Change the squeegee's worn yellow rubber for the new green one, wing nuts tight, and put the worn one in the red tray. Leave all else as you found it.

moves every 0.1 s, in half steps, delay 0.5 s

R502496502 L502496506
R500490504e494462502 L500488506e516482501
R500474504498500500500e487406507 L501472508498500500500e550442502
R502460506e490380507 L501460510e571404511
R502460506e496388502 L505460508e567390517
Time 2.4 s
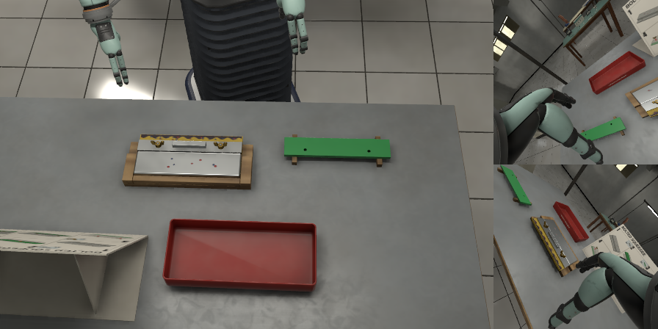C559 R413758472500600500528500404080t513490603i518589604m503590605e350730541 L511716455500600500471500596081t513510603i518411604m503411605e538725516

R500472504e502414500 L504472504e556398518
R500490502502500500500e504450496 L504492500502500502500e541424515
R500498498e502480496 Le523458508
hold
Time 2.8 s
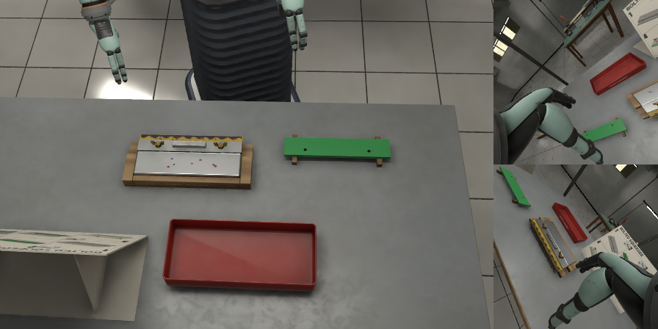C559 R413754472500600499528499404080t513490603i518589604m503590605e349720541 L510712456501600499471501596081t513510603i518411604m503411605e544719516

hold
hold
hold
Li499500500m500506500
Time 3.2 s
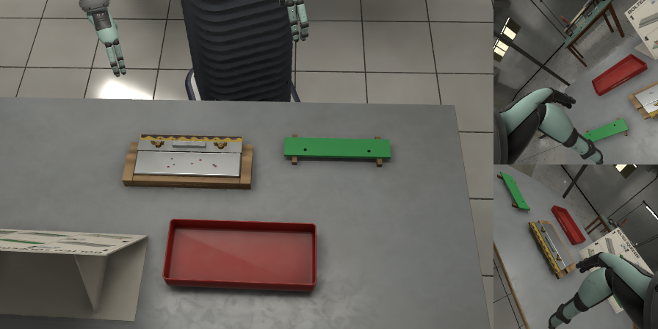C559 R413750473500600500528500404080t513490603i518589604m503590605e349701542 L511708456501600500471500596081t513510603i518411604m503411605e556698520

L502498504i498500500m500528495
Li496500500m501547477
Li496500500m502542464
Lm503523467
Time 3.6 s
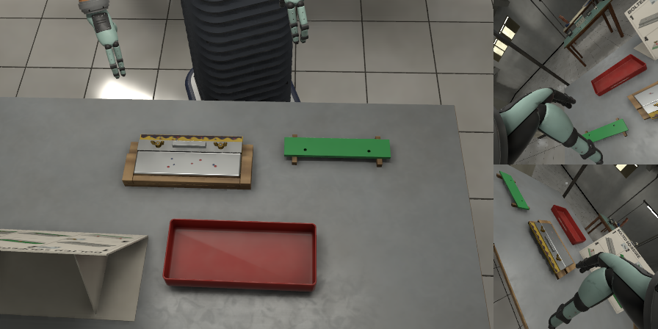C559 R413750472500600500528500404080t513490603i518589604m503590605e349701542 L511708455500600500471500596081t513510603i518411604m503411605e557696521

hold
Lm500502493
Lm500501495
hold
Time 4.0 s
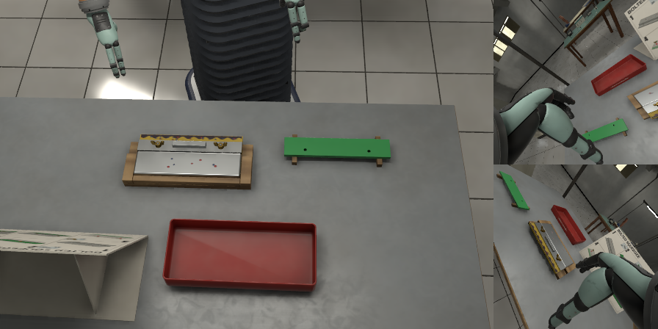C559 R413750472500600500528500404080t513490603i518589604m503590605e349701542 L511708456500600500471500596067t513510603i515411604m502450592e557696521

Ri499500500m500494500
Ri497500500m500472495
Ri496500500m501453477
Ri496500500m502457464
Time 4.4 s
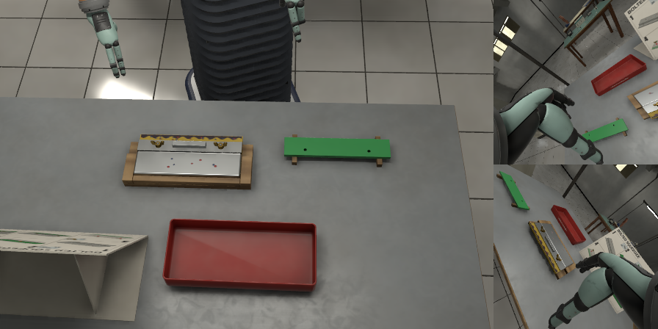C559 R413750472500600500528500404080t513490603i518589604m503590605e349701542 L511708456500600500471500596060t513511603i513412604m505463565e557696521

Rm503477467
hold
Rm500498493
Rm500499495
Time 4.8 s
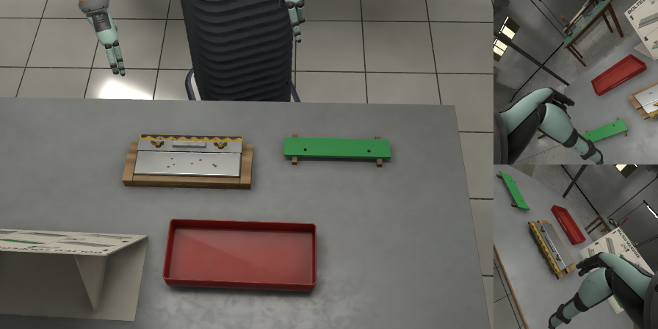C559 R413750472500600500528500404077t513490603i516589604m503570603e349701542 L511708456500600500471500596060t513511603i513412604m505464562e557696521

R504498504t500502501i500497501 L502500504t500497501i500503501
R518502505500498500500t500505501i500495501 L501514514500502500500t500495501i500505501
R535506505500494500500i500495501 L502530524i500505501
R547512508500492500500t500505501i500496500e517470463 L506546532500504502500t500495501i500504500
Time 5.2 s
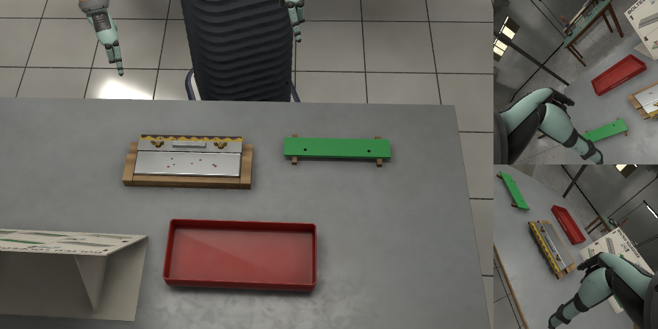C559 R413750472500600500528500404060t513490603i513588604m505537566e349701542 L511708456500600500471500596060t513511603i513412604m505464562e557696521

R557516510500490500500i500500499e511522457 L507560538500506502500t500495500i500500499
R569518509500488500500t500503500e514580447 L505570544500506500500i500498499e516528505
R579522510500486498500t500503500i500503498e523606440 L502578550500506500500e531560518
R583524512498484498500i500503498 L504582552500508502500i500497498e530576522
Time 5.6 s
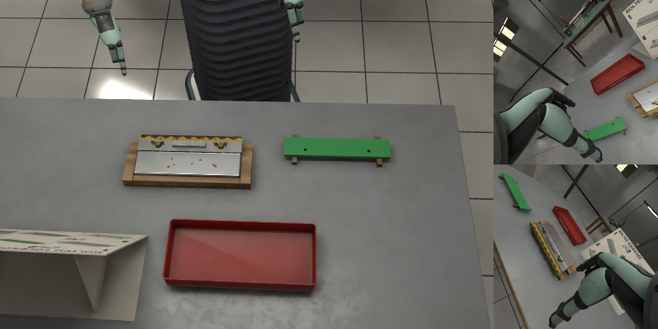C559 R416751472500600500530500404055t513492604i513583606m505536562e350699540 L511711457501600500472500596054t513507604i513417606m505464562e558697521

R585524511498484500500t500501499i500503498 L504584552502508502500i500497498e528568524
R587524511500484500500t500505501i500501500 L506582552502506500500t500493501i500499500e526562528
R585524511500486500500t501526500i501479500m500500498 L506582552502506500500t501473499i501520501m500500498e522564530
R581522510500486498500t500499500i500504498m500501500 L504582552500508500500t500501500i500496498m500499500
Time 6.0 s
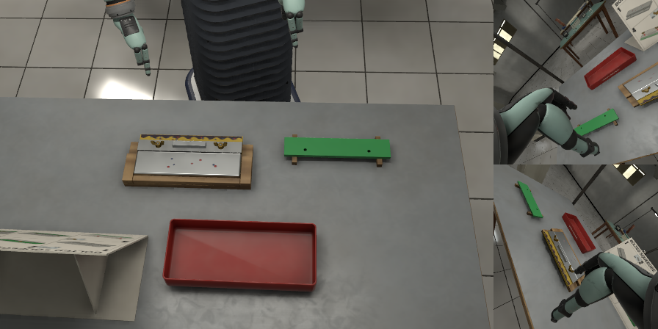C559 R429755474500600500537500407047t513497605i513577607m505536562e353703530 L512726466501600499476501597046t513501605i513423607m505464562e566705524

R579522510500486498500i500508498 L504580552500508500500m500500501
R569520511498488500500i499513498m500500501 L504570546502506500500i499488497m500500501
R559516510498490500500 L503562540502504500500
R547512506500492498500 L502548532500504500500
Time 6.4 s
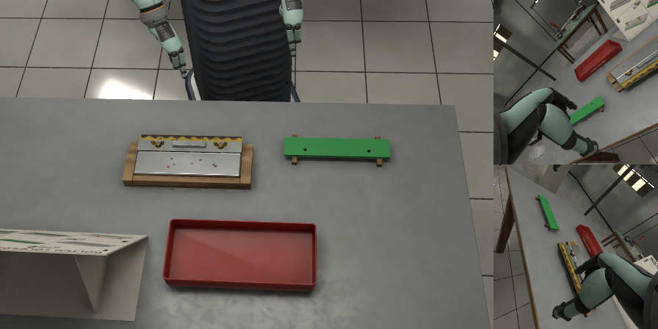C559 R448762476500600500548500412042t513501605i513576607m505536562e363723517 L512745477500600499481500598041t513497605i513424607m505464562e573721529

R535508505500494498500 L502534524
R518504505 L501516514
hold
L498498502
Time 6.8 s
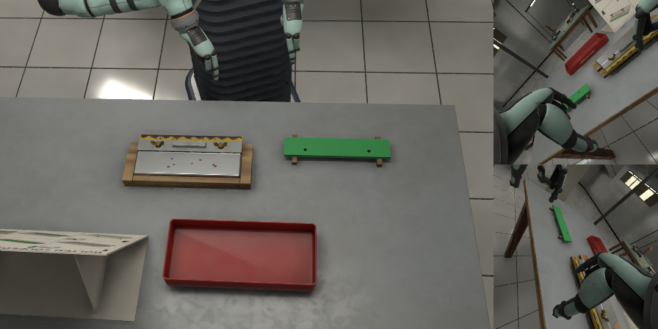C559 R465767478499600499557500418045t513500605i513579606m505537562e377735508 L513763487500600500487500599045t513499605i513421605m505464562e577734537

hold
hold
hold
R502494504 L502496502
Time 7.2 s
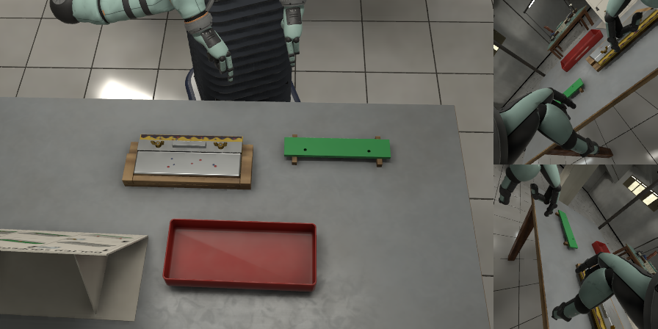C559 R471769478500600500560500420047t513498605i512580606m505536562e384739505 L513769491500600500488500599046t513501605i513421605m505464562e579740542

L502494504
hold
hold
hold
B503500497
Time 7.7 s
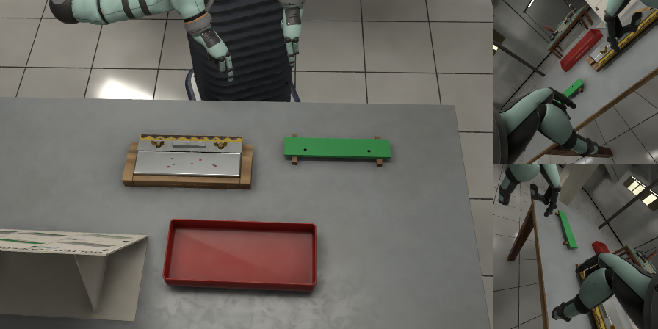C559 R471769478500600500559499420047t513498605i512580606m505536562e384739505 L513769491500600500488500599047t513501605i513421605m505464562e579740542

B513498487
B526496474
R499502492 B538494462
B547492453
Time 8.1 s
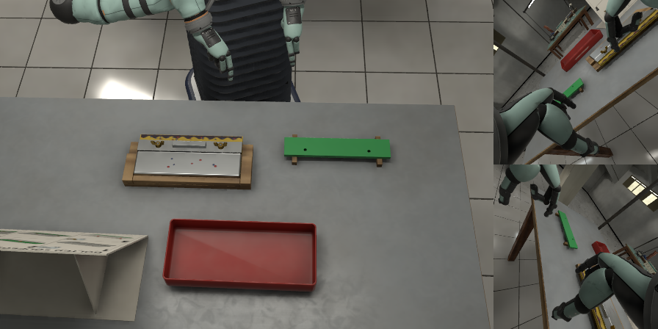C559 R471769478500600500559499420047t513498605i512580606m505536562e384739505 L513769491500600500488500599047t513501605i513421605m505464562e579739542

B553490447
B555490444
B553491446
B548491452
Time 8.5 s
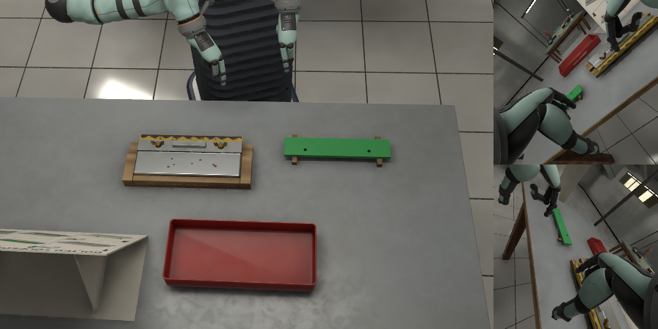C559 R466768472500600499555499416047t513498605i512580606m505536562e381739503 L509768483500600499494501600047t513501605i513421605m505464562e578740532

B539493461
B527496472
B514498486
hold
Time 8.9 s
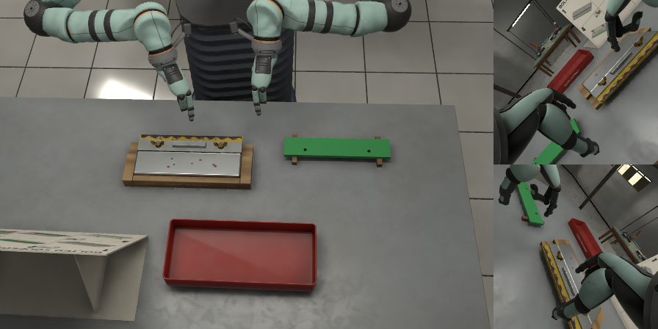C559 R448769449500600500540500408047t513498605i512580606m505536562e370739496 L492769452500600500510500599047t513501605i513421605m505464562e569740493

hold
hold
hold
hold
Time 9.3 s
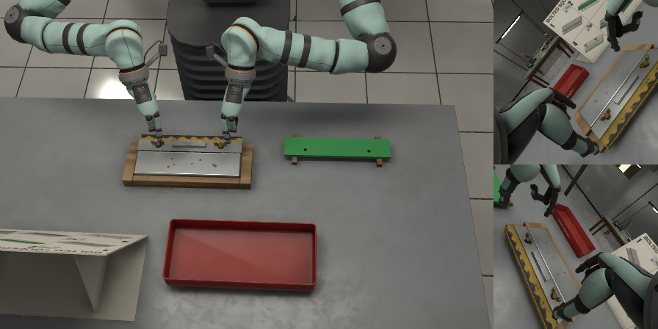C559 R434770438500600500530500405047t513498605i512580606m505536562e361739493 L478769436500600500521500598047t513501605i513421605m505464562e558739465

hold
hold
hold
R498504505500494500500 L494514511
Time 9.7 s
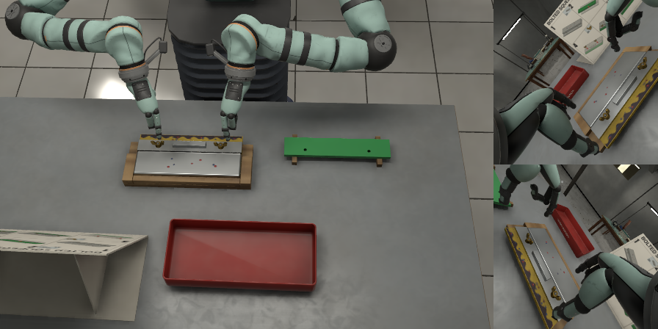C559 R435769439500600499530499405047t513498605i512580606m505536562e360739492 L479769438500600500521501598047t513501605i513421605m505464562e557739463

R493512505500486500500 L486536517
R487520506500482500500 L481548521
R485524506500478500500 L480550524
R484528509500474500500 L487542516
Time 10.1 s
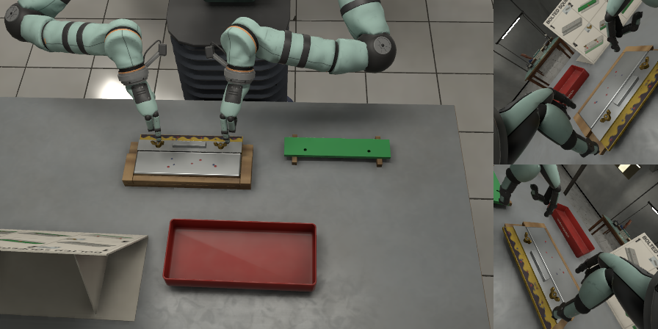C559 R434769438500600500530500405047t513498605i512580606m505536562e361739492 L478769437500600500521500598047t513501605i513421605m505464562e557739463

R484530509500472500500 L497532508
R488526507500476500500 L510516509
R492524506500480500500 L523502512
R495524504 L522498521
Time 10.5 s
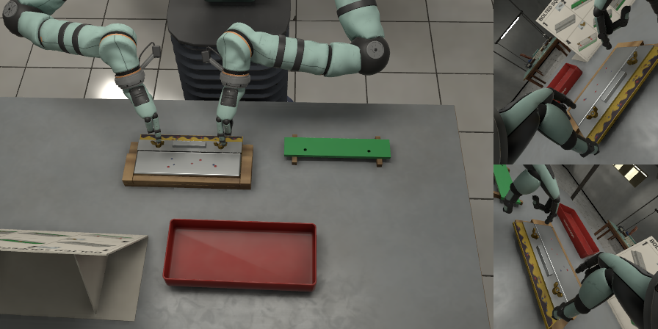C559 R432773439500600500541500409047t513498605i512580606m505536562e358739495 L475778440500600500521500598047t513501605i513421605m505464562e555744465

R500522504 L514498527
R511512510 L499496529
R519502518 L486496528i500504501
R517496525 L478498520
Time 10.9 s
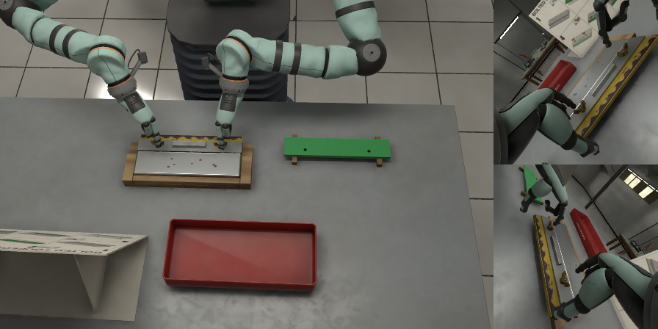C559 R429780441500600500558500418047t513498605i512580606m505536562e355739501 L475784442500600500521500598047t513501605i513421605m505464562e554748468

R510496528 L472498510i501505501
R500496530 L470496500i502505501e471496489
R489496531i501497500 L473496492
R478498520i501496500 L476496484i504502501
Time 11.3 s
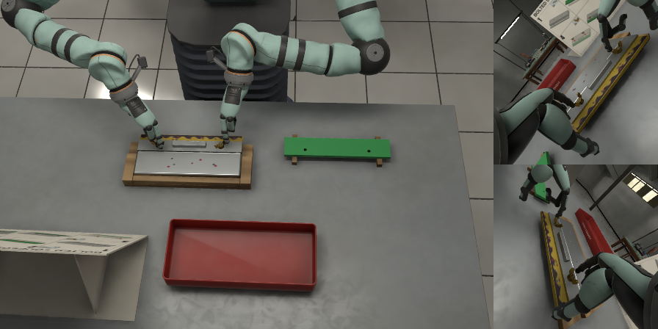C559 R430784442500600500560500420047t513498605i512580606m505536562e355741503 L477784447500600500521500598048t513501605i512417604m505464562e556750470

R471498508i500497500 L485496476
R473498494i500500501 L499496472i502496500
R478498484i500501500 L514498472i501494500
R486496478 L525498483i500493499
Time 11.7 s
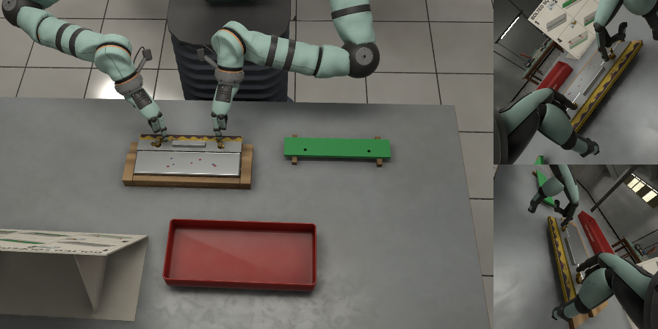C559 R431784448500600500560500420048t513498605i513582605m505536562e355742505 L471784448500600500520500598045t513501605i511423605m505464562e551751469

R495496474 L533498495i499493499
R504496474 L532498504
R513496475 L531496511
R523496482 L525496518i498499499
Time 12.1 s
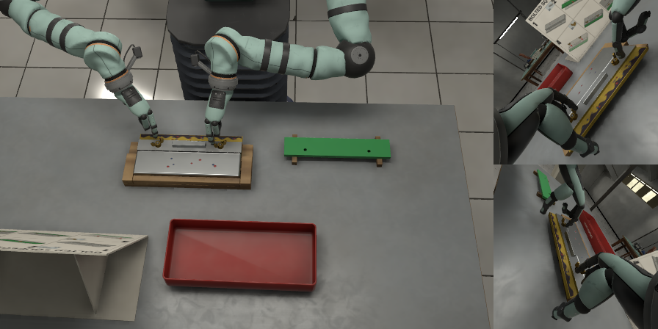C559 R425784448500600500560500420047t513498605i513579606m505536562e351739509 L469784443500600500521500598044t513501605i515426606m505464562e548749467

R532496493i499505500 L519498524
R532496508i499506499 L506498530i498504500
R528496520i500506499 L494496531i497507501e489508500
R521496528 L481496526i498509502e478506494
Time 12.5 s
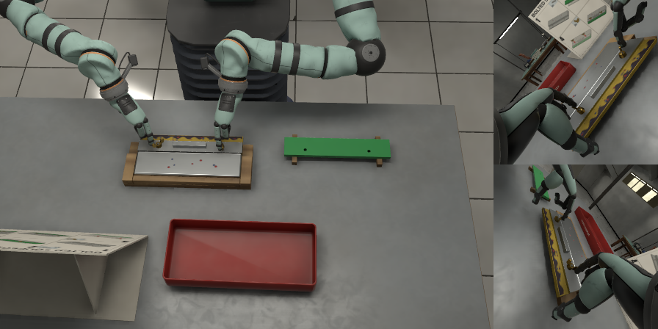C559 R424784443500600500560500420045t513498605i513576606m505536562e351737507 L474784442500600500521500598048t513501605i516418606m505464562e554748468

R512496532 L472496516i499510502
R501496532500498500500i502500500 L472496506i501510502
R492498532i503497501 L472496497i503508501
R479498522i502495501 L473498488
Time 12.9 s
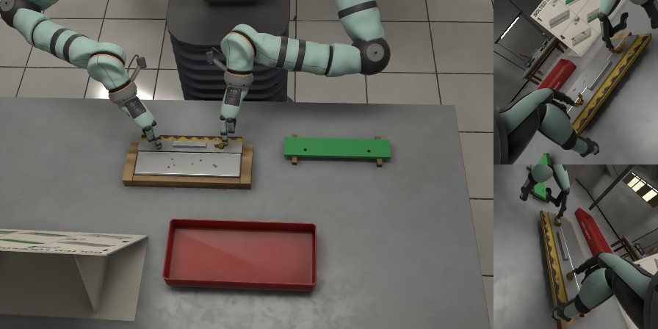C559 R429784441500600500559500420046t513498605i511579605m505536562e355740503 L477784447500600500521500598050t513501605i513414604m505464562e557750470

R471498508i500496501 L480498478i503499501
R473498492 L494496472i502496500
R478498484 L510496472i502494500
R486496478 L522498480i501492499
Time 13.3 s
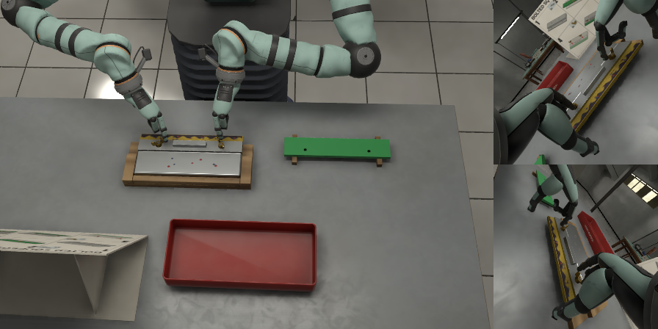C559 R431784449500600500560500420049t513499605i513584605m505536562e353741506 L471784448500600500520500598044t513501605i510425605m505464562e550751469

R495496474 L530498489i501491499
R504496474 L532498499i499491499
R511498476 L532496508i499492499
R523496482i499503499 L529496516
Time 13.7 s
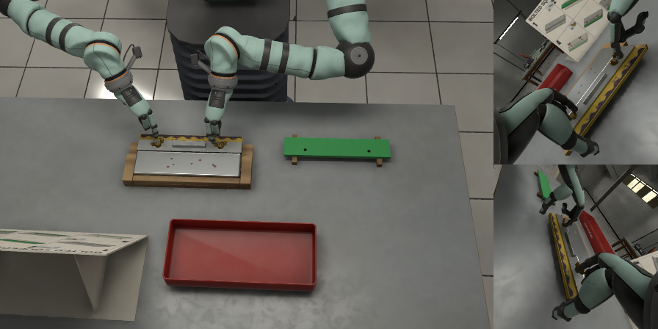C559 R424784448500600500560500420047t513499605i513580605m505536562e350737509 L469784443500600500521500598043t513501605i514428606m505464562e549749467

R532496493i499505499 L523498523
R533496505i499507499 L511498530i498503500e507504506
R528496519i500507499 L498498531i498506501
R521496528 L485498526i497509502
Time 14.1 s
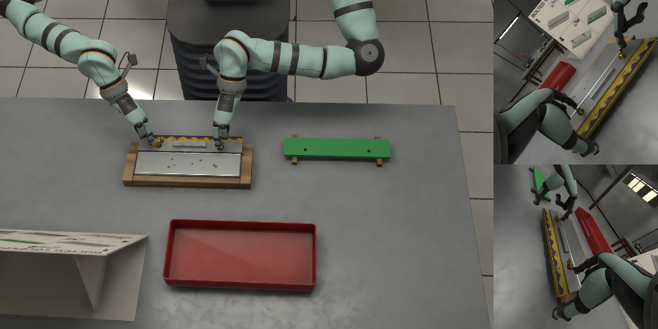C559 R424784443500600500560500420045t513499605i513576606m505536562e351737507 L474784442500600500521500598047t513501605i516419605m505464562e553748468

R514496533 L476498519i498510502
R503496533i502500500 L472496510i500512502
R489498531i502497501 L470498502i502512502
R476498521i502496501 L473500492i503512502
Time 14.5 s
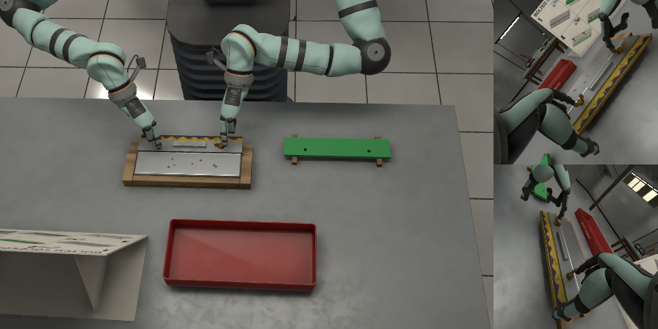C559 R429784441500600500560500420047t513498605i511579605m505536562e355740502 L477783446500600500521500598051t513501605i514412604m505464562e557749470

R472496510i500496501 L479498483
R474498496 L493496475i501498500
R479498483 L505496472i500495500
R486496478 L519496479
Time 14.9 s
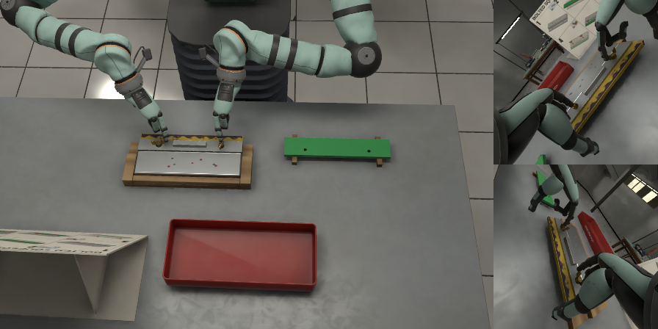C559 R431783448500600500560500420049t513499605i513585604m505536562e354741504 L472783448500600499520501598049t513501605i510416604m505464562e552751469

R493496475 L528498488
R502496473 L530498498
R510496474 L528496505e528492503
R524496481i499504499 L527496512e526494504
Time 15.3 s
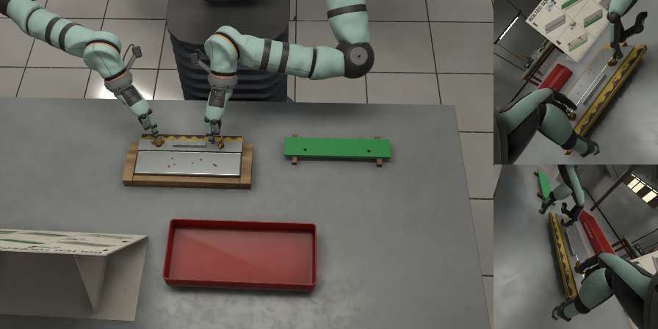C559 R425784448500600500560500420047t513499605i513580605m505536562e350737509 L468783444500600500521500598045t513501605i513424605m505464562e548750468

R534496492i499506499 L526498519
R532496508 L516498528
R528496520i500506499 L504496533i499504500
R521496528 L487496530i499505501
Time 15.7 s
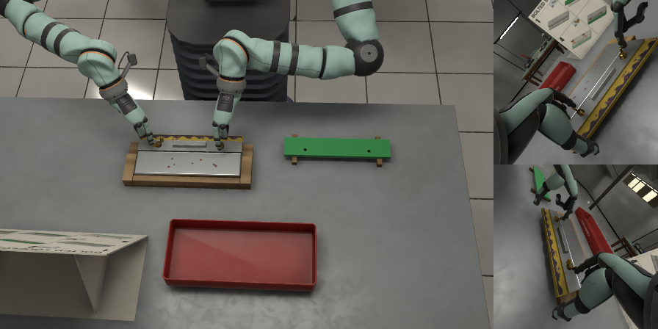C559 R424783443500600500560500420045t513499605i514576606m505536562e351736507 L474783442500600500521500598047t513501605i514420605m505464562e553749468

R512496532 L476498521i500506501
R501498532i502499500e495508519 L472498510
R491498530i502496501 L470496502i502505501
R478498520i501496501 L473496492
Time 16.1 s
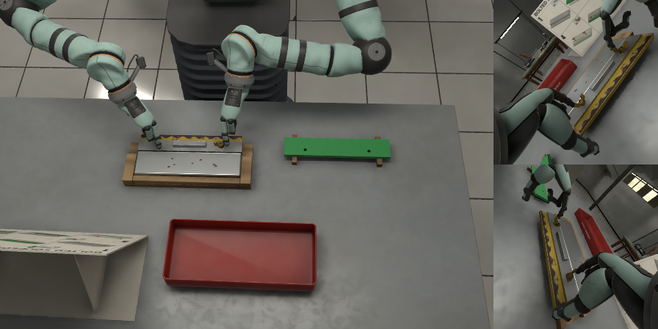C559 R429784441500600500560500420047t513498605i511579605m505536562e354739502 L477783446500600500521500598048t513501605i513417605m505464562e557749469

R471498508 L475498482
R472498497 L485498476i502498500
R478498485 L498496470i502496500
R486496478 L515496474i502494499
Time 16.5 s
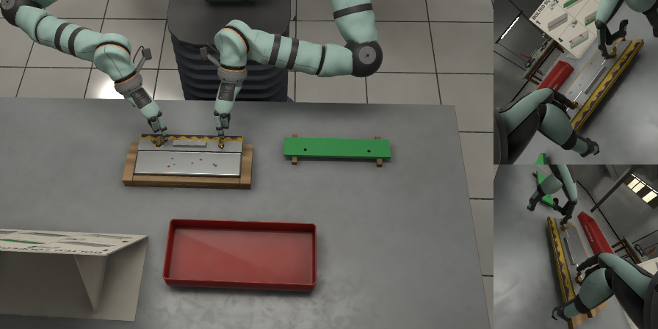C559 R431783449500600500560500420048t513499605i513583605m505536562e354741506 L472783449500600500520500598045t513501605i511423605m505464562e551751469

R493496475 L525496483i501492499
R502496473i499500500 L530498494i499492499e530488498
R512498473i498501500 L531498502
R522498480i498503499 L528498510i499495499
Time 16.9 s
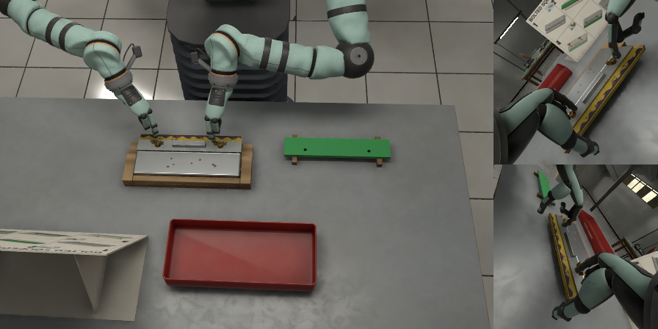C559 R425783449500600500560500420047t513499605i513580605m505536562e351738509 L468783445500600500521500598043t513501605i513427606m505464562e548750468

R528498490i497506499 L526498515i498499499
R533496505i499507499 L516496513
R530496520i500507499 Li497504501
R521496528 Li497505501
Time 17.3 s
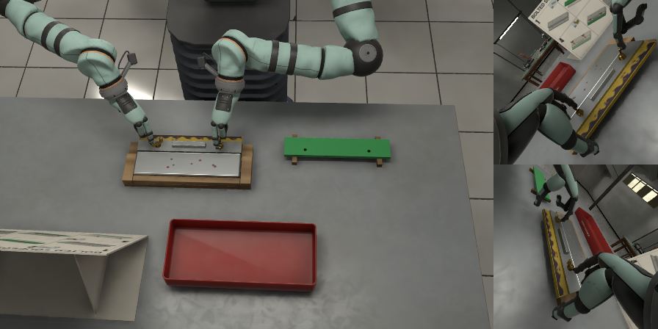C559 R424783442500600500560500420044t513499605i514575606m505536562e352737505 L473783442500600500521500598047t513501605i515418605m505464562e554748467

R513496529i502503499 Li497507501
R506496519 Li498507501
R504496509i503498500 Li499507501
Ri502496501 Li499507501
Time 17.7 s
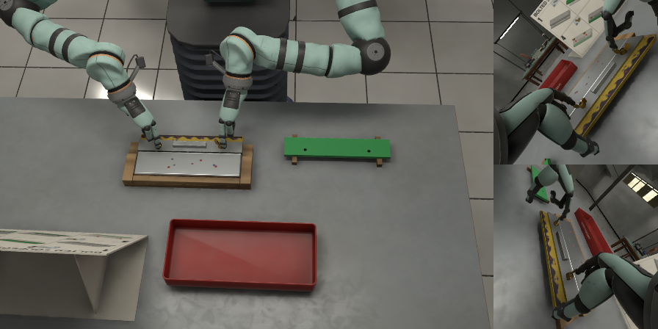C559 R429783441500600500560500420046t513498605i511579606m505536562e354740502 L476783443500600500521500598050t513501605i515414604m505464562e556748469

Ri502495501
Ri501494502 Li500506501
Ri501493502 L502498504
Ri501492502 Li501505501
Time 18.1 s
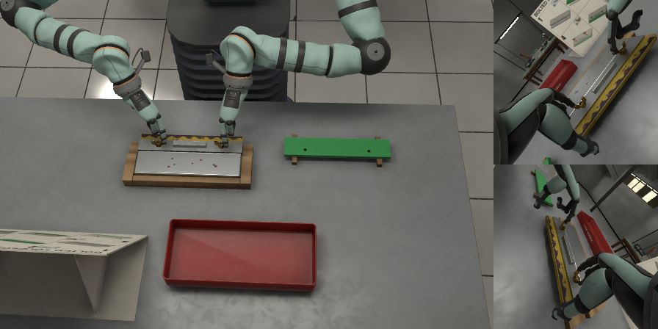C559 R431783445500600500560500420050t513498605i511585604m505536562e355741504 L477783444500600500521500598048t513501605i512417605m505464562e556748469

Ri500492502
Ri500492501
Ri499492501 Li501504501
hold
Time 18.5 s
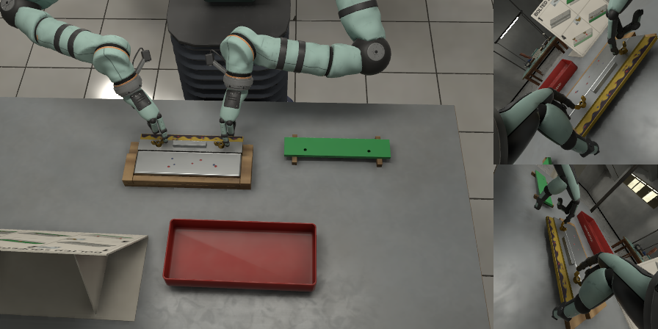C559 R431783446500600500560500420049t513499605i513584604m505536562e354741504 L477783443500600500521500598047t513501605i511420605m505464562e556748469

R498500510 L502498510i501502500
R494502522 L506500524
R486502523 L499500529
R475500517 L485496526
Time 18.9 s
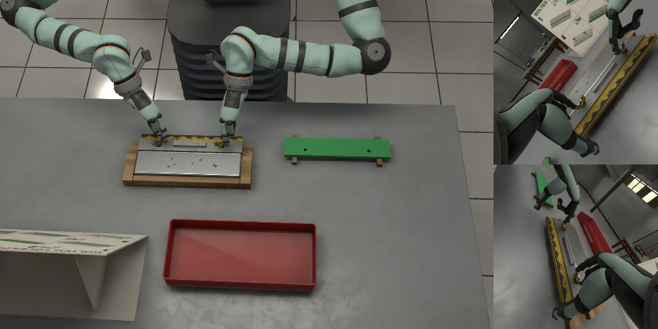C559 R431783446500600500560500420047t513499605i514580605m505536562e354741504 L477783444500600500521500598046t513501605i512422605m505464562e556748469

R471498504i499497500 L472496516i501502501
R474496490i499500500 L469498505
R480498478i500504500 L471498493i502498500
R489498474 L474498485
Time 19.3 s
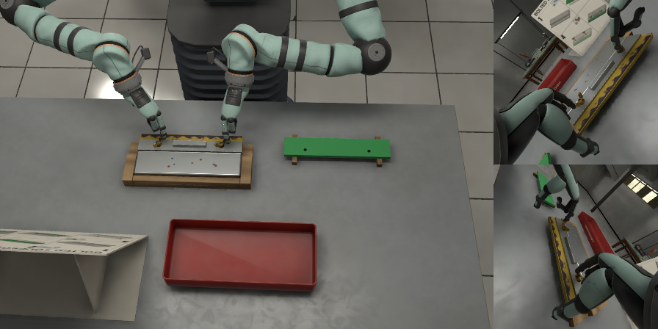C559 R431784448500600500560500420046t513499605i513578606m505536562e354741505 L477784446500600500521500598046t513501605i512421605m505464562e557749470

R497496473i500503500 L482496479i502496499
R506496473i500502499 L493496473i501495499
R519496479 L506496473i500493499
R528496488 L520496481i499497500
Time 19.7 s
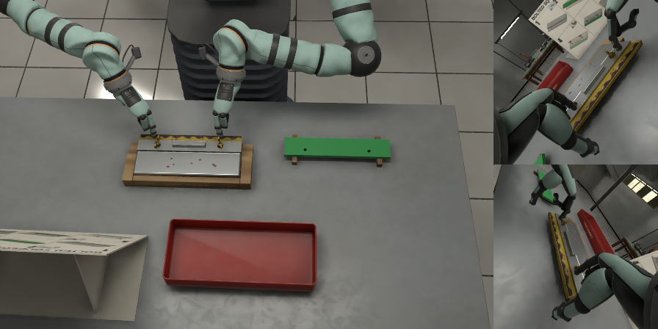C559 R425784448500600500560500420045t513498605i512575606m505536562e350737509 L472783449500600500521500598044t513501605i512425606m505464562e552751469

R533496501 L528496490
R531496515 L532498499i499501500
R524496525i501504500 L530498509e528492503
R517496530 L525496518
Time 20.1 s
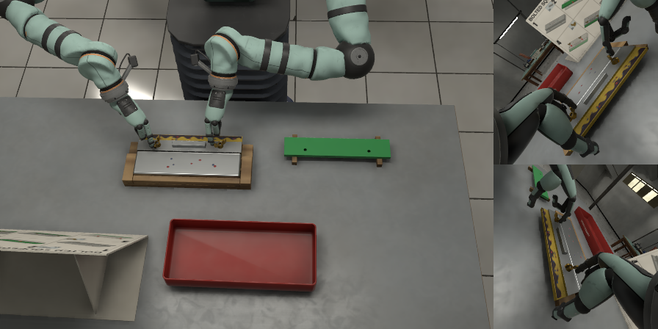C559 R424784441500600500560500420046t513498605i513578606m505536562e352737506 L468783443500600500521500598046t513501605i514422605m505464562e548750467

R507496532i502501500 L514490512
R496498532 L500484500
R483498527i501496501 L491482493500496500500
R474498516i500497501 L489482490500488500500
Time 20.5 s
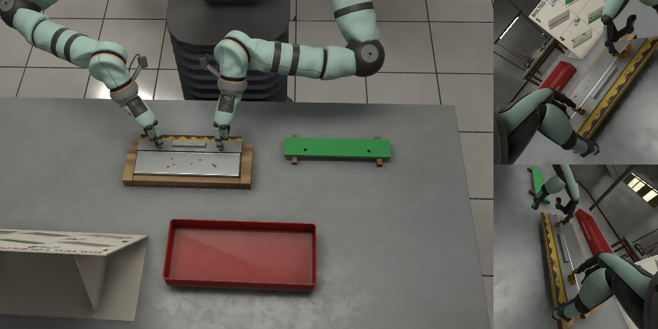C559 R430784442500600500560500420047t513498605i512579605m505536562e355740502 L474783441500600500521500598047t513501605i513420605m505464562e553749468

R472498501i499498500 L490486487500480500500
R476498489 L490492482500472500500
R481496480 L488494481500470500500
R490496476 L488494483499472498500
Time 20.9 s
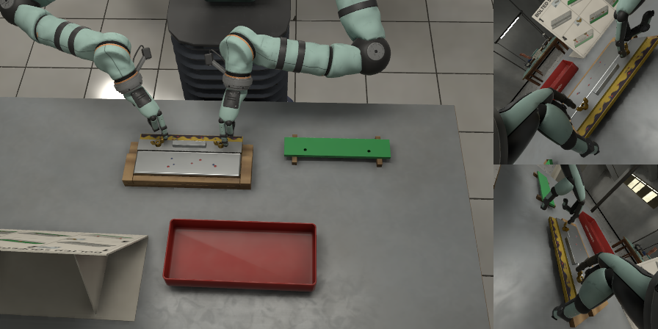C559 R431784449500600500560500420048t513498605i514582605m505536562e354740505 L476781442500600500521500598046t513501605i513421605m505464562e556747468

R498496475 L492496486497478499500
R508496473 L494496492498484501500
R518496477i499503500 L497496497500490500500
R529496485i499506500
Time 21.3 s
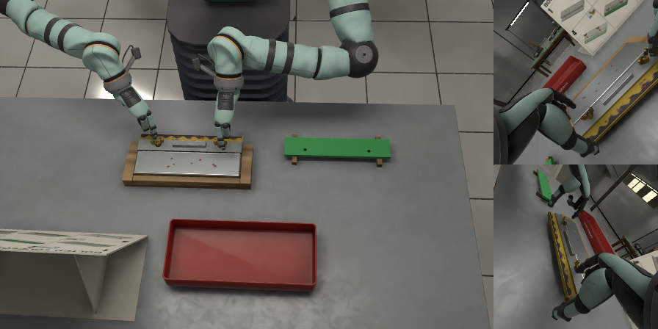C559 R425784448500600500560500420046t513499605i513579605m505536562e350737509 L473779439499600500503500600046t513501605i513421605m505464562e549748467

R532496499i500507499 L502496499
R531496515
R526496524i501504499
R517496530
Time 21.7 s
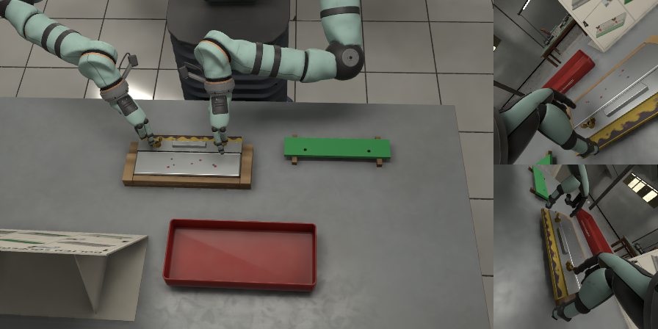C559 R424784442500600500560500420044t513499605i513575606m505536562e351736505 L471779436500600500488500599046t513501605i513421605m505464562e542750466

R508496534
R497498534i502498501
R485498526i501495501
R474498516i500495501
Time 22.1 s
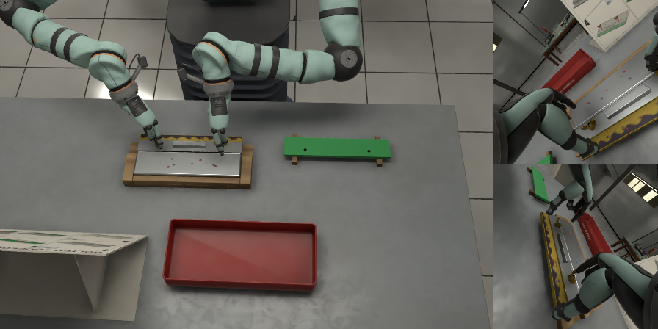C559 R430783442500600500560500420048t513499605i512581605m505536562e355739502 L471779435500600500487500599046t513501605i513421605m505464562e541750466

R472498501
R476496489
R482496479
R490496476
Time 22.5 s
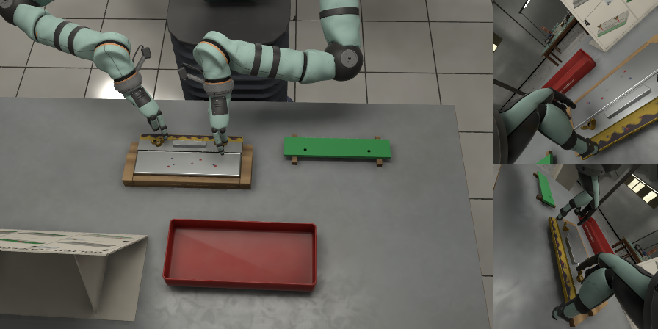C559 R431783449500600500560500420048t513499605i513583605m505536562e353740505 L471779435500600500487500599046t513501605i513421605m505464562e541750466

R498496475
R507496471
R518498477i498503499
R529498485i498506499
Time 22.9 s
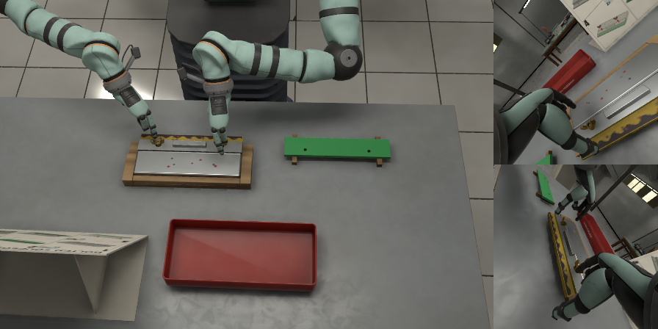C559 R424783447500600500560500420046t513499605i513580605m505536562e350735508 L471779435500600500487500599046t513501605i513421605m505464562e541750466

R532496499i499507499
R531496515i500507499
R526496526
R518496531i501503499
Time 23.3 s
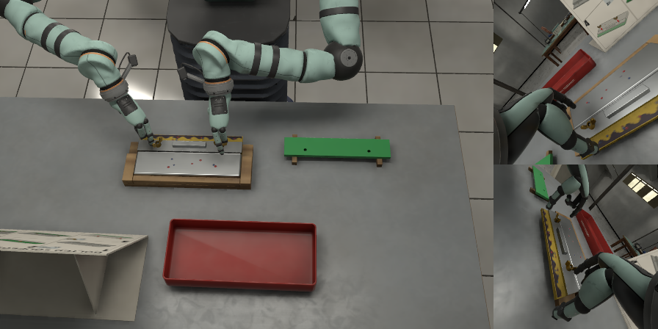C559 R424783442500600500560500420044t513499605i514575606m505536562e351735505 L471779435500600500487500599046t513501605i513421605m505464562e541750466

R507498532
R496498532i502498501
R486498528i502496501
R477496517i502494502
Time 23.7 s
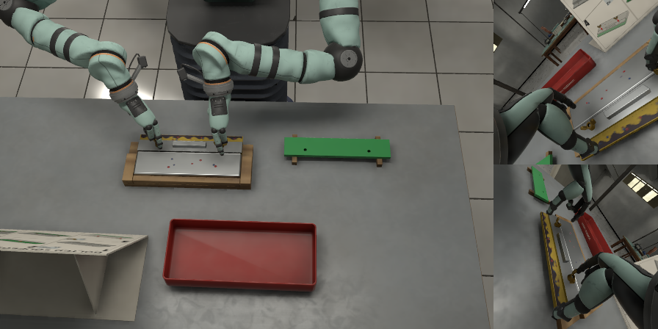C559 R430783442500600500560500420048t513498605i511581605m505536562e354739502 L471779435500600500487500599046t513501605i513421605m505464562e541750466

R473498503i502492502
R474498490i501492502
R479498481i499492501e496496502
R485498476i499493501
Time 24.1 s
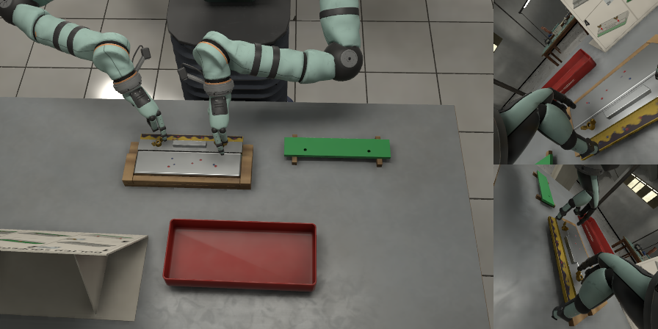C559 R430783448500600500560500420050t513499605i512586604m505536562e353739505 L471779435500600500487500599046t513501605i513421605m505464562e541750466

R496498471i498496500 L501498502
R506496469i498499500
R518496477i498503500
R528496488i499504500
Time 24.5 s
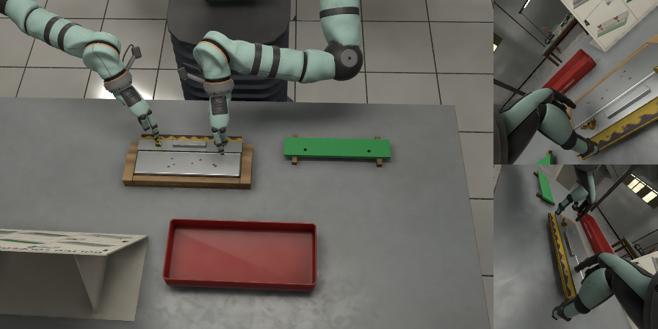C559 R425783448500600500560500420047t513499605i515581606m505536562e350735508 L471779435500600500487500599046t513501605i513421605m505464562e541750466

R531496502i499503499
R528496514
R521496524
R512496528i500501500
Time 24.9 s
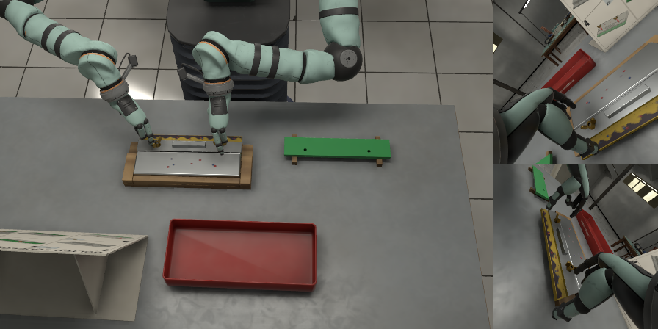C559 R425783441500600500560500420045t513498605i513576606m505536562e352737504 L471779435500600500487500599046t513501605i513421605m505464562e541750466

R507496521
hold
hold
R501498502
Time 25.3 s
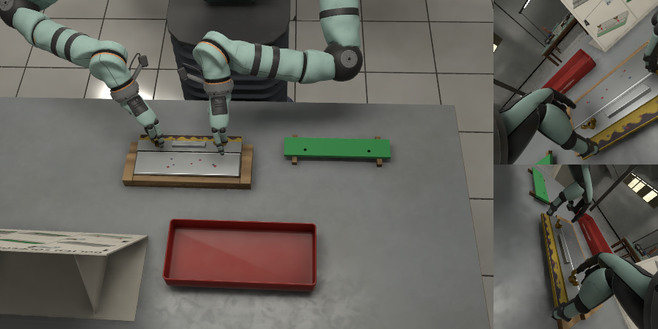C559 R430783442500600500560500420046t513498605i513579605m505536562e355739502 L471779435500600500487500599046t513501605i513421605m505464562e541750466

hold
R500498504
R498498516
R491498525
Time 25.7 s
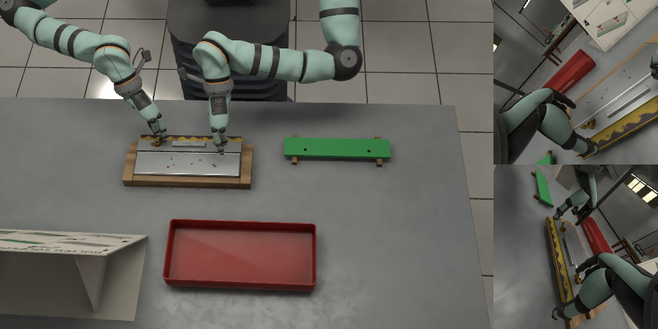C559 R431783446500600500560500420047t513498605i513580605m505536562e354740503 L471779435500600500487500599046t513501605i513421605m505464562e541750466

R480496519
R473496509
R476498495
R480498485
R486496478
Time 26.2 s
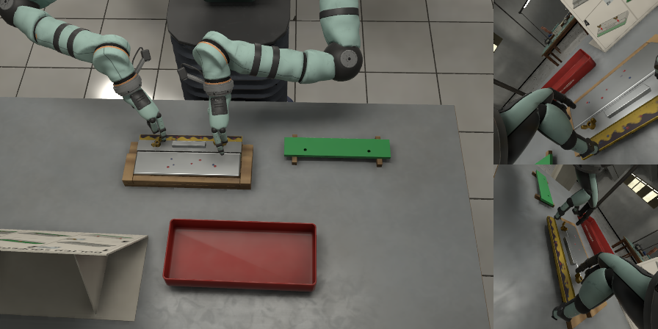C559 R431783447500600500560500420047t513498605i513580605m505536562e354740504 L471779435500600500487500599046t513501605i513421605m505464562e541750466

R492496475
R502496473
R513496475
R523498483
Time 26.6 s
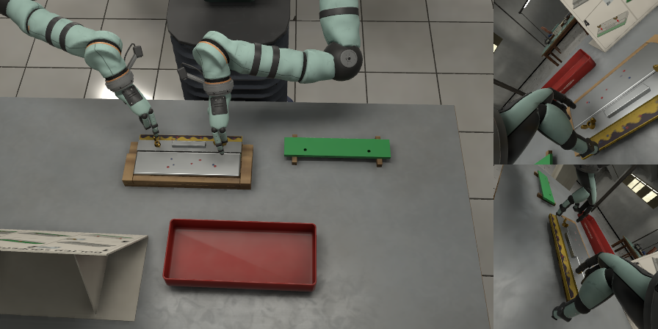C559 R426783449500600500560500420047t513498605i513580605m505536562e350736508 L471779435500600500487500599046t513501605i513421605m505464562e541750466

R530498494
R530496509
R526496519
R517496525
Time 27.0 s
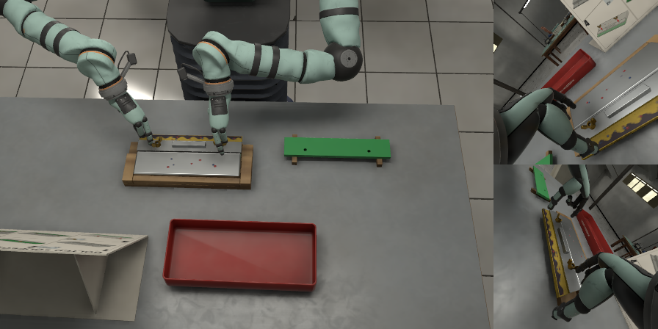C559 R424783442500600500560500420047t513498605i513580605m505536562e352736504 L471779435500600500487500599046t513501605i513421605m505464562e541750466

R508496525
R502490510
R501484493
R504480479
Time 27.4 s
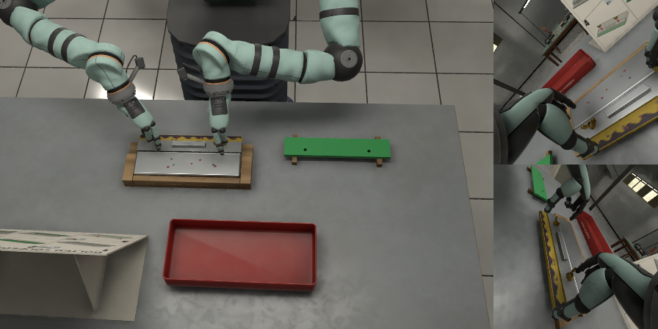C559 R429783441500600500560500420047t513498605i513580605m505536562e354738502 L471779435500600500487500599046t513501605i513421605m505464562e541750466

R510480472
R511484469
R510490474
R507494486
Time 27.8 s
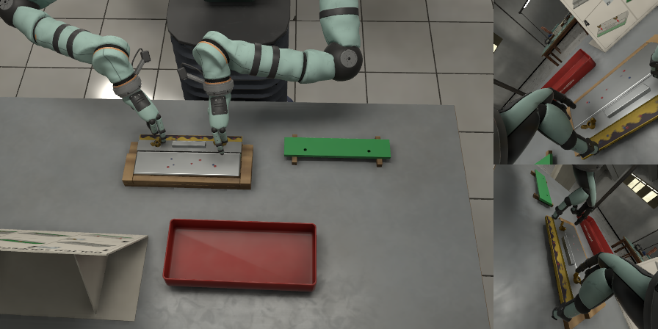C559 R431783445500600500560500420047t513498605i513580605m505536562e354739503 L471779435500600500487500599046t513501605i513421605m505464562e541750466

hold
hold
hold
Li501499500m500500501
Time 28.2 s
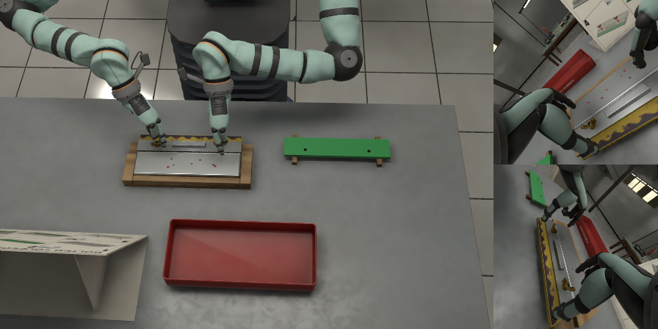C559 R432779439500600500560500420047t513498605i513580605m505536562e356738497 L471779435500600500487500599046t513501605i513421605m505464562e541750466

Lt500503500i502496500m499499511
Lt500506500i505493500m499489529
Lt500508499i506492499m500464539
Lt500507498i505495499m501452529
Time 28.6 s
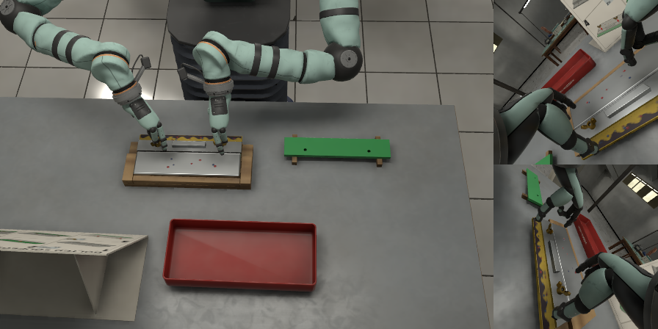C559 R433779437500600500560500420047t513498605i513580605m505536562e357738496 L471779435500600500487500599046t513501605i513421605m505464562e541750466

Lt500504499
Lm501477501
Lm500490500
hold
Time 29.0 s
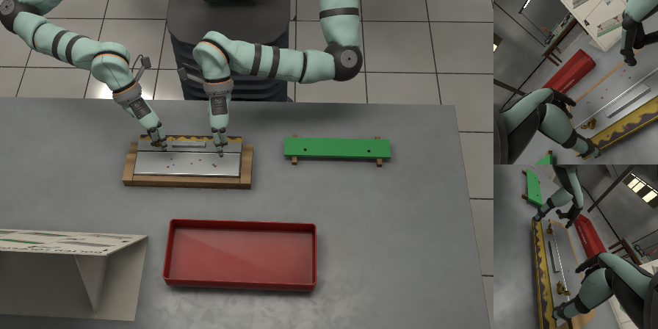C559 R433779437500600500560500420047t513498605i513580605m505536562e357738496 L471779435500600500487500599056t513506605i516414605m504459584e541750466

hold
Rt500499500i501501500m500500503
Rt500497500i503505500m499504519
Rt500493499i506508499m499519535
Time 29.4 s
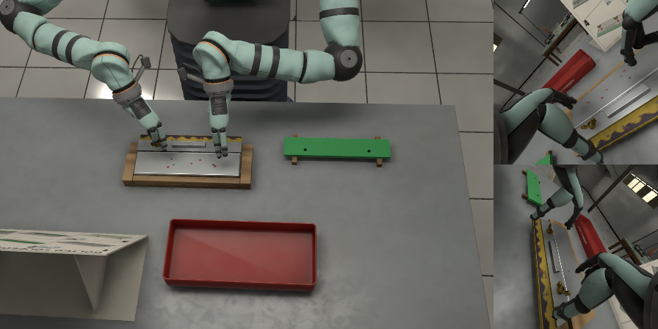C559 R433779437500600500560500420047t513498605i513580605m505536562e357738496 L471779435500600500487500599081t513511603i520413605m505413605e541750466

Rt500493499i506507499m500546537
Rt500494499m501548523
Rm501532506
Rm501515500
hold
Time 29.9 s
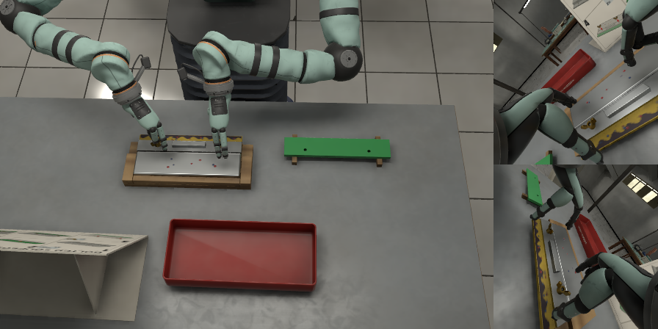C559 R433779437500600500560500420049t513497605i514582605m505536569e357738496 L471779435500600500487500599081t513511603i520412605m505410605e541750466

Rm500503500
R501498502t500510501i500492501m500493500 Lt500495502i500506501m500506500
R501502502500502500500t500516501i500486501m500488500 L503500501500502500500t500489502i500511501m500511500
R502504504t500515501i500487501m500489500 L501502502500504500500t500488501i500510500m500512500
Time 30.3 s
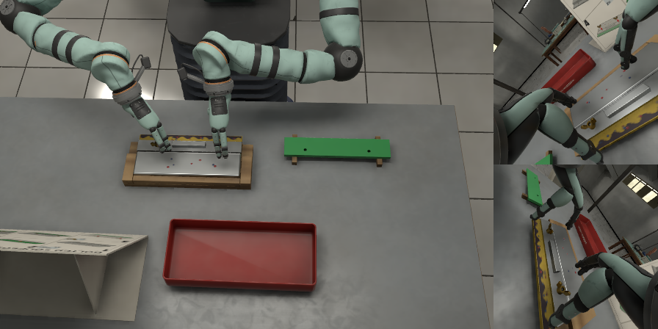C559 R433779437500600500560500420080t513490603i520589604m505584606e357738496 L471779435500600500487500599081t513511603i520412605m505410605e541750466

R503504503500502500500t500512500i500489500m500489500 L501502502498504501500t500489500m500512500
R503502501498504501500t499513500i500489500m500488500 L501502502499506503500t500492500i501506499m500512500
R503504501498504501500t499513500i500490500m500488500 L501504502501506502500i500510500m500512500
R503504503500504500500t500510500i500489500m500488500 L501504502500506500500t500497498i500511500m500512500
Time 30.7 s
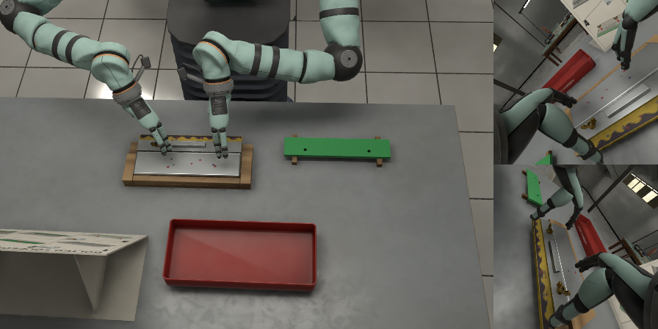C559 R433779437500600500560500420080t513492604i520586605m505588605e357738496 L471779435500600500487500599081t513510603i520414605m505412605e541750466

R501504502t500503500i500495500m500495500 L501504502500508500500t500493499i500511500m500508500
R501504502500502500500t500503500i500495500m500494500 L501504502500508500500t500490500i500505500m500505500
R503504503500502500500t501505499i500496499m500496499 L501504502500506500500t500489500i500505500m500504500
R503502503500502500500t502524493i499487497m500488496 L501504502500506500500t500495500i500505499m500504499
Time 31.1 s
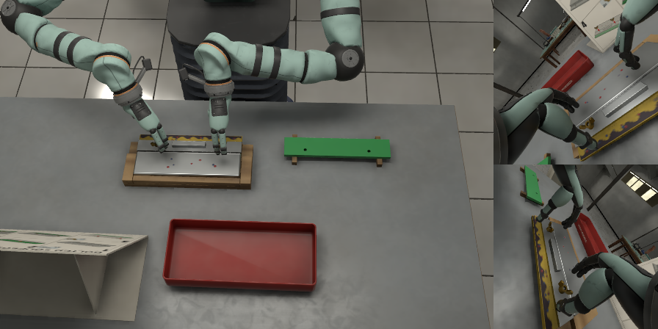C559 R433781437500600500558500419049t513510605i520570606m505572606e357739497 L471780435500600500491500600056t513495606i520426606m505427605e542750466

R501502502500504500500t500505499i500497499m500497499 L501502502500506500500t501477494i499514496m500513495
Rt499494501i501503501m500502501 L501502502t500497500i500501500m501500500
R501500502t499488503 L501500502501502502500t501487497i499504499m500504499
R503500501 L501500502501504502500t499507502i501494502m500494502
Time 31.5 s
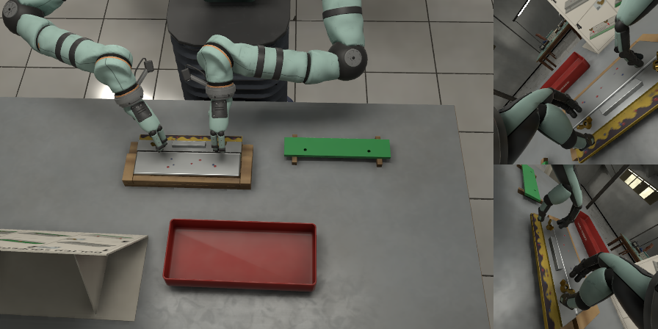C559 R433782437500600500556500417030t512518605i520560606m505562606e358740497 L471782435500600500496500600038t513489605i520439606m505439605e544749466

R503500501500502500500
R501500502 L503500503i501495501
R501502502 L503502503
R501504502 L501502502
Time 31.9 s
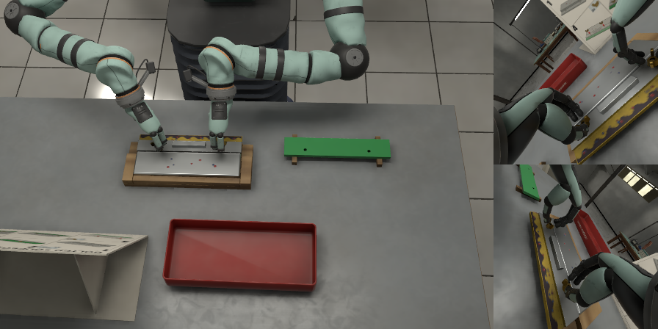C559 R433783437500600500555500416015t513527603i519555605m505556604e358741497 L470783435500600500500500600013t513473603i519448604m505448603e544749466

L501502502
R503500501
hold
L501498502
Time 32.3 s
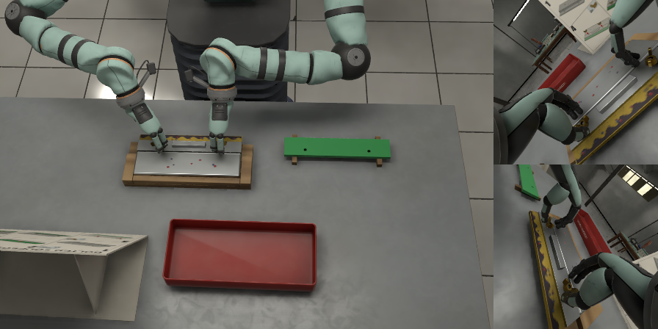C559 R433784437500600500554500416025t512520604i520558606m505559605e358742498 L470784435499600500502500600024t513478604i520442606m505442605e545749466

hold
hold
Rt500506500i500494500m500495500 Lt500494500i500506500m500504500
hold
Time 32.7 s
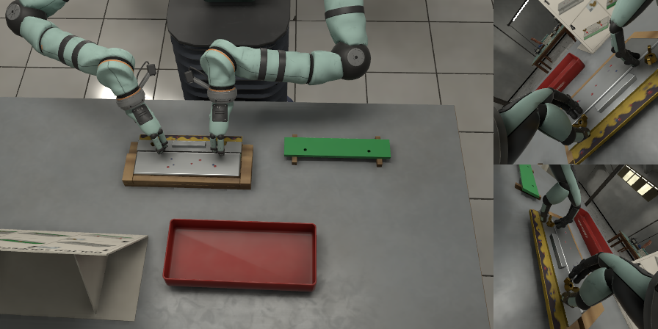C559 R433785437500600500554500416025t512520605i520558606m505559605e359742498 L470785435499600500502500600025t512479604i520441605m505442605e545749466

Ri500494500m500495500 Li500506500m500504500
Rt500505500i500494500m500495500 Lt500495500i500506500m500504500
Rt500504500i500494500m500495500 Lt500496500i500506500m500504500
Rt500505500i500493500m500495500 Lt500495500i500506500m500504500
Rt500500499i499498499m500495500 Lt500501500i500506500m500504501
Rt501505498i499496498m500498499 Lt500498499i499502499m500501500
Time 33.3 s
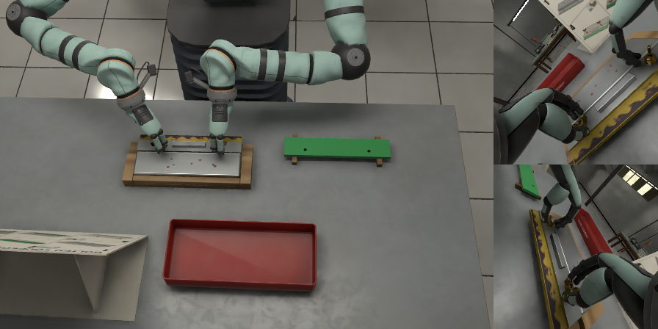C559 R433785437500600500554500416018t513524605i520554606m505555605e359742498 L470785435499600500502500600018t512476605i520445606m505444605e545750466

Rt501510497i498495498m500497498 Lt501492497i499503498m500502498
Rt502515495i498492497m500495496 Lt501486495i498504497m500504497
Lt501485495i498506498m500505497
Rm499494497
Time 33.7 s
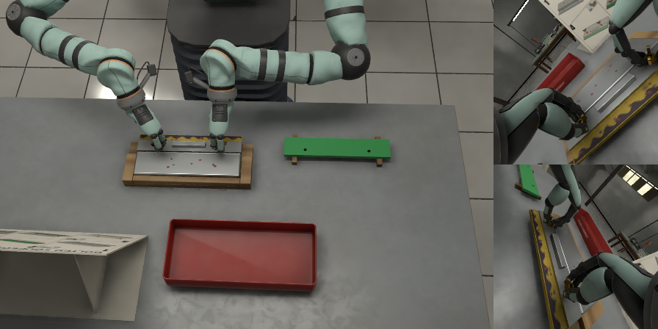C559 R433785437500600500554500416009t512527605i521549606m505550606e359742498 L470785435499600500502500600010t513472605i521452606m505449605e545750466

Li499506498m499506498
hold
R501494502 L503496501
R501492502 L503492501e502490495
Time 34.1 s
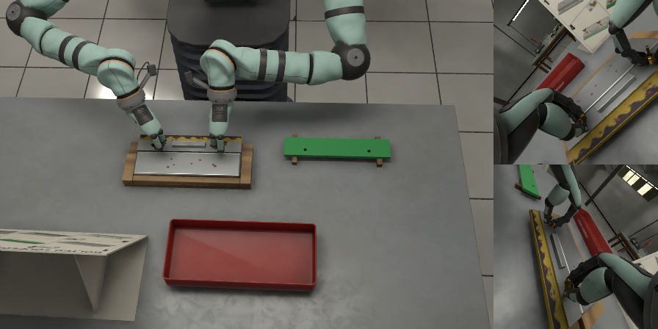C559 R433785437500600500554500416007t513529604i520548606m506550605e359742498 L470785435499600500502500600007t513471604i520453605m505450605e545750466

R501486502 L503486501
R503482501 L503482503
R503480503 L503480503
R502478504 L501478502t500492498i499503499m500504498
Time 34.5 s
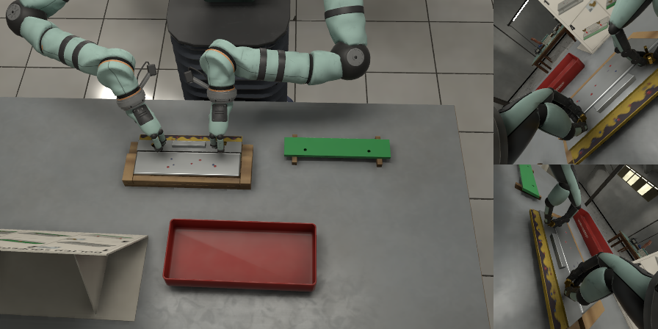C559 R433785437500600500554500416006t512530604i520548606m505550605e359742498 L470785435499600500502500600006t513470604i520454605m505450605e545750466

R501482502 L501484502
L501492502
hold
hold
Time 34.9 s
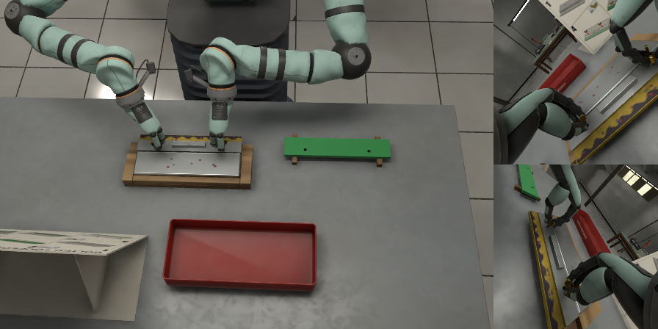C559 R433783437500600500554500416006t512530604i520548606m505549605e358741497 L470783435499600500502500600006t513470604i520454605m505450605e545748466

R500496520500498500500 L506496519500498500500
R497496538500496500500 L510496539499494498500
R495496554500496500500 L512496554499490498500
R495498563500494500500 L516498563500488500500t500490496i499504498m500506497
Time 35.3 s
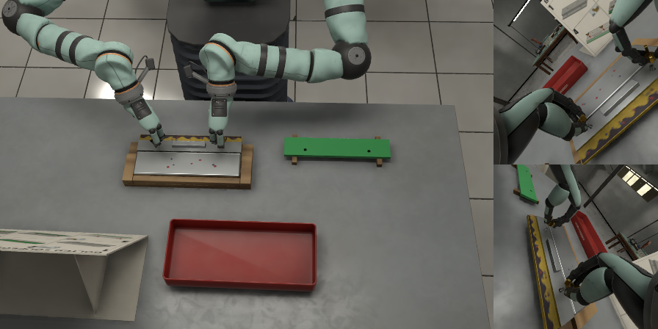C559 R433780437500600500554500416006t512530604i520548606m505549605e358739497 L470780435499600500502500600006t512470604i520454605m505449605e545747465

R493504570500492500500 L519506570500484500500t501489496i499505498
R493514570501492502500 L517514571499482498500t501488496m500507497e489550544
R496532552 L511532552e499530529
R498548527500498500500 L507550527e511508510
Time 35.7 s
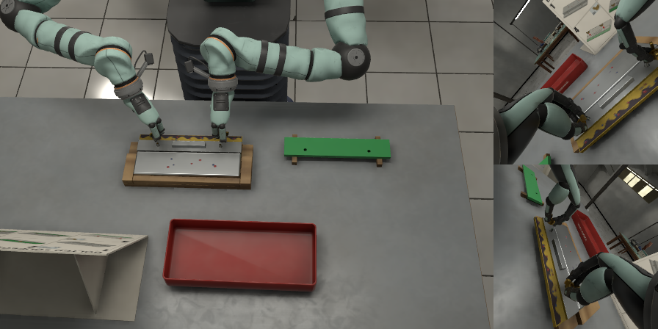C559 R432780442500600500555500417006t512530604i520548606m505549605e356739499 L472780440500600500498500600006t512470604i520454605m505449605e545749466

R500550511 L505550511t500492498i499503499m500505498e513496499
R501542502t501512496i498492497 L503540503t500491497m500506497e508494494
R503528501 L503528501t501489496i499504498e507496495
R502516504 L501518502t501490497i499504499e504496498
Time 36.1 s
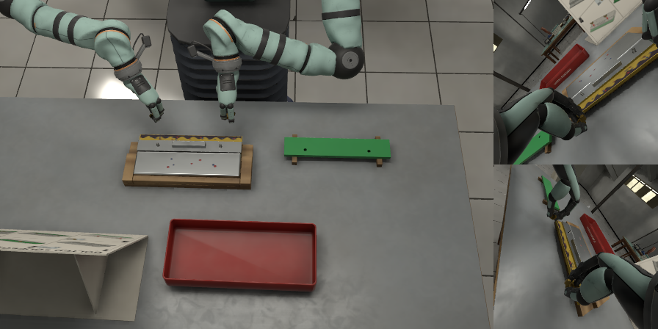C559 R430784458500600500560500420006t512530604i520548606m505549605e351739511 L475784456500600499487501599006t512470604i520454605m505449605e544760476

R502506504 Lt500492497i500503499m500505498e502496499
Rt502510497m500495498
Rt502508498i499494498 Li499503499
Rm500496498 L503498501
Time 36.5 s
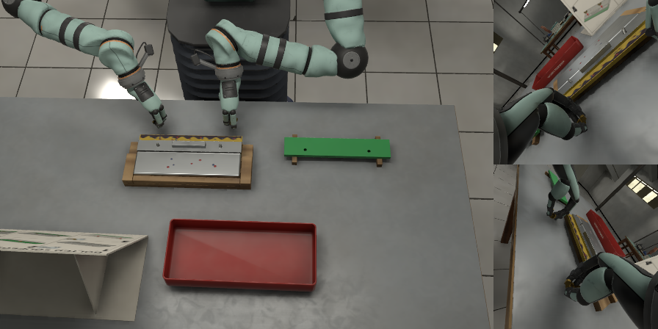C559 R430794459500600500560500420006t512530604i520548606m505549605e352743514 L476793457501600499487501599006t512470604i520454605m505449605e546759475

hold
hold
Rt501505499i500497499m500498499 Lt500496499i500501500m500503499
Rt500500499i500501500m500500501 Lt501500500i501500500m500501500
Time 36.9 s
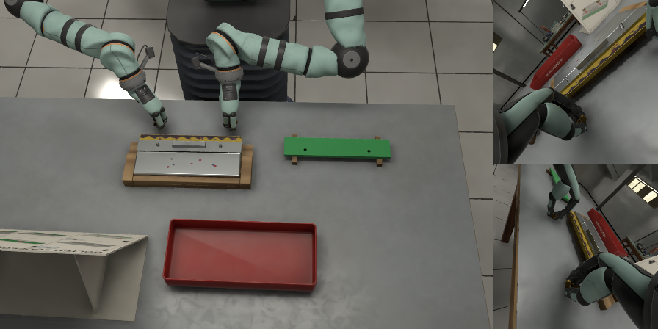C559 R430796459500600500560500420006t511529604i520547605m505550605e352745515 L475795457500600500487500599006t512470604i520454605m505449605e546759475

Rt500499500m500501500 Lt500501500i500499500m500499500
Rt500499500i499502500m500502500 Lt500501500i500498500m500498500
Rt500498500i500502500m500502499 Lt500502500i499497500m500497500
Rt500497500i500503500m500503500 Lt500503500i500497500m500497500
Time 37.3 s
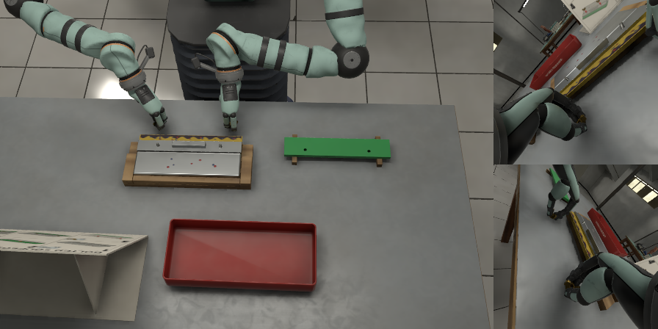C559 R430796459500600500560500420007t511529604i520547605m505549605e352745515 L476795457500600500487500599006t512470604i520454605m505449605e547759475

Rt501494500i500509500m500506500 Lt500506500i500491500m500494500
Lm500496500
Rt502497500i500505500 Lm500498500
Lt501502500
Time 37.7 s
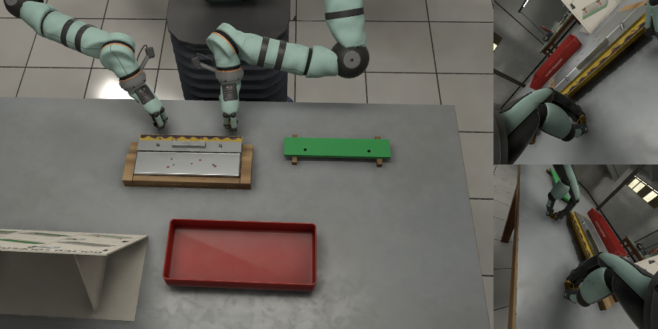C559 R430795459500600500560500420011t511527604i520549606m505551605e352745515 L476795457500600500487500599010t512472604i520452605m505447605e547759475

R503494501 L501494502
R503490501 L501490502
R501484502 L501484502
R501478502m501500500 L501478502
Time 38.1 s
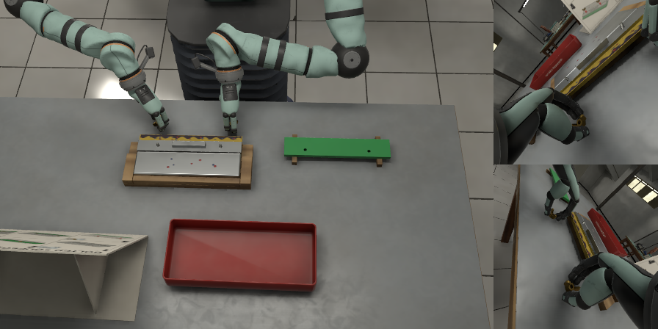C559 R430795459500600500560500420023t511521604i520557606m505557605e352745515 L476795457500600500487500599022t512477604i520444605m505442605e547759475

R501476502 L503476501
R501478502 L503476501
R503482501 L502482504
R503490501
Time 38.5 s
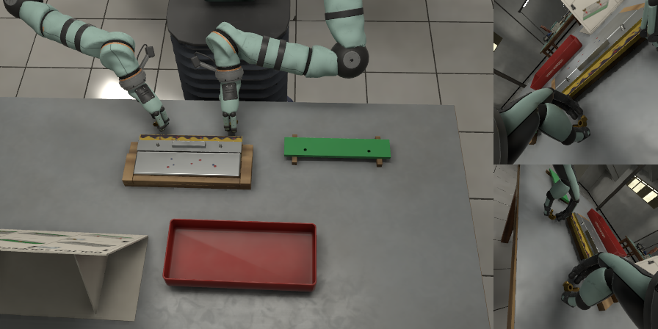C559 R430794459500600500560500420024t513521604i520557606m505558605e352744515 L475794457500600500487500599024t513479604i520443605m505442605e546759475

hold
hold
R500478500t500504500i500494499m500496500 L503490501t500495500i500505500m500505500
R498462496500502500500 L503482501e497498497
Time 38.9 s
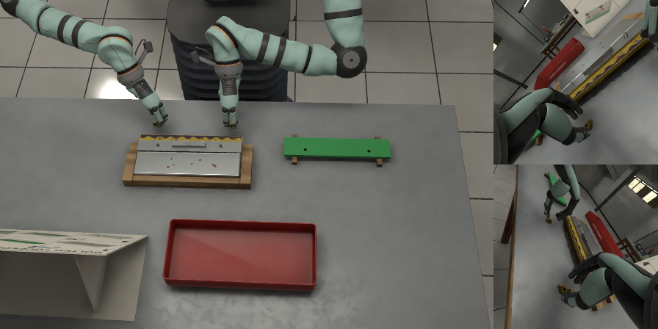C559 R430790459500600500560500420024t513521604i520557606m506558605e351742514 L475789457500600500487500599024t513479604i520443605m505442605e546760476

R496468491500510500500t500504500i500495500m500496500 L502478499i500506500m500505500e497498497
R493482488498520501500t500504500i500496500m500496500 L503478497t500496500i500505500m500505500e497500499
R491490484496530500500m500496500 L508480492498496501500i500503500e499500498
R490492482496534500500t500504500i500498500 L513482484497494499500t500497499i500502499m500502499e503496497
R488494481496534500500i500498500 L516488476497494499500t500499500i500501500m500501500e508492492
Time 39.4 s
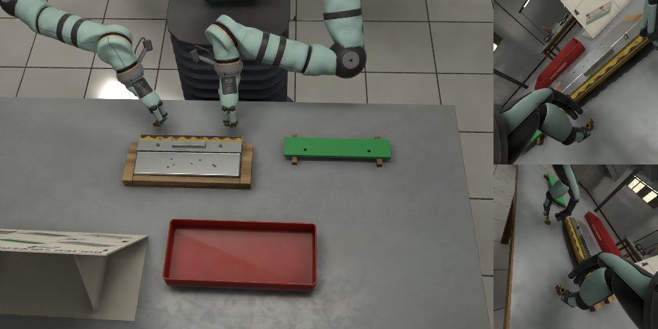C559 R430788459500600499560500420022t513522604i520556605m506557605e351740513 L475789457500600500487500599022t513478604i520444605m505443605e545760477

R486494478496534502500t500501500i500500501 L516492471496492500500t500498500i500502500m500501500e512486488
R488496477498534501500t500502500i500499500m500499500 L519494468495492498500t500494498i499504499m500504499e514484487
R488496477496536500500t500501500i500501500 L521492467496492500500t499500500i500499500m500500501
R487494480496536500500 L519494468494492501500i500498500m500499500
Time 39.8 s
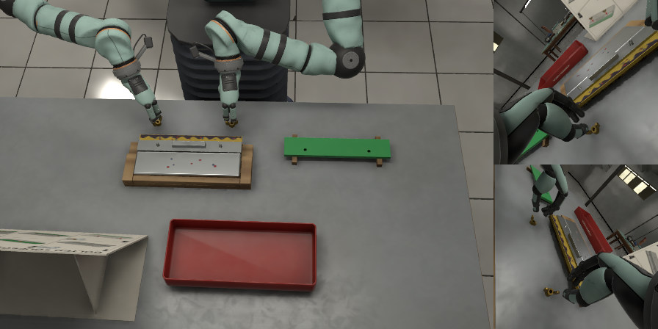C559 R428783456500600498548498412011t513527604i520550605m506551605e351741512 L476784456500600499486501599010t513472604i520450606m505450605e545760476

R487494480496534500500t500499500i500501500 L518494471496492500500t500503501
R487496480496534502500 L517494473496494500500
R487496480496534502500 L515494474496494500500
R488494477496534500500 L514494477496494500500
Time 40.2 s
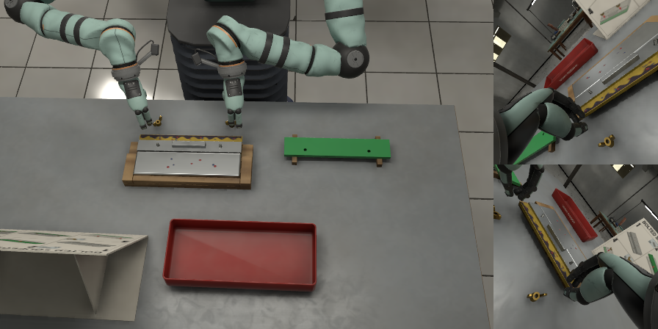C559 R425783450500600496523496403007t513529604i520549606m506550605e354745511 L480783449501600497481503598005t513469604i520453605m505452605e547758474

R489494479496534500500 L512496482497496499500
R490496482496528502500 L511496484497496499500
R492496486496524502500 L510496487497496499500
R493494490498518501500 L509496490
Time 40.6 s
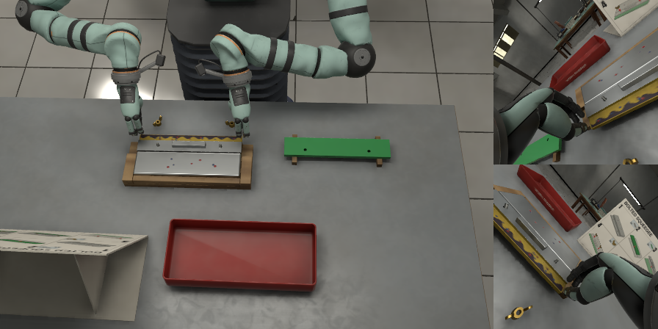C559 R421782445499600494496494400007t513529604i520550605m506549605e359751510 L483782442502600494475507597007t513471604i520451605m505451605e550755472

R495496493498512501500 L506496493498498501500
L503496497
R500496500
hold
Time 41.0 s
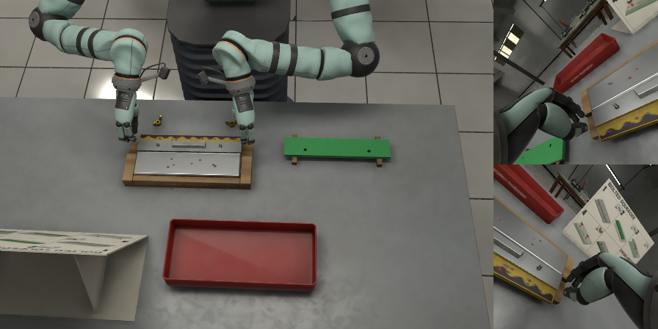C559 R418782439497600491469491405008t513529604i520550605m506549605e367758507 L486782436503600491471509595008t513471604i520451605m505451605e551753471

hold
R501508502 L499506503
R500518500501502502500 L499516503499500498500
R500524500 L499522503e502496495
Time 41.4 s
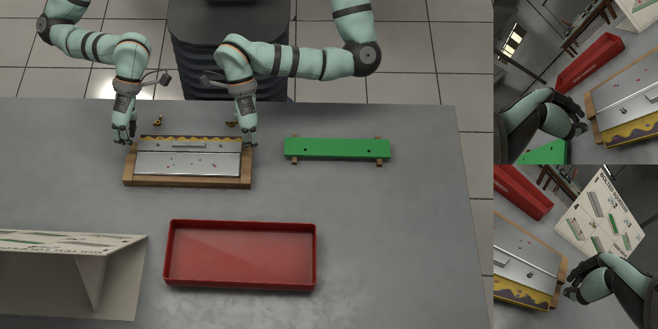C559 R417782438497600491462490408008t513529604i520550605m506549605e369760507 L487782435503600491470510595008t513471604i520451605m505451605e552752471

R501524502 L499524503
R501518502 L499518503
R501512502 L499512503
R507506501 L495506504
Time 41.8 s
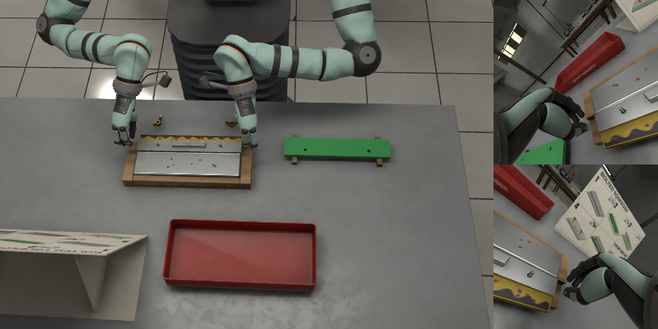C559 R417783438496599491462490408008t513529604i520550605m506549605e369760507 L487783434503599490470510595008t513471604i520451605m505451605e552752471

R513498501 L491498504
R513496501 L490496502
R512498502 L490496502
Lt502501501
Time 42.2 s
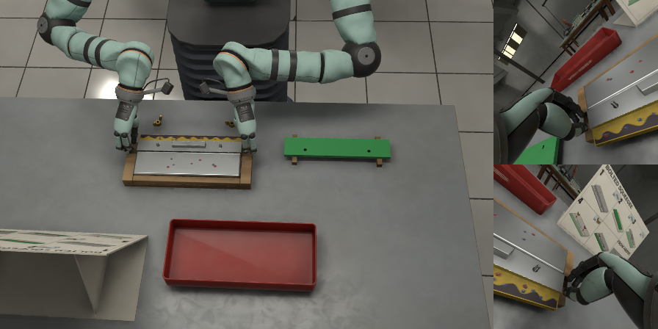C559 R417788437496600491461490408008t513529604i520550605m506549605e369761508 L486788435504599490470511595008t513471604i520451605m505451605e552752470

Rt504499501i500499500 L494498502t504501501
hold
R507496501t505499501 L494496502t505502501
R507492501t506498501e499496494 L494492502t506502501
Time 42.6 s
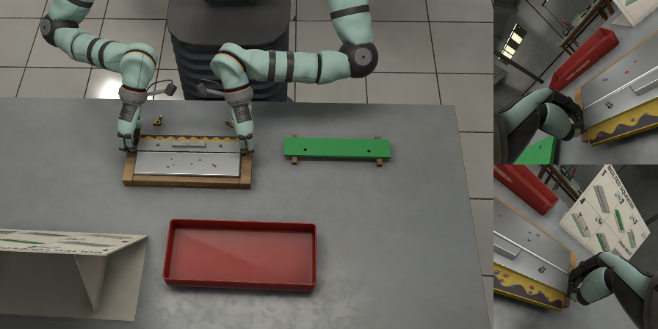C559 R419789437495599491461490408007t510530604i520550605m506549605e370762507 L485789435504599490470511595007t510470604i520451605m505451605e550753471

R507486501 L494486502i501500500
R507476501t507498501 L494476502t507502501
R508470503i501498499 L495470504t507503501
R508470503t508497501 L497470503i501501500
R507476501 L496476502t508503501
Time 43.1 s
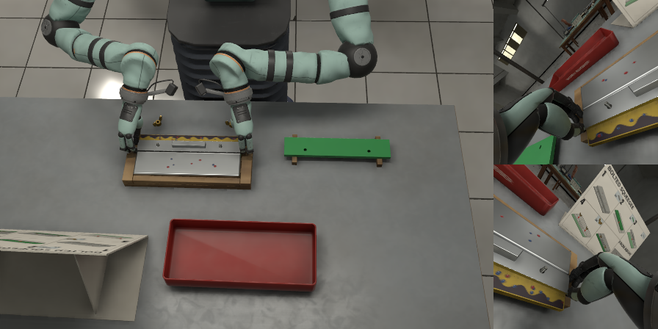C559 R419789437495599491461490408006t510530604i520550606m506549605e371762507 L485789435504599490470511595007t510470604i519450605m505451605e550753471

R507484495t508497500 L494484496498502501500i501502500
R508490488i500498499 L492490491
R507494482t509497500 L492494482t508504501e497480482
R507498475t509497501 L493496475
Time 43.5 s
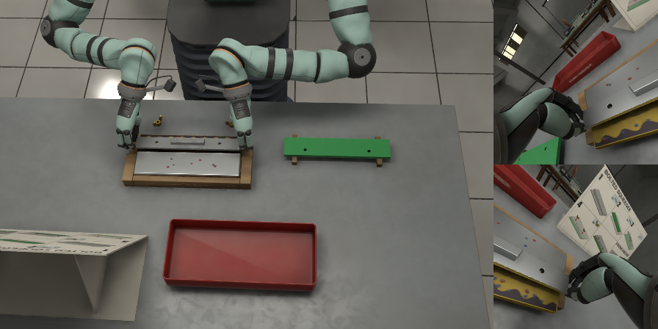C559 R419785437495599491461490408007t510530604i520550606m506549605e371761506 L485784435504599490470511595007t511470604i520450605m505451605e549753471

R507500466i499498500 L493498468t509504500
R508502464t504501500m500499500e505486472 L492500466
R509502470t503508498i499496499m499496499 L492502471i500502499
R508500477t504512496i499494498m499494498 L493500479t509504501
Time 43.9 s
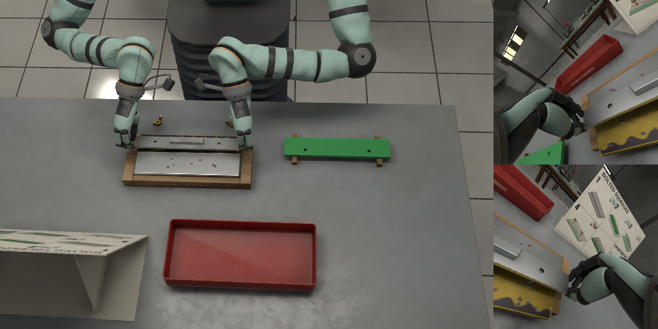C559 R418782435495599491461490408007t511530604i520550605m506549605e372761505 L484782432504599489470511595007t511470604i521450606m505451605e549752470

R508498488t503508498m500496499 L495498489
Rt502502500i500495499m500500499 Lt505502501i499501500
Rt501498501i500496499m500501500 Lt502495498i499502499m500502499
Rt501496501i501497499m500501500 L495494504t502489496i499504498m500505498
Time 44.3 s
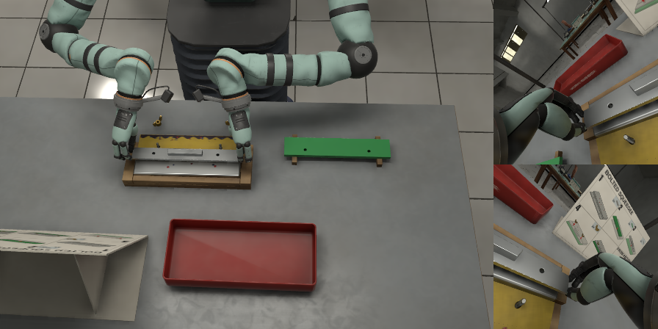C559 R418784428495599491461490408005t510531604i520550606m506549605e372759500 L484783425504599490470511595007t512470604i521450606m505451605e549748466

Rt501495501m500501501 L497496503t502487496i499505498m500506498
R510504502t500493502i501500500m500503501 L499504503t501491497
R512510502 L499512503t500496499
R510508502i501498499 L499510503t499509503i501497501m500495502
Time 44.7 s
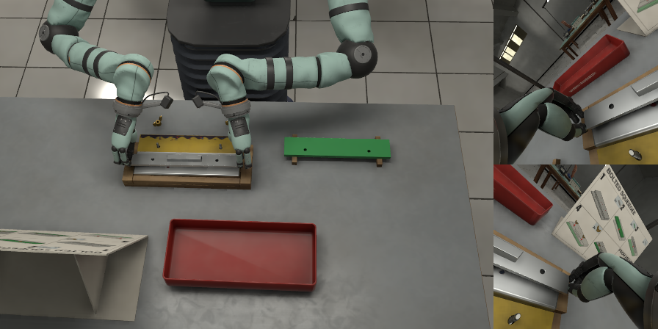C559 R418784425495599491461490409000t512538602i519550606m505546604e373758498 L484784422504599490470511595008t512472604i520452605m505451605e548746465

R508504503t502496501
Lt499509503i502497501
Rt503496501i500496499 Lt500508503
R501496502500500500500i500496499 L501498502500500500500t501507502i501500500
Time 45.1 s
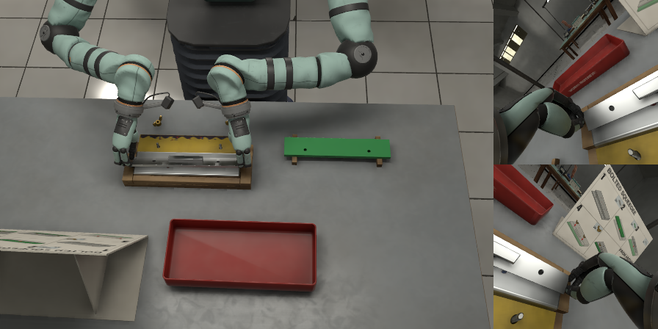C559 R418785425495599491461490409005t512532603i520551606m505548605e373758498 L484785422504599489470511595000t514461601i519453604m505455603e548746465

Rt504496501i500496499 Lt502506502i501501500
Rt504497501
Ri500497499 L499496503t503504501i500501500
Li500501500
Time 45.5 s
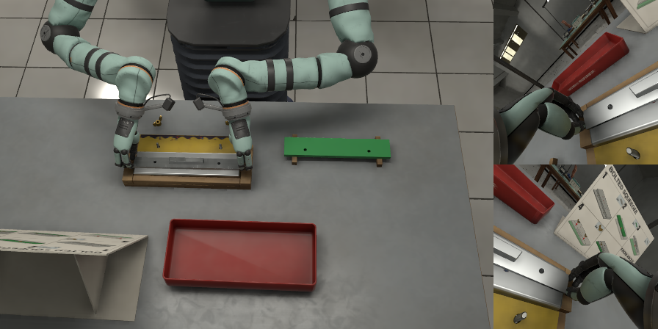C559 R419786425495599491461490409007t511531604i520551605m505549605e373759498 L484786422504599489470511595005t511467603i520449606m505451605e549747466

R505498502 Li500501500
R501498502i499498500 L503498503t504502500i500501500
R493498503t504499501 L510498502
R486496504i499499500 L516496502
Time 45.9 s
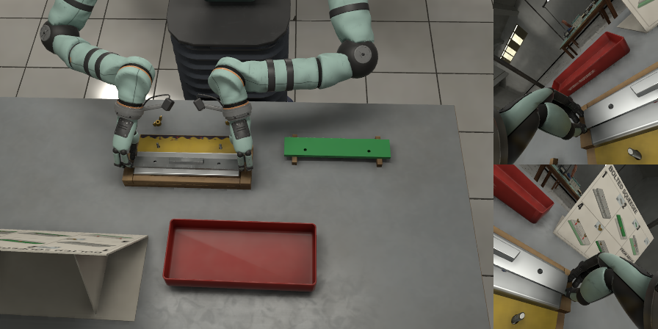C559 R418786425495599491461490409008t512529604i520549605m505549605e373758498 L484786422504599489470511595009t511472605i521450606m505451605e549747466

R486496504i500502500 L518496501t502500500
R488490503t498501499 L514490503t499498500
R494480502t497502499 L508480503t498497500
R502478514 L502480514
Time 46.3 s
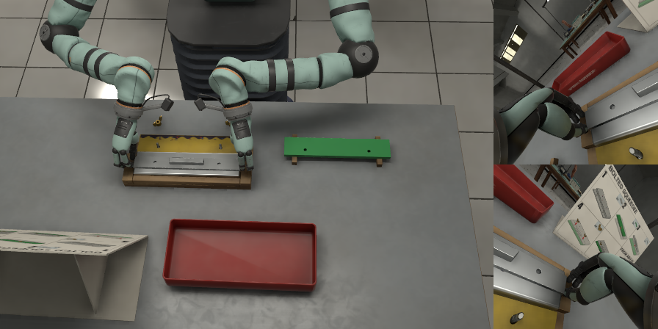C559 R418786425495599491461490409008t513528605i520547605m505549605e373758498 L485786422504599489470511595010t513473605i520450606m505451605e549747466

R508486534502498499500 L497486534503500501500
R512496547 L495496550503500503500e500516511
R511502552502498499500 L495502554503500503500
R509504546503498497500e492506523 L496504547504500500500
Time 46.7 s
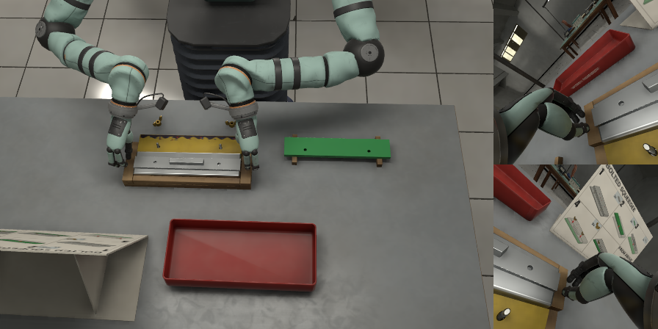C559 R415785425495599491461490409008t515528605i520549605m505549605e371757500 L488785422504599489470511595009t514473605i520451606m505451605e552746466

R507504536e492502517 L497504538504500500500
R506502524e498502512 L498502525
Re502502504
hold
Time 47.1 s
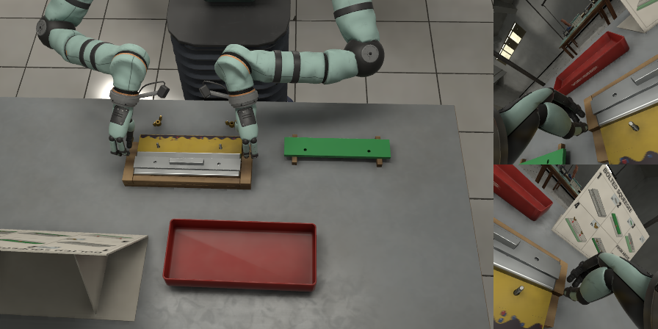C559 R416783433496600492462491408007t513529604i520549605m505549605e370759503 L487783430502600491470509595008t513471605i520451606m505451605e553749468

hold
R501496502
R501500502 L502502504
R499510503502498499500 L503510503
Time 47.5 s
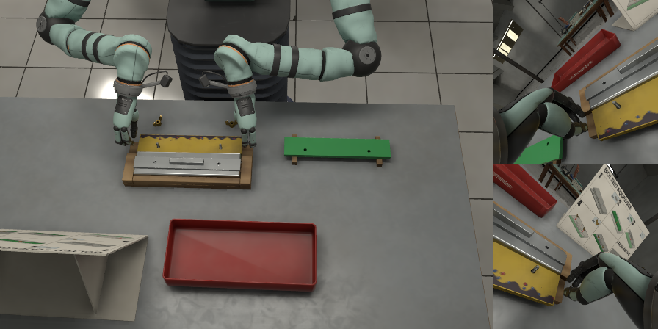C559 R418784440498600493462492408007t513529604i520549605m505549605e369760508 L486784437502600493470507595008t513471605i520451606m505451605e552753471

R499516503 L503516501
R501518502 L503518501
R500516500 L503516501
R498510501 L503512501
R503504503 L499506503
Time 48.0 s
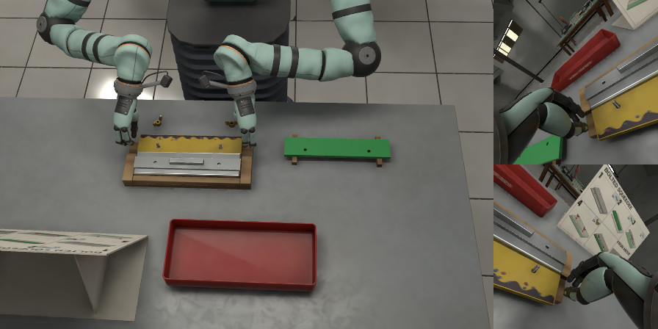C559 R418785439498600493462493408007t513529604i520549605m505549605e369760508 L486785437502600493470507595008t513471605i520451606m505451605e552753471

R512500502501500502500 L493500503
R513498501 L488498503
R512498502 L488498503
R510498502 L493496503
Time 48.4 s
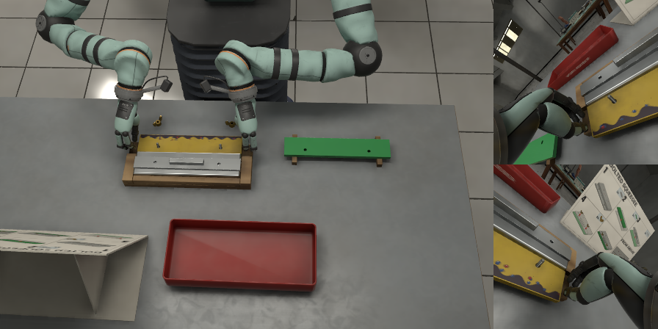C559 R417789439498600494463494407007t513529604i520549605m505549605e368760509 L487789437502600493470507595008t513471605i520451606m505451605e553753472

R509496501 L494496502
Rt504499500 Lt503501500i500500499
R507498501499500498500t504499501i501499500 Lt504502500i500501499
R507494501t505498501 L495494504
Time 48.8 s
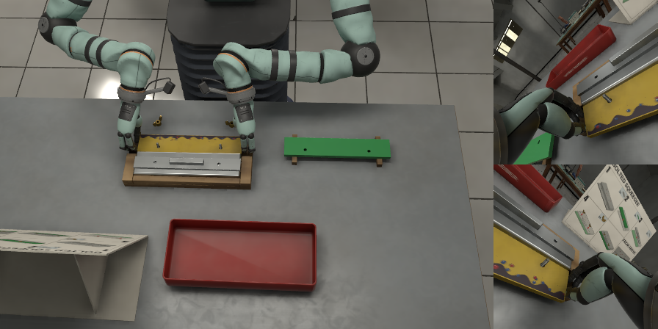C559 R418790439497600494463494407007t512529604i520549605m505549605e369761509 L485790437502600493470507595007t512470605i520451606m505451605e551754472

R508488503 L495488504t505503500
R508482503t506498501 L494482502
R507476501t506497501 L494474502t506503501e495494493
R507468501t506497501i501498500 L495468504t506504501e493494494
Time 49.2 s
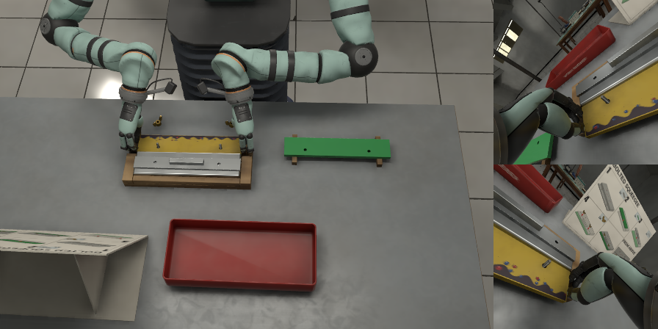C559 R419790439497600494463493407006t510531604i519550605m505549605e370762508 L485790437502600493470507595007t510469604i520450606m505451605e551754472

R508462503 L495462504t504500500i500502499m500502499e492498497
R509460501t507497501 L496460502t503494498i500504498m500504498e489498496
R509460496 L495462498t503489496i499506498m499506497e489496494
R508468492 L494468492
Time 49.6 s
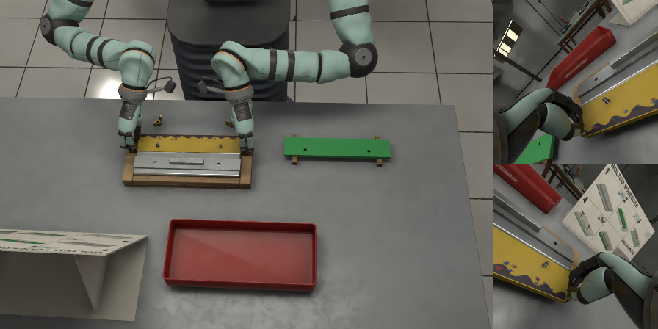C559 R419788439497600494463493408007t511531604i520550605m505549605e370762508 L485788437502600493470507595007t510469603i520450605m505451605e550754472

R507476486t507497500i500498499 L495476489t503494498
R506486489 L494484492
R507492497 L495490498
R507494501t507498501i500499500
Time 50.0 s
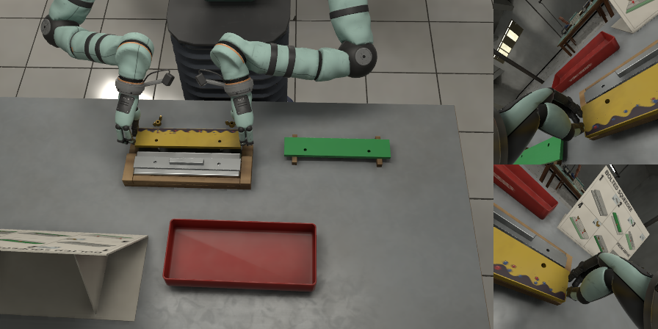C559 R419782439497600494463493408007t511530604i520550606m505549605e371762506 L485782437502600493470507595004t510468603i520450605m505452604e550754471

Li500507498
Rt508498501
R511494491 L499492494
R519490474t508499500i500500499e514494468 L508488477
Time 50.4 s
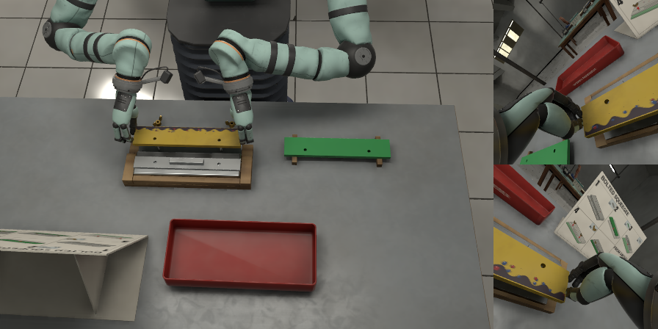C559 R419777436497600494463494407007t512529604i520549605m505549605e373761503 L485777434502600493470507595000t512462601i519450605m505455603e549752470

R529486457 L517486458t502498500i500506498m500501500
R537482440 L525482441i500505498
R542478432 L530480433t501499500
R544478426 L531478430t501501501i500504499m501500500
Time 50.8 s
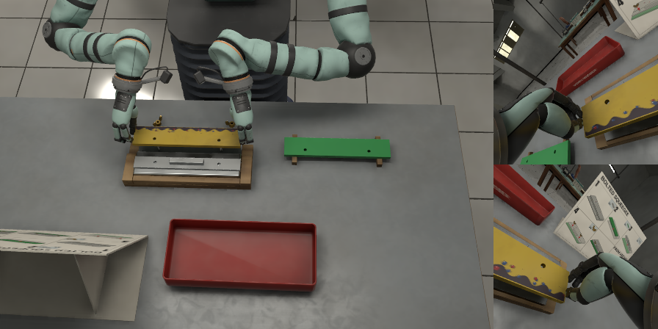C559 R419777436497600494463493407008t512529605i520549605m505549605e373761502 L485777433502600493470507595000t512462601i519451605m505455603e549751469

R544478425t509498501i500500501 L532476427499500503500t501503501i500503499m501499500
R544476426e542462436 L532476427t501504501i501503499e514460483
R544476426t503503500i500499500m500498500 L532476427t501504502m500499501
R544476425t502508497i499496498m500496498 L531476426t501505502i501502500m500499501
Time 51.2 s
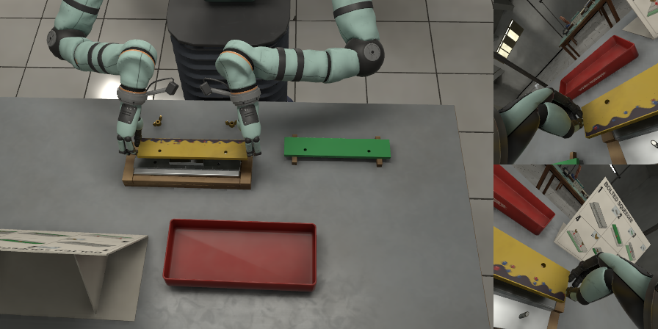C559 R424775425497600495463494407007t512529604i520549605m505549605e378759494 L490775422503600494470507595000t512462601i519451605m505454603e552747467

R544476425t502508497 L529476426t501502501i500503499
R542478425497498499500t502504499i500496499m500499500 L532474427t501503501
R542476425 L532476427i500502499
R542474425t502503499i500495499m500499500 L531476426t501503501m500499500
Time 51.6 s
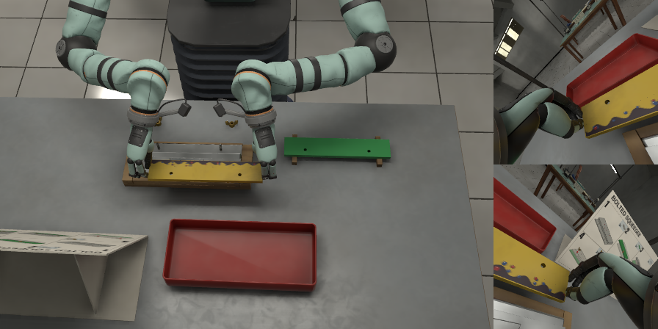C559 R432771408497600495463494407007t512530604i520550606m505549605e388753481 L498771405502600494469506595000t512463602i519450605m505453604e557739463

R542476430t501501500i500496499 L528476429i501501500
R538478436t501499500i500497499m500500499 L527478436t501503501
R532480447t500497501i500498499m500501500 L521480447i501501500
R526484460t500497501i500499500m500502501 L514482461
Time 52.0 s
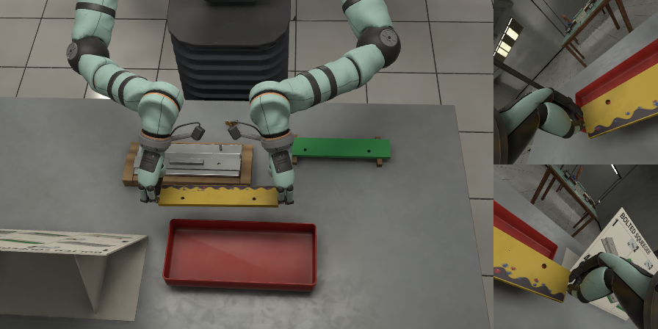C559 R441767390496600495463494407000t512536602i520549605m505546604e399744469 L507767388502600494469506595001t512465603i519451605m505453605e557732460

R518488477t500497501 L506486478
R510490493t500497501 L499490492
Ri500498499 Lt500501500
Rm500501500
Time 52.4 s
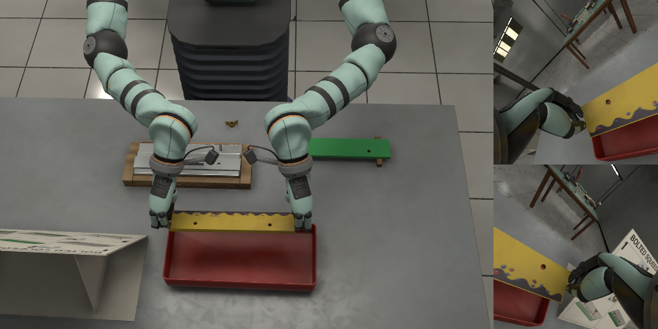C559 R448763375497600495463494407000t513536602i520548605m505546604e413731461 L514764373502600494469506595004t512467604i520450606m505452605e554726457

Rt500498500
R504502505499498498500 L493502503t500501500
R504516505e508532499 L493518503e488536497
R503534503t501500500m500499500e514564498 L493534503e483572496
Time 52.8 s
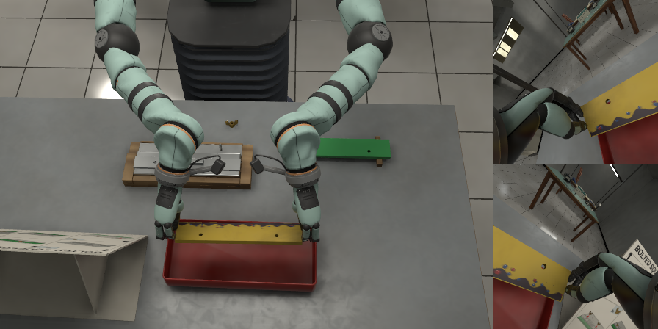C559 R451762370497600495463494407003t513533604i519550606m505548605e421724458 L517762368502600494469506595005t513468604i520450606m505452605e551724455

R505550502t501505499i500495499m500498499e517578499 L493548503e481588497
R504546500t501508498i500493498m500496499e517570499 L494544501500500500500t500499500i500502499e481578497
R504536505500498500500t501508498m500496499e516564497 L493536503e485570496
R505528507t501502499i500496498m500499499e516564497 L492530506500502500500i500503499e485570496
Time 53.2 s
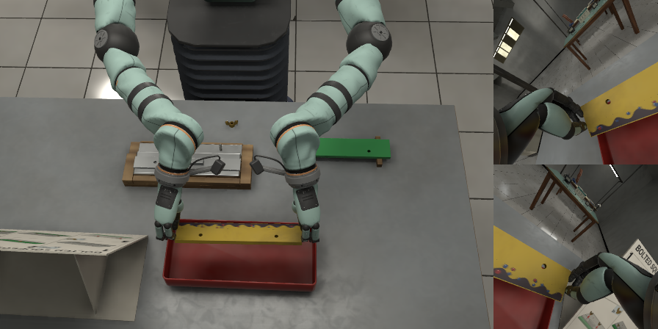C559 R451763370497600494463493407005t512532603i519550606m505549605e421725459 L516763368502600493469507595006t513469604i520450606m505452605e551724455

R505526507t500498500i500498499m500501500e522568499 L493524505t501498500m500501500e481574495
R504514505t499491502i501502500m500504501e528566499 L493514505498502501500e475574493
R504498505497500499500i501502501e529538501 L493498503t501500500e471552497
Re520508502 L493490503e478518501
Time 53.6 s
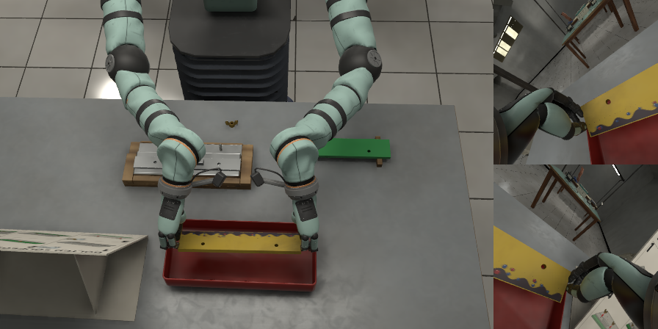C559 R451775369497600495463494407000t513537602i519548605m505546604e423740459 L517775367502600494468506595006t512469604i520449606m505452605e549741455

Rt500497501i501499500m500501501 Li500502499m500499500
Lt500501500
Rt501498501i501497499 Lt500501500
R505502502 L494500502i500502500
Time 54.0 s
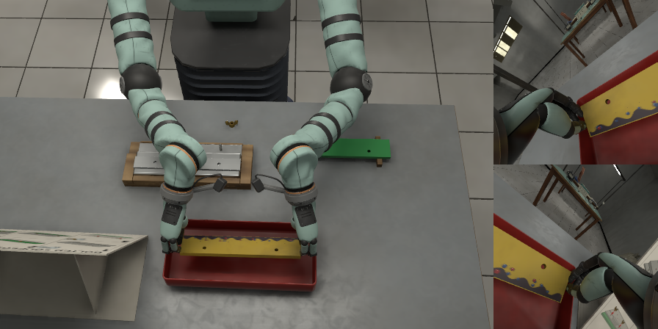C559 R451781370497600495464494407002t513533603i519550605m505548604e427757459 L516781368502600494469506595004t513467604i520449606m505452605e546758455

R507514506501500502500t501500500i500496499 L495512504499502498500t500499500i500503500m500501500
R507526512501502502500t500501500 L496526506498504496500t501496499i500505499m500502499
R507536510499502503500i500496499 L496536506t501497499
R507542506500500504500i500496499 L495542504499502498500t500504501i501501499m500498501
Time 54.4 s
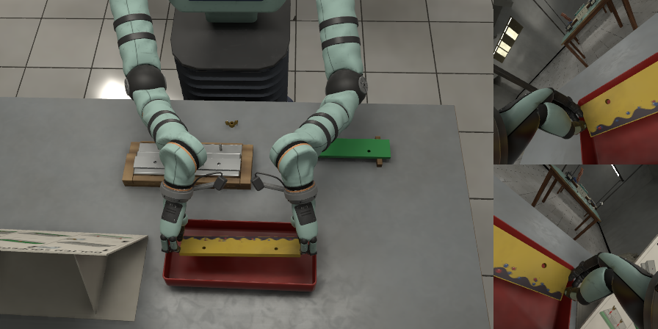C559 R451779370497600494463493407009t512529604i520552606m505549605e429759460 L516779368502600494469507595005t513468604i520450605m505452605e543761455

R506540504500498504500i500495498 L494540502500502496500
R504528505 L493526503
R503510503 L493510503
R503500503 Li500504499
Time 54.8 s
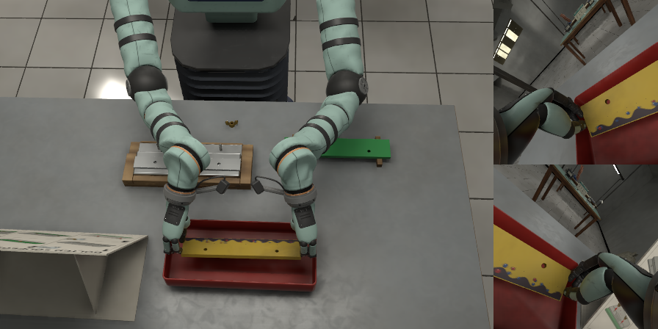C559 R451785371495600494462493408008t513529605i520551606m505549605e430761461 L517785368504600493470508595001t513465603i519451606m505453604e544763457

Lt500503501i500505499
R498498501500500500500 L501498502500500500500t500504501i500506499
Li500507498
R502496504 Lt499504501i500507498
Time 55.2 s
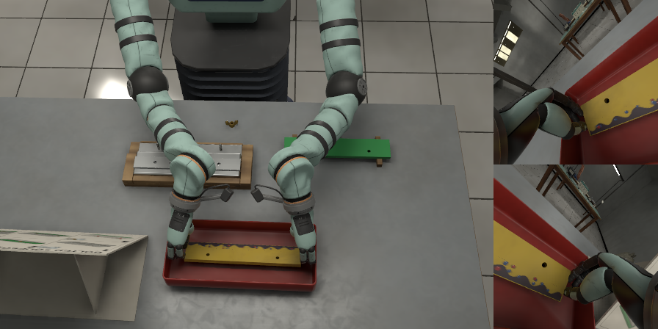C559 R451792371492600494462492408007t512530605i520549605m505549605e430762462 L517791368507600493471508595007t513468604i520447606m505451605e544765458

Ri500498500 L497498503t499504501
R502496504i500499500 Li499506498
Li499506498
R501496502 L497498503t498503501
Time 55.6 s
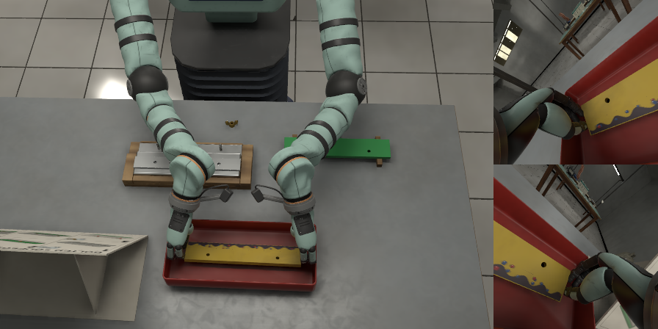C559 R451792371492600494462492408006t512530605i520548605m505549605e430762462 L517791368506600494470508595007t514469604i520448606m505451605e544764458

R499494503 L499496503i499506498
Lt498503501
Ri499500500
Ri500501500 Lt500499500
Lt501498499i500501500
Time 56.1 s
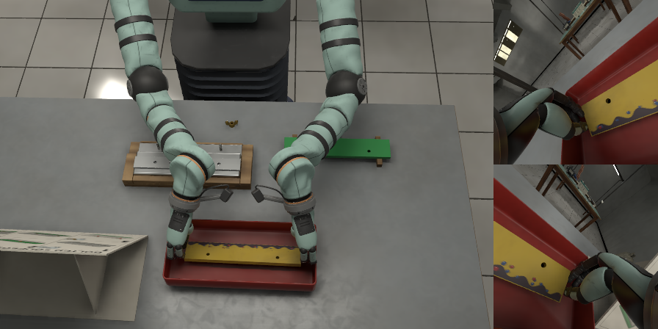C559 R451792371492600494462492408006t512529605i520548605m505549605e430762462 L517791368507600494470508595008t514470604i521450605m505451605e544764457

Li499500500
R499496503 L500494504i500499501
R497494503i500500501 L502492504i500498501
hold
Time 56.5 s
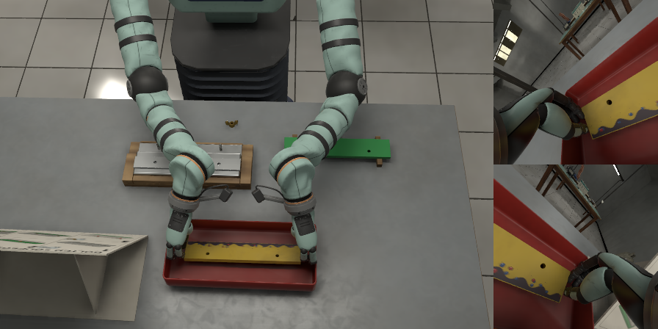C559 R451792371492600494462492408006t512529605i520548605m505549605e429762462 L518791368507600494470508595008t512473605i520454604m505451605e544764457

Li500499500
Li500498500
Ri500500499
hold
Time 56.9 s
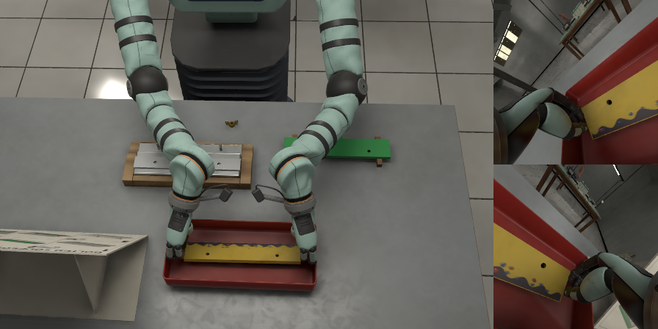C559 R451791371492600494462492408007t512530605i520549605m505549605e429762462 L517791368506600494471508595006t513471604i519454605m505451605e544764458

hold
hold
R497496503
hold
hold
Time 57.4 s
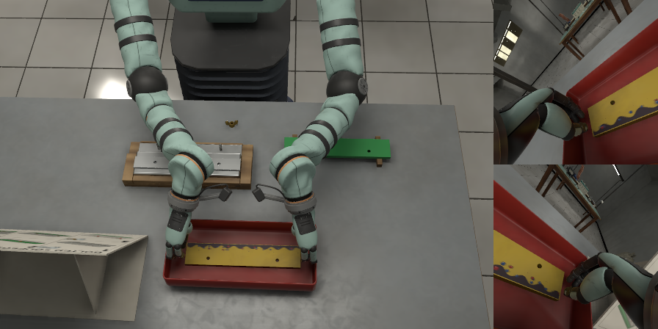C559 R451791371492600494462492408007t512530605i520549605m505549605e429762462 L518791368506600494471508595008t513471604i520451605m505451605e544764458

R500488504 L499488503
R500476504 L499476503
R499464503 L500464504
R499456503 L498454505
R499450503 L499450503
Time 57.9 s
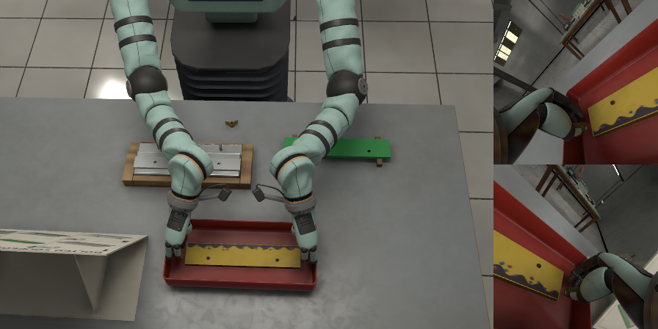C559 R450791371492600494462492408007t512530605i520549605m505549605e429762462 L518791368506600494471508595008t513471604i520451605m505451605e544764458

R498450505 L499452503
R498462516 L499460513
R501474522 L500472524
R501486517 L499486518
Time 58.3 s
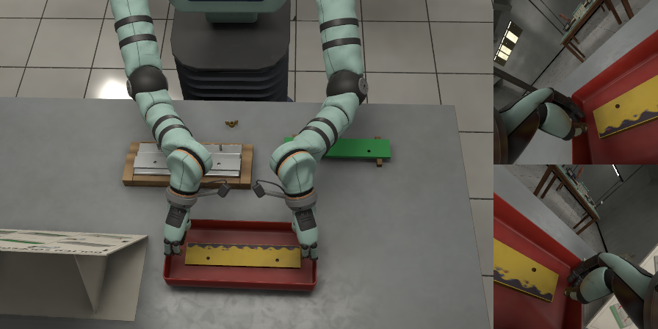C559 R450786371492600494462492408007t512530605i520549605m505549605e430762461 L518785368506600494471508595008t513471604i520451605m505451605e544763457

hold
L499498503
hold
R499494503 L499494503
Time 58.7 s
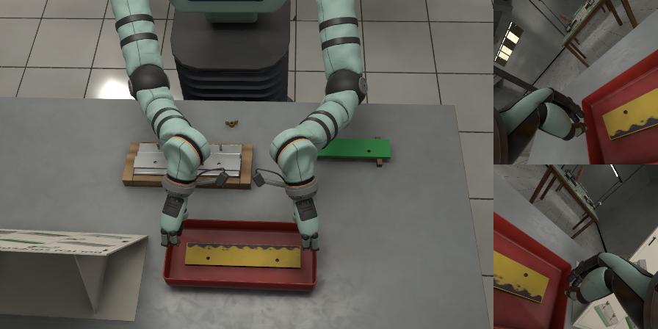C559 R450777373493600494462492408007t512530605i520549605m505549605e431760461 L518777370506600493471508595008t513471604i520451605m505451605e543761456

R500482504e511482504 L500482504e486490504
R500464504498500501500e523462512 L500464504498500501500e468478512
R498448505e528442514 L500448504e461462515
R498444505e527434512 L498444505e458454514
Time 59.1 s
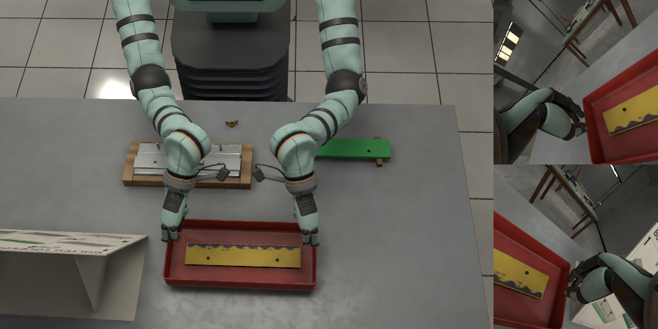C559 R451776374492600494462492408007t512530605i520549605m505549605e431761462 L518776371506600494471508595008t513471604i520451605m505451605e543762456

R500450504e519436509 L497450503499500498500e464452511
R499460503e513440510 L498460501e470452511
R498466501e512440508 L498466501e471452513
R498474501e508442509 L499474503e471454515
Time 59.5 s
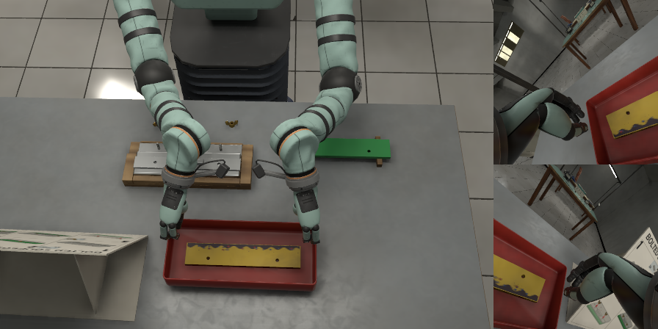C559 R451771374492600494462491408007t512530605i520549605m505549605e434757463 L518770371506600493471508595008t513471604i520451605m505451605e540760457

R499488503500500500500e507458506 L499488503500500500500e472470512
Re504482500 Le482488503
R499502503
hold
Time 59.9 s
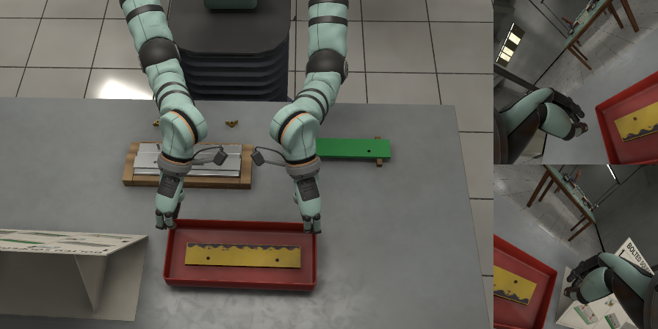C559 R451760375492600494462491408007t512530605i520549605m505549605e439744466 L518760371506600493471509595008t513471604i520451605m505451605e532750460

R498494501
L500494504
Re483496492
R500494504e465496485
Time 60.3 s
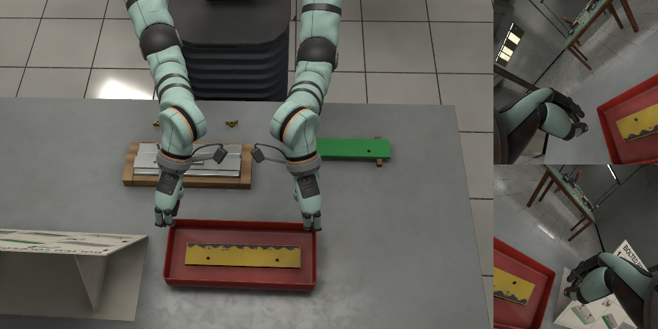C559 R451759375492600494462492408007t512530605i520549605m505549605e441736468 L518758372506600493471508595008t513471604i520451605m505451605e526744463

Re455492480
Re452488479
Re452484479
R499496503501500497500e455478480 L499496503
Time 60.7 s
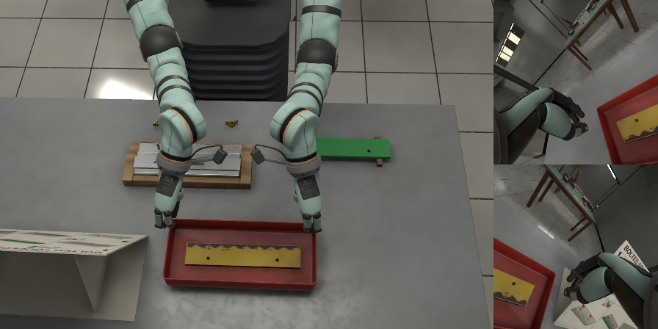C559 R451759374492600494462492408007t512530605i520549605m505549605e441736468 L518758371506600493471508595008t513471604i520451605m505451605e526745463

Re456472480
Re457466481
Re462460482
R500494504e466454482
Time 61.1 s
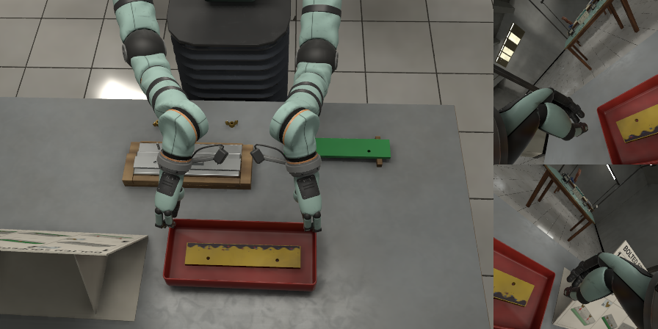C559 R451759374491599494462491408007t512530605i520549605m505549605e432736465 L518758371506600493471508595008t513471604i520451605m505451605e526745463

Re469450483
Re476446484
R499494503e484442487
R499494503e491440489
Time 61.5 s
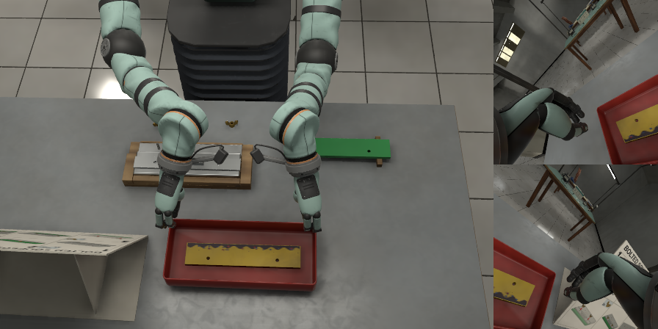C559 R451759374492599494462491408007t512530605i520549605m505549605e423731461 L518758371506600493471508595008t513471604i520451605m505451605e526745463

R500496504e496444491 L502496506
R506498515e498466494 L510500513e512506502
R518500527 L519504524e528518510
R530504539 L532506539e543528519
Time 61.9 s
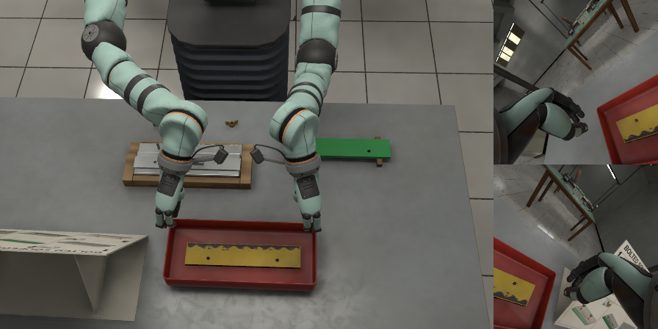C559 R451759374492599494462491408007t512530605i520549605m505549605e415721457 L518758371506600493471508595008t513471604i520451605m505451605e526745463

R541510550501498497500 L546510550e554536525
R551514558 L554514559501500502500e561542535
R557516567 L560518568e552548545
R560516572501500497500 L564518573
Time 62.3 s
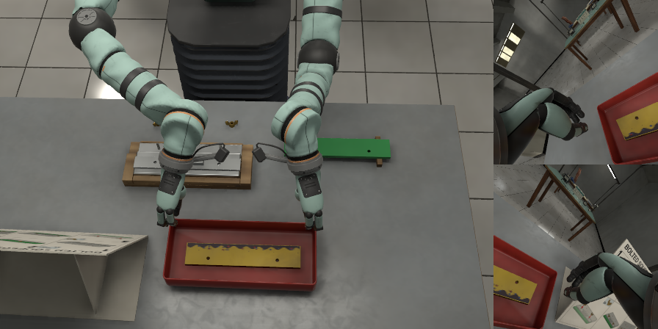C559 R452759376492600494462491408007t512530605i520549605m505549605e413710456 L519759373506600493471508595008t513471604i520451605m505451605e527746464

R560518574 L567518574503500501500
R560520574 L567518574
R562518573 L567520574501498502500
R562518573501500497500 L567520574
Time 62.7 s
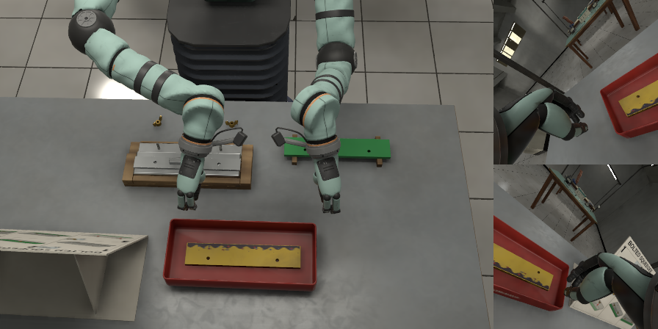C559 R462763387494600494463492408007t512530605i520549605m505549605e412712456 L529762384506600493471509595008t513471604i520451605m505451605e538755471

R560518574e541508504 L567520574503500501500e541528565
R560518574501500497500 L567520574
R562518573501498497500 L565520574
R560522572 L564522573501498502500
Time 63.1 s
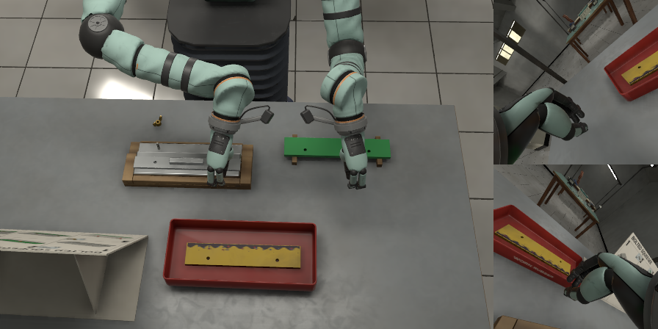C559 R475767403495600494463492408007t512530605i520549605m505549605e416715456 L544767401505600493471508595008t513471604i520451605m505451605e547766484

R555526568 L561526570
R547528558499500498500 L552528560
R537530550 L543530549
R527528536 L530528535
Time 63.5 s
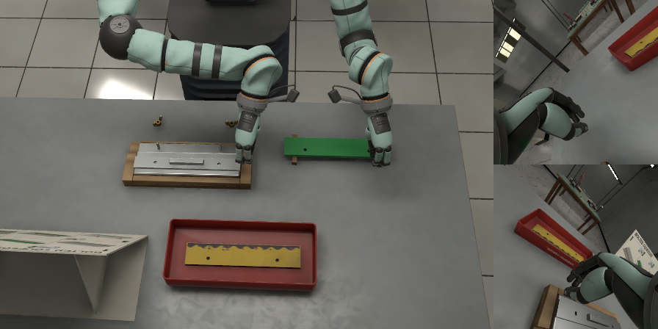C559 R490772420497600494463493407007t512530605i520549605m505549605e425717457 L559772417504600493471508595008t513471604i520451605m505451605e555773499

R519522524e526504510 L520522526
R508512514e518496505 L509512516
L502502506
hold
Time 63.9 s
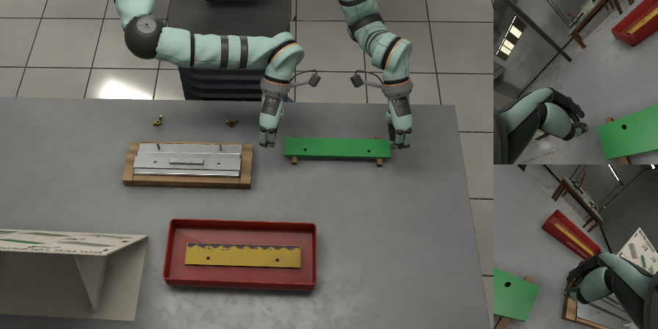C559 R502779434497600493463493407007t512530605i520549605m505549605e437721460 L572779431503600493470507595008t513471604i520451605m505451605e562776517

R498496501
hold
hold
hold
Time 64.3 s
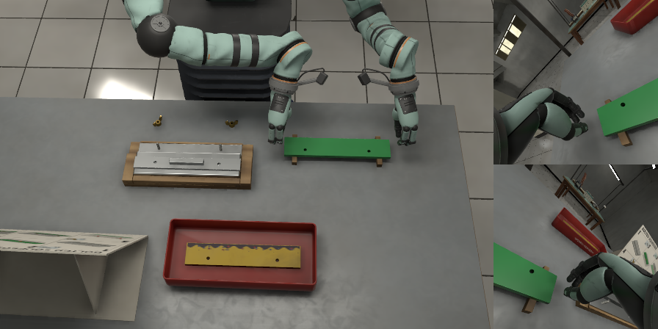C559 R505783438498600493463493407007t512530605i520549605m505549605e442723463 L576783436503600493470507595008t513471604i520451605m505451605e564776525

L496496502
hold
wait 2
R496510502 L496508500
R496522500500502500500 L494522496498502501500
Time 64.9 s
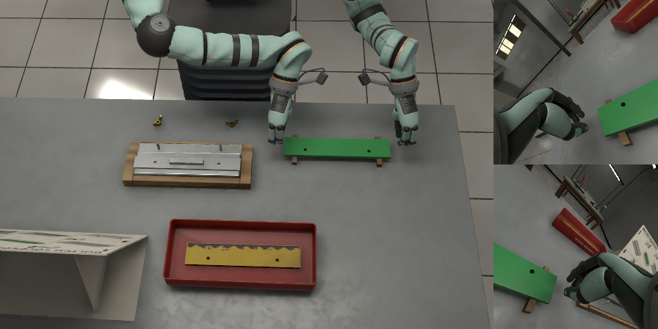C559 R505783438498600493463493407007t512530605i520549605m505549605e442723463 L576783435503600494470507595008t513471604i520451605m505451605e564776525

R495530498 L494528496
R496532500500502500500 L495528498
R498524501 L496524500
R499516503 L496516502
R503506501500500500500 L493506503
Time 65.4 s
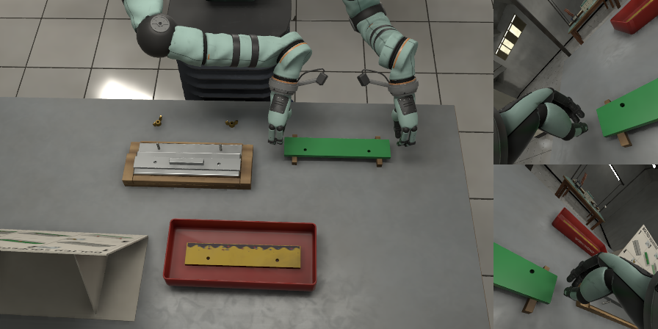C559 R505784438498600493463493407007t512530605i520549605m505549605e442723463 L575785435503600494470507595008t513471604i520451605m505451605e564776525

R509498501 L488498503
R512496502 L486496502
R510496502 L487496501
Rt502499500 L490496502501502502500
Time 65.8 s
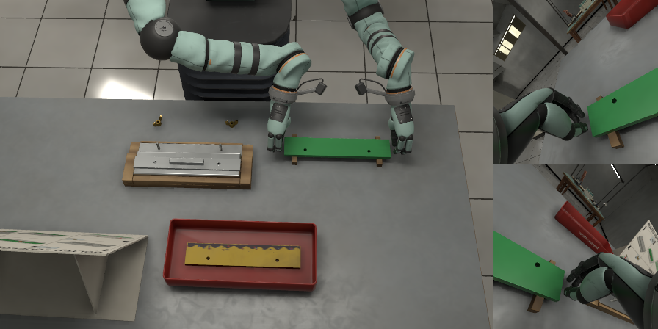C559 R505791437497600494462493408007t512530605i520549605m505549605e443728465 L574791434502600493470507595008t513471604i520451605m505451605e563777528

R503496503 L492496501i501500500
Rt504498501 Lt504501501i501501500
Rt505497501 L492494501500500500500t505502501
R503490503 L492490501t506502501
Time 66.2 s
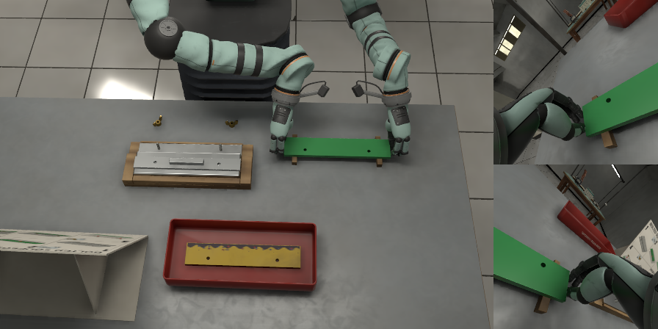C559 R506793437497600494462493408006t511530604i520549605m505549605e445728466 L573793434503600493470507595007t511470604i519451605m505451605e561777528

R503484503t506497501 L492484501
R503476503t506496501i501499500 L492476501t506503501i501502499
R503468503t507496501 L492468501t507503501
R504468505i501498500 L492468501i501502499
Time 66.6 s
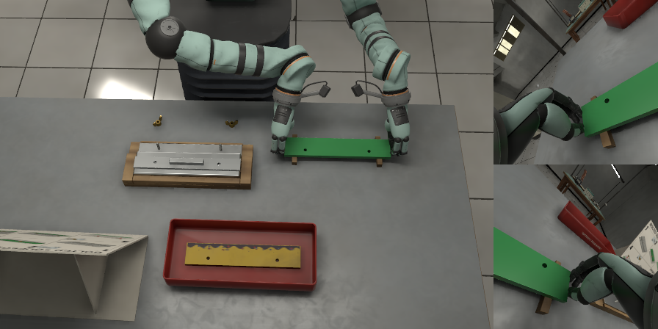C559 R507793437497600494462493408006t510531604i520550605m505549605e446728466 L572793434502600493471507595007t510469604i520450606m505451605e562777528

R504472505t507496501 L492472501t507503501
R504480505t508496501 L489482500t507503501i500503500
Ri500499500 Lt508503501
Rt508496501 Lt508504501
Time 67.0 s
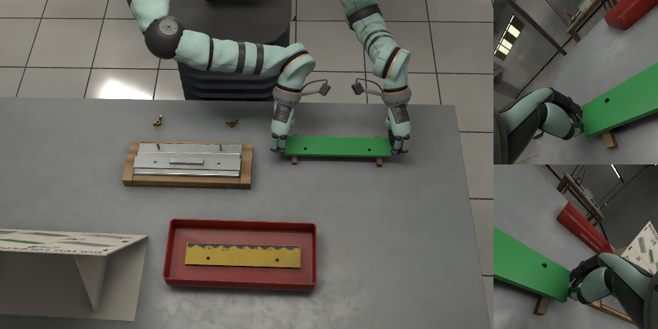C559 R507790437497600494462493408006t510531604i520550605m505549605e445727466 L573790434502600494471507595007t510469604i520450606m505451605e562777527

hold
R501492502t509496501 L487492501t509503501
R486486502 L472486501t509503501i500502499
R468478501t510496501 L454480498t509503501
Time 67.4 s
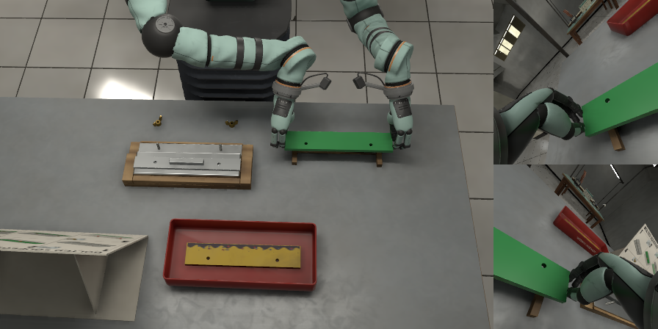C559 R507786437497600494462493408007t511530604i520549606m505549605e444725464 L573785434503600494470507595007t511470604i520450605m505451605e562777525

R452474499 L436474497
R438472498t510496501 L422470497t510503501i500502499
R429476498 L413476496
R423482498t511496501i500499499 L408482494e467506475
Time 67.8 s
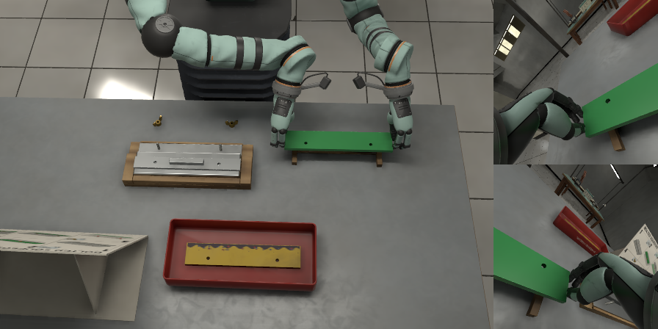C559 R506785437497600494462493408007t511530604i520549606m505549605e444724464 L573785434502600494471507595008t511471604i520451606m505451605e562777525

R420490497 L406490495t511503500e480502478
R422496497 L406494495e482500477
R422496497 L404496495e484498474
R420496497t511496501 L404498495e487496471
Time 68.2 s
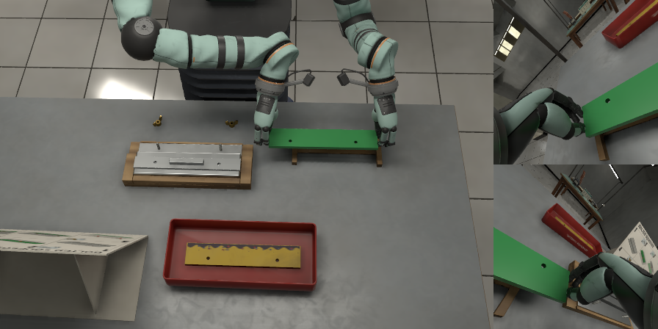C559 R495781436497600494462493408007t511529604i520549606m505549605e433721459 L562781433503600494471507595008t511471605i520451605m505451605e556778520

R420498497i501500500 L405498497t511503501e476498469
R420498497t512496501 L405496497t512503501e478496464
R420498497 L404496495e485490456
R421496495 L405498497e480488454
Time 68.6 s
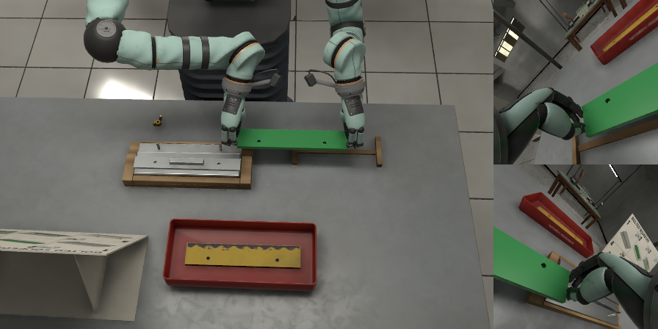C559 R477779434498600494462493408007t512529604i520549605m505549605e415719457 L543779432503600494470507595007t511470604i520451605m505451605e551779516

R422496497 L405498497e479486450
R422496497i500499500 L405496497t512504501i500501500e479482446
R424498496i499499500 L405496497e466482451
R427498497 L410498498t513504501e449488463
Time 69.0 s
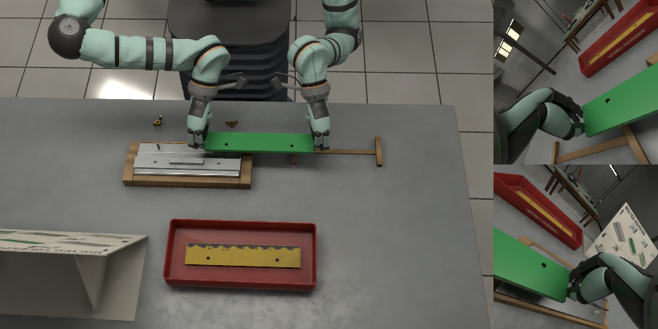C559 R458780433497600494462493408007t512529604i520549605m505549605e396718459 L524779430503600493471507595007t512470604i520451605m505451605e547778509

R434496498t512496500 L417498499t513504500i500502499e443492474
R443496499 L426496499e446492482
R459496500 L442496501t513504500e459490485
R474496500t513495501 L459496500
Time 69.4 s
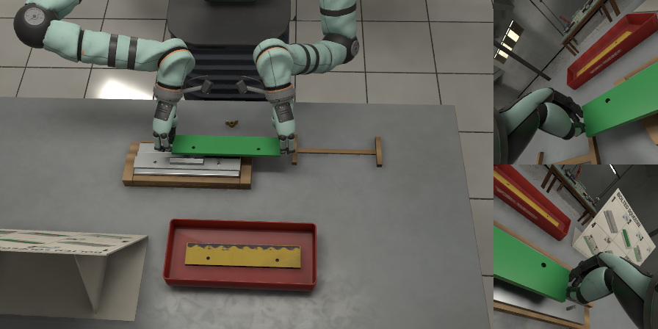C559 R439780432497600494462493408007t512530605i521550605m505549605e379716466 L505780429503600493471507595007t512470604i520451605m505451605e544775499

L475496502
R505494502
Lt514505501
Ri501500500
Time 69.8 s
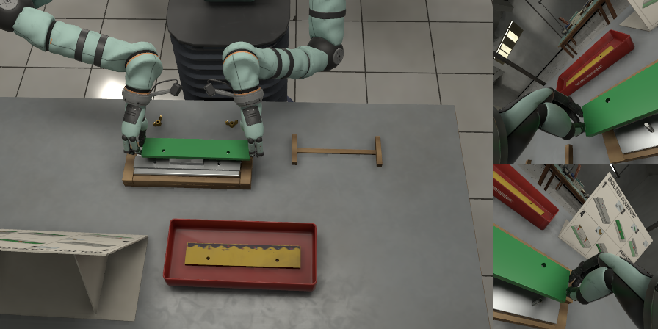C559 R422780430497600494462493408007t512530604i520549605m505549605e365712475 L489780427503600494471507595007t512470604i520451605m505451605e533773493

R511496504 L493496505
R512496512 L494496516
R512496523 L496496526i499502500
R513496531499498498500t514495501e502498499 L496496537501498502500
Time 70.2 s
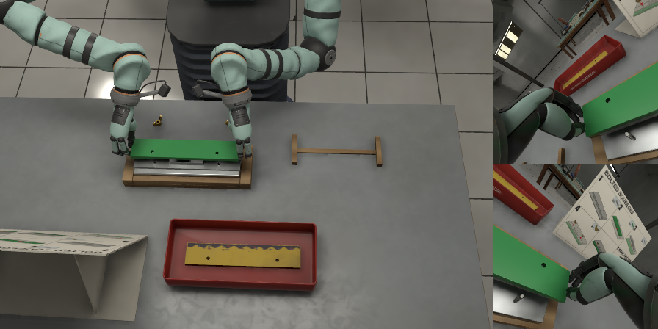C559 R418780430497600494462493408007t512529604i520549605m505549605e362711478 L484780427503600493471507595007t512470604i520451605m505451605e530772492

R514498538 L496496541
R514500533 L496502537i500501500
R514506527i500499500 L495508528
R513508514 L494510516
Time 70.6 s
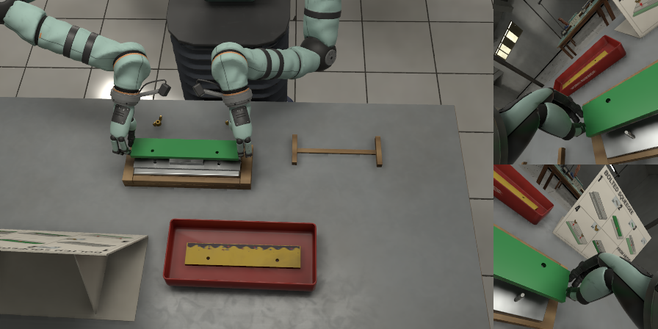C559 R418780431497600494462493408007t512530604i520549605m505549605e362711479 L484780429503600493471507595008t512471604i520451605m505451605e530773494

R511508506 L494510507t515504501
L493504503499498503500
Rt514494500
R512496502500500500500 Lt515504500
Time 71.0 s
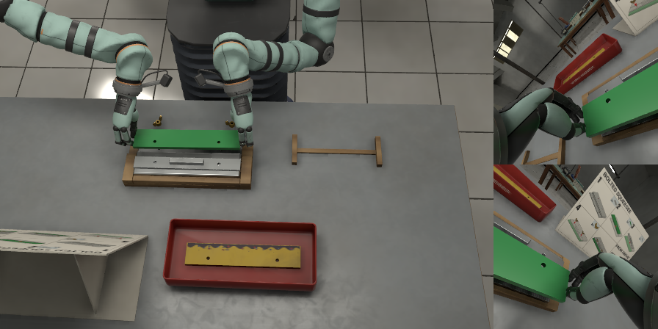C559 R418781437497600493463493407007t512530605i520550605m505549605e361711479 L485781435503600493470507595008t512471604i519451605m505451605e530775499

hold
R511496504 L493498503
R511500504i499499499 L493502503i501501499
R511504504 L493504503t514505500
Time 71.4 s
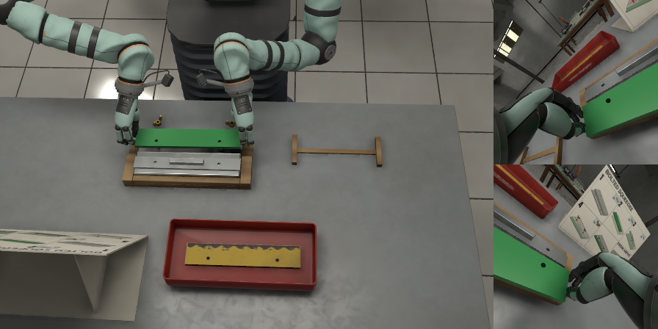C559 R419783439497600494463493407007t512530605i520549606m505549605e361713480 L485783437503600493470507595008t512471605i520451606m505451605e531776501

R512506503 L493506503501502502500
R512506502 L493508503i500501499
R510504502t512495501i501501500 L493508503t514505501
R510506502t504503500i500499500m500498499 L493508503
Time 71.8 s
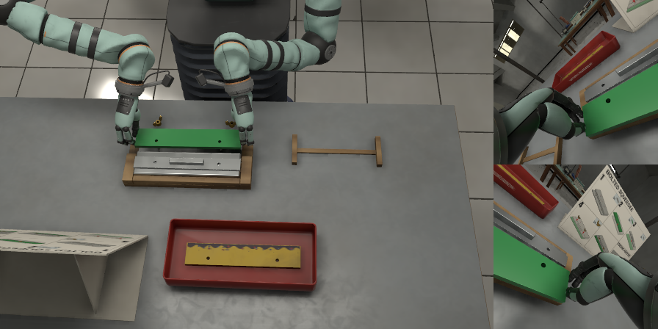C559 R419784439497600494463493407007t512529604i520549606m505549605e361713480 L485783437502600493469507595007t512470604i520451606m505451605e531776501

R512506502t502509498i500497499m500495498 L493506503t506501501i499500500m500501500e503498492
R511506504t503512496i499494498m500494497 L493506503t502494498i499503499m500504498e503498492
R510508502t503509497m500496498 L494508502t502489496i499505499m499506497e502498495
R507508501t502502499i500495499m499500500 L496508502
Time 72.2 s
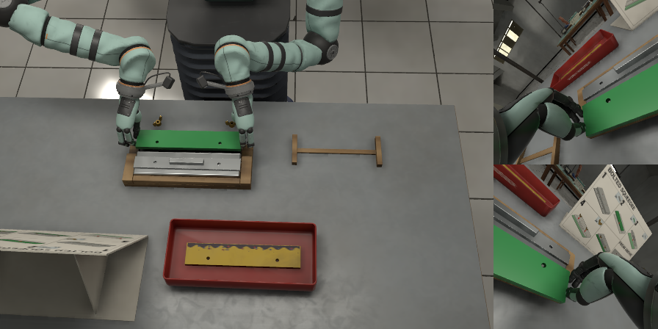C559 R419786439497600494463493407008t512529604i519548605m505549605e362715479 L485785437502600493470507595007t512470604i521450605m505451605e533776501

R508506503t501498501i500497500m500501501 L496508502500500500500t503492497i499506498
R508504503t501497501i501499500m500502501 L495506504t501496499
R508502503t501496501 L495502504t501498500i500504499m500501500
Lt501500500m501500500
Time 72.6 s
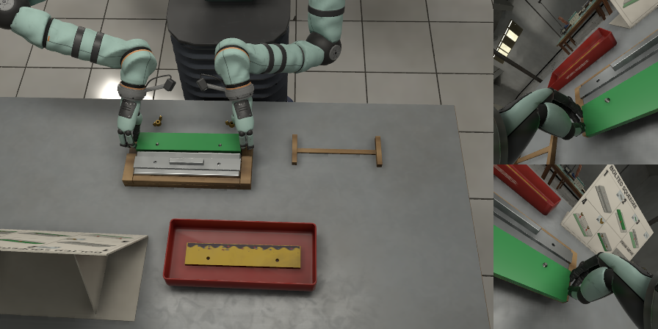C559 R419788439497600494463493407000t511535603i519550605m505545604e362717479 L485788437502600493470507595006t511469604i520450605m505452605e534776500

Rt501495502i500499500 Lt501501500i500503499
Rm500501500 Lt500503501m500499500
R506498504t501495502 L499498503t500505502i501502500m500498501
R497498503 L507496501t500505502
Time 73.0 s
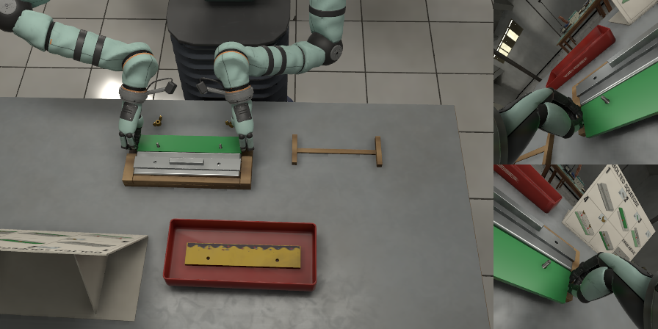C559 R419790439497600494463493408000t512537602i519549605m505546604e363718479 L485790437503600493470507595000t513461601i519452605m505455603e535776500

R487498506 L516496502
R482498503 L520498502i500501499
R484494503t500497501i501501500m500501501 L520496502t500505502i500498500m500498501
R490482502 L513484501
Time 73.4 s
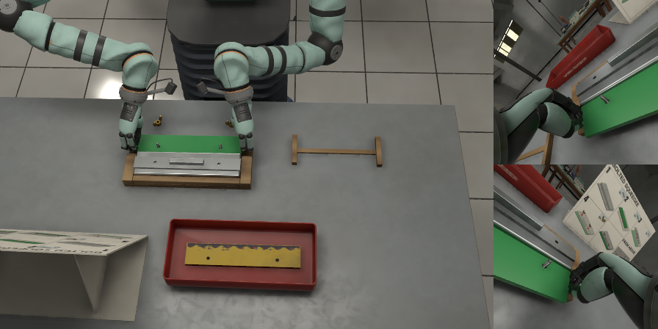C559 R419791439497600494462493408000t512536602i519549606m505547604e363718479 L485790437503600493470507595000t513462601i519451605m505454604e535776500

L504482500
R501492502
Lt500501500
hold
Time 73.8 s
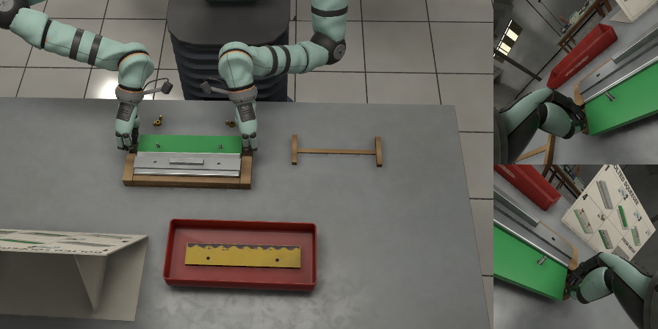C559 R416791440497600494463493407003t513532604i519548605m505548604e361717481 L487790437502600493470507595001t513466603i520453605m505453604e538776501

hold
R501488502 L503488501
R500474500 L503474501
R503470486 L499470487
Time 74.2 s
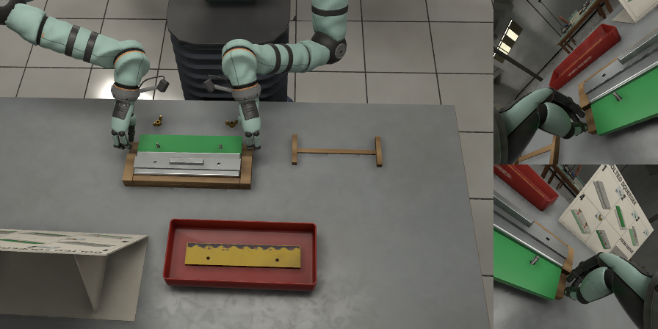C559 R415789440497600494463493407006t513530604i520549605m505549605e359716482 L489788437502600493470507595007t513470605i520451605m505451605e538776501

R506472469498502501500 L495474467497500499500
R507480456496502502500 L494482455496500500500
R506488449496502502500 L493490449496500500500e502478454
R507492456496502502500 L494494457e505478456
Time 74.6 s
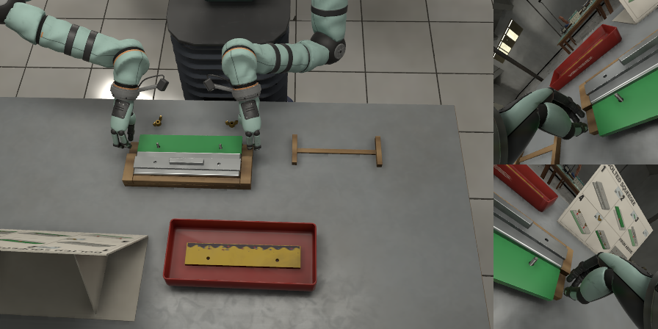C559 R415787440497600494463493407006t513530604i520549606m505549605e359715482 L489787437502600493470507595008t513471605i520451605m505451605e537776501

R505494467496500502500 L497494467496500500500
R504494483 L498494481
R503496497
hold
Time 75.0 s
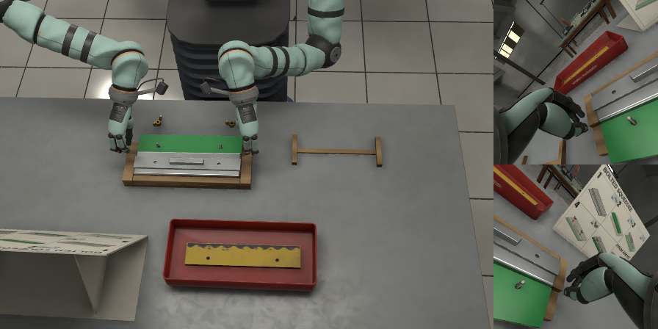C559 R416783432497600492462492408006t513530604i520549606m505549605e360712480 L487782429503600492470509595008t513471605i520451605m505451605e534774496

hold
hold
hold
hold
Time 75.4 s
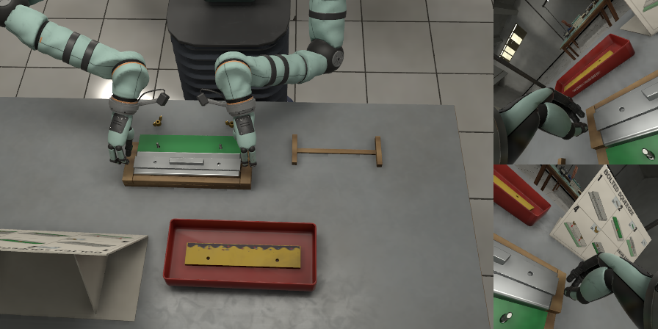C559 R416782425496600491462490408006t513530604i520549606m505549605e363713478 L487782422503599490470511595008t513471605i520451605m505451605e534770489

R503496501 L503498503
R504496500
L503498501
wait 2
R500506504498502501500 L501504502
R500514504 L499512503
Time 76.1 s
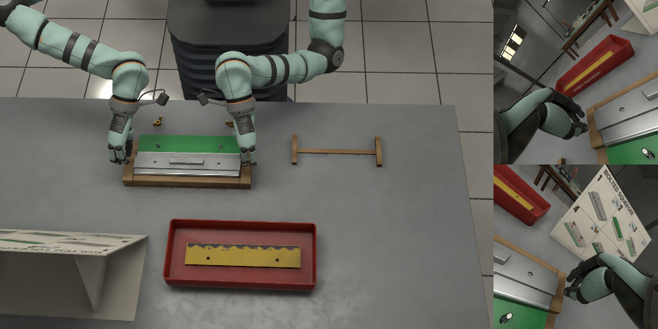C559 R417782425496599491462490408006t513530604i520549606m505549605e363713477 L487782422503599490470511595008t513471605i520451605m505451605e535770489

R501516502 L499516503
R501516502 L501516502501500502500
R502512504 L501514502
R503506503 L501508502
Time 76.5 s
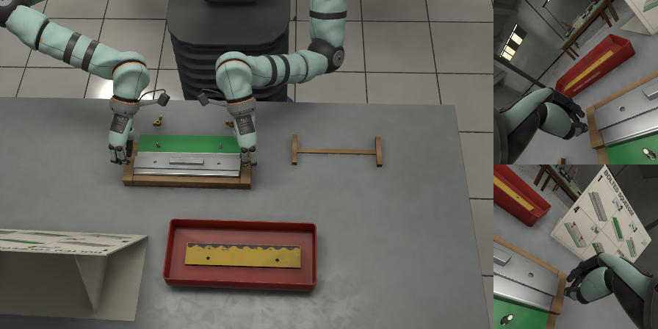C559 R417782425496599491462490408006t513530604i520549606m505549605e363713477 L487782422503599490470511595008t513471605i520451605m505451605e535770489

R507502501e508500492 L496502502
R512498502 L490498502
R513496501 L488496503
R512498502 L490496502500500500500
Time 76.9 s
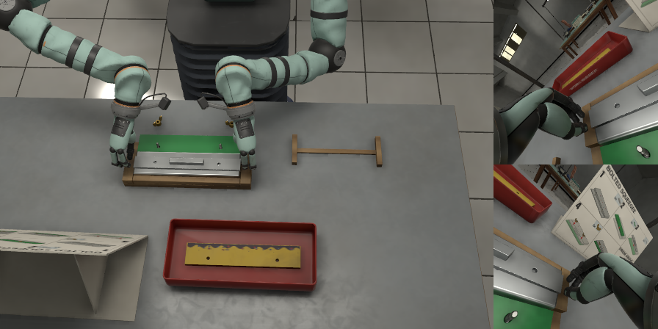C559 R417786425496599490461489409006t513530604i520549606m505549605e364716477 L486786422503599490470510595008t513471605i520451605m505451605e536771489

R510498502t502499500
Lt504501500
Rt504497501
R509496501t505497501 Lt505502501
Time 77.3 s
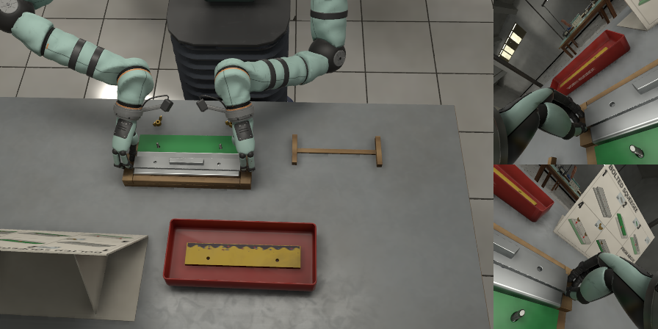C559 R418788425495599490461489409006t512530604i520549606m505549605e365716476 L485787422503599490470510595007t511471605i520451605m505451605e535771489

R509492501 L496492502t505502501i500501500
R508486503t506497501 L495486504t506502501
R509478505t506496501i500499499 L496478506t506503501i501502500
R508474509t506496501 L496474511t507503501
R508476518t507496501 L496478521e492500506
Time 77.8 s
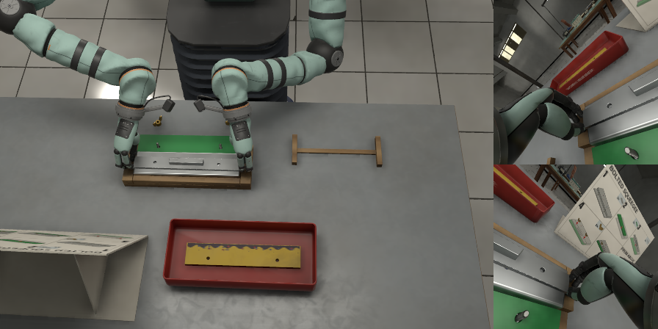C559 R418788425495599490461489409005t510531604i520550606m505549605e366717476 L484787422503599490470510595007t510469604i520450605m505451605e534771489

R509480527 L496482530t507503501i500502499e492504512
R510486528t508496501 L496486530t507503501
R508492525 L495492524t508503501i500502499
R508494514t509496501i501499500 L495494513
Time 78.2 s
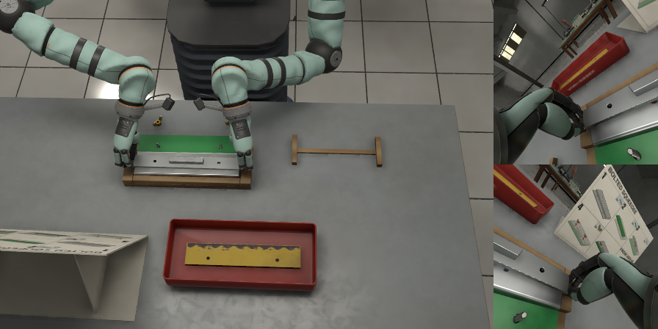C559 R419786425495599490461489409006t510531604i520550605m505549605e365716476 L484785422503599490470510595007t510469604i520450606m505451605e533771489

Lt508503500i500502499
Rt509496502
Rt509496502 L493496505t509504501
R509494505t510496501i500499500 L494496507t509504501
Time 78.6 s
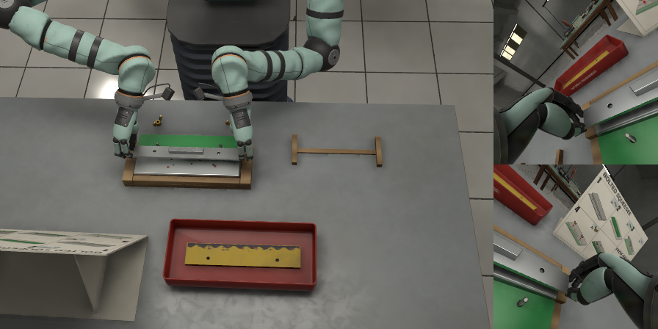C559 R419782430495599490461489409006t510530604i520549605m505549605e364714477 L485782427503599490470511595007t511470604i520450606m505451605e532772492

R510494513 L494496516
R510496522499498498500 L494496527501498502500t510503501i500502500
R509498527 L495498533
R509500527t510496501 L494500531
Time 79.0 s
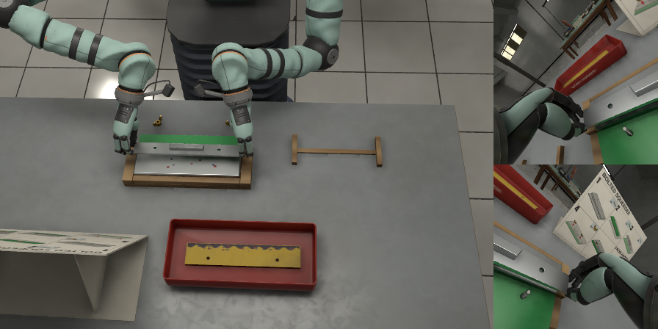C559 R419782431495599490461489409007t511529604i520549605m505549605e363714478 L485782428504599490470510595007t511470604i520451605m505451605e532773493

R510502518t511496501 L493504520
R510506509 L493508509t511503501
hold
Lt511504501
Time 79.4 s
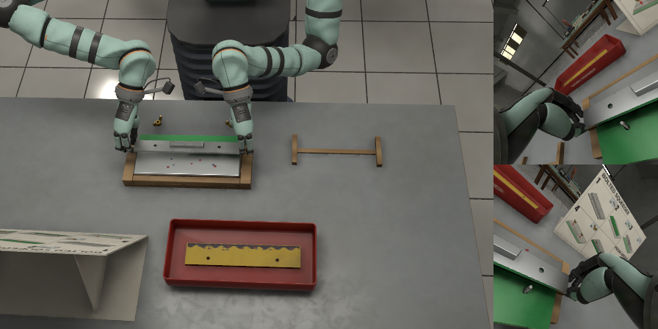C559 R419782434495599490461489408007t511530604i520549605m505549605e362714478 L485782431503599490469510595007t511471604i520451605m505451605e531774496

R510496502i500500501 L493496505
Rt512496501 L493496505t512504500
Rt512496500
R510500502 L493502503
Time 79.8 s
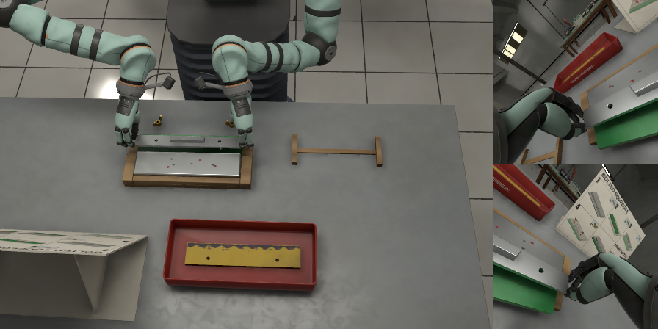C559 R419784437496599490462489408007t511529605i520549605m505549605e362715479 L485784435504599490469510594007t511470604i520451605m505451605e531776499

R510506502i500500499 L494506502t512504501
R510508502t512495501 L494508502e506498493
R510508502t512495501 L494508502i499501499e506498493
R510506502i500499499 L493506503e503498497
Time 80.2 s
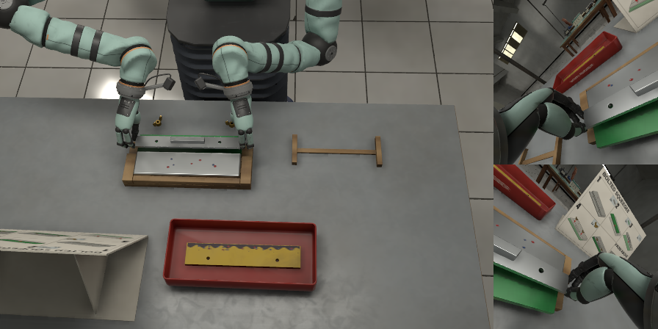C559 R418784437496599490462489408007t512530605i520550606m505549605e362716479 L485784435504599491469510595007t512471604i520451605m505451605e532776499

R510506502 L493506505e501498497
R510508502t513495501 L493508505i500501500
R510506502 L493508503t512504501
R510502502 Li501501500
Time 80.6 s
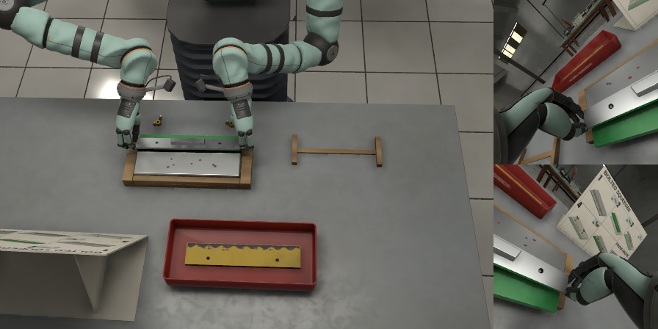C559 R418786437496599490462489408007t512530604i520550606m505549605e362717479 L485786435504599491469510595008t512471604i520451605m505451605e533776499

hold
Rt513493502 Lt512506501
R509500501
R507500501t513492502 L494500502
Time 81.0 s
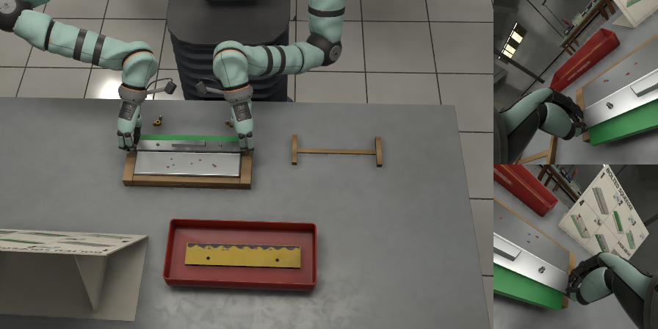C559 R419788437495599490462489408007t512530604i520550605m505549605e363718479 L485788435504599490469510595007t512470604i519451605m505451605e535775499

R499500503t513492501i500498500e499494498 L503500503
R490500502t513492501 L512500502t512507501
R486500502i500500501 L518500501
R486498504i500501500 L518498501i500499500
R493482503t503496500 L512492502t505504501
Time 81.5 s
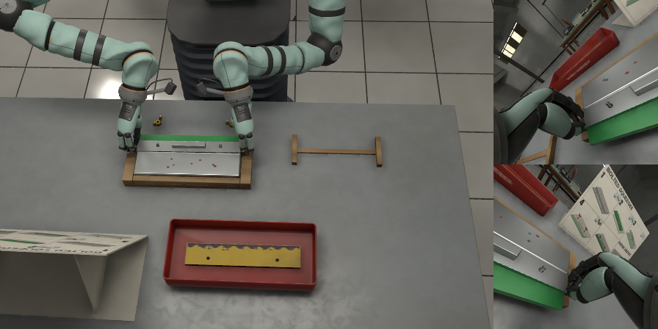C559 R419788437496599490462489408006t513531604i520550605m505549605e363719479 L485788435503599491469510595006t512469604i520450605m505451605e535775499

R500468504500498500500t500498500 L505486502
R507472510501490502500t498500500 L502482504t499500500
R511484515503480501500t492504500 L500478504t498498500
R515492520503472501500t491505499 L498480510500502500500t493496500
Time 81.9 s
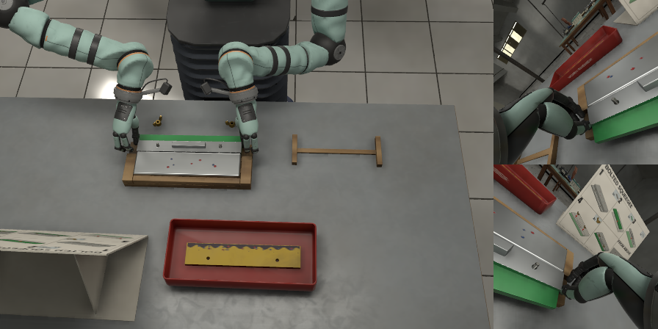C559 R416789437496599490462489408010t522526605i520549606m505549605e361717481 L488789435503600491469510595010t522474605i520452605m505451605e537776499

R516496521503468501500t492505499 L492484517502504499500t491496499
R517500525504466498500 L488492523502504499500t491496499e492502506
R518500527504466498500 L484498529503506501500e495502509
R520500526504466500500t499501500 L484500533505508502500e493506514
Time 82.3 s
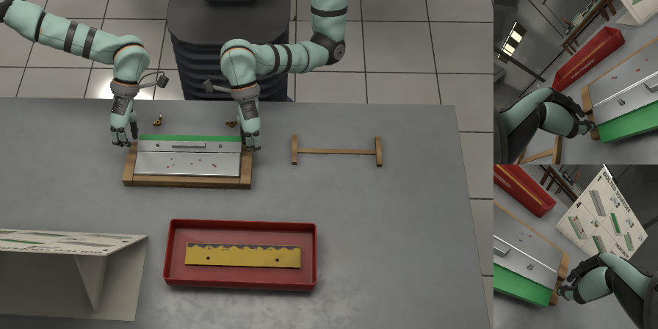C559 R416784439496599490467490406013t523523605i520549605m505549605e359714482 L489786435503600491469510595013t524476605i520451605m505451605e537776500

R519500524504464500500 L483500536505508502500
R519500524504464500500e492482508 L480502535504508500500
R518498527504466500500e494482507 L482502534504508500500
R520498526504466500500e494486507 L484500533503508503500
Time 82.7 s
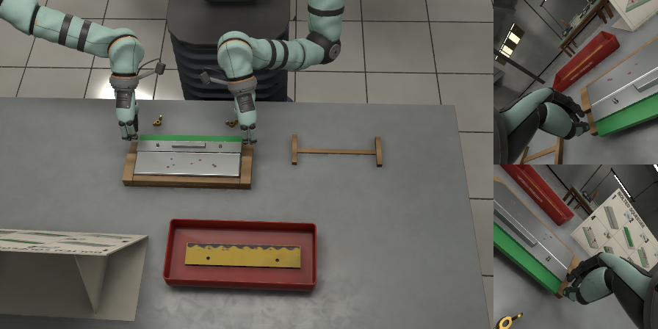C559 R419784444498600492491492401008t514529605i520549605m505549605e356712485 L486784439503600492472509596008t514471605i520451605m505451605e534777501

R520500526504464498500e498488505 L485500530503506503500
R519500524504464498500 L486502528504506500500
R518500523504466500500 L489500524504506500500
R516500521504470500500 L489500520503504501500
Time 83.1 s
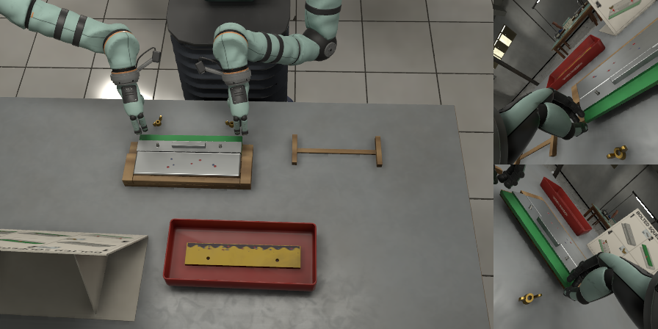C559 R423785449499600495519495402007t513529605i520549605m505549605e354709488 L482785447501600495478505597008t513471605i520451605m505451605e532778505

R515500520504476500500 L490500517503504501500
R513498514502482499500 L494498516
R509498511502486499500 L497498512501502502500
R505498507500492500500 L499500507500502500500
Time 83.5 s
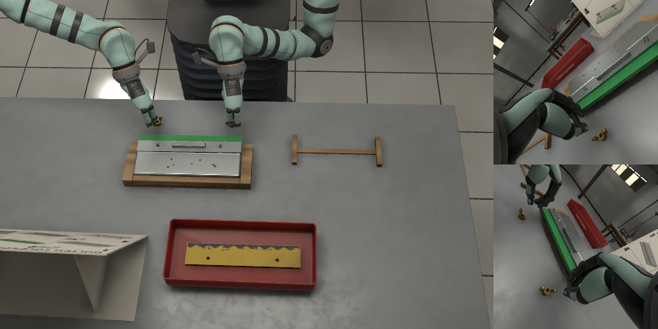C559 R427785455500600498545498411007t513529605i520549605m505549605e353706489 L478785453500600498483502599008t513471605i520451605m505451605e530779509

R503496503
L502498504
hold
hold
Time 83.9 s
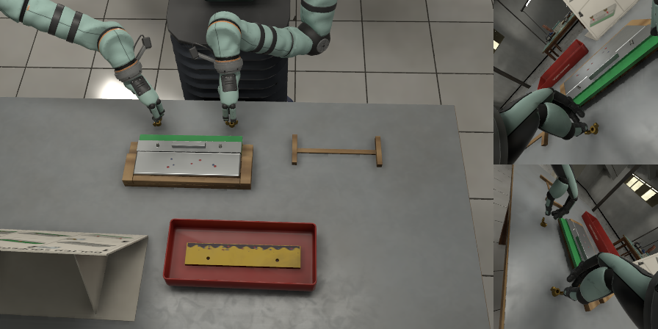C559 R430786458500600500560500420007t513529605i520549605m505549605e353704489 L475786456500600500486500599008t513471605i520451605m505451605e529779511

hold
R501502502501494502500t500494500i500505500m500506500 L503504501500502500500t500506500i500494500m500494500
R501508502501488502500t500490500i500510500m500511500 L504512500500504500500t500510500i500490500m500489500
R501510502500482500500 L506518499501506502500m500491500
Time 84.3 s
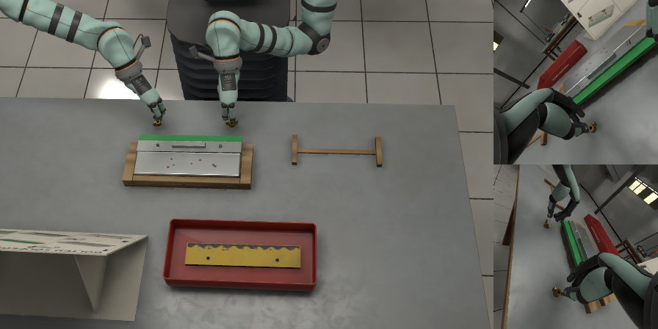C559 R430786459501600500561500421007t513529605i520549605m505549605e353704489 L475786457500600500486500599008t513471605i520451605m505451605e529780512

R501512502500478500500 L506520499501508502500
R501514502500476500500 L505518502500506500500e527496486
R501514502500476500500 L503518503e522496486
R501516502500482500500t500499500 L503516501500502500500t500501500e516498491
R501516502500488500500 L503512501e509498496
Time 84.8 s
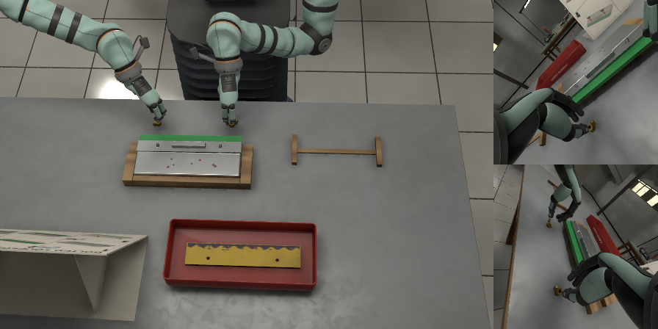C559 R430787459500600500565500424016t513525605i520554605m505554605e353704488 L475788457500600500488500599017t513475605i520446605m505446605e531780511

R501516502 L503508501e507498497
R503516503500498500500 L501504502e506498498
L502502504
R501500502
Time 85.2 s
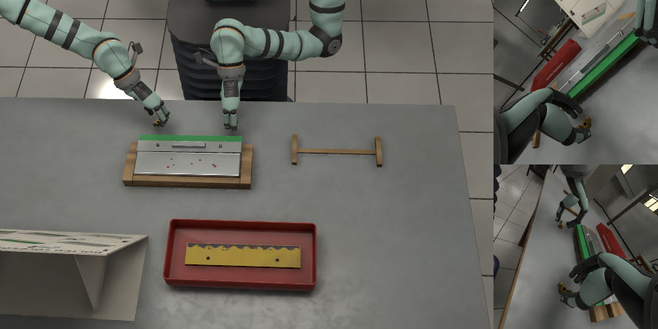C559 R430791459500600500578500437027t513520605i520559605m505560605e354703487 L476792457500600500492500600027t513480605i520441605m505441605e537779509

hold
hold
Rt500503500i500498500m500497500 Lt500497500i500502500m500503500
Rt500505500i500496500m500495500 Lt500495500i500504500m500505500
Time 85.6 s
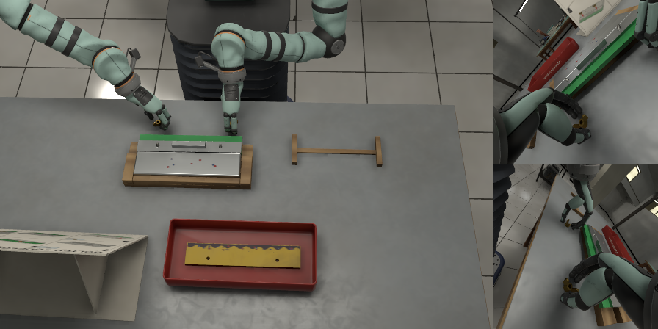C559 R430795459500600501581500441028t513519604i520559605m505560605e355705486 L476795457500600500492500600028t513481604i520441605m505441605e538779508

Rt500505500i500496500m500495500 Lt500495500i500504500m500505500
Rt500505500i500496500m500495500 Lt500495500i500504500m500505500
Rt500504500i500496500m500495500 Lt500496500i500504500m500505500
Rt500504500i500496500m500494500 Lt500496500i500504500m500505500
Rt500504500i500496500m500494500 Lt500496500i500505500m500505500
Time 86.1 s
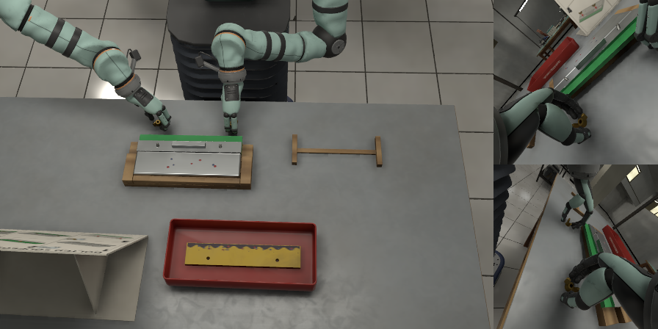C559 R430796459500600501581500441025t513520604i520558605m505558605e355705486 L476795457500600500492500600025t513480604i520442605m505442605e539779508

Rt500504500i500495500m500494500 Lt500495500i500505500m500506500
Rt500499500i500495500m500500499 Lt500501500i500505500m500500499
Ri500495500 Li500505500
Rt500507498i499499499m500496498 Lt500494498i499501499m500504498
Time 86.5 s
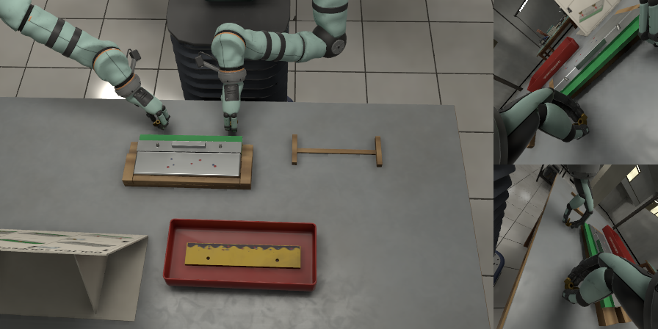C559 R430795459500600500581500441014t513526605i520553605m505552606e355705486 L476795457500600500492500600014t513474605i520447605m505449606e538779508

Rt501514496i499498498m500493498 Lt501488497i499501499m500507499
Rt501511497i499499499m500494499 Lt501486496i499502499m500507498
Rt501511497i499497499 Li499503499m499507497
R503496501t500510497i499495498m499494497 L503496501t500489497
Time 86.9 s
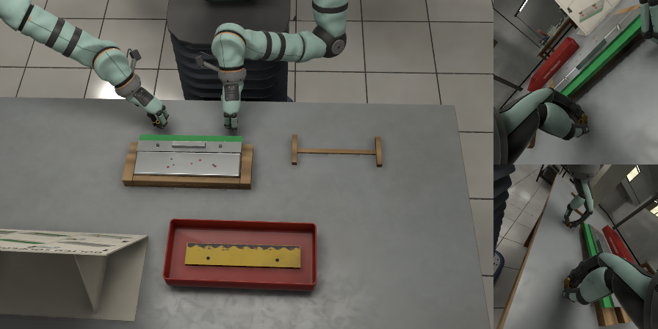C559 R430795459500600500581500441010t513526605i520549606m505549606e355705486 L476795457500600500492500600010t513474605i521452606m505450606e538779508

R503486501 L503490501m499508497
R501472502 L501482502
R501456502t499511497 L501474502
R503444501 L503466501
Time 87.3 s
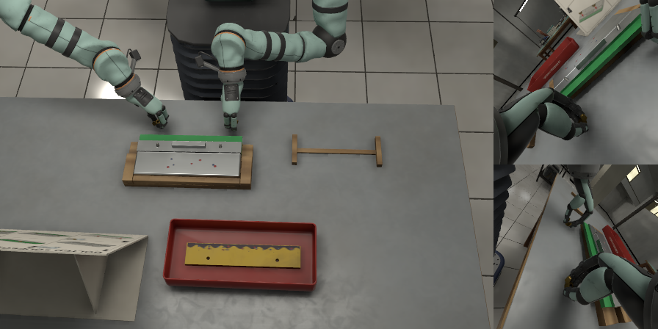C559 R430795459500600500581500441007t514529604i520550605m506548606e355705486 L476795457500600500492500600007t514471604i520452605m506451606e538779508

R504440489500494500500 L503458501
R508446477500488500500t499511496 L502454499e467500499
R508464473501478502500t499512496i499495499m500494498 L497452488500502500500e467496488
R506482473501468502500m500494497 L494456476500508500500t499490497m500508496
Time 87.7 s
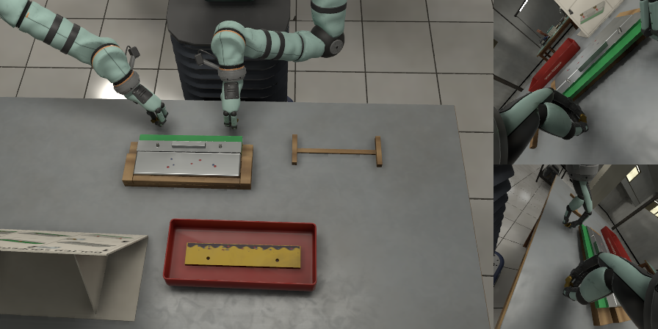C559 R429791459500600500581500441007t514529604i520549605m505547605e355703486 L476793457500600500492500600007t514471605i520453605m505451606e537779509

R507490471500466500500t499513496i499494498m500493497 L493468468500516500500
R508494468500466500500t499513495m500492496 L491482465499520498500
R506496465500466500500 L492492460498522501500
R506498465500466500500e578472458 L490496456498524501500e536476437
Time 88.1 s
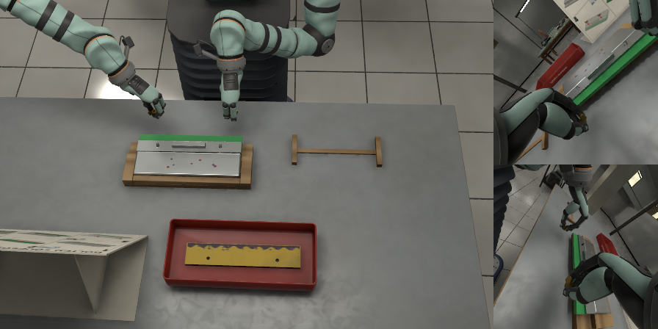C559 R430780455500600500585500447006t514529605i520549605m505547605e356691486 L476784456500600500493500600007t514471605i520453605m505451606e532779510

R507498466501468502500e554494468 L491498458500522500500t498488496m499509495e540468431
R506498469501468502500e544504475 L490498463501518502500t498486495i499503499m499510495e541464434
R506498473500472500500e536508478 L491498469499516503500e533470451
R506500478500478500500e527510482 L494498476498514501500t499486495e523478466
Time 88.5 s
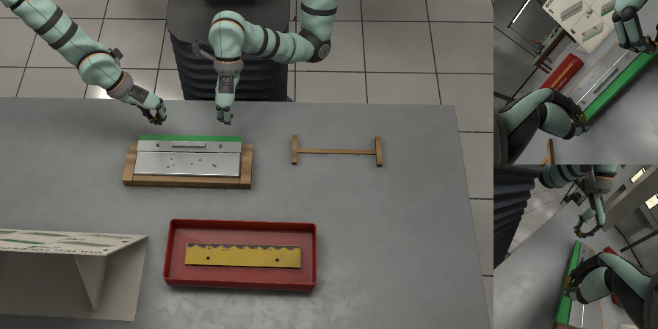C559 R431779448500600500596500471006t513529605i520549605m506547605e371676475 L474778449500600500505500600007t514471605i520453605m505451606e528777503

R504498483498484501500e519510488 L497498482500510500500
R502498488498488501500e509510492 L498498486501506502500t498491497i500502499m500509496
R502498495 L499496494499504503500
R503496501500498500500
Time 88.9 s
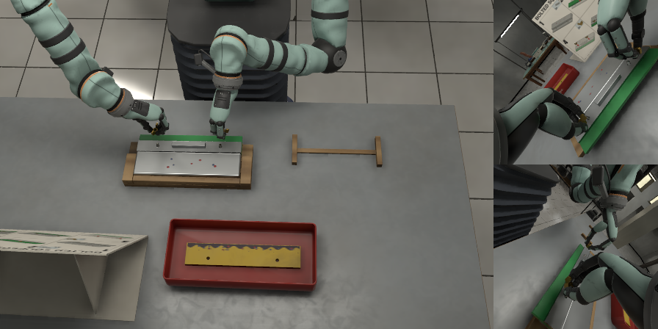C559 R433779440500600501600500496006t513529604i520549605m506547605e385673468 L471779439500600500521499598006t513471605i519453605m505451606e536770489

Li500501500
hold
R501498502 L501498502
R499506503497500497500 L499504503498500494500
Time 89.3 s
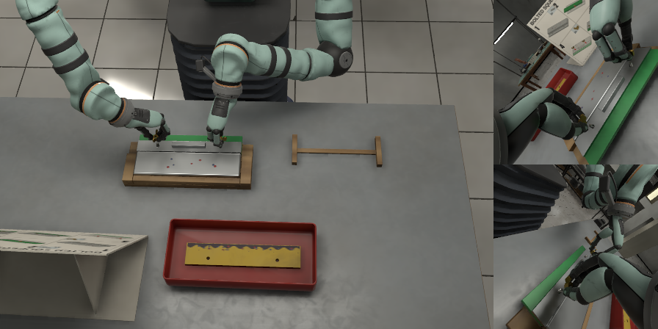C559 R433779436499600500600501508006t513529604i520549605m506547605e389674466 L470779435500600500527500596007t513471605i519453605m505451606e539767483

R499512503492500492500e466526506 L498512505495500489500
R499514503492500491500e459536507 L496514506494500487500
R497514503492500492500e466532506 L497514503494500487500
R499512503496500495500e479524502 L499512503496500491500
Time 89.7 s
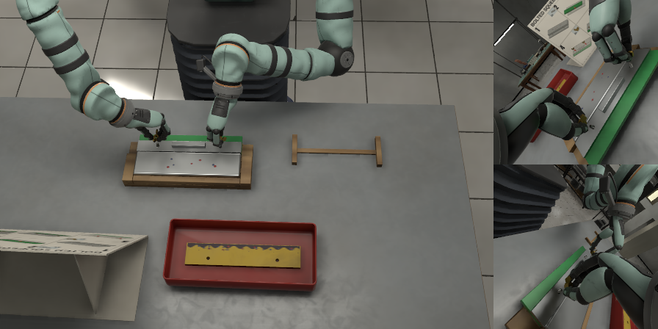C559 R433779436499600500600501509006t513529604i520549605m506547605e389674465 L470779435500600500528500596007t513471605i520453605m505451606e540766483

R501510502e488522503 L502512504
R501508502499500498500 L502510504
R503504501 L503506501
R502502504
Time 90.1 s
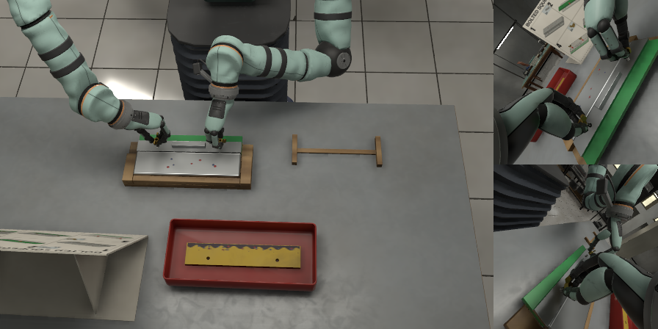C559 R433782436504600495600496509006t513529604i520549605m506547605e383679466 L470782435508600497528501596007t513471605i520453605m505451606e538767483

L501498502
R501498502
hold
Rt500509497i499496499m499493497 Lt499492498i500501500m500507497
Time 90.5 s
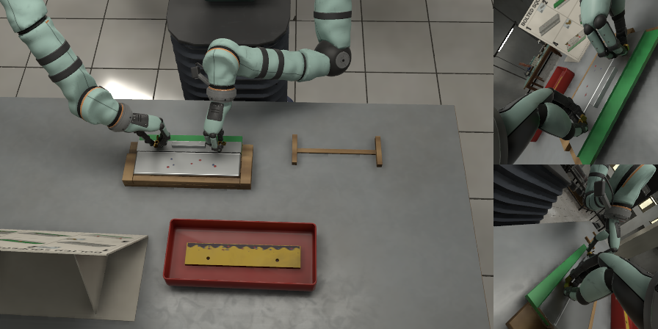C559 R433785436506600494599494509006t513529604i520549605m506547605e380684467 L470785435511599496528501596007t513471605i520453605m505451606e538766483

Rt500503499i500499500m500498499 Lt500497499i500501500m500502499
Rt500499500i500501500m500501500 Lt500501500i500499500m500499500
Rt500499500i500501500m500501500 Lt500501500i500498500m500499500
Rt500498500i500502500m500502500 Lt500502500i500497500m500498500
Rt500498500i500502500m500502500 Lt500502500i500497500m500498500
Rt500494500i500506500m500507500 Lt500506500i500494500m500494500
Rt500493500i500508500m500510500 Lt500507499i500491500m500491499
Ri499506500m500508500 Lm500493499
Lt500503500m500497499
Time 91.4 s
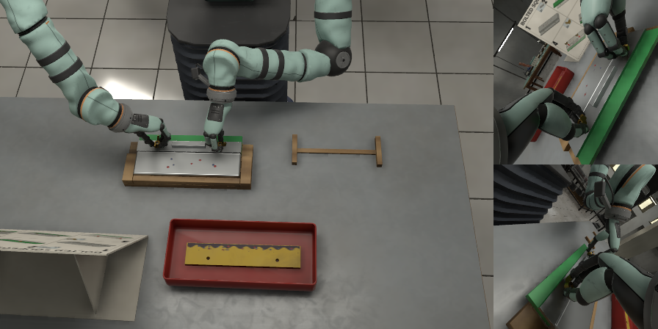C559 R433785436507600494599494509009t513528604i521551605m506549606e379684467 L470785435511599496528501596010t513473605i520452605m505450606e538766483

Rm500501500
hold
hold
R501492502 L501492502
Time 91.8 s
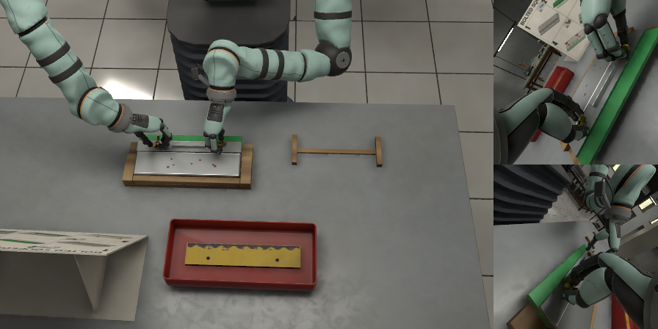C559 R433785436507600494599494509020t513523604i521556605m506555606e379684467 L470785435511599496528501596021t513478605i520446605m505444606e538766483

R501488502 L501488502
R502482504 L501482502
R503478503 L503478503
R503480501502500504500 L503482503502498504500
R503486501505500507500e512488497 L503486501503498507500
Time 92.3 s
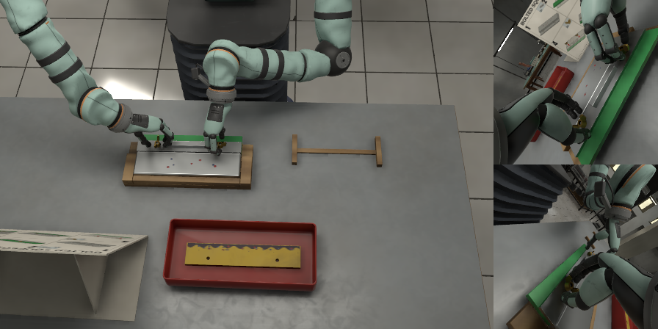C559 R433785436507600494599494509027t513520604i520559605m506560606e379684467 L470785435511599496528501596028t512481605i520441605m505441605e538766483

R503488501505498507500e515494494 L503488501504496509500
R502488499505498507500e515488495 L503488501505496511500
R503488501505498507500e512490497 L503488501504498509500
R502492504504498505500 L503490501503498507500
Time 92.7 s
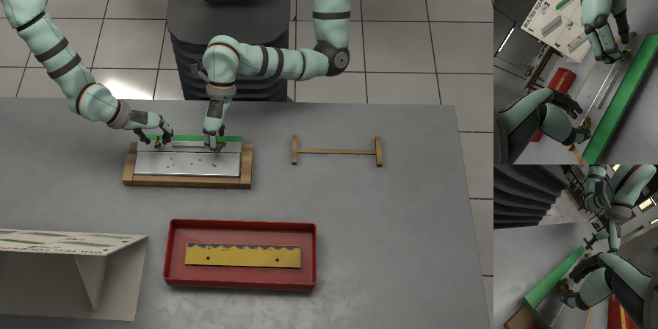C559 R433782436505600494599495509027t513520604i520559605m506560606e380680468 L470781435509599496527501596028t512481605i520441605m505441605e537767484

R501492502
hold
hold
hold
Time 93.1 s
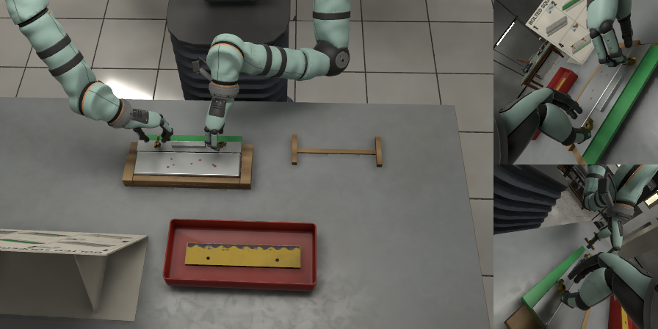C559 R433780436501600498600499510027t513520604i520559605m506560606e382679467 L470780435503600500525500597028t512481605i520441605m505441605e537767484

Li500498501
Lt500507501i499491502m500507497
Lt500517501i496481501m499516482
Lt500525499i495475498m500521467
Lt501523498i495480497m501514465
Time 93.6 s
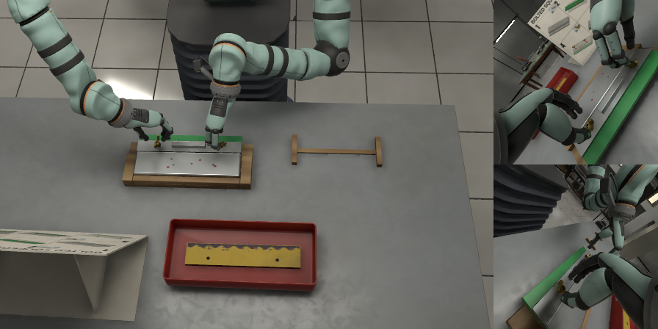C559 R433779436500600499599500510027t513520604i520559605m506560606e383678467 L470779435500600501525499597028t512481605i520441605m505441605e537768484

Lt500514497i496489497m501504480
Lm500501492
Lm500500495
Lt500501500
Rt500499500i500502500m500499499
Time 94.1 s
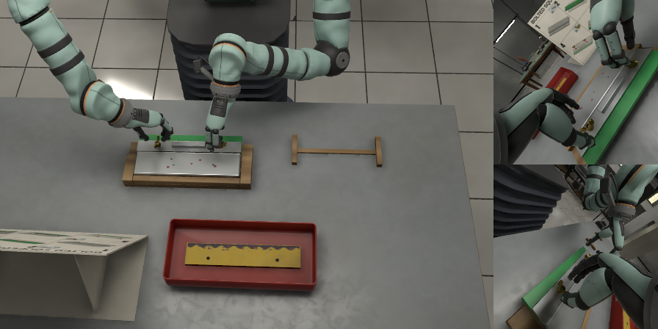C559 R433779436500600499599500510027t513520604i520559605m506560606e383678467 L470779435500600501525499597043t512496606i517422607m504458586e537768484

Rt500492502i499509502m499492495 Li500496499
Rt500482501i497519501m498484482
Rt500475500i495525499m499479467
Rt500477498i494520497m501486466
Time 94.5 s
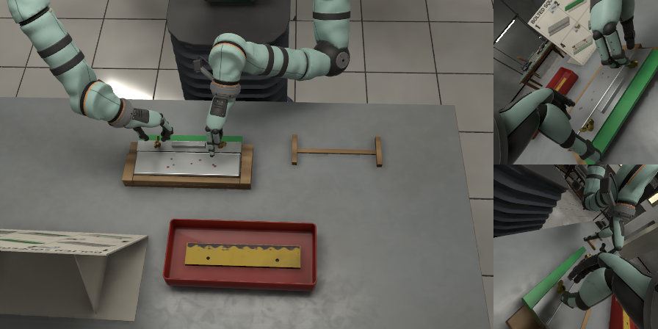C559 R433779436500600499599500510027t513520604i520559605m506560606e383678467 L470779435500600501525499597058t513510603i513415605m505463565e537768484

Rm501496480
Rm500499492
Rm500500495
hold
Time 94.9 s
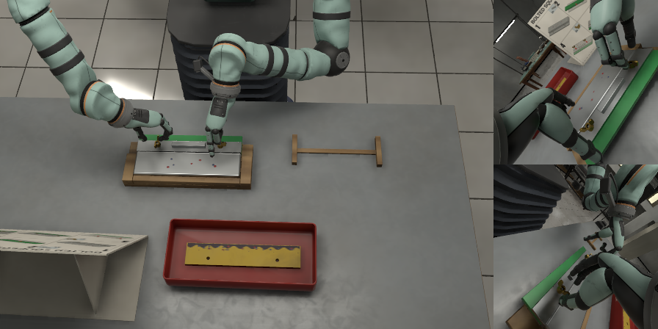C559 R433779436500600499599500510035t513512606i519569607m504550598e383678467 L470779435500600501525499597060t513511603i513413604m505463562e537768484

R496498500t500506501i500495501 L504498514498500501500t500495501i500505501
R482500495t500509501e486510504 L508500534
R475502491t500508501i500495501e476520506 L508510538498498501500t500495501i500505501
R473508492502502499500i500498499e475524507 L504520524t500494500i500502499
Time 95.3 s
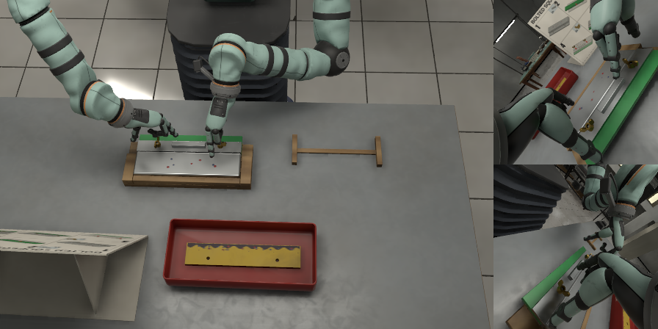C559 R433779436500600499599500510060t513490603i513588604m505537566e383678467 L470779435500600501525499597061t513511603i513412604m505463562e537768484

R478512494i500501499e481526502 L498520516t500495500i500500499
R490516498501500502500i500502498e489524500 L489508516i500498498e496500502
R495512493e493522499 L487500521i500497498e496494500
R492504486e495518498 L493498529e501498502
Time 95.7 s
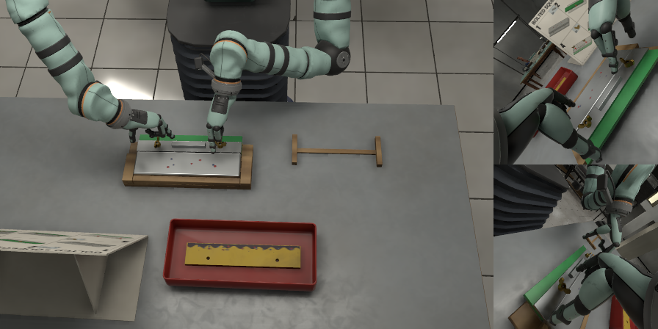C559 R431779435500600499599500510052t513495604i513582606m505537562e382678467 L471779438500600500525500597054t513507604i513418606m505463562e538769487

R482498488t500503500i500501500e490516502 L505498531i500499499
R474496496t500500501e483514507 L518498527i500503500
R475496507t500499500i500499500e476510515 L529498516i499505501
R480496519t500499500e477502517 L532498504i498505501
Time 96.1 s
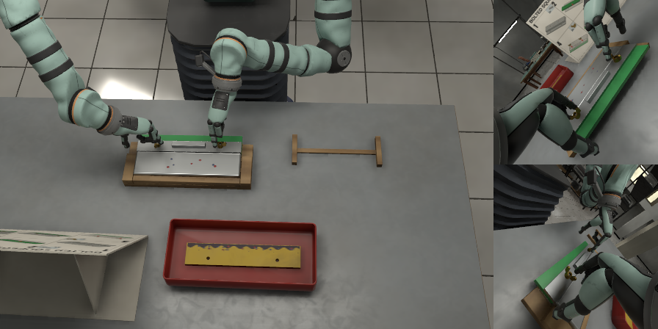C559 R426783434500600501600500510046t513499604i513578607m505537562e377684468 L470783443500600499524501597046t513501604i513422607m505463562e539771489

R489498529i500495501e484494513 L529498492
R498498531e492492508 L525496483i498504500
R510498528i501496501 L520496476
R517496525 L511496471i497499500
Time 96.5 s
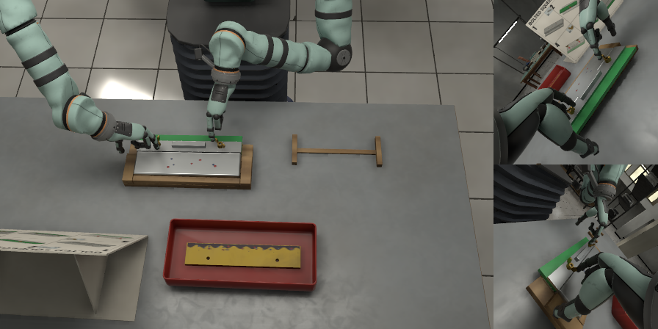C559 R421783431500600501600500510048t513500605i513584605m505537562e373687470 L471783449500600499524501597048t513501604i514418605m505463562e542772492

R525496522i502500500 L499498472i498496500
R532496513 L485498476
R532498497i501504499 L477496486i499493499
R525498483i501506499 L472496501i500492499
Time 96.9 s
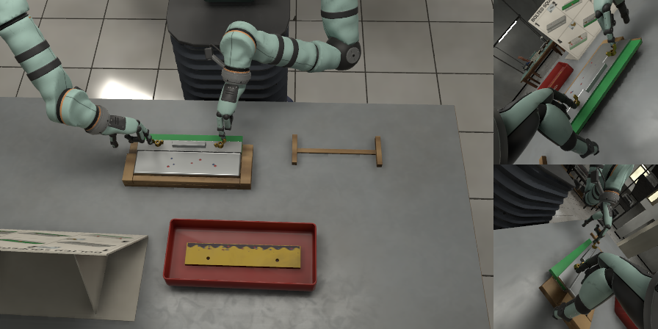C559 R419784436500600500600500509046t513499605i511580605m505537562e371686472 L476783447500600499524501597045t513501604i514424606m505463562e546771492

R515498474i500507499 L472498512i501493499
R503496472i500508499 L476498519i502495499
R493496475i499506499 L483498527e490502507
R487496475i498504499 L492496532i503501500
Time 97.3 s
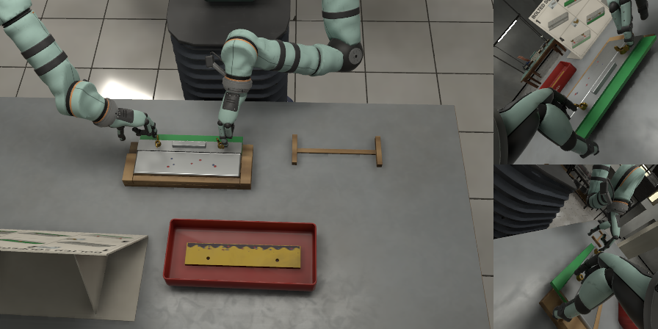C559 R424783440499600500600501510043t513499605i513574606m505537562e372684472 L475783441500600500524500597044t513501604i511426606m505463562e545769488

R479498483 L505498533i503504501
R472498495i498498500 L518498527i502506501
R473496507i498496501 L528498514i500506501
R477498518i498494501 L531498502i499503501
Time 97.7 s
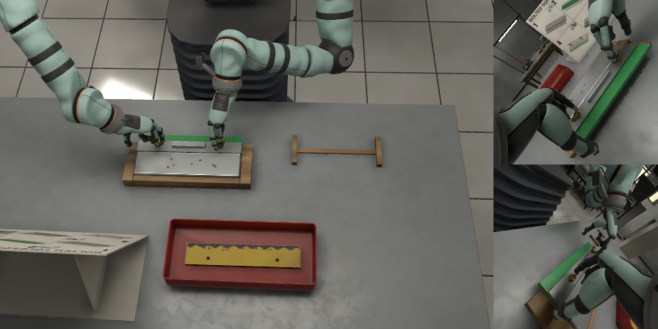C559 R427784435499600501599501510046t513499605i515579605m505537562e375686469 L470783442500600499523501597049t513501604i510416604m505463562e540770488

R488498527i499492502 L529498492
R498498531i501491502 L521498484
R507498532i502492502 L515498478
R515498530i502494501 L507496475
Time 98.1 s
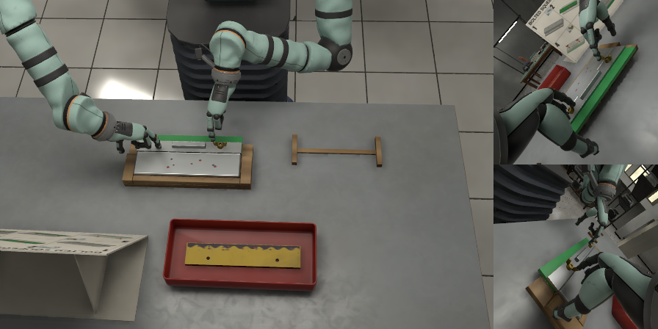C559 R421783431500600500600500510050t513499605i513586604m505537562e373687470 L471783449500600499524501597048t513501604i514419605m505463562e542772492

R524498525i503497501 L498496475500500500500e502486475
R532496513i503501500 L485498476i499494499
R533496497i502504500 L478498484
R527498482i502507499 L473498498i500492498
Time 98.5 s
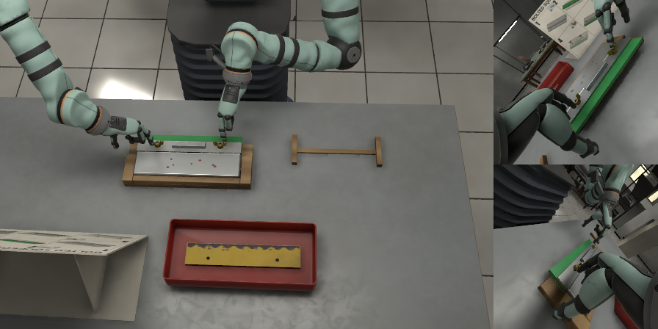C559 R419784435499600500600501509047t513499605i510581605m505537562e371686472 L476784447500600499524501597047t513501604i513420605m505463562e546771492

R515498474i500509499 L472496512i500494498
R503496472i499509499 L476496521i501496499
R493496475i499507499 L484498529
R485496476i499505499 L494498531i502502501
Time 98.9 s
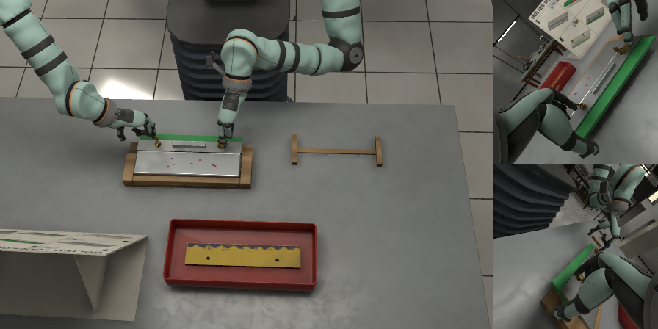C559 R424784440499600500600501509042t513499605i513572606m505537562e372685472 L475784441500600500524500597044t513501604i513425606m505463562e546769488

R479496483i498501499 L506498530i501505501
R473498492i498498500 L520498526i500504501
R472498506i498495501 L528498514
R476498521i498493501 L529498501i500502501e528496499
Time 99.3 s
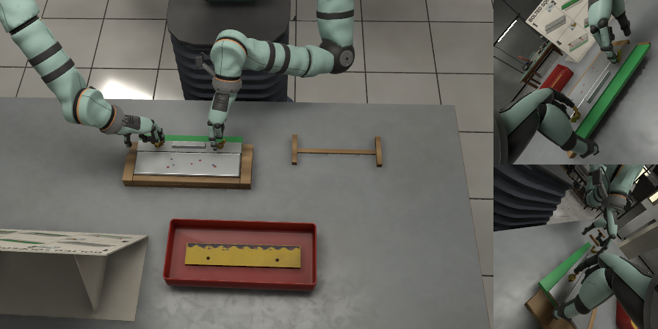C559 R427784435499600501599501510046t513499605i515579606m505537562e375686469 L470783443500600500524500597049t513501604i511415604m505463562e540769488

R487498530i498492502 L527498491
R498498531i500492502 L521498484i500501500
R509496531i501493502 L515496478
R517496530i502495501 L510496472
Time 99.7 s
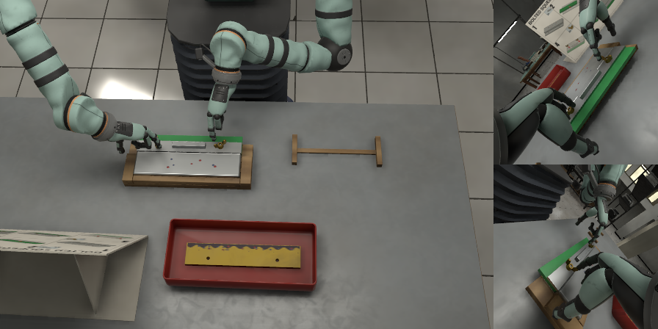C559 R422784431500600501599500510050t513499605i514586604m505537562e374688469 L471784449500600499524501597048t513501604i513419605m505463562e541772492

R525498522 L501498471i498496499
R533498510i502501500 L486498478i498493499
R532496497i502504500 L477498486i499492499
R526498484i502507499 L472498501i500493499
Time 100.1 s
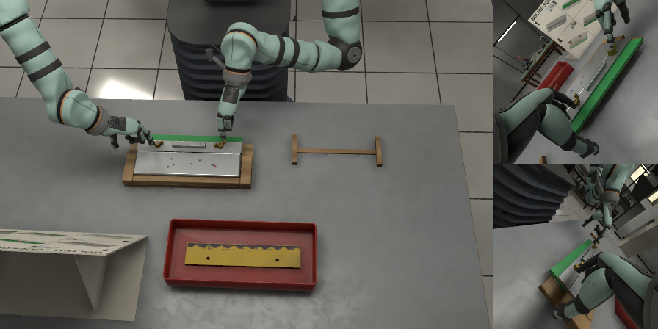C559 R419784436499600500600501509047t513499605i510581605m505537562e371686472 L476784447500600500524500597046t513501604i514422606m505463562e546771492

R516498476i501509499 L472496512i501495499
R503496472i500509498 L478496520
R493496473i499507499 L485496526e489504505
R485496476i499505499 L492498532i502502501e495506509
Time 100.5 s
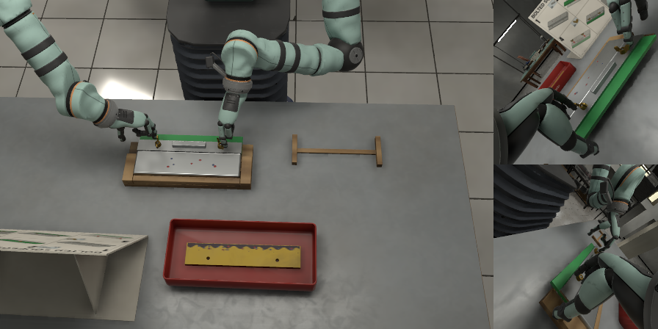C559 R425784440499600500600501509042t513499605i512572606m505537562e373685471 L475784441500600500524500597046t513501604i512423605m505463562e544769488

R479496483 L505498531i502505502
R473498492i498498500 L520498526i501507502
R472498506i498496501 L528498514i500504501
R478496520i498493501 L529498501
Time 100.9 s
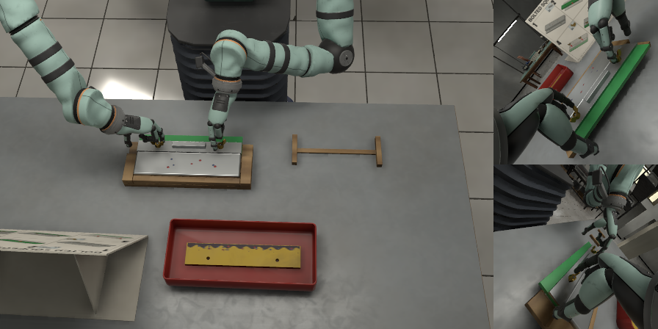C559 R427784435499600501599500510046t513499605i515579606m505537562e375686469 L470784443500600500524500597049t513501604i511415604m505463562e540770488

R487496530i499492502 L527498491
R496498532i500491502 L523498483
R507498532i501492502 L517498479
R517498530i502495501 L509496475
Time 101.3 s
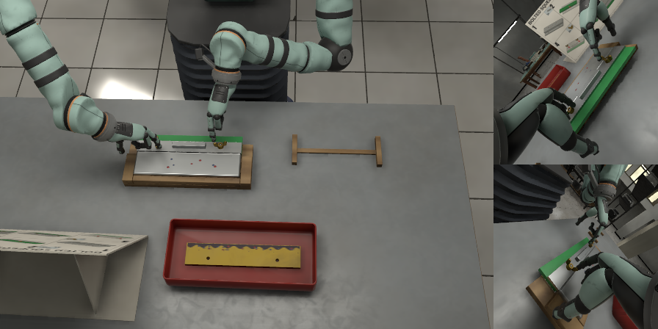C559 R422784431500600501599500510050t513499605i514587604m505537562e373688470 L471784449500600499524501597047t513501604i513419605m505463562e542772492

R525498522 L497496473i499497499
R533498510i502501500 L485498476e487486475
R533496496i502504499 L477498486i499493498
R525496483i502506499 L472498501i500492498
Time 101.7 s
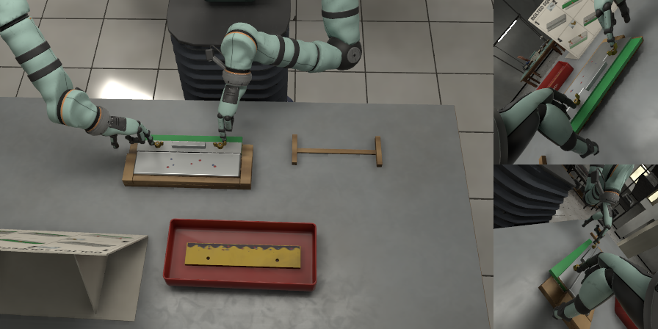C559 R419784436499600500600501509047t513499605i510581605m505537562e370686472 L476784447500600500524500597047t513501604i513421606m505463562e546771492

R513498475i501509499 L472496512i500494499
R503496472i499510499 L476496521i501496500
R493496475i499508499 L485498526
R485498476i499505499 L496498530i502503501
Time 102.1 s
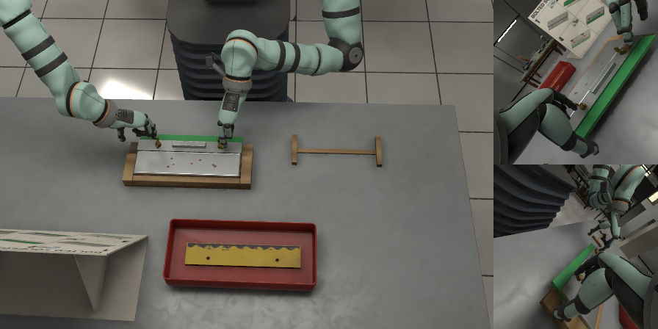C559 R424784440499600500600501509043t513499605i512572606m505537562e371685472 L475784441500600500524500597045t513501604i512425606m505463562e546769488

R479498483i498501500 L502498525i501506501
R474496496i498498500 Li500505501
R477496503i498495501 L502498504
Ri497493501
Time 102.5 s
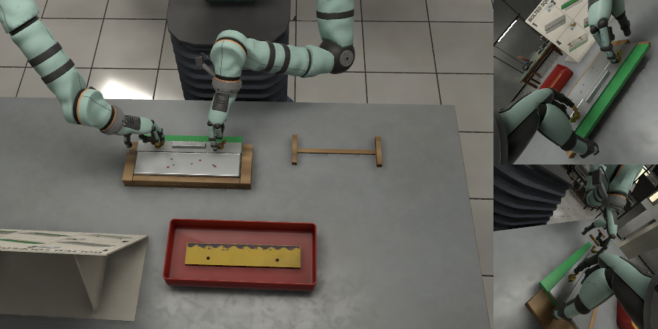C559 R427784435499600501599500510046t513499605i515579606m505537562e375687469 L470784443500600500524500597050t513501604i511415604m505463562e540769488

Ri498492502
Ri499491502
Ri500491502
R499498503i501491502
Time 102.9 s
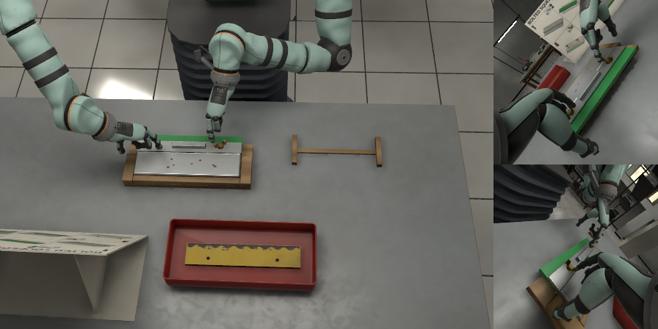C559 R423784431500600501599500510050t513499605i514587604m505537562e374688469 L469784447500600499524501597047t513501604i513419605m505463562e540771491

Ri502492501
R502496504 L503496503
R510488502i502499500 L513496510
R515482500i501502500 L522496516
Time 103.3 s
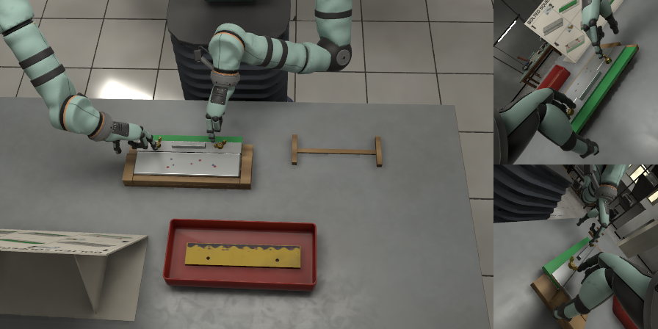C559 R421784431500600500600500510048t513499605i511584604m505537562e373688470 L469784447500600500524500597047t513501604i513420605m505463562e539771491

R516482502500506500500i501504500 L528496510e526500504
R516484506500516500500i500504500 L530496498e528494494
R514488507500524500500i500503500 L525496487
R512492508500528500500i500502499 L520498481
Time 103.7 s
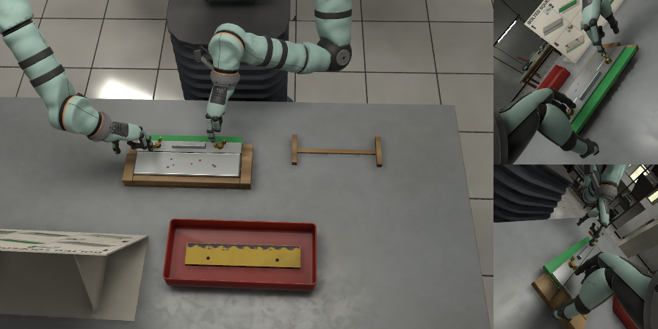C559 R421784431499600500600500510043t513499605i512574606m505537562e373687470 L469784447500600500524500597047t513501604i513420605m505463562e540772492

R513494510500532500500 L511498476
R517496508500534500500 L504498470
R517496510500532500500 L491498473
R517496510500532500500 L479498481i499495499
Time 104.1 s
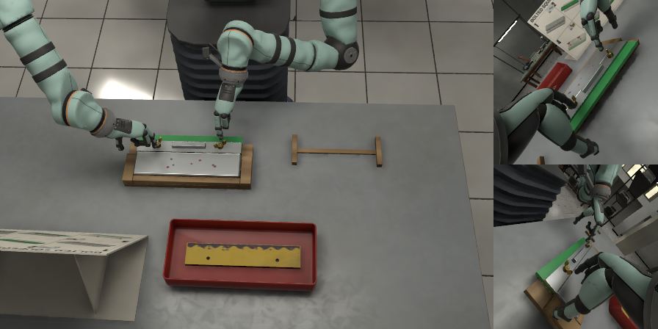C559 R424781432500600500600500504045t513499605i513577606m505537562e373685471 L474784449500600500524501597047t513501604i513420605m505463562e545772492

R517496510500534500500 L473498494i499494499
R516496511500532500500 L471496508i500494499
R513496510498528501500 L473496518i501495499
R510496509498524501500 L480498524
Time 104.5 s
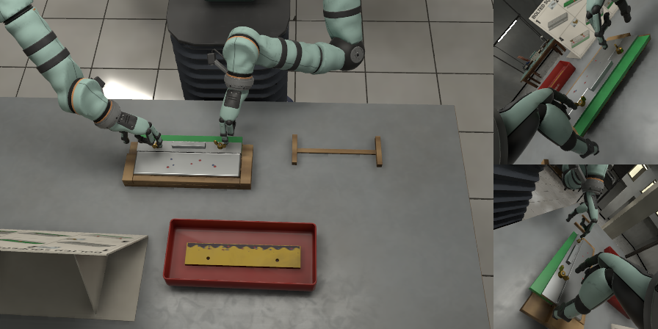C559 R427780433500600501598500480046t513499605i513579605m505537562e373682472 L477784443500600500524500597045t513501604i513425606m505463562e547770489

R509496507500520500500 L489498531
R509496505500514500500 L497496534i502503501e501506513
R506496504500508500500 L513498529i502505502
L527500521i501506502
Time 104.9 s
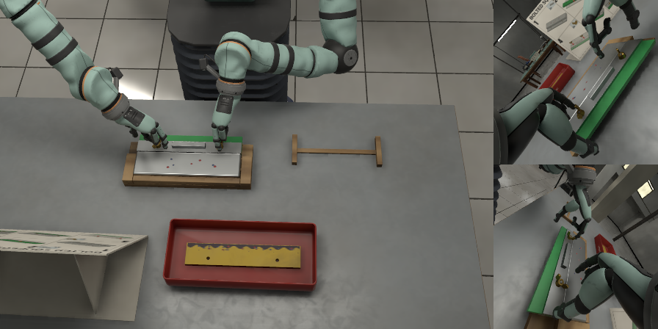C559 R430780435500600501590501456046t513499605i513579605m505537562e374679472 L472784441500600500524500597047t513501604i511420605m505463562e542769487

L531498506i499505501
L530498494i499502500
L525498487
L520498481
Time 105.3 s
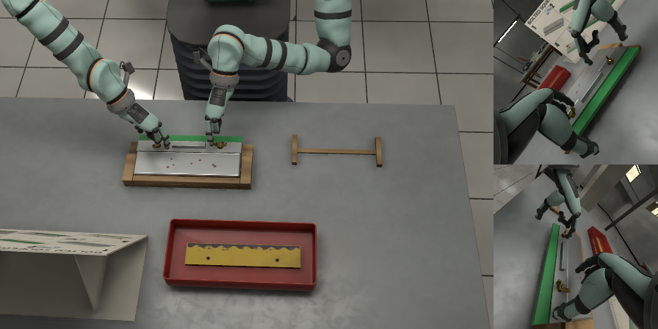C559 R432780436500600501582501442046t513499605i513579605m505537562e375678472 L468784447500600499524501597050t513501604i513415604m505463562e539771490

L511496476
L503496472
L492498475i499496499
R501498502 L479498481i499494499
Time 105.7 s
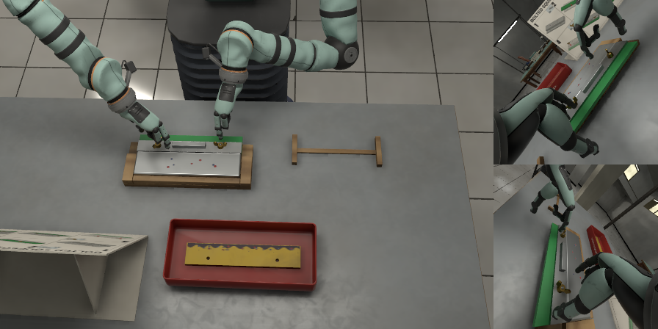C559 R432780436500600501581501441046t513499605i513579605m505537562e375678472 L474784448499600499524501597046t513501604i513421606m505463562e545771492

L471498493i499493499
L471496508i500493499e478498490
L475496517
L480496524i502498500
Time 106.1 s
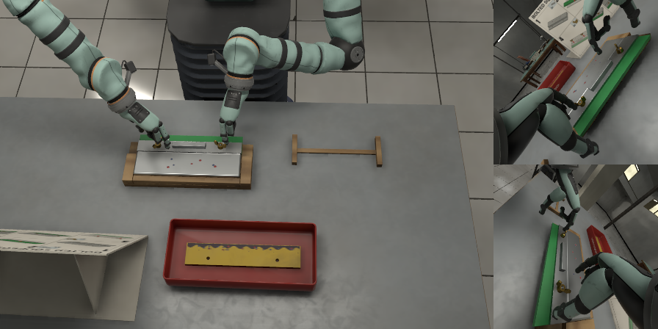C559 R432780436500600501581501441046t513499605i513579605m505537562e375678472 L477784443500600500524500597044t513501604i513425606m505463562e547770490

L491498530
L500498530i502504501
L503496518i501505501
Li500503500
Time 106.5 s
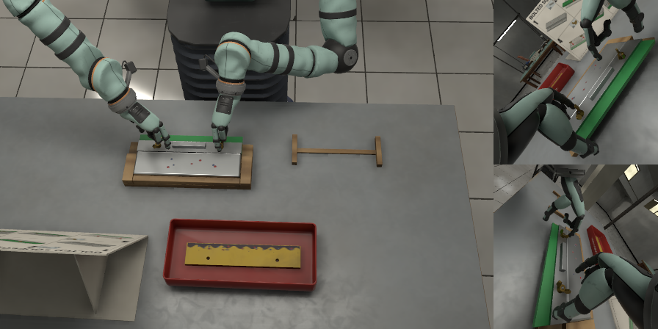C559 R432780436500600501581501441046t513499605i513579605m505537562e375678472 L472784441500600500524500597048t513501604i511419605m505463562e542769487

L503498501i499502500
hold
L503498503
L511498510
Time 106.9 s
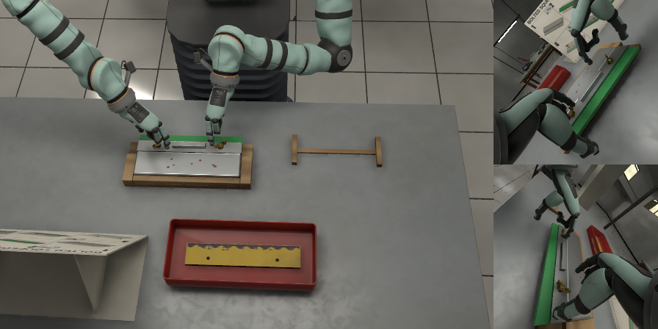C559 R432780436500600501581501441046t513499605i513579605m505537562e375678472 L469784447500600499524501597049t513501604i513417605m505463562e540771490

L521498517
L526498510
L530498498
L527496486
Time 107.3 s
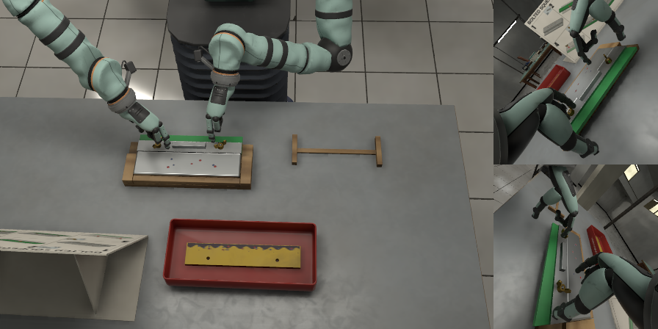C559 R432780436500600501581501441046t513499605i513579605m505537562e375678472 L469784447500600500524500597047t513501604i513420605m505463562e540771490

L520498481
L513498475
L507498471i499498500e508484479
L493498475e496486476
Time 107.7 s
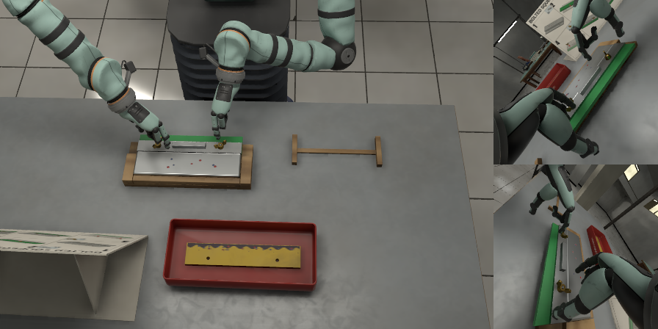C559 R432780436500600501581501441046t513499605i513579605m505537562e375678472 L473784449500600499524501597047t513501604i513420605m505463562e543772493

L481498480i499494499
L475498491
L471496504i500494499
L474496516i501496500
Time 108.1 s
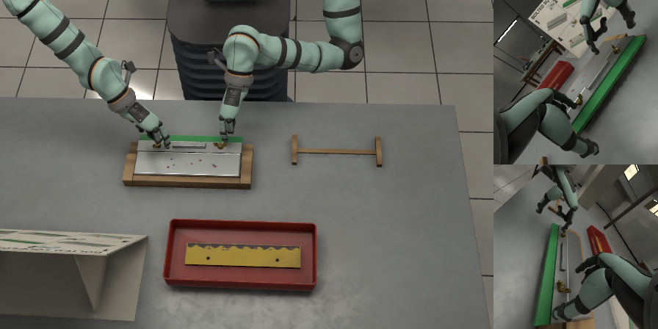C559 R432780436500600501581501441046t513499605i513579605m505537562e375678472 L477784445500600500524500597046t513501604i513423605m505463562e547770491

L479496522
L488496527i502500500
L496496526i502503501
L498492512i502505501
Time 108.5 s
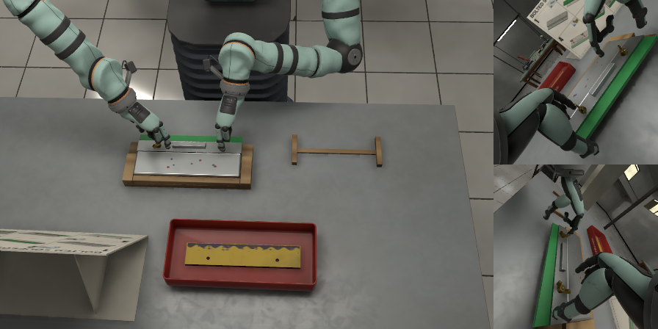C559 R432780436500600501581501441046t513499605i513579605m505537562e375678472 L474784440500600500524500597046t513501604i511421605m505463562e544769487

L502486495i501506501
L504482485500494500500i501506501e494492485
L506480478500488500500i500503500e492486477
L507484471500484500500i499501500e496480471
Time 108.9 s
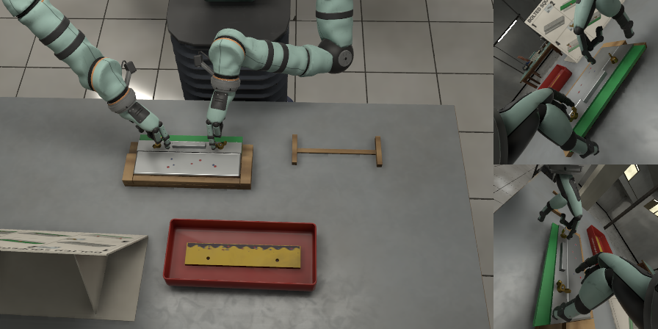C559 R432780436500600501581501441046t513499605i513579605m505537562e375678472 L469784444500600500524501597050t513501604i512415604m505463562e540770489

L508492468500482500500e494484476
L508494473500484500500i499499500e493488483
L507494480498486501500e495488485
L504496489
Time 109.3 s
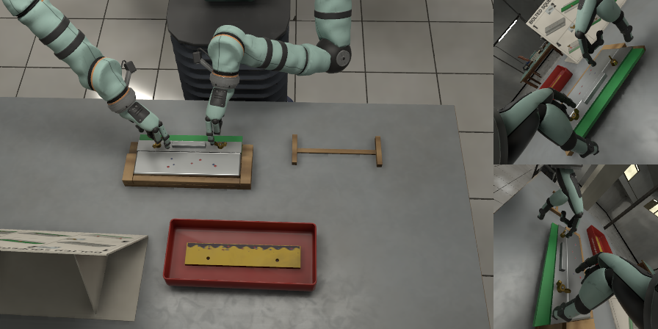C559 R432780436500600501581501441046t513499605i513579605m505537562e375678472 L469782444500600500522500598047t513501604i514420605m505463562e539770488

hold
hold
hold
Lm500501501
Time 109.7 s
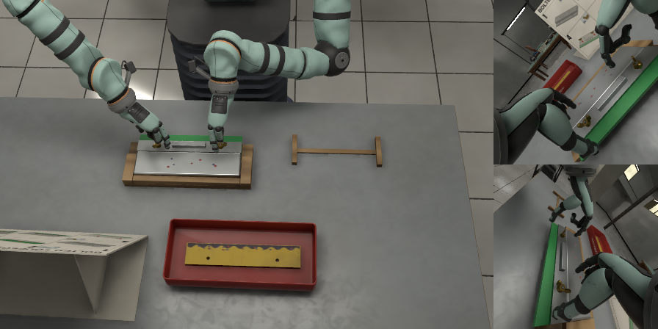C559 R432780436500600501581501441046t513499605i513579605m505537562e375678472 L470780437500600500510500600047t513501604i513421605m505463562e537767483

Lt500502500i502497500m500500508
Lt500505500i505494500m499491527
Lt500508499i505494500m499467539
Li505494499m500450532
Lt500504499m501457515
Lt500503500m501479502
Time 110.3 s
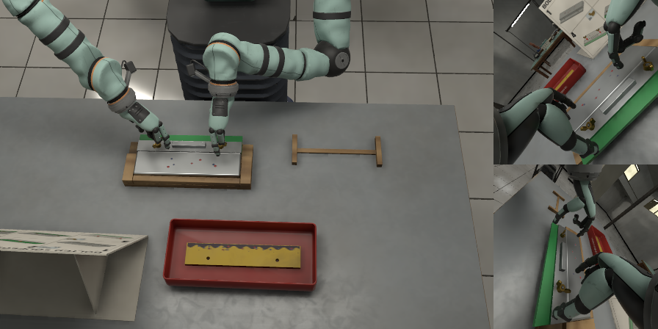C559 R432780436500600501581501441046t513499605i513579605m505537562e375678472 L471780435499600499507501600047t513501604i513420605m505463562e537766482

Lm501491499
hold
hold
Rt500499500i500502501m500500503 Lm500499500
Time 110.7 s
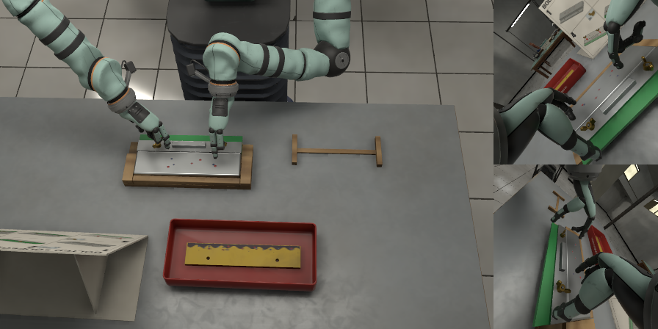C559 R432780436500600501581501441046t513499605i513579605m505537562e375678472 L471780435499600499507501600072t513508604i518413605m504435603e537766482

Rt500496500i503505501m500500516
Rt500494499i505505500m499516534
Rt500493499i505506499m500542538
Rt500494499i504505499m501550525
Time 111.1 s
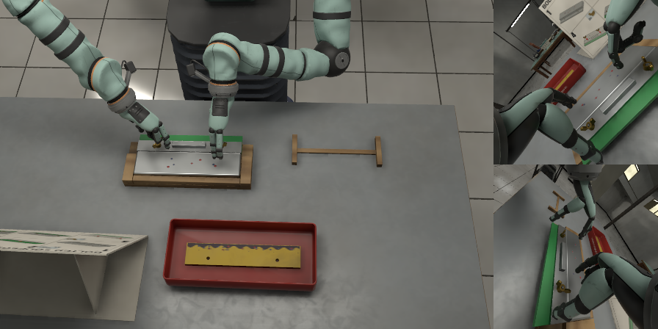C559 R432780436500600501581501441046t513499605i513579605m505537562e375678472 L471780435499600499507501600081t513511603i519413605m505411605e537766482

Rm502537508
Rm501518500
hold
hold
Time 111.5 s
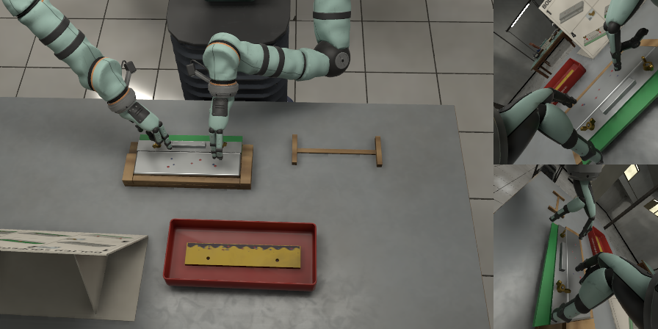C559 R432780436500600501581501441053t513496604i516585606m505538580e375678472 L471780435499600499507501600081t513511603i519413605m505410605e537766482

R503498501t500504501i501495500m500494500 L501498502t500490501i501505500m500506500
R503502501t500510501i501489500m500488500 L501502502t500485501i501510500m500511500
R503504503498498501500t500513501i500490500m500488500 L501504502500502500500t500485501i500510500m500512500
R503504503t500513500i500493499m500488500 L501504502t500488500i500507499m500512500
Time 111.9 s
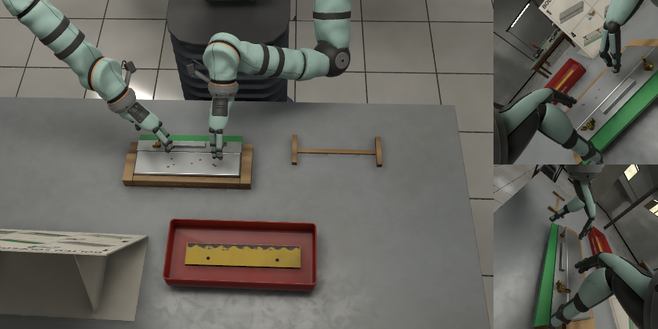C559 R432780436500600501581501441080t513490603i519587605m505587605e375678472 L471780435499600499507501600081t513511603i519413605m505410605e537766482

R503504503t500511500i500492499m500488500 L501504502502502499500t500487500i500508499m500512500
R502504504t500512500i500489500m500488500 L501504502t500487500i500510500m500512500
R501504502t500512500i500489500m500488500 L501504502500502500500t500489500i500511500m500512500
R503504501t500511500i500489500m500495500 L501502502500504500500t500497500i500511500m500510500
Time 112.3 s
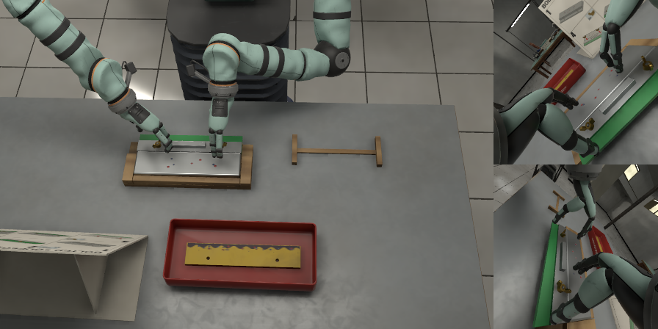C559 R432781436500600501581501441070t513497605i520578607m505581605e375679472 L471781435500600499507501600067t513499604i520421607m505418605e537766482

R503502503t500503500i500495500m500495500 L503502501t500498500i500505500m500505500
R503502503500498500500t500503500i500496500m500496500 L503502501t500501500i500501500m500501500
R503502503m500498499 L502502504500502500500t500495499i500502499m500502499
R503502501t500507499i500495499m500496499 L502502504t500499500i500502500m500501500
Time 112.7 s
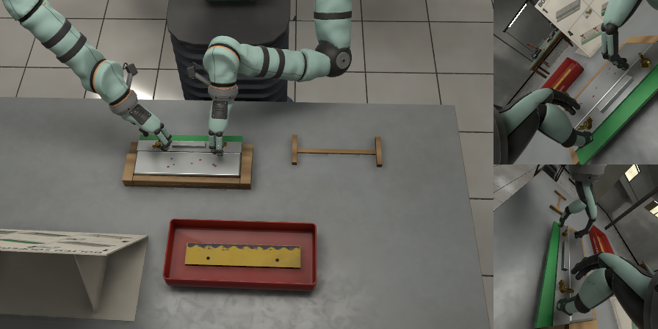C559 R433782436500600500581500442043t513511605i520567605m505566605e375680471 L470782435500600500508500600040t513485605i520432606m505433605e538766482

R501500502t500501500i500499500m500499500 L501500502t500497500i500502500m500502500
R501500502 L501500502t500493498i500504499m500504499
R503500501 L501500502t500501500i500501500m500500501
R503500501t500499500m500501500 L503500501500502500500t500502500
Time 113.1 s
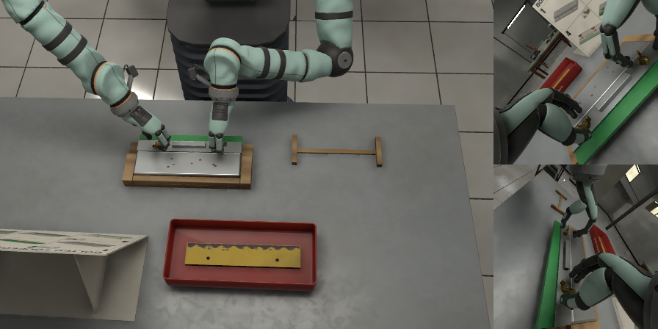C559 R433784436500600500582500442029t513518605i520560606m505559605e375681471 L470784435500600500510500599030t513482605i520439606m505440605e539765482

R501502502497500499500 L503502501m500498501
R502502504 L501504502
R502502504500500500500
R501502502 L501500502
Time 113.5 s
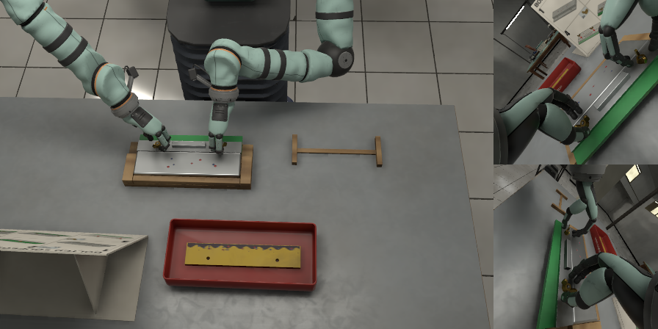C559 R433785436500600500582500442025t513520605i520558605m505558605e375682470 L470784435500600500511500599021t513476604i520443605m505443604e539765482

hold
hold
hold
Rt500505500i500494500m500495500 Lt500496501i500505500m500506500
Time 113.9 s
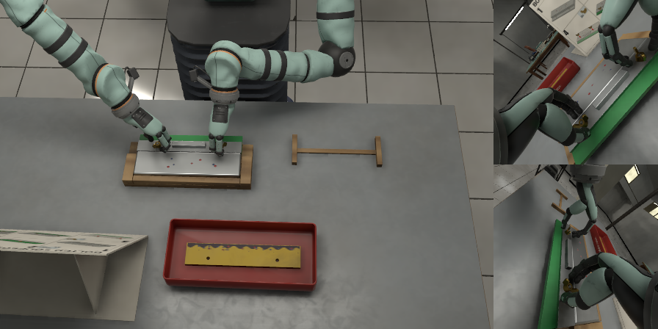C559 R433786436500600499582499442026t513520605i520558605m505559605e374684470 L470786435500600500512500599026t513480604i520442605m505441606e540765482

hold
Rt500505500i500494500m500495500 Lt500495500i500505500m500506499
Rt500505500i500494500m500495500 Lt500494500i500505500m500506500
Rt500504500i500494500m500495500 Lt500494500i500505500m500505500
Rt500505500i500494500m500495500 Lt500495500i500506500m500505500
Rt500500499i500498499m500495500 Lt500500499i500506500m500501500
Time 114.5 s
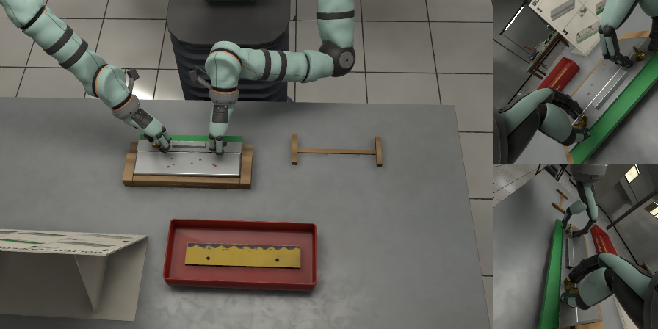C559 R433786436500600500582500442024t513521605i520557606m505558605e374684470 L470786435500600500512499599024t513479604i520443605m505442606e540765482

Rm500495500 Li500506500
Rt501510497i498493498m500497498 Lt501489497i499504498m500506497
Rt502520494i498489497m499494496 L502498504t501481494i498506497m499509496
Rt502521493i498488496m499493495 Lt502479493i498506496m499510495
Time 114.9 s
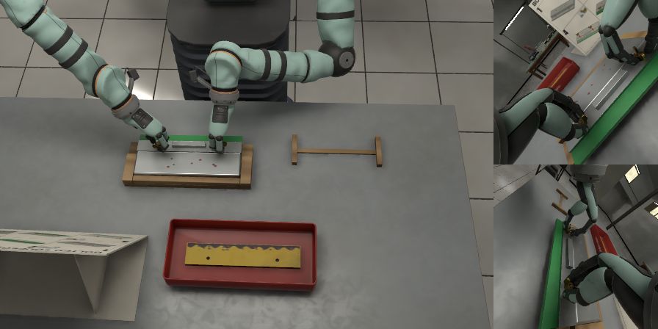C559 R433786436500600500582500442011t513526605i520549606m505551605e374684470 L470786435500600500512499599011t513473605i520449606m505450606e540765482

Rt502518494i498489496m499494497 Lt501482494
Rm500493497 Li498507497
hold
R503496501500512500500 L503498501498512501500t500483493m500511494
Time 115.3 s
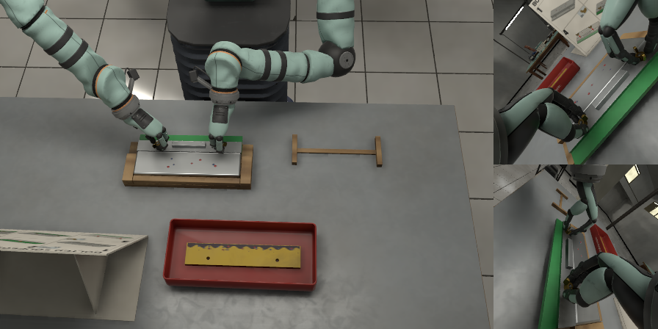C559 R433786436500600500582500443009t513526604i520548606m506548606e374684470 L470786435500600501512499599008t513473604i521454606m505451606e540765482

R503496501500534500500 L503498501498534501500t500481492i498509497m500512494
R503496501501548502500 L504498500500550500500t501478491i498510496m500513494
R503496501501550502500t506518494i496490496m499492496 L503500501500554500500t500478490m499514493e555462470
R503498501500552500500t506518493m499491495 L503502501500554500500t501481492m499512494
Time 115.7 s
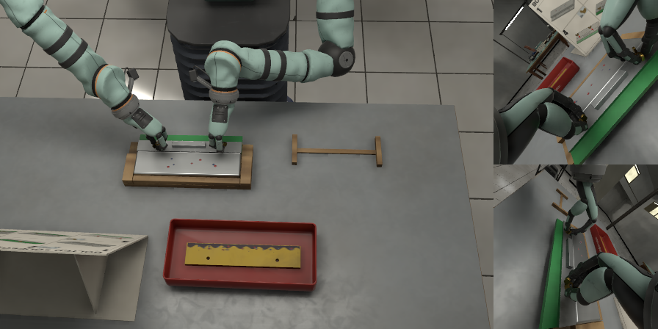C559 R433786436500600500582500442005t511529604i522546606m505548605e374685470 L470786436500600501512499599005t514469604i520453605m505451606e540765482

R500498500500552500500t505520492m499490495 L503502501500554500500t502480491
R500496500498552501500t505521492i497490496e516508487 L503502501500556500500
R500496500499552503500t504521491i497489495 L503502501501556502500
R500498500501550502500t504522490m500489494 L503502501501554502500
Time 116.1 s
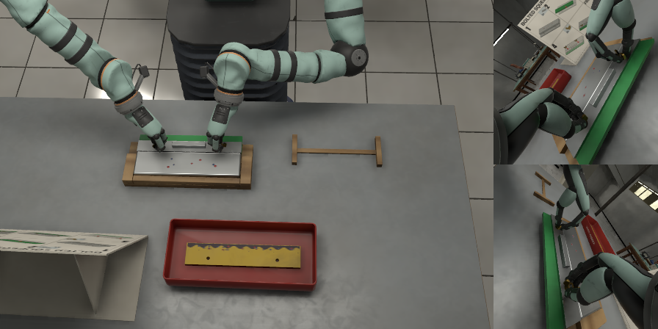C559 R433786437500600500563500423005t511529604i522545606m505549605e374685470 L470785435501600500538500592001t514466603i519454605m506451606e547761479

R500498500500550500500t504523490i497488495e516524487 L501502502500554500500
R500496500498552501500i497489495m501488494e516530487 L501502502500556500500
R498496501498552501500i497491496 L501502502500556500500
R500498500500552500500 L501502502500554500500
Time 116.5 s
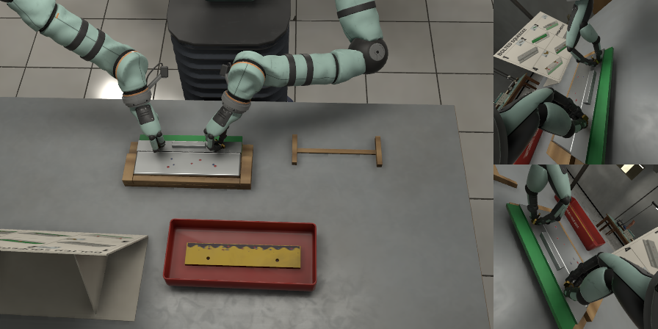C559 R433786437500600500528500404005t512529604i520545606m504548605e377687468 L470785435501600500573500569000t515466604i519455605m506451606e556754474

R500498500500552500500 L501502502500554500500
R500498500500540500500t507523490i496494497m498486492 L501502502500556500500
L501502502500556500500
R498496501500504500500 L499502503500554500500
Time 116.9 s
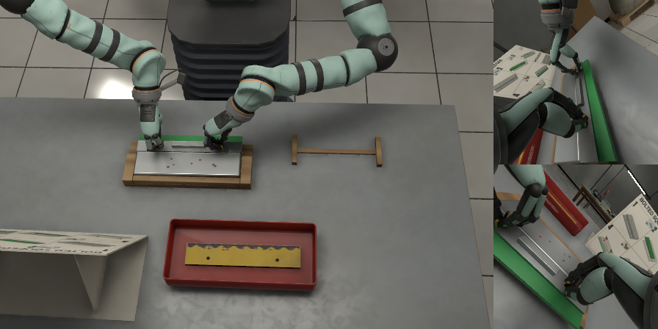C559 R433786437500600500488500401003t512530604i521542604m505549605e381692465 L471785435500600500594500533000t515466604i519455605m506451606e560747470

L499502503500554500500
L499502503500556500500
Rt510523490i499494497m499484491 L502502504500556500500
L502502504500554500500
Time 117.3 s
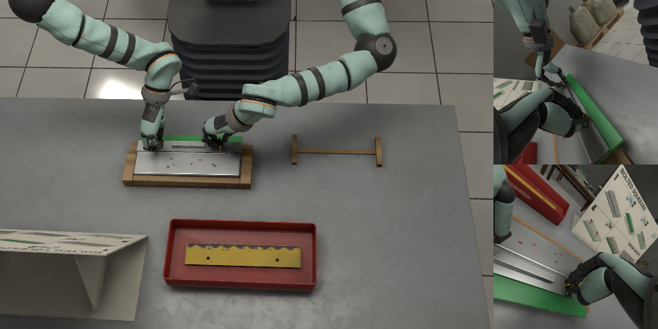C559 R434786436500600500457500410003t509530604i520541604m506550606e387694461 L471785435500600500600500492001t516466604i519454605m506451606e558742466

L502504504500554500500
L502502504500544500500
Rt506523490m502487493 L502502504500522500500
hold
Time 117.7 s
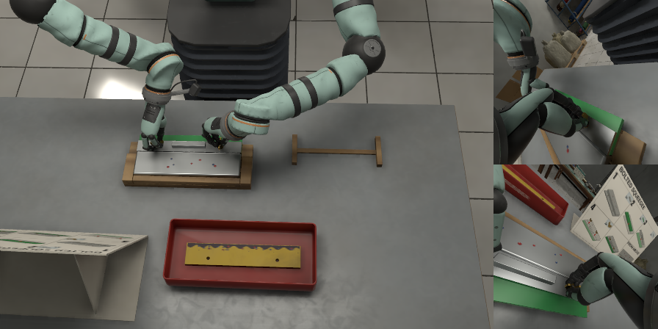C559 R434786436500600500456500410003t509530604i519542604m505550605e388694461 L471785435500600500588500452001t518466604i519453605m506452606e551740462

hold
R500498500
Rt503522490i496490496 L501498502500500500500
hold
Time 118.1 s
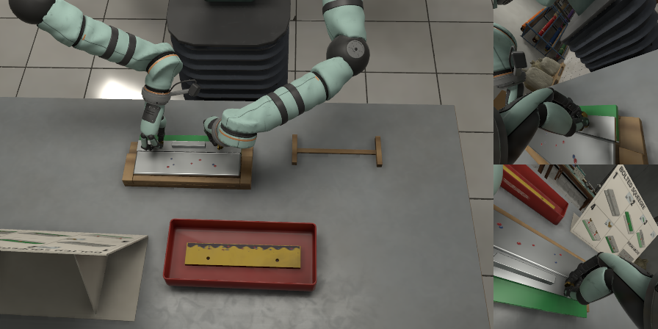C559 R434786436500600500456500410003t513530604i520542604m503548605e388694461 L470785435500600500567500426001t520466604i519452606m506453605e542737459

R500498500500498500500
hold
Rt501514495i497492497m499492496 Lt495482491m498509494
Rt500503499i500498499m499499499 Lt494493496i500503498m499502497
Rt500499500i501500500m500501500 Lt493508500i501493499m500491500
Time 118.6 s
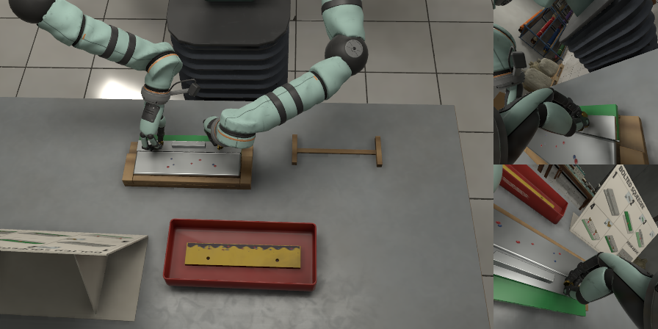C559 R433786437500600500456500410004t514530604i522545605m506550605e388694461 L470785435500600500567500425001t520466604i519452606m506453605e541737459

Ri500502500m500502500 Lt493516501i501488500m501485502
Rt500499500i500503500m500503500 Lt493518502i500488500m500486502
Rt500498500i500503500m500503500 Lt496514501i500493500
Rt500493500i500510500m500507500 Lt498505500i500498500
Rt499489499i499512499m500510500 Lt499500500
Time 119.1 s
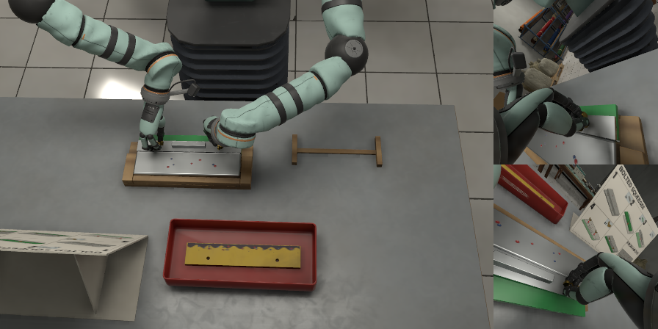C559 R433786437499600500456500410006t514529604i521546606m506549605e388694461 L470785435500600500567500425000t520466603i519451605m505455604e541737459

Rt499493500i499512499m499506500 Lt500499500
Ri499507499 Lt501499500
Ri499502500
hold
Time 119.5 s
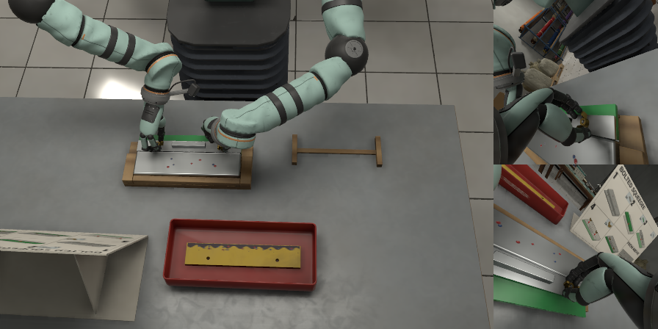C559 R433786436500600500456500410011t514527605i522549606m506553605e387694461 L470785435500600500566500425030t513482605i520439605m505440605e541737459

R501496502i500499501
R501492502 L503496503
R501486502i500499500 L504490505
R501480502 L502482506
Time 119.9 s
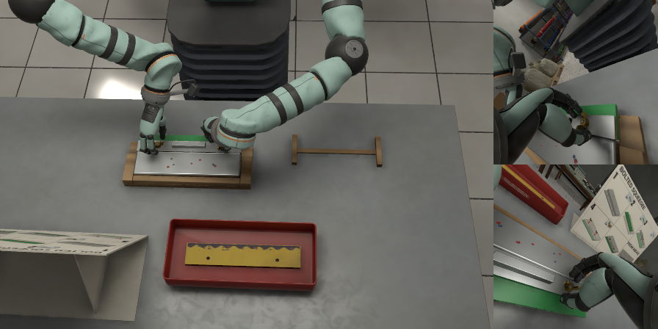C559 R433786436500600500456500410030t513518604i521562605m505561605e387694461 L470785435500600500566500425031t512483604i520439605m505439605e541737459

R501476502 L501478502
R501474502 L501476502
R501474502 L501474502
R503474501 L501474502
R501480502 L501480502
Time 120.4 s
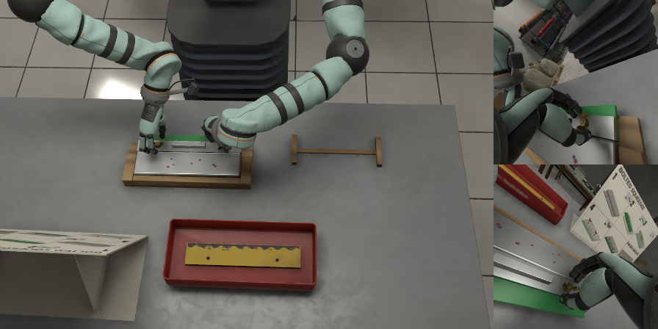C559 R433785436500600500456500410030t513518605i520561606m505560605e387693461 L471785435500600500566500425031t513483604i520439605m505439605e542736459

R501490502 L501488502
R501494502
R501496502
hold
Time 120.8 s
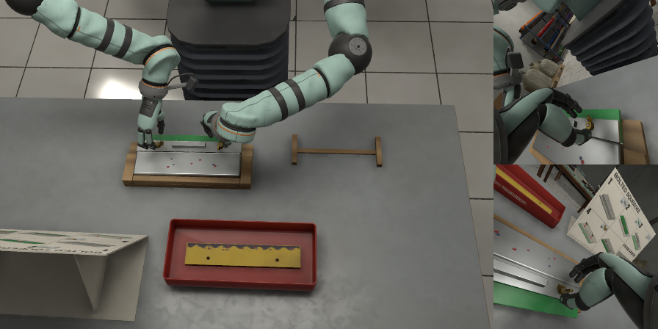C559 R433780436500600500456500410030t513518605i520561605m505560605e386689462 L471780435500600500566500425031t513483604i520439605m505439605e543734458

R497494503t500496500i500505500m500505500 L506494504t500505500i500495500m500495500
R485484506t500490500i500510500m500510500 L516484506t500510500i500490500m500490500
R474472511t500485500i500515500m500515500 L527472508t500515500i500485500m500485500
R467462514t500482500i500517500m500517500 L534462509t500517500i500483500m500483500
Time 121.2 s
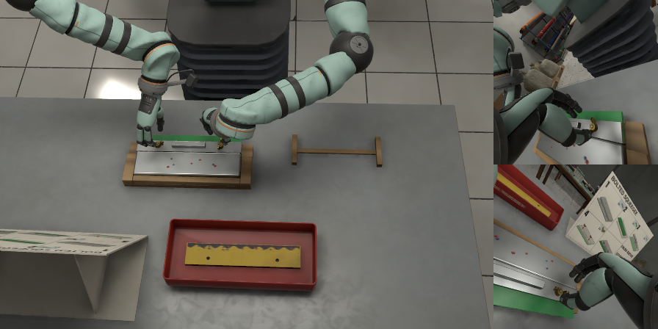C559 R433778436500600500456500410030t513518605i520561605m505560605e386687463 L471777435500600500566500425031t513483604i520439605m505439605e543733457

R461456515t500482499i500517499m500518500 L542456510t500518499i500485500m500482500
R456452515t500486498i500513499m500514500 L547452512t500514499i500489500m500487500
R456454515 L546452511i500493499
R461458515 L541458509
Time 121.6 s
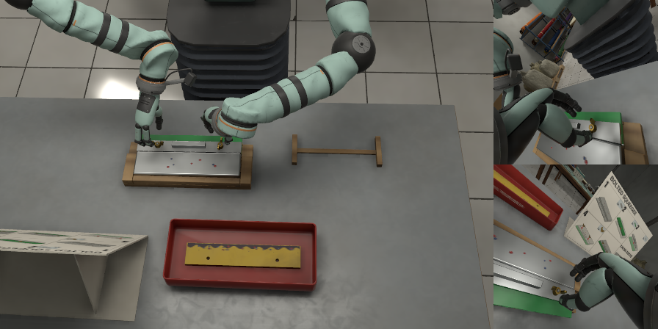C559 R432776437500600500456500410038t513514605i520565605m505565605e384686464 L472776436500600500566500425040t513487604i520435605m505434606e545732457

R466464512 L534466509
R476474510t500499500 L527474508
R485482506 L519482505
R493490503 L510490502
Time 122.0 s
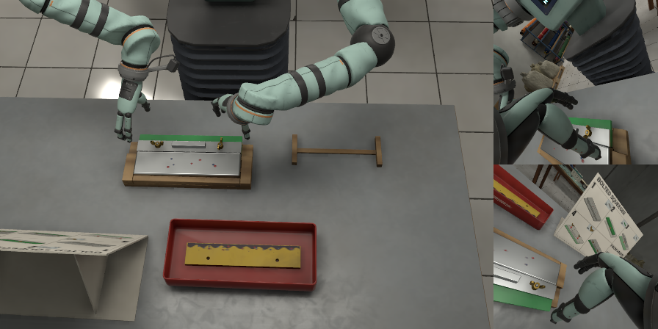C559 R423767439500600500457500410080t513493604i520587605m505586606e374679472 L481767438500600499567500425081t513508604i520414605m505413606e555727458

hold
hold
hold
hold
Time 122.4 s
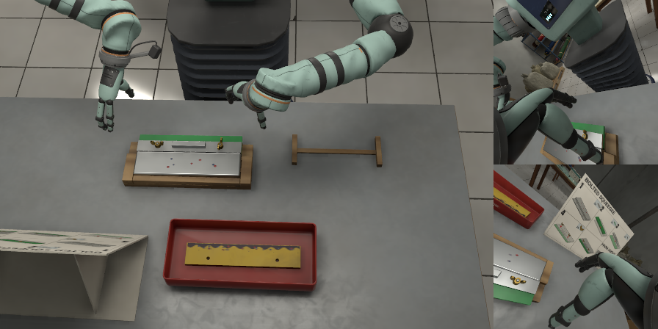C559 R415760442500600500457500410080t513490603i520589604m505589605e366675481 L489760439500600499566500425081t513511603i520411604m505411606e562723459

hold
hold
hold
hold
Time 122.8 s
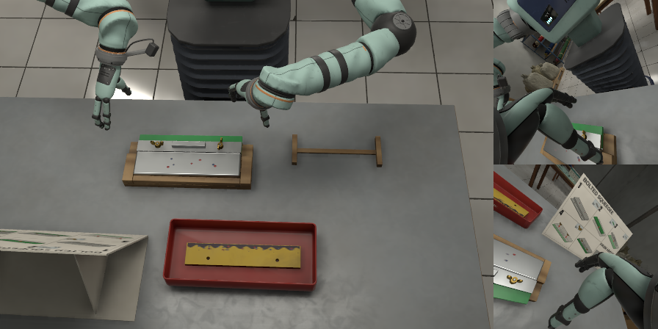C559 R414759442500600500456500410080t513489603i520589604m505589605e365675482 L490759439500600500566500425081t513511603i520411604m505411606e563722459

hold
R499496503
hold
hold
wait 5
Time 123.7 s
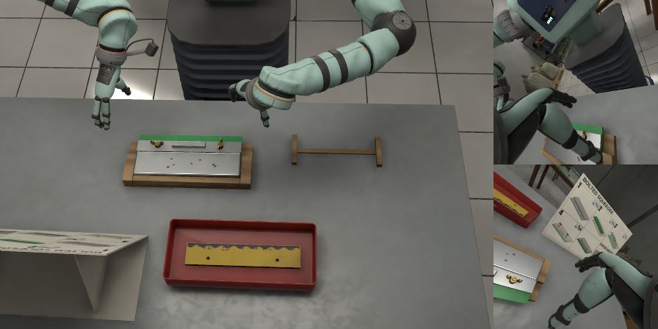C559 R414759442500600500456500410080t513489603i520589604m505589605e365675482 L490759439500600500566500425081t513511603i520411604m505411606e563722459

hold
hold
hold
hold
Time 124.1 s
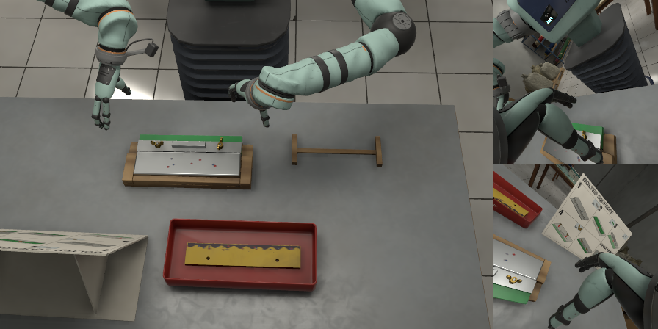C559 R414759442500600500456500410080t513489603i520589604m505589605e365675482 L490759439500600500566500425081t513511603i520411604m505411606e563722459

hold
hold
hold
hold
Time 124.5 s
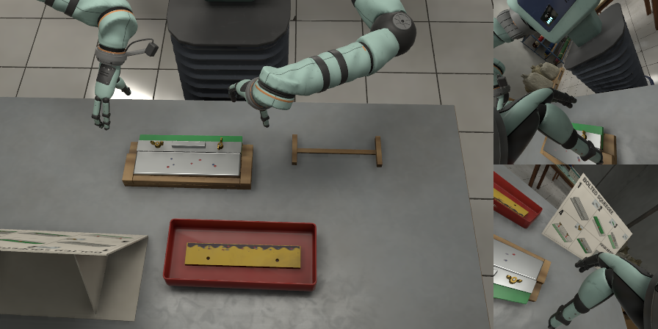C559 R414759442500600500456500410080t513489603i520589604m505589605e365675482 L490759439500600500566500425081t513511603i520411604m505411606e563722459

done
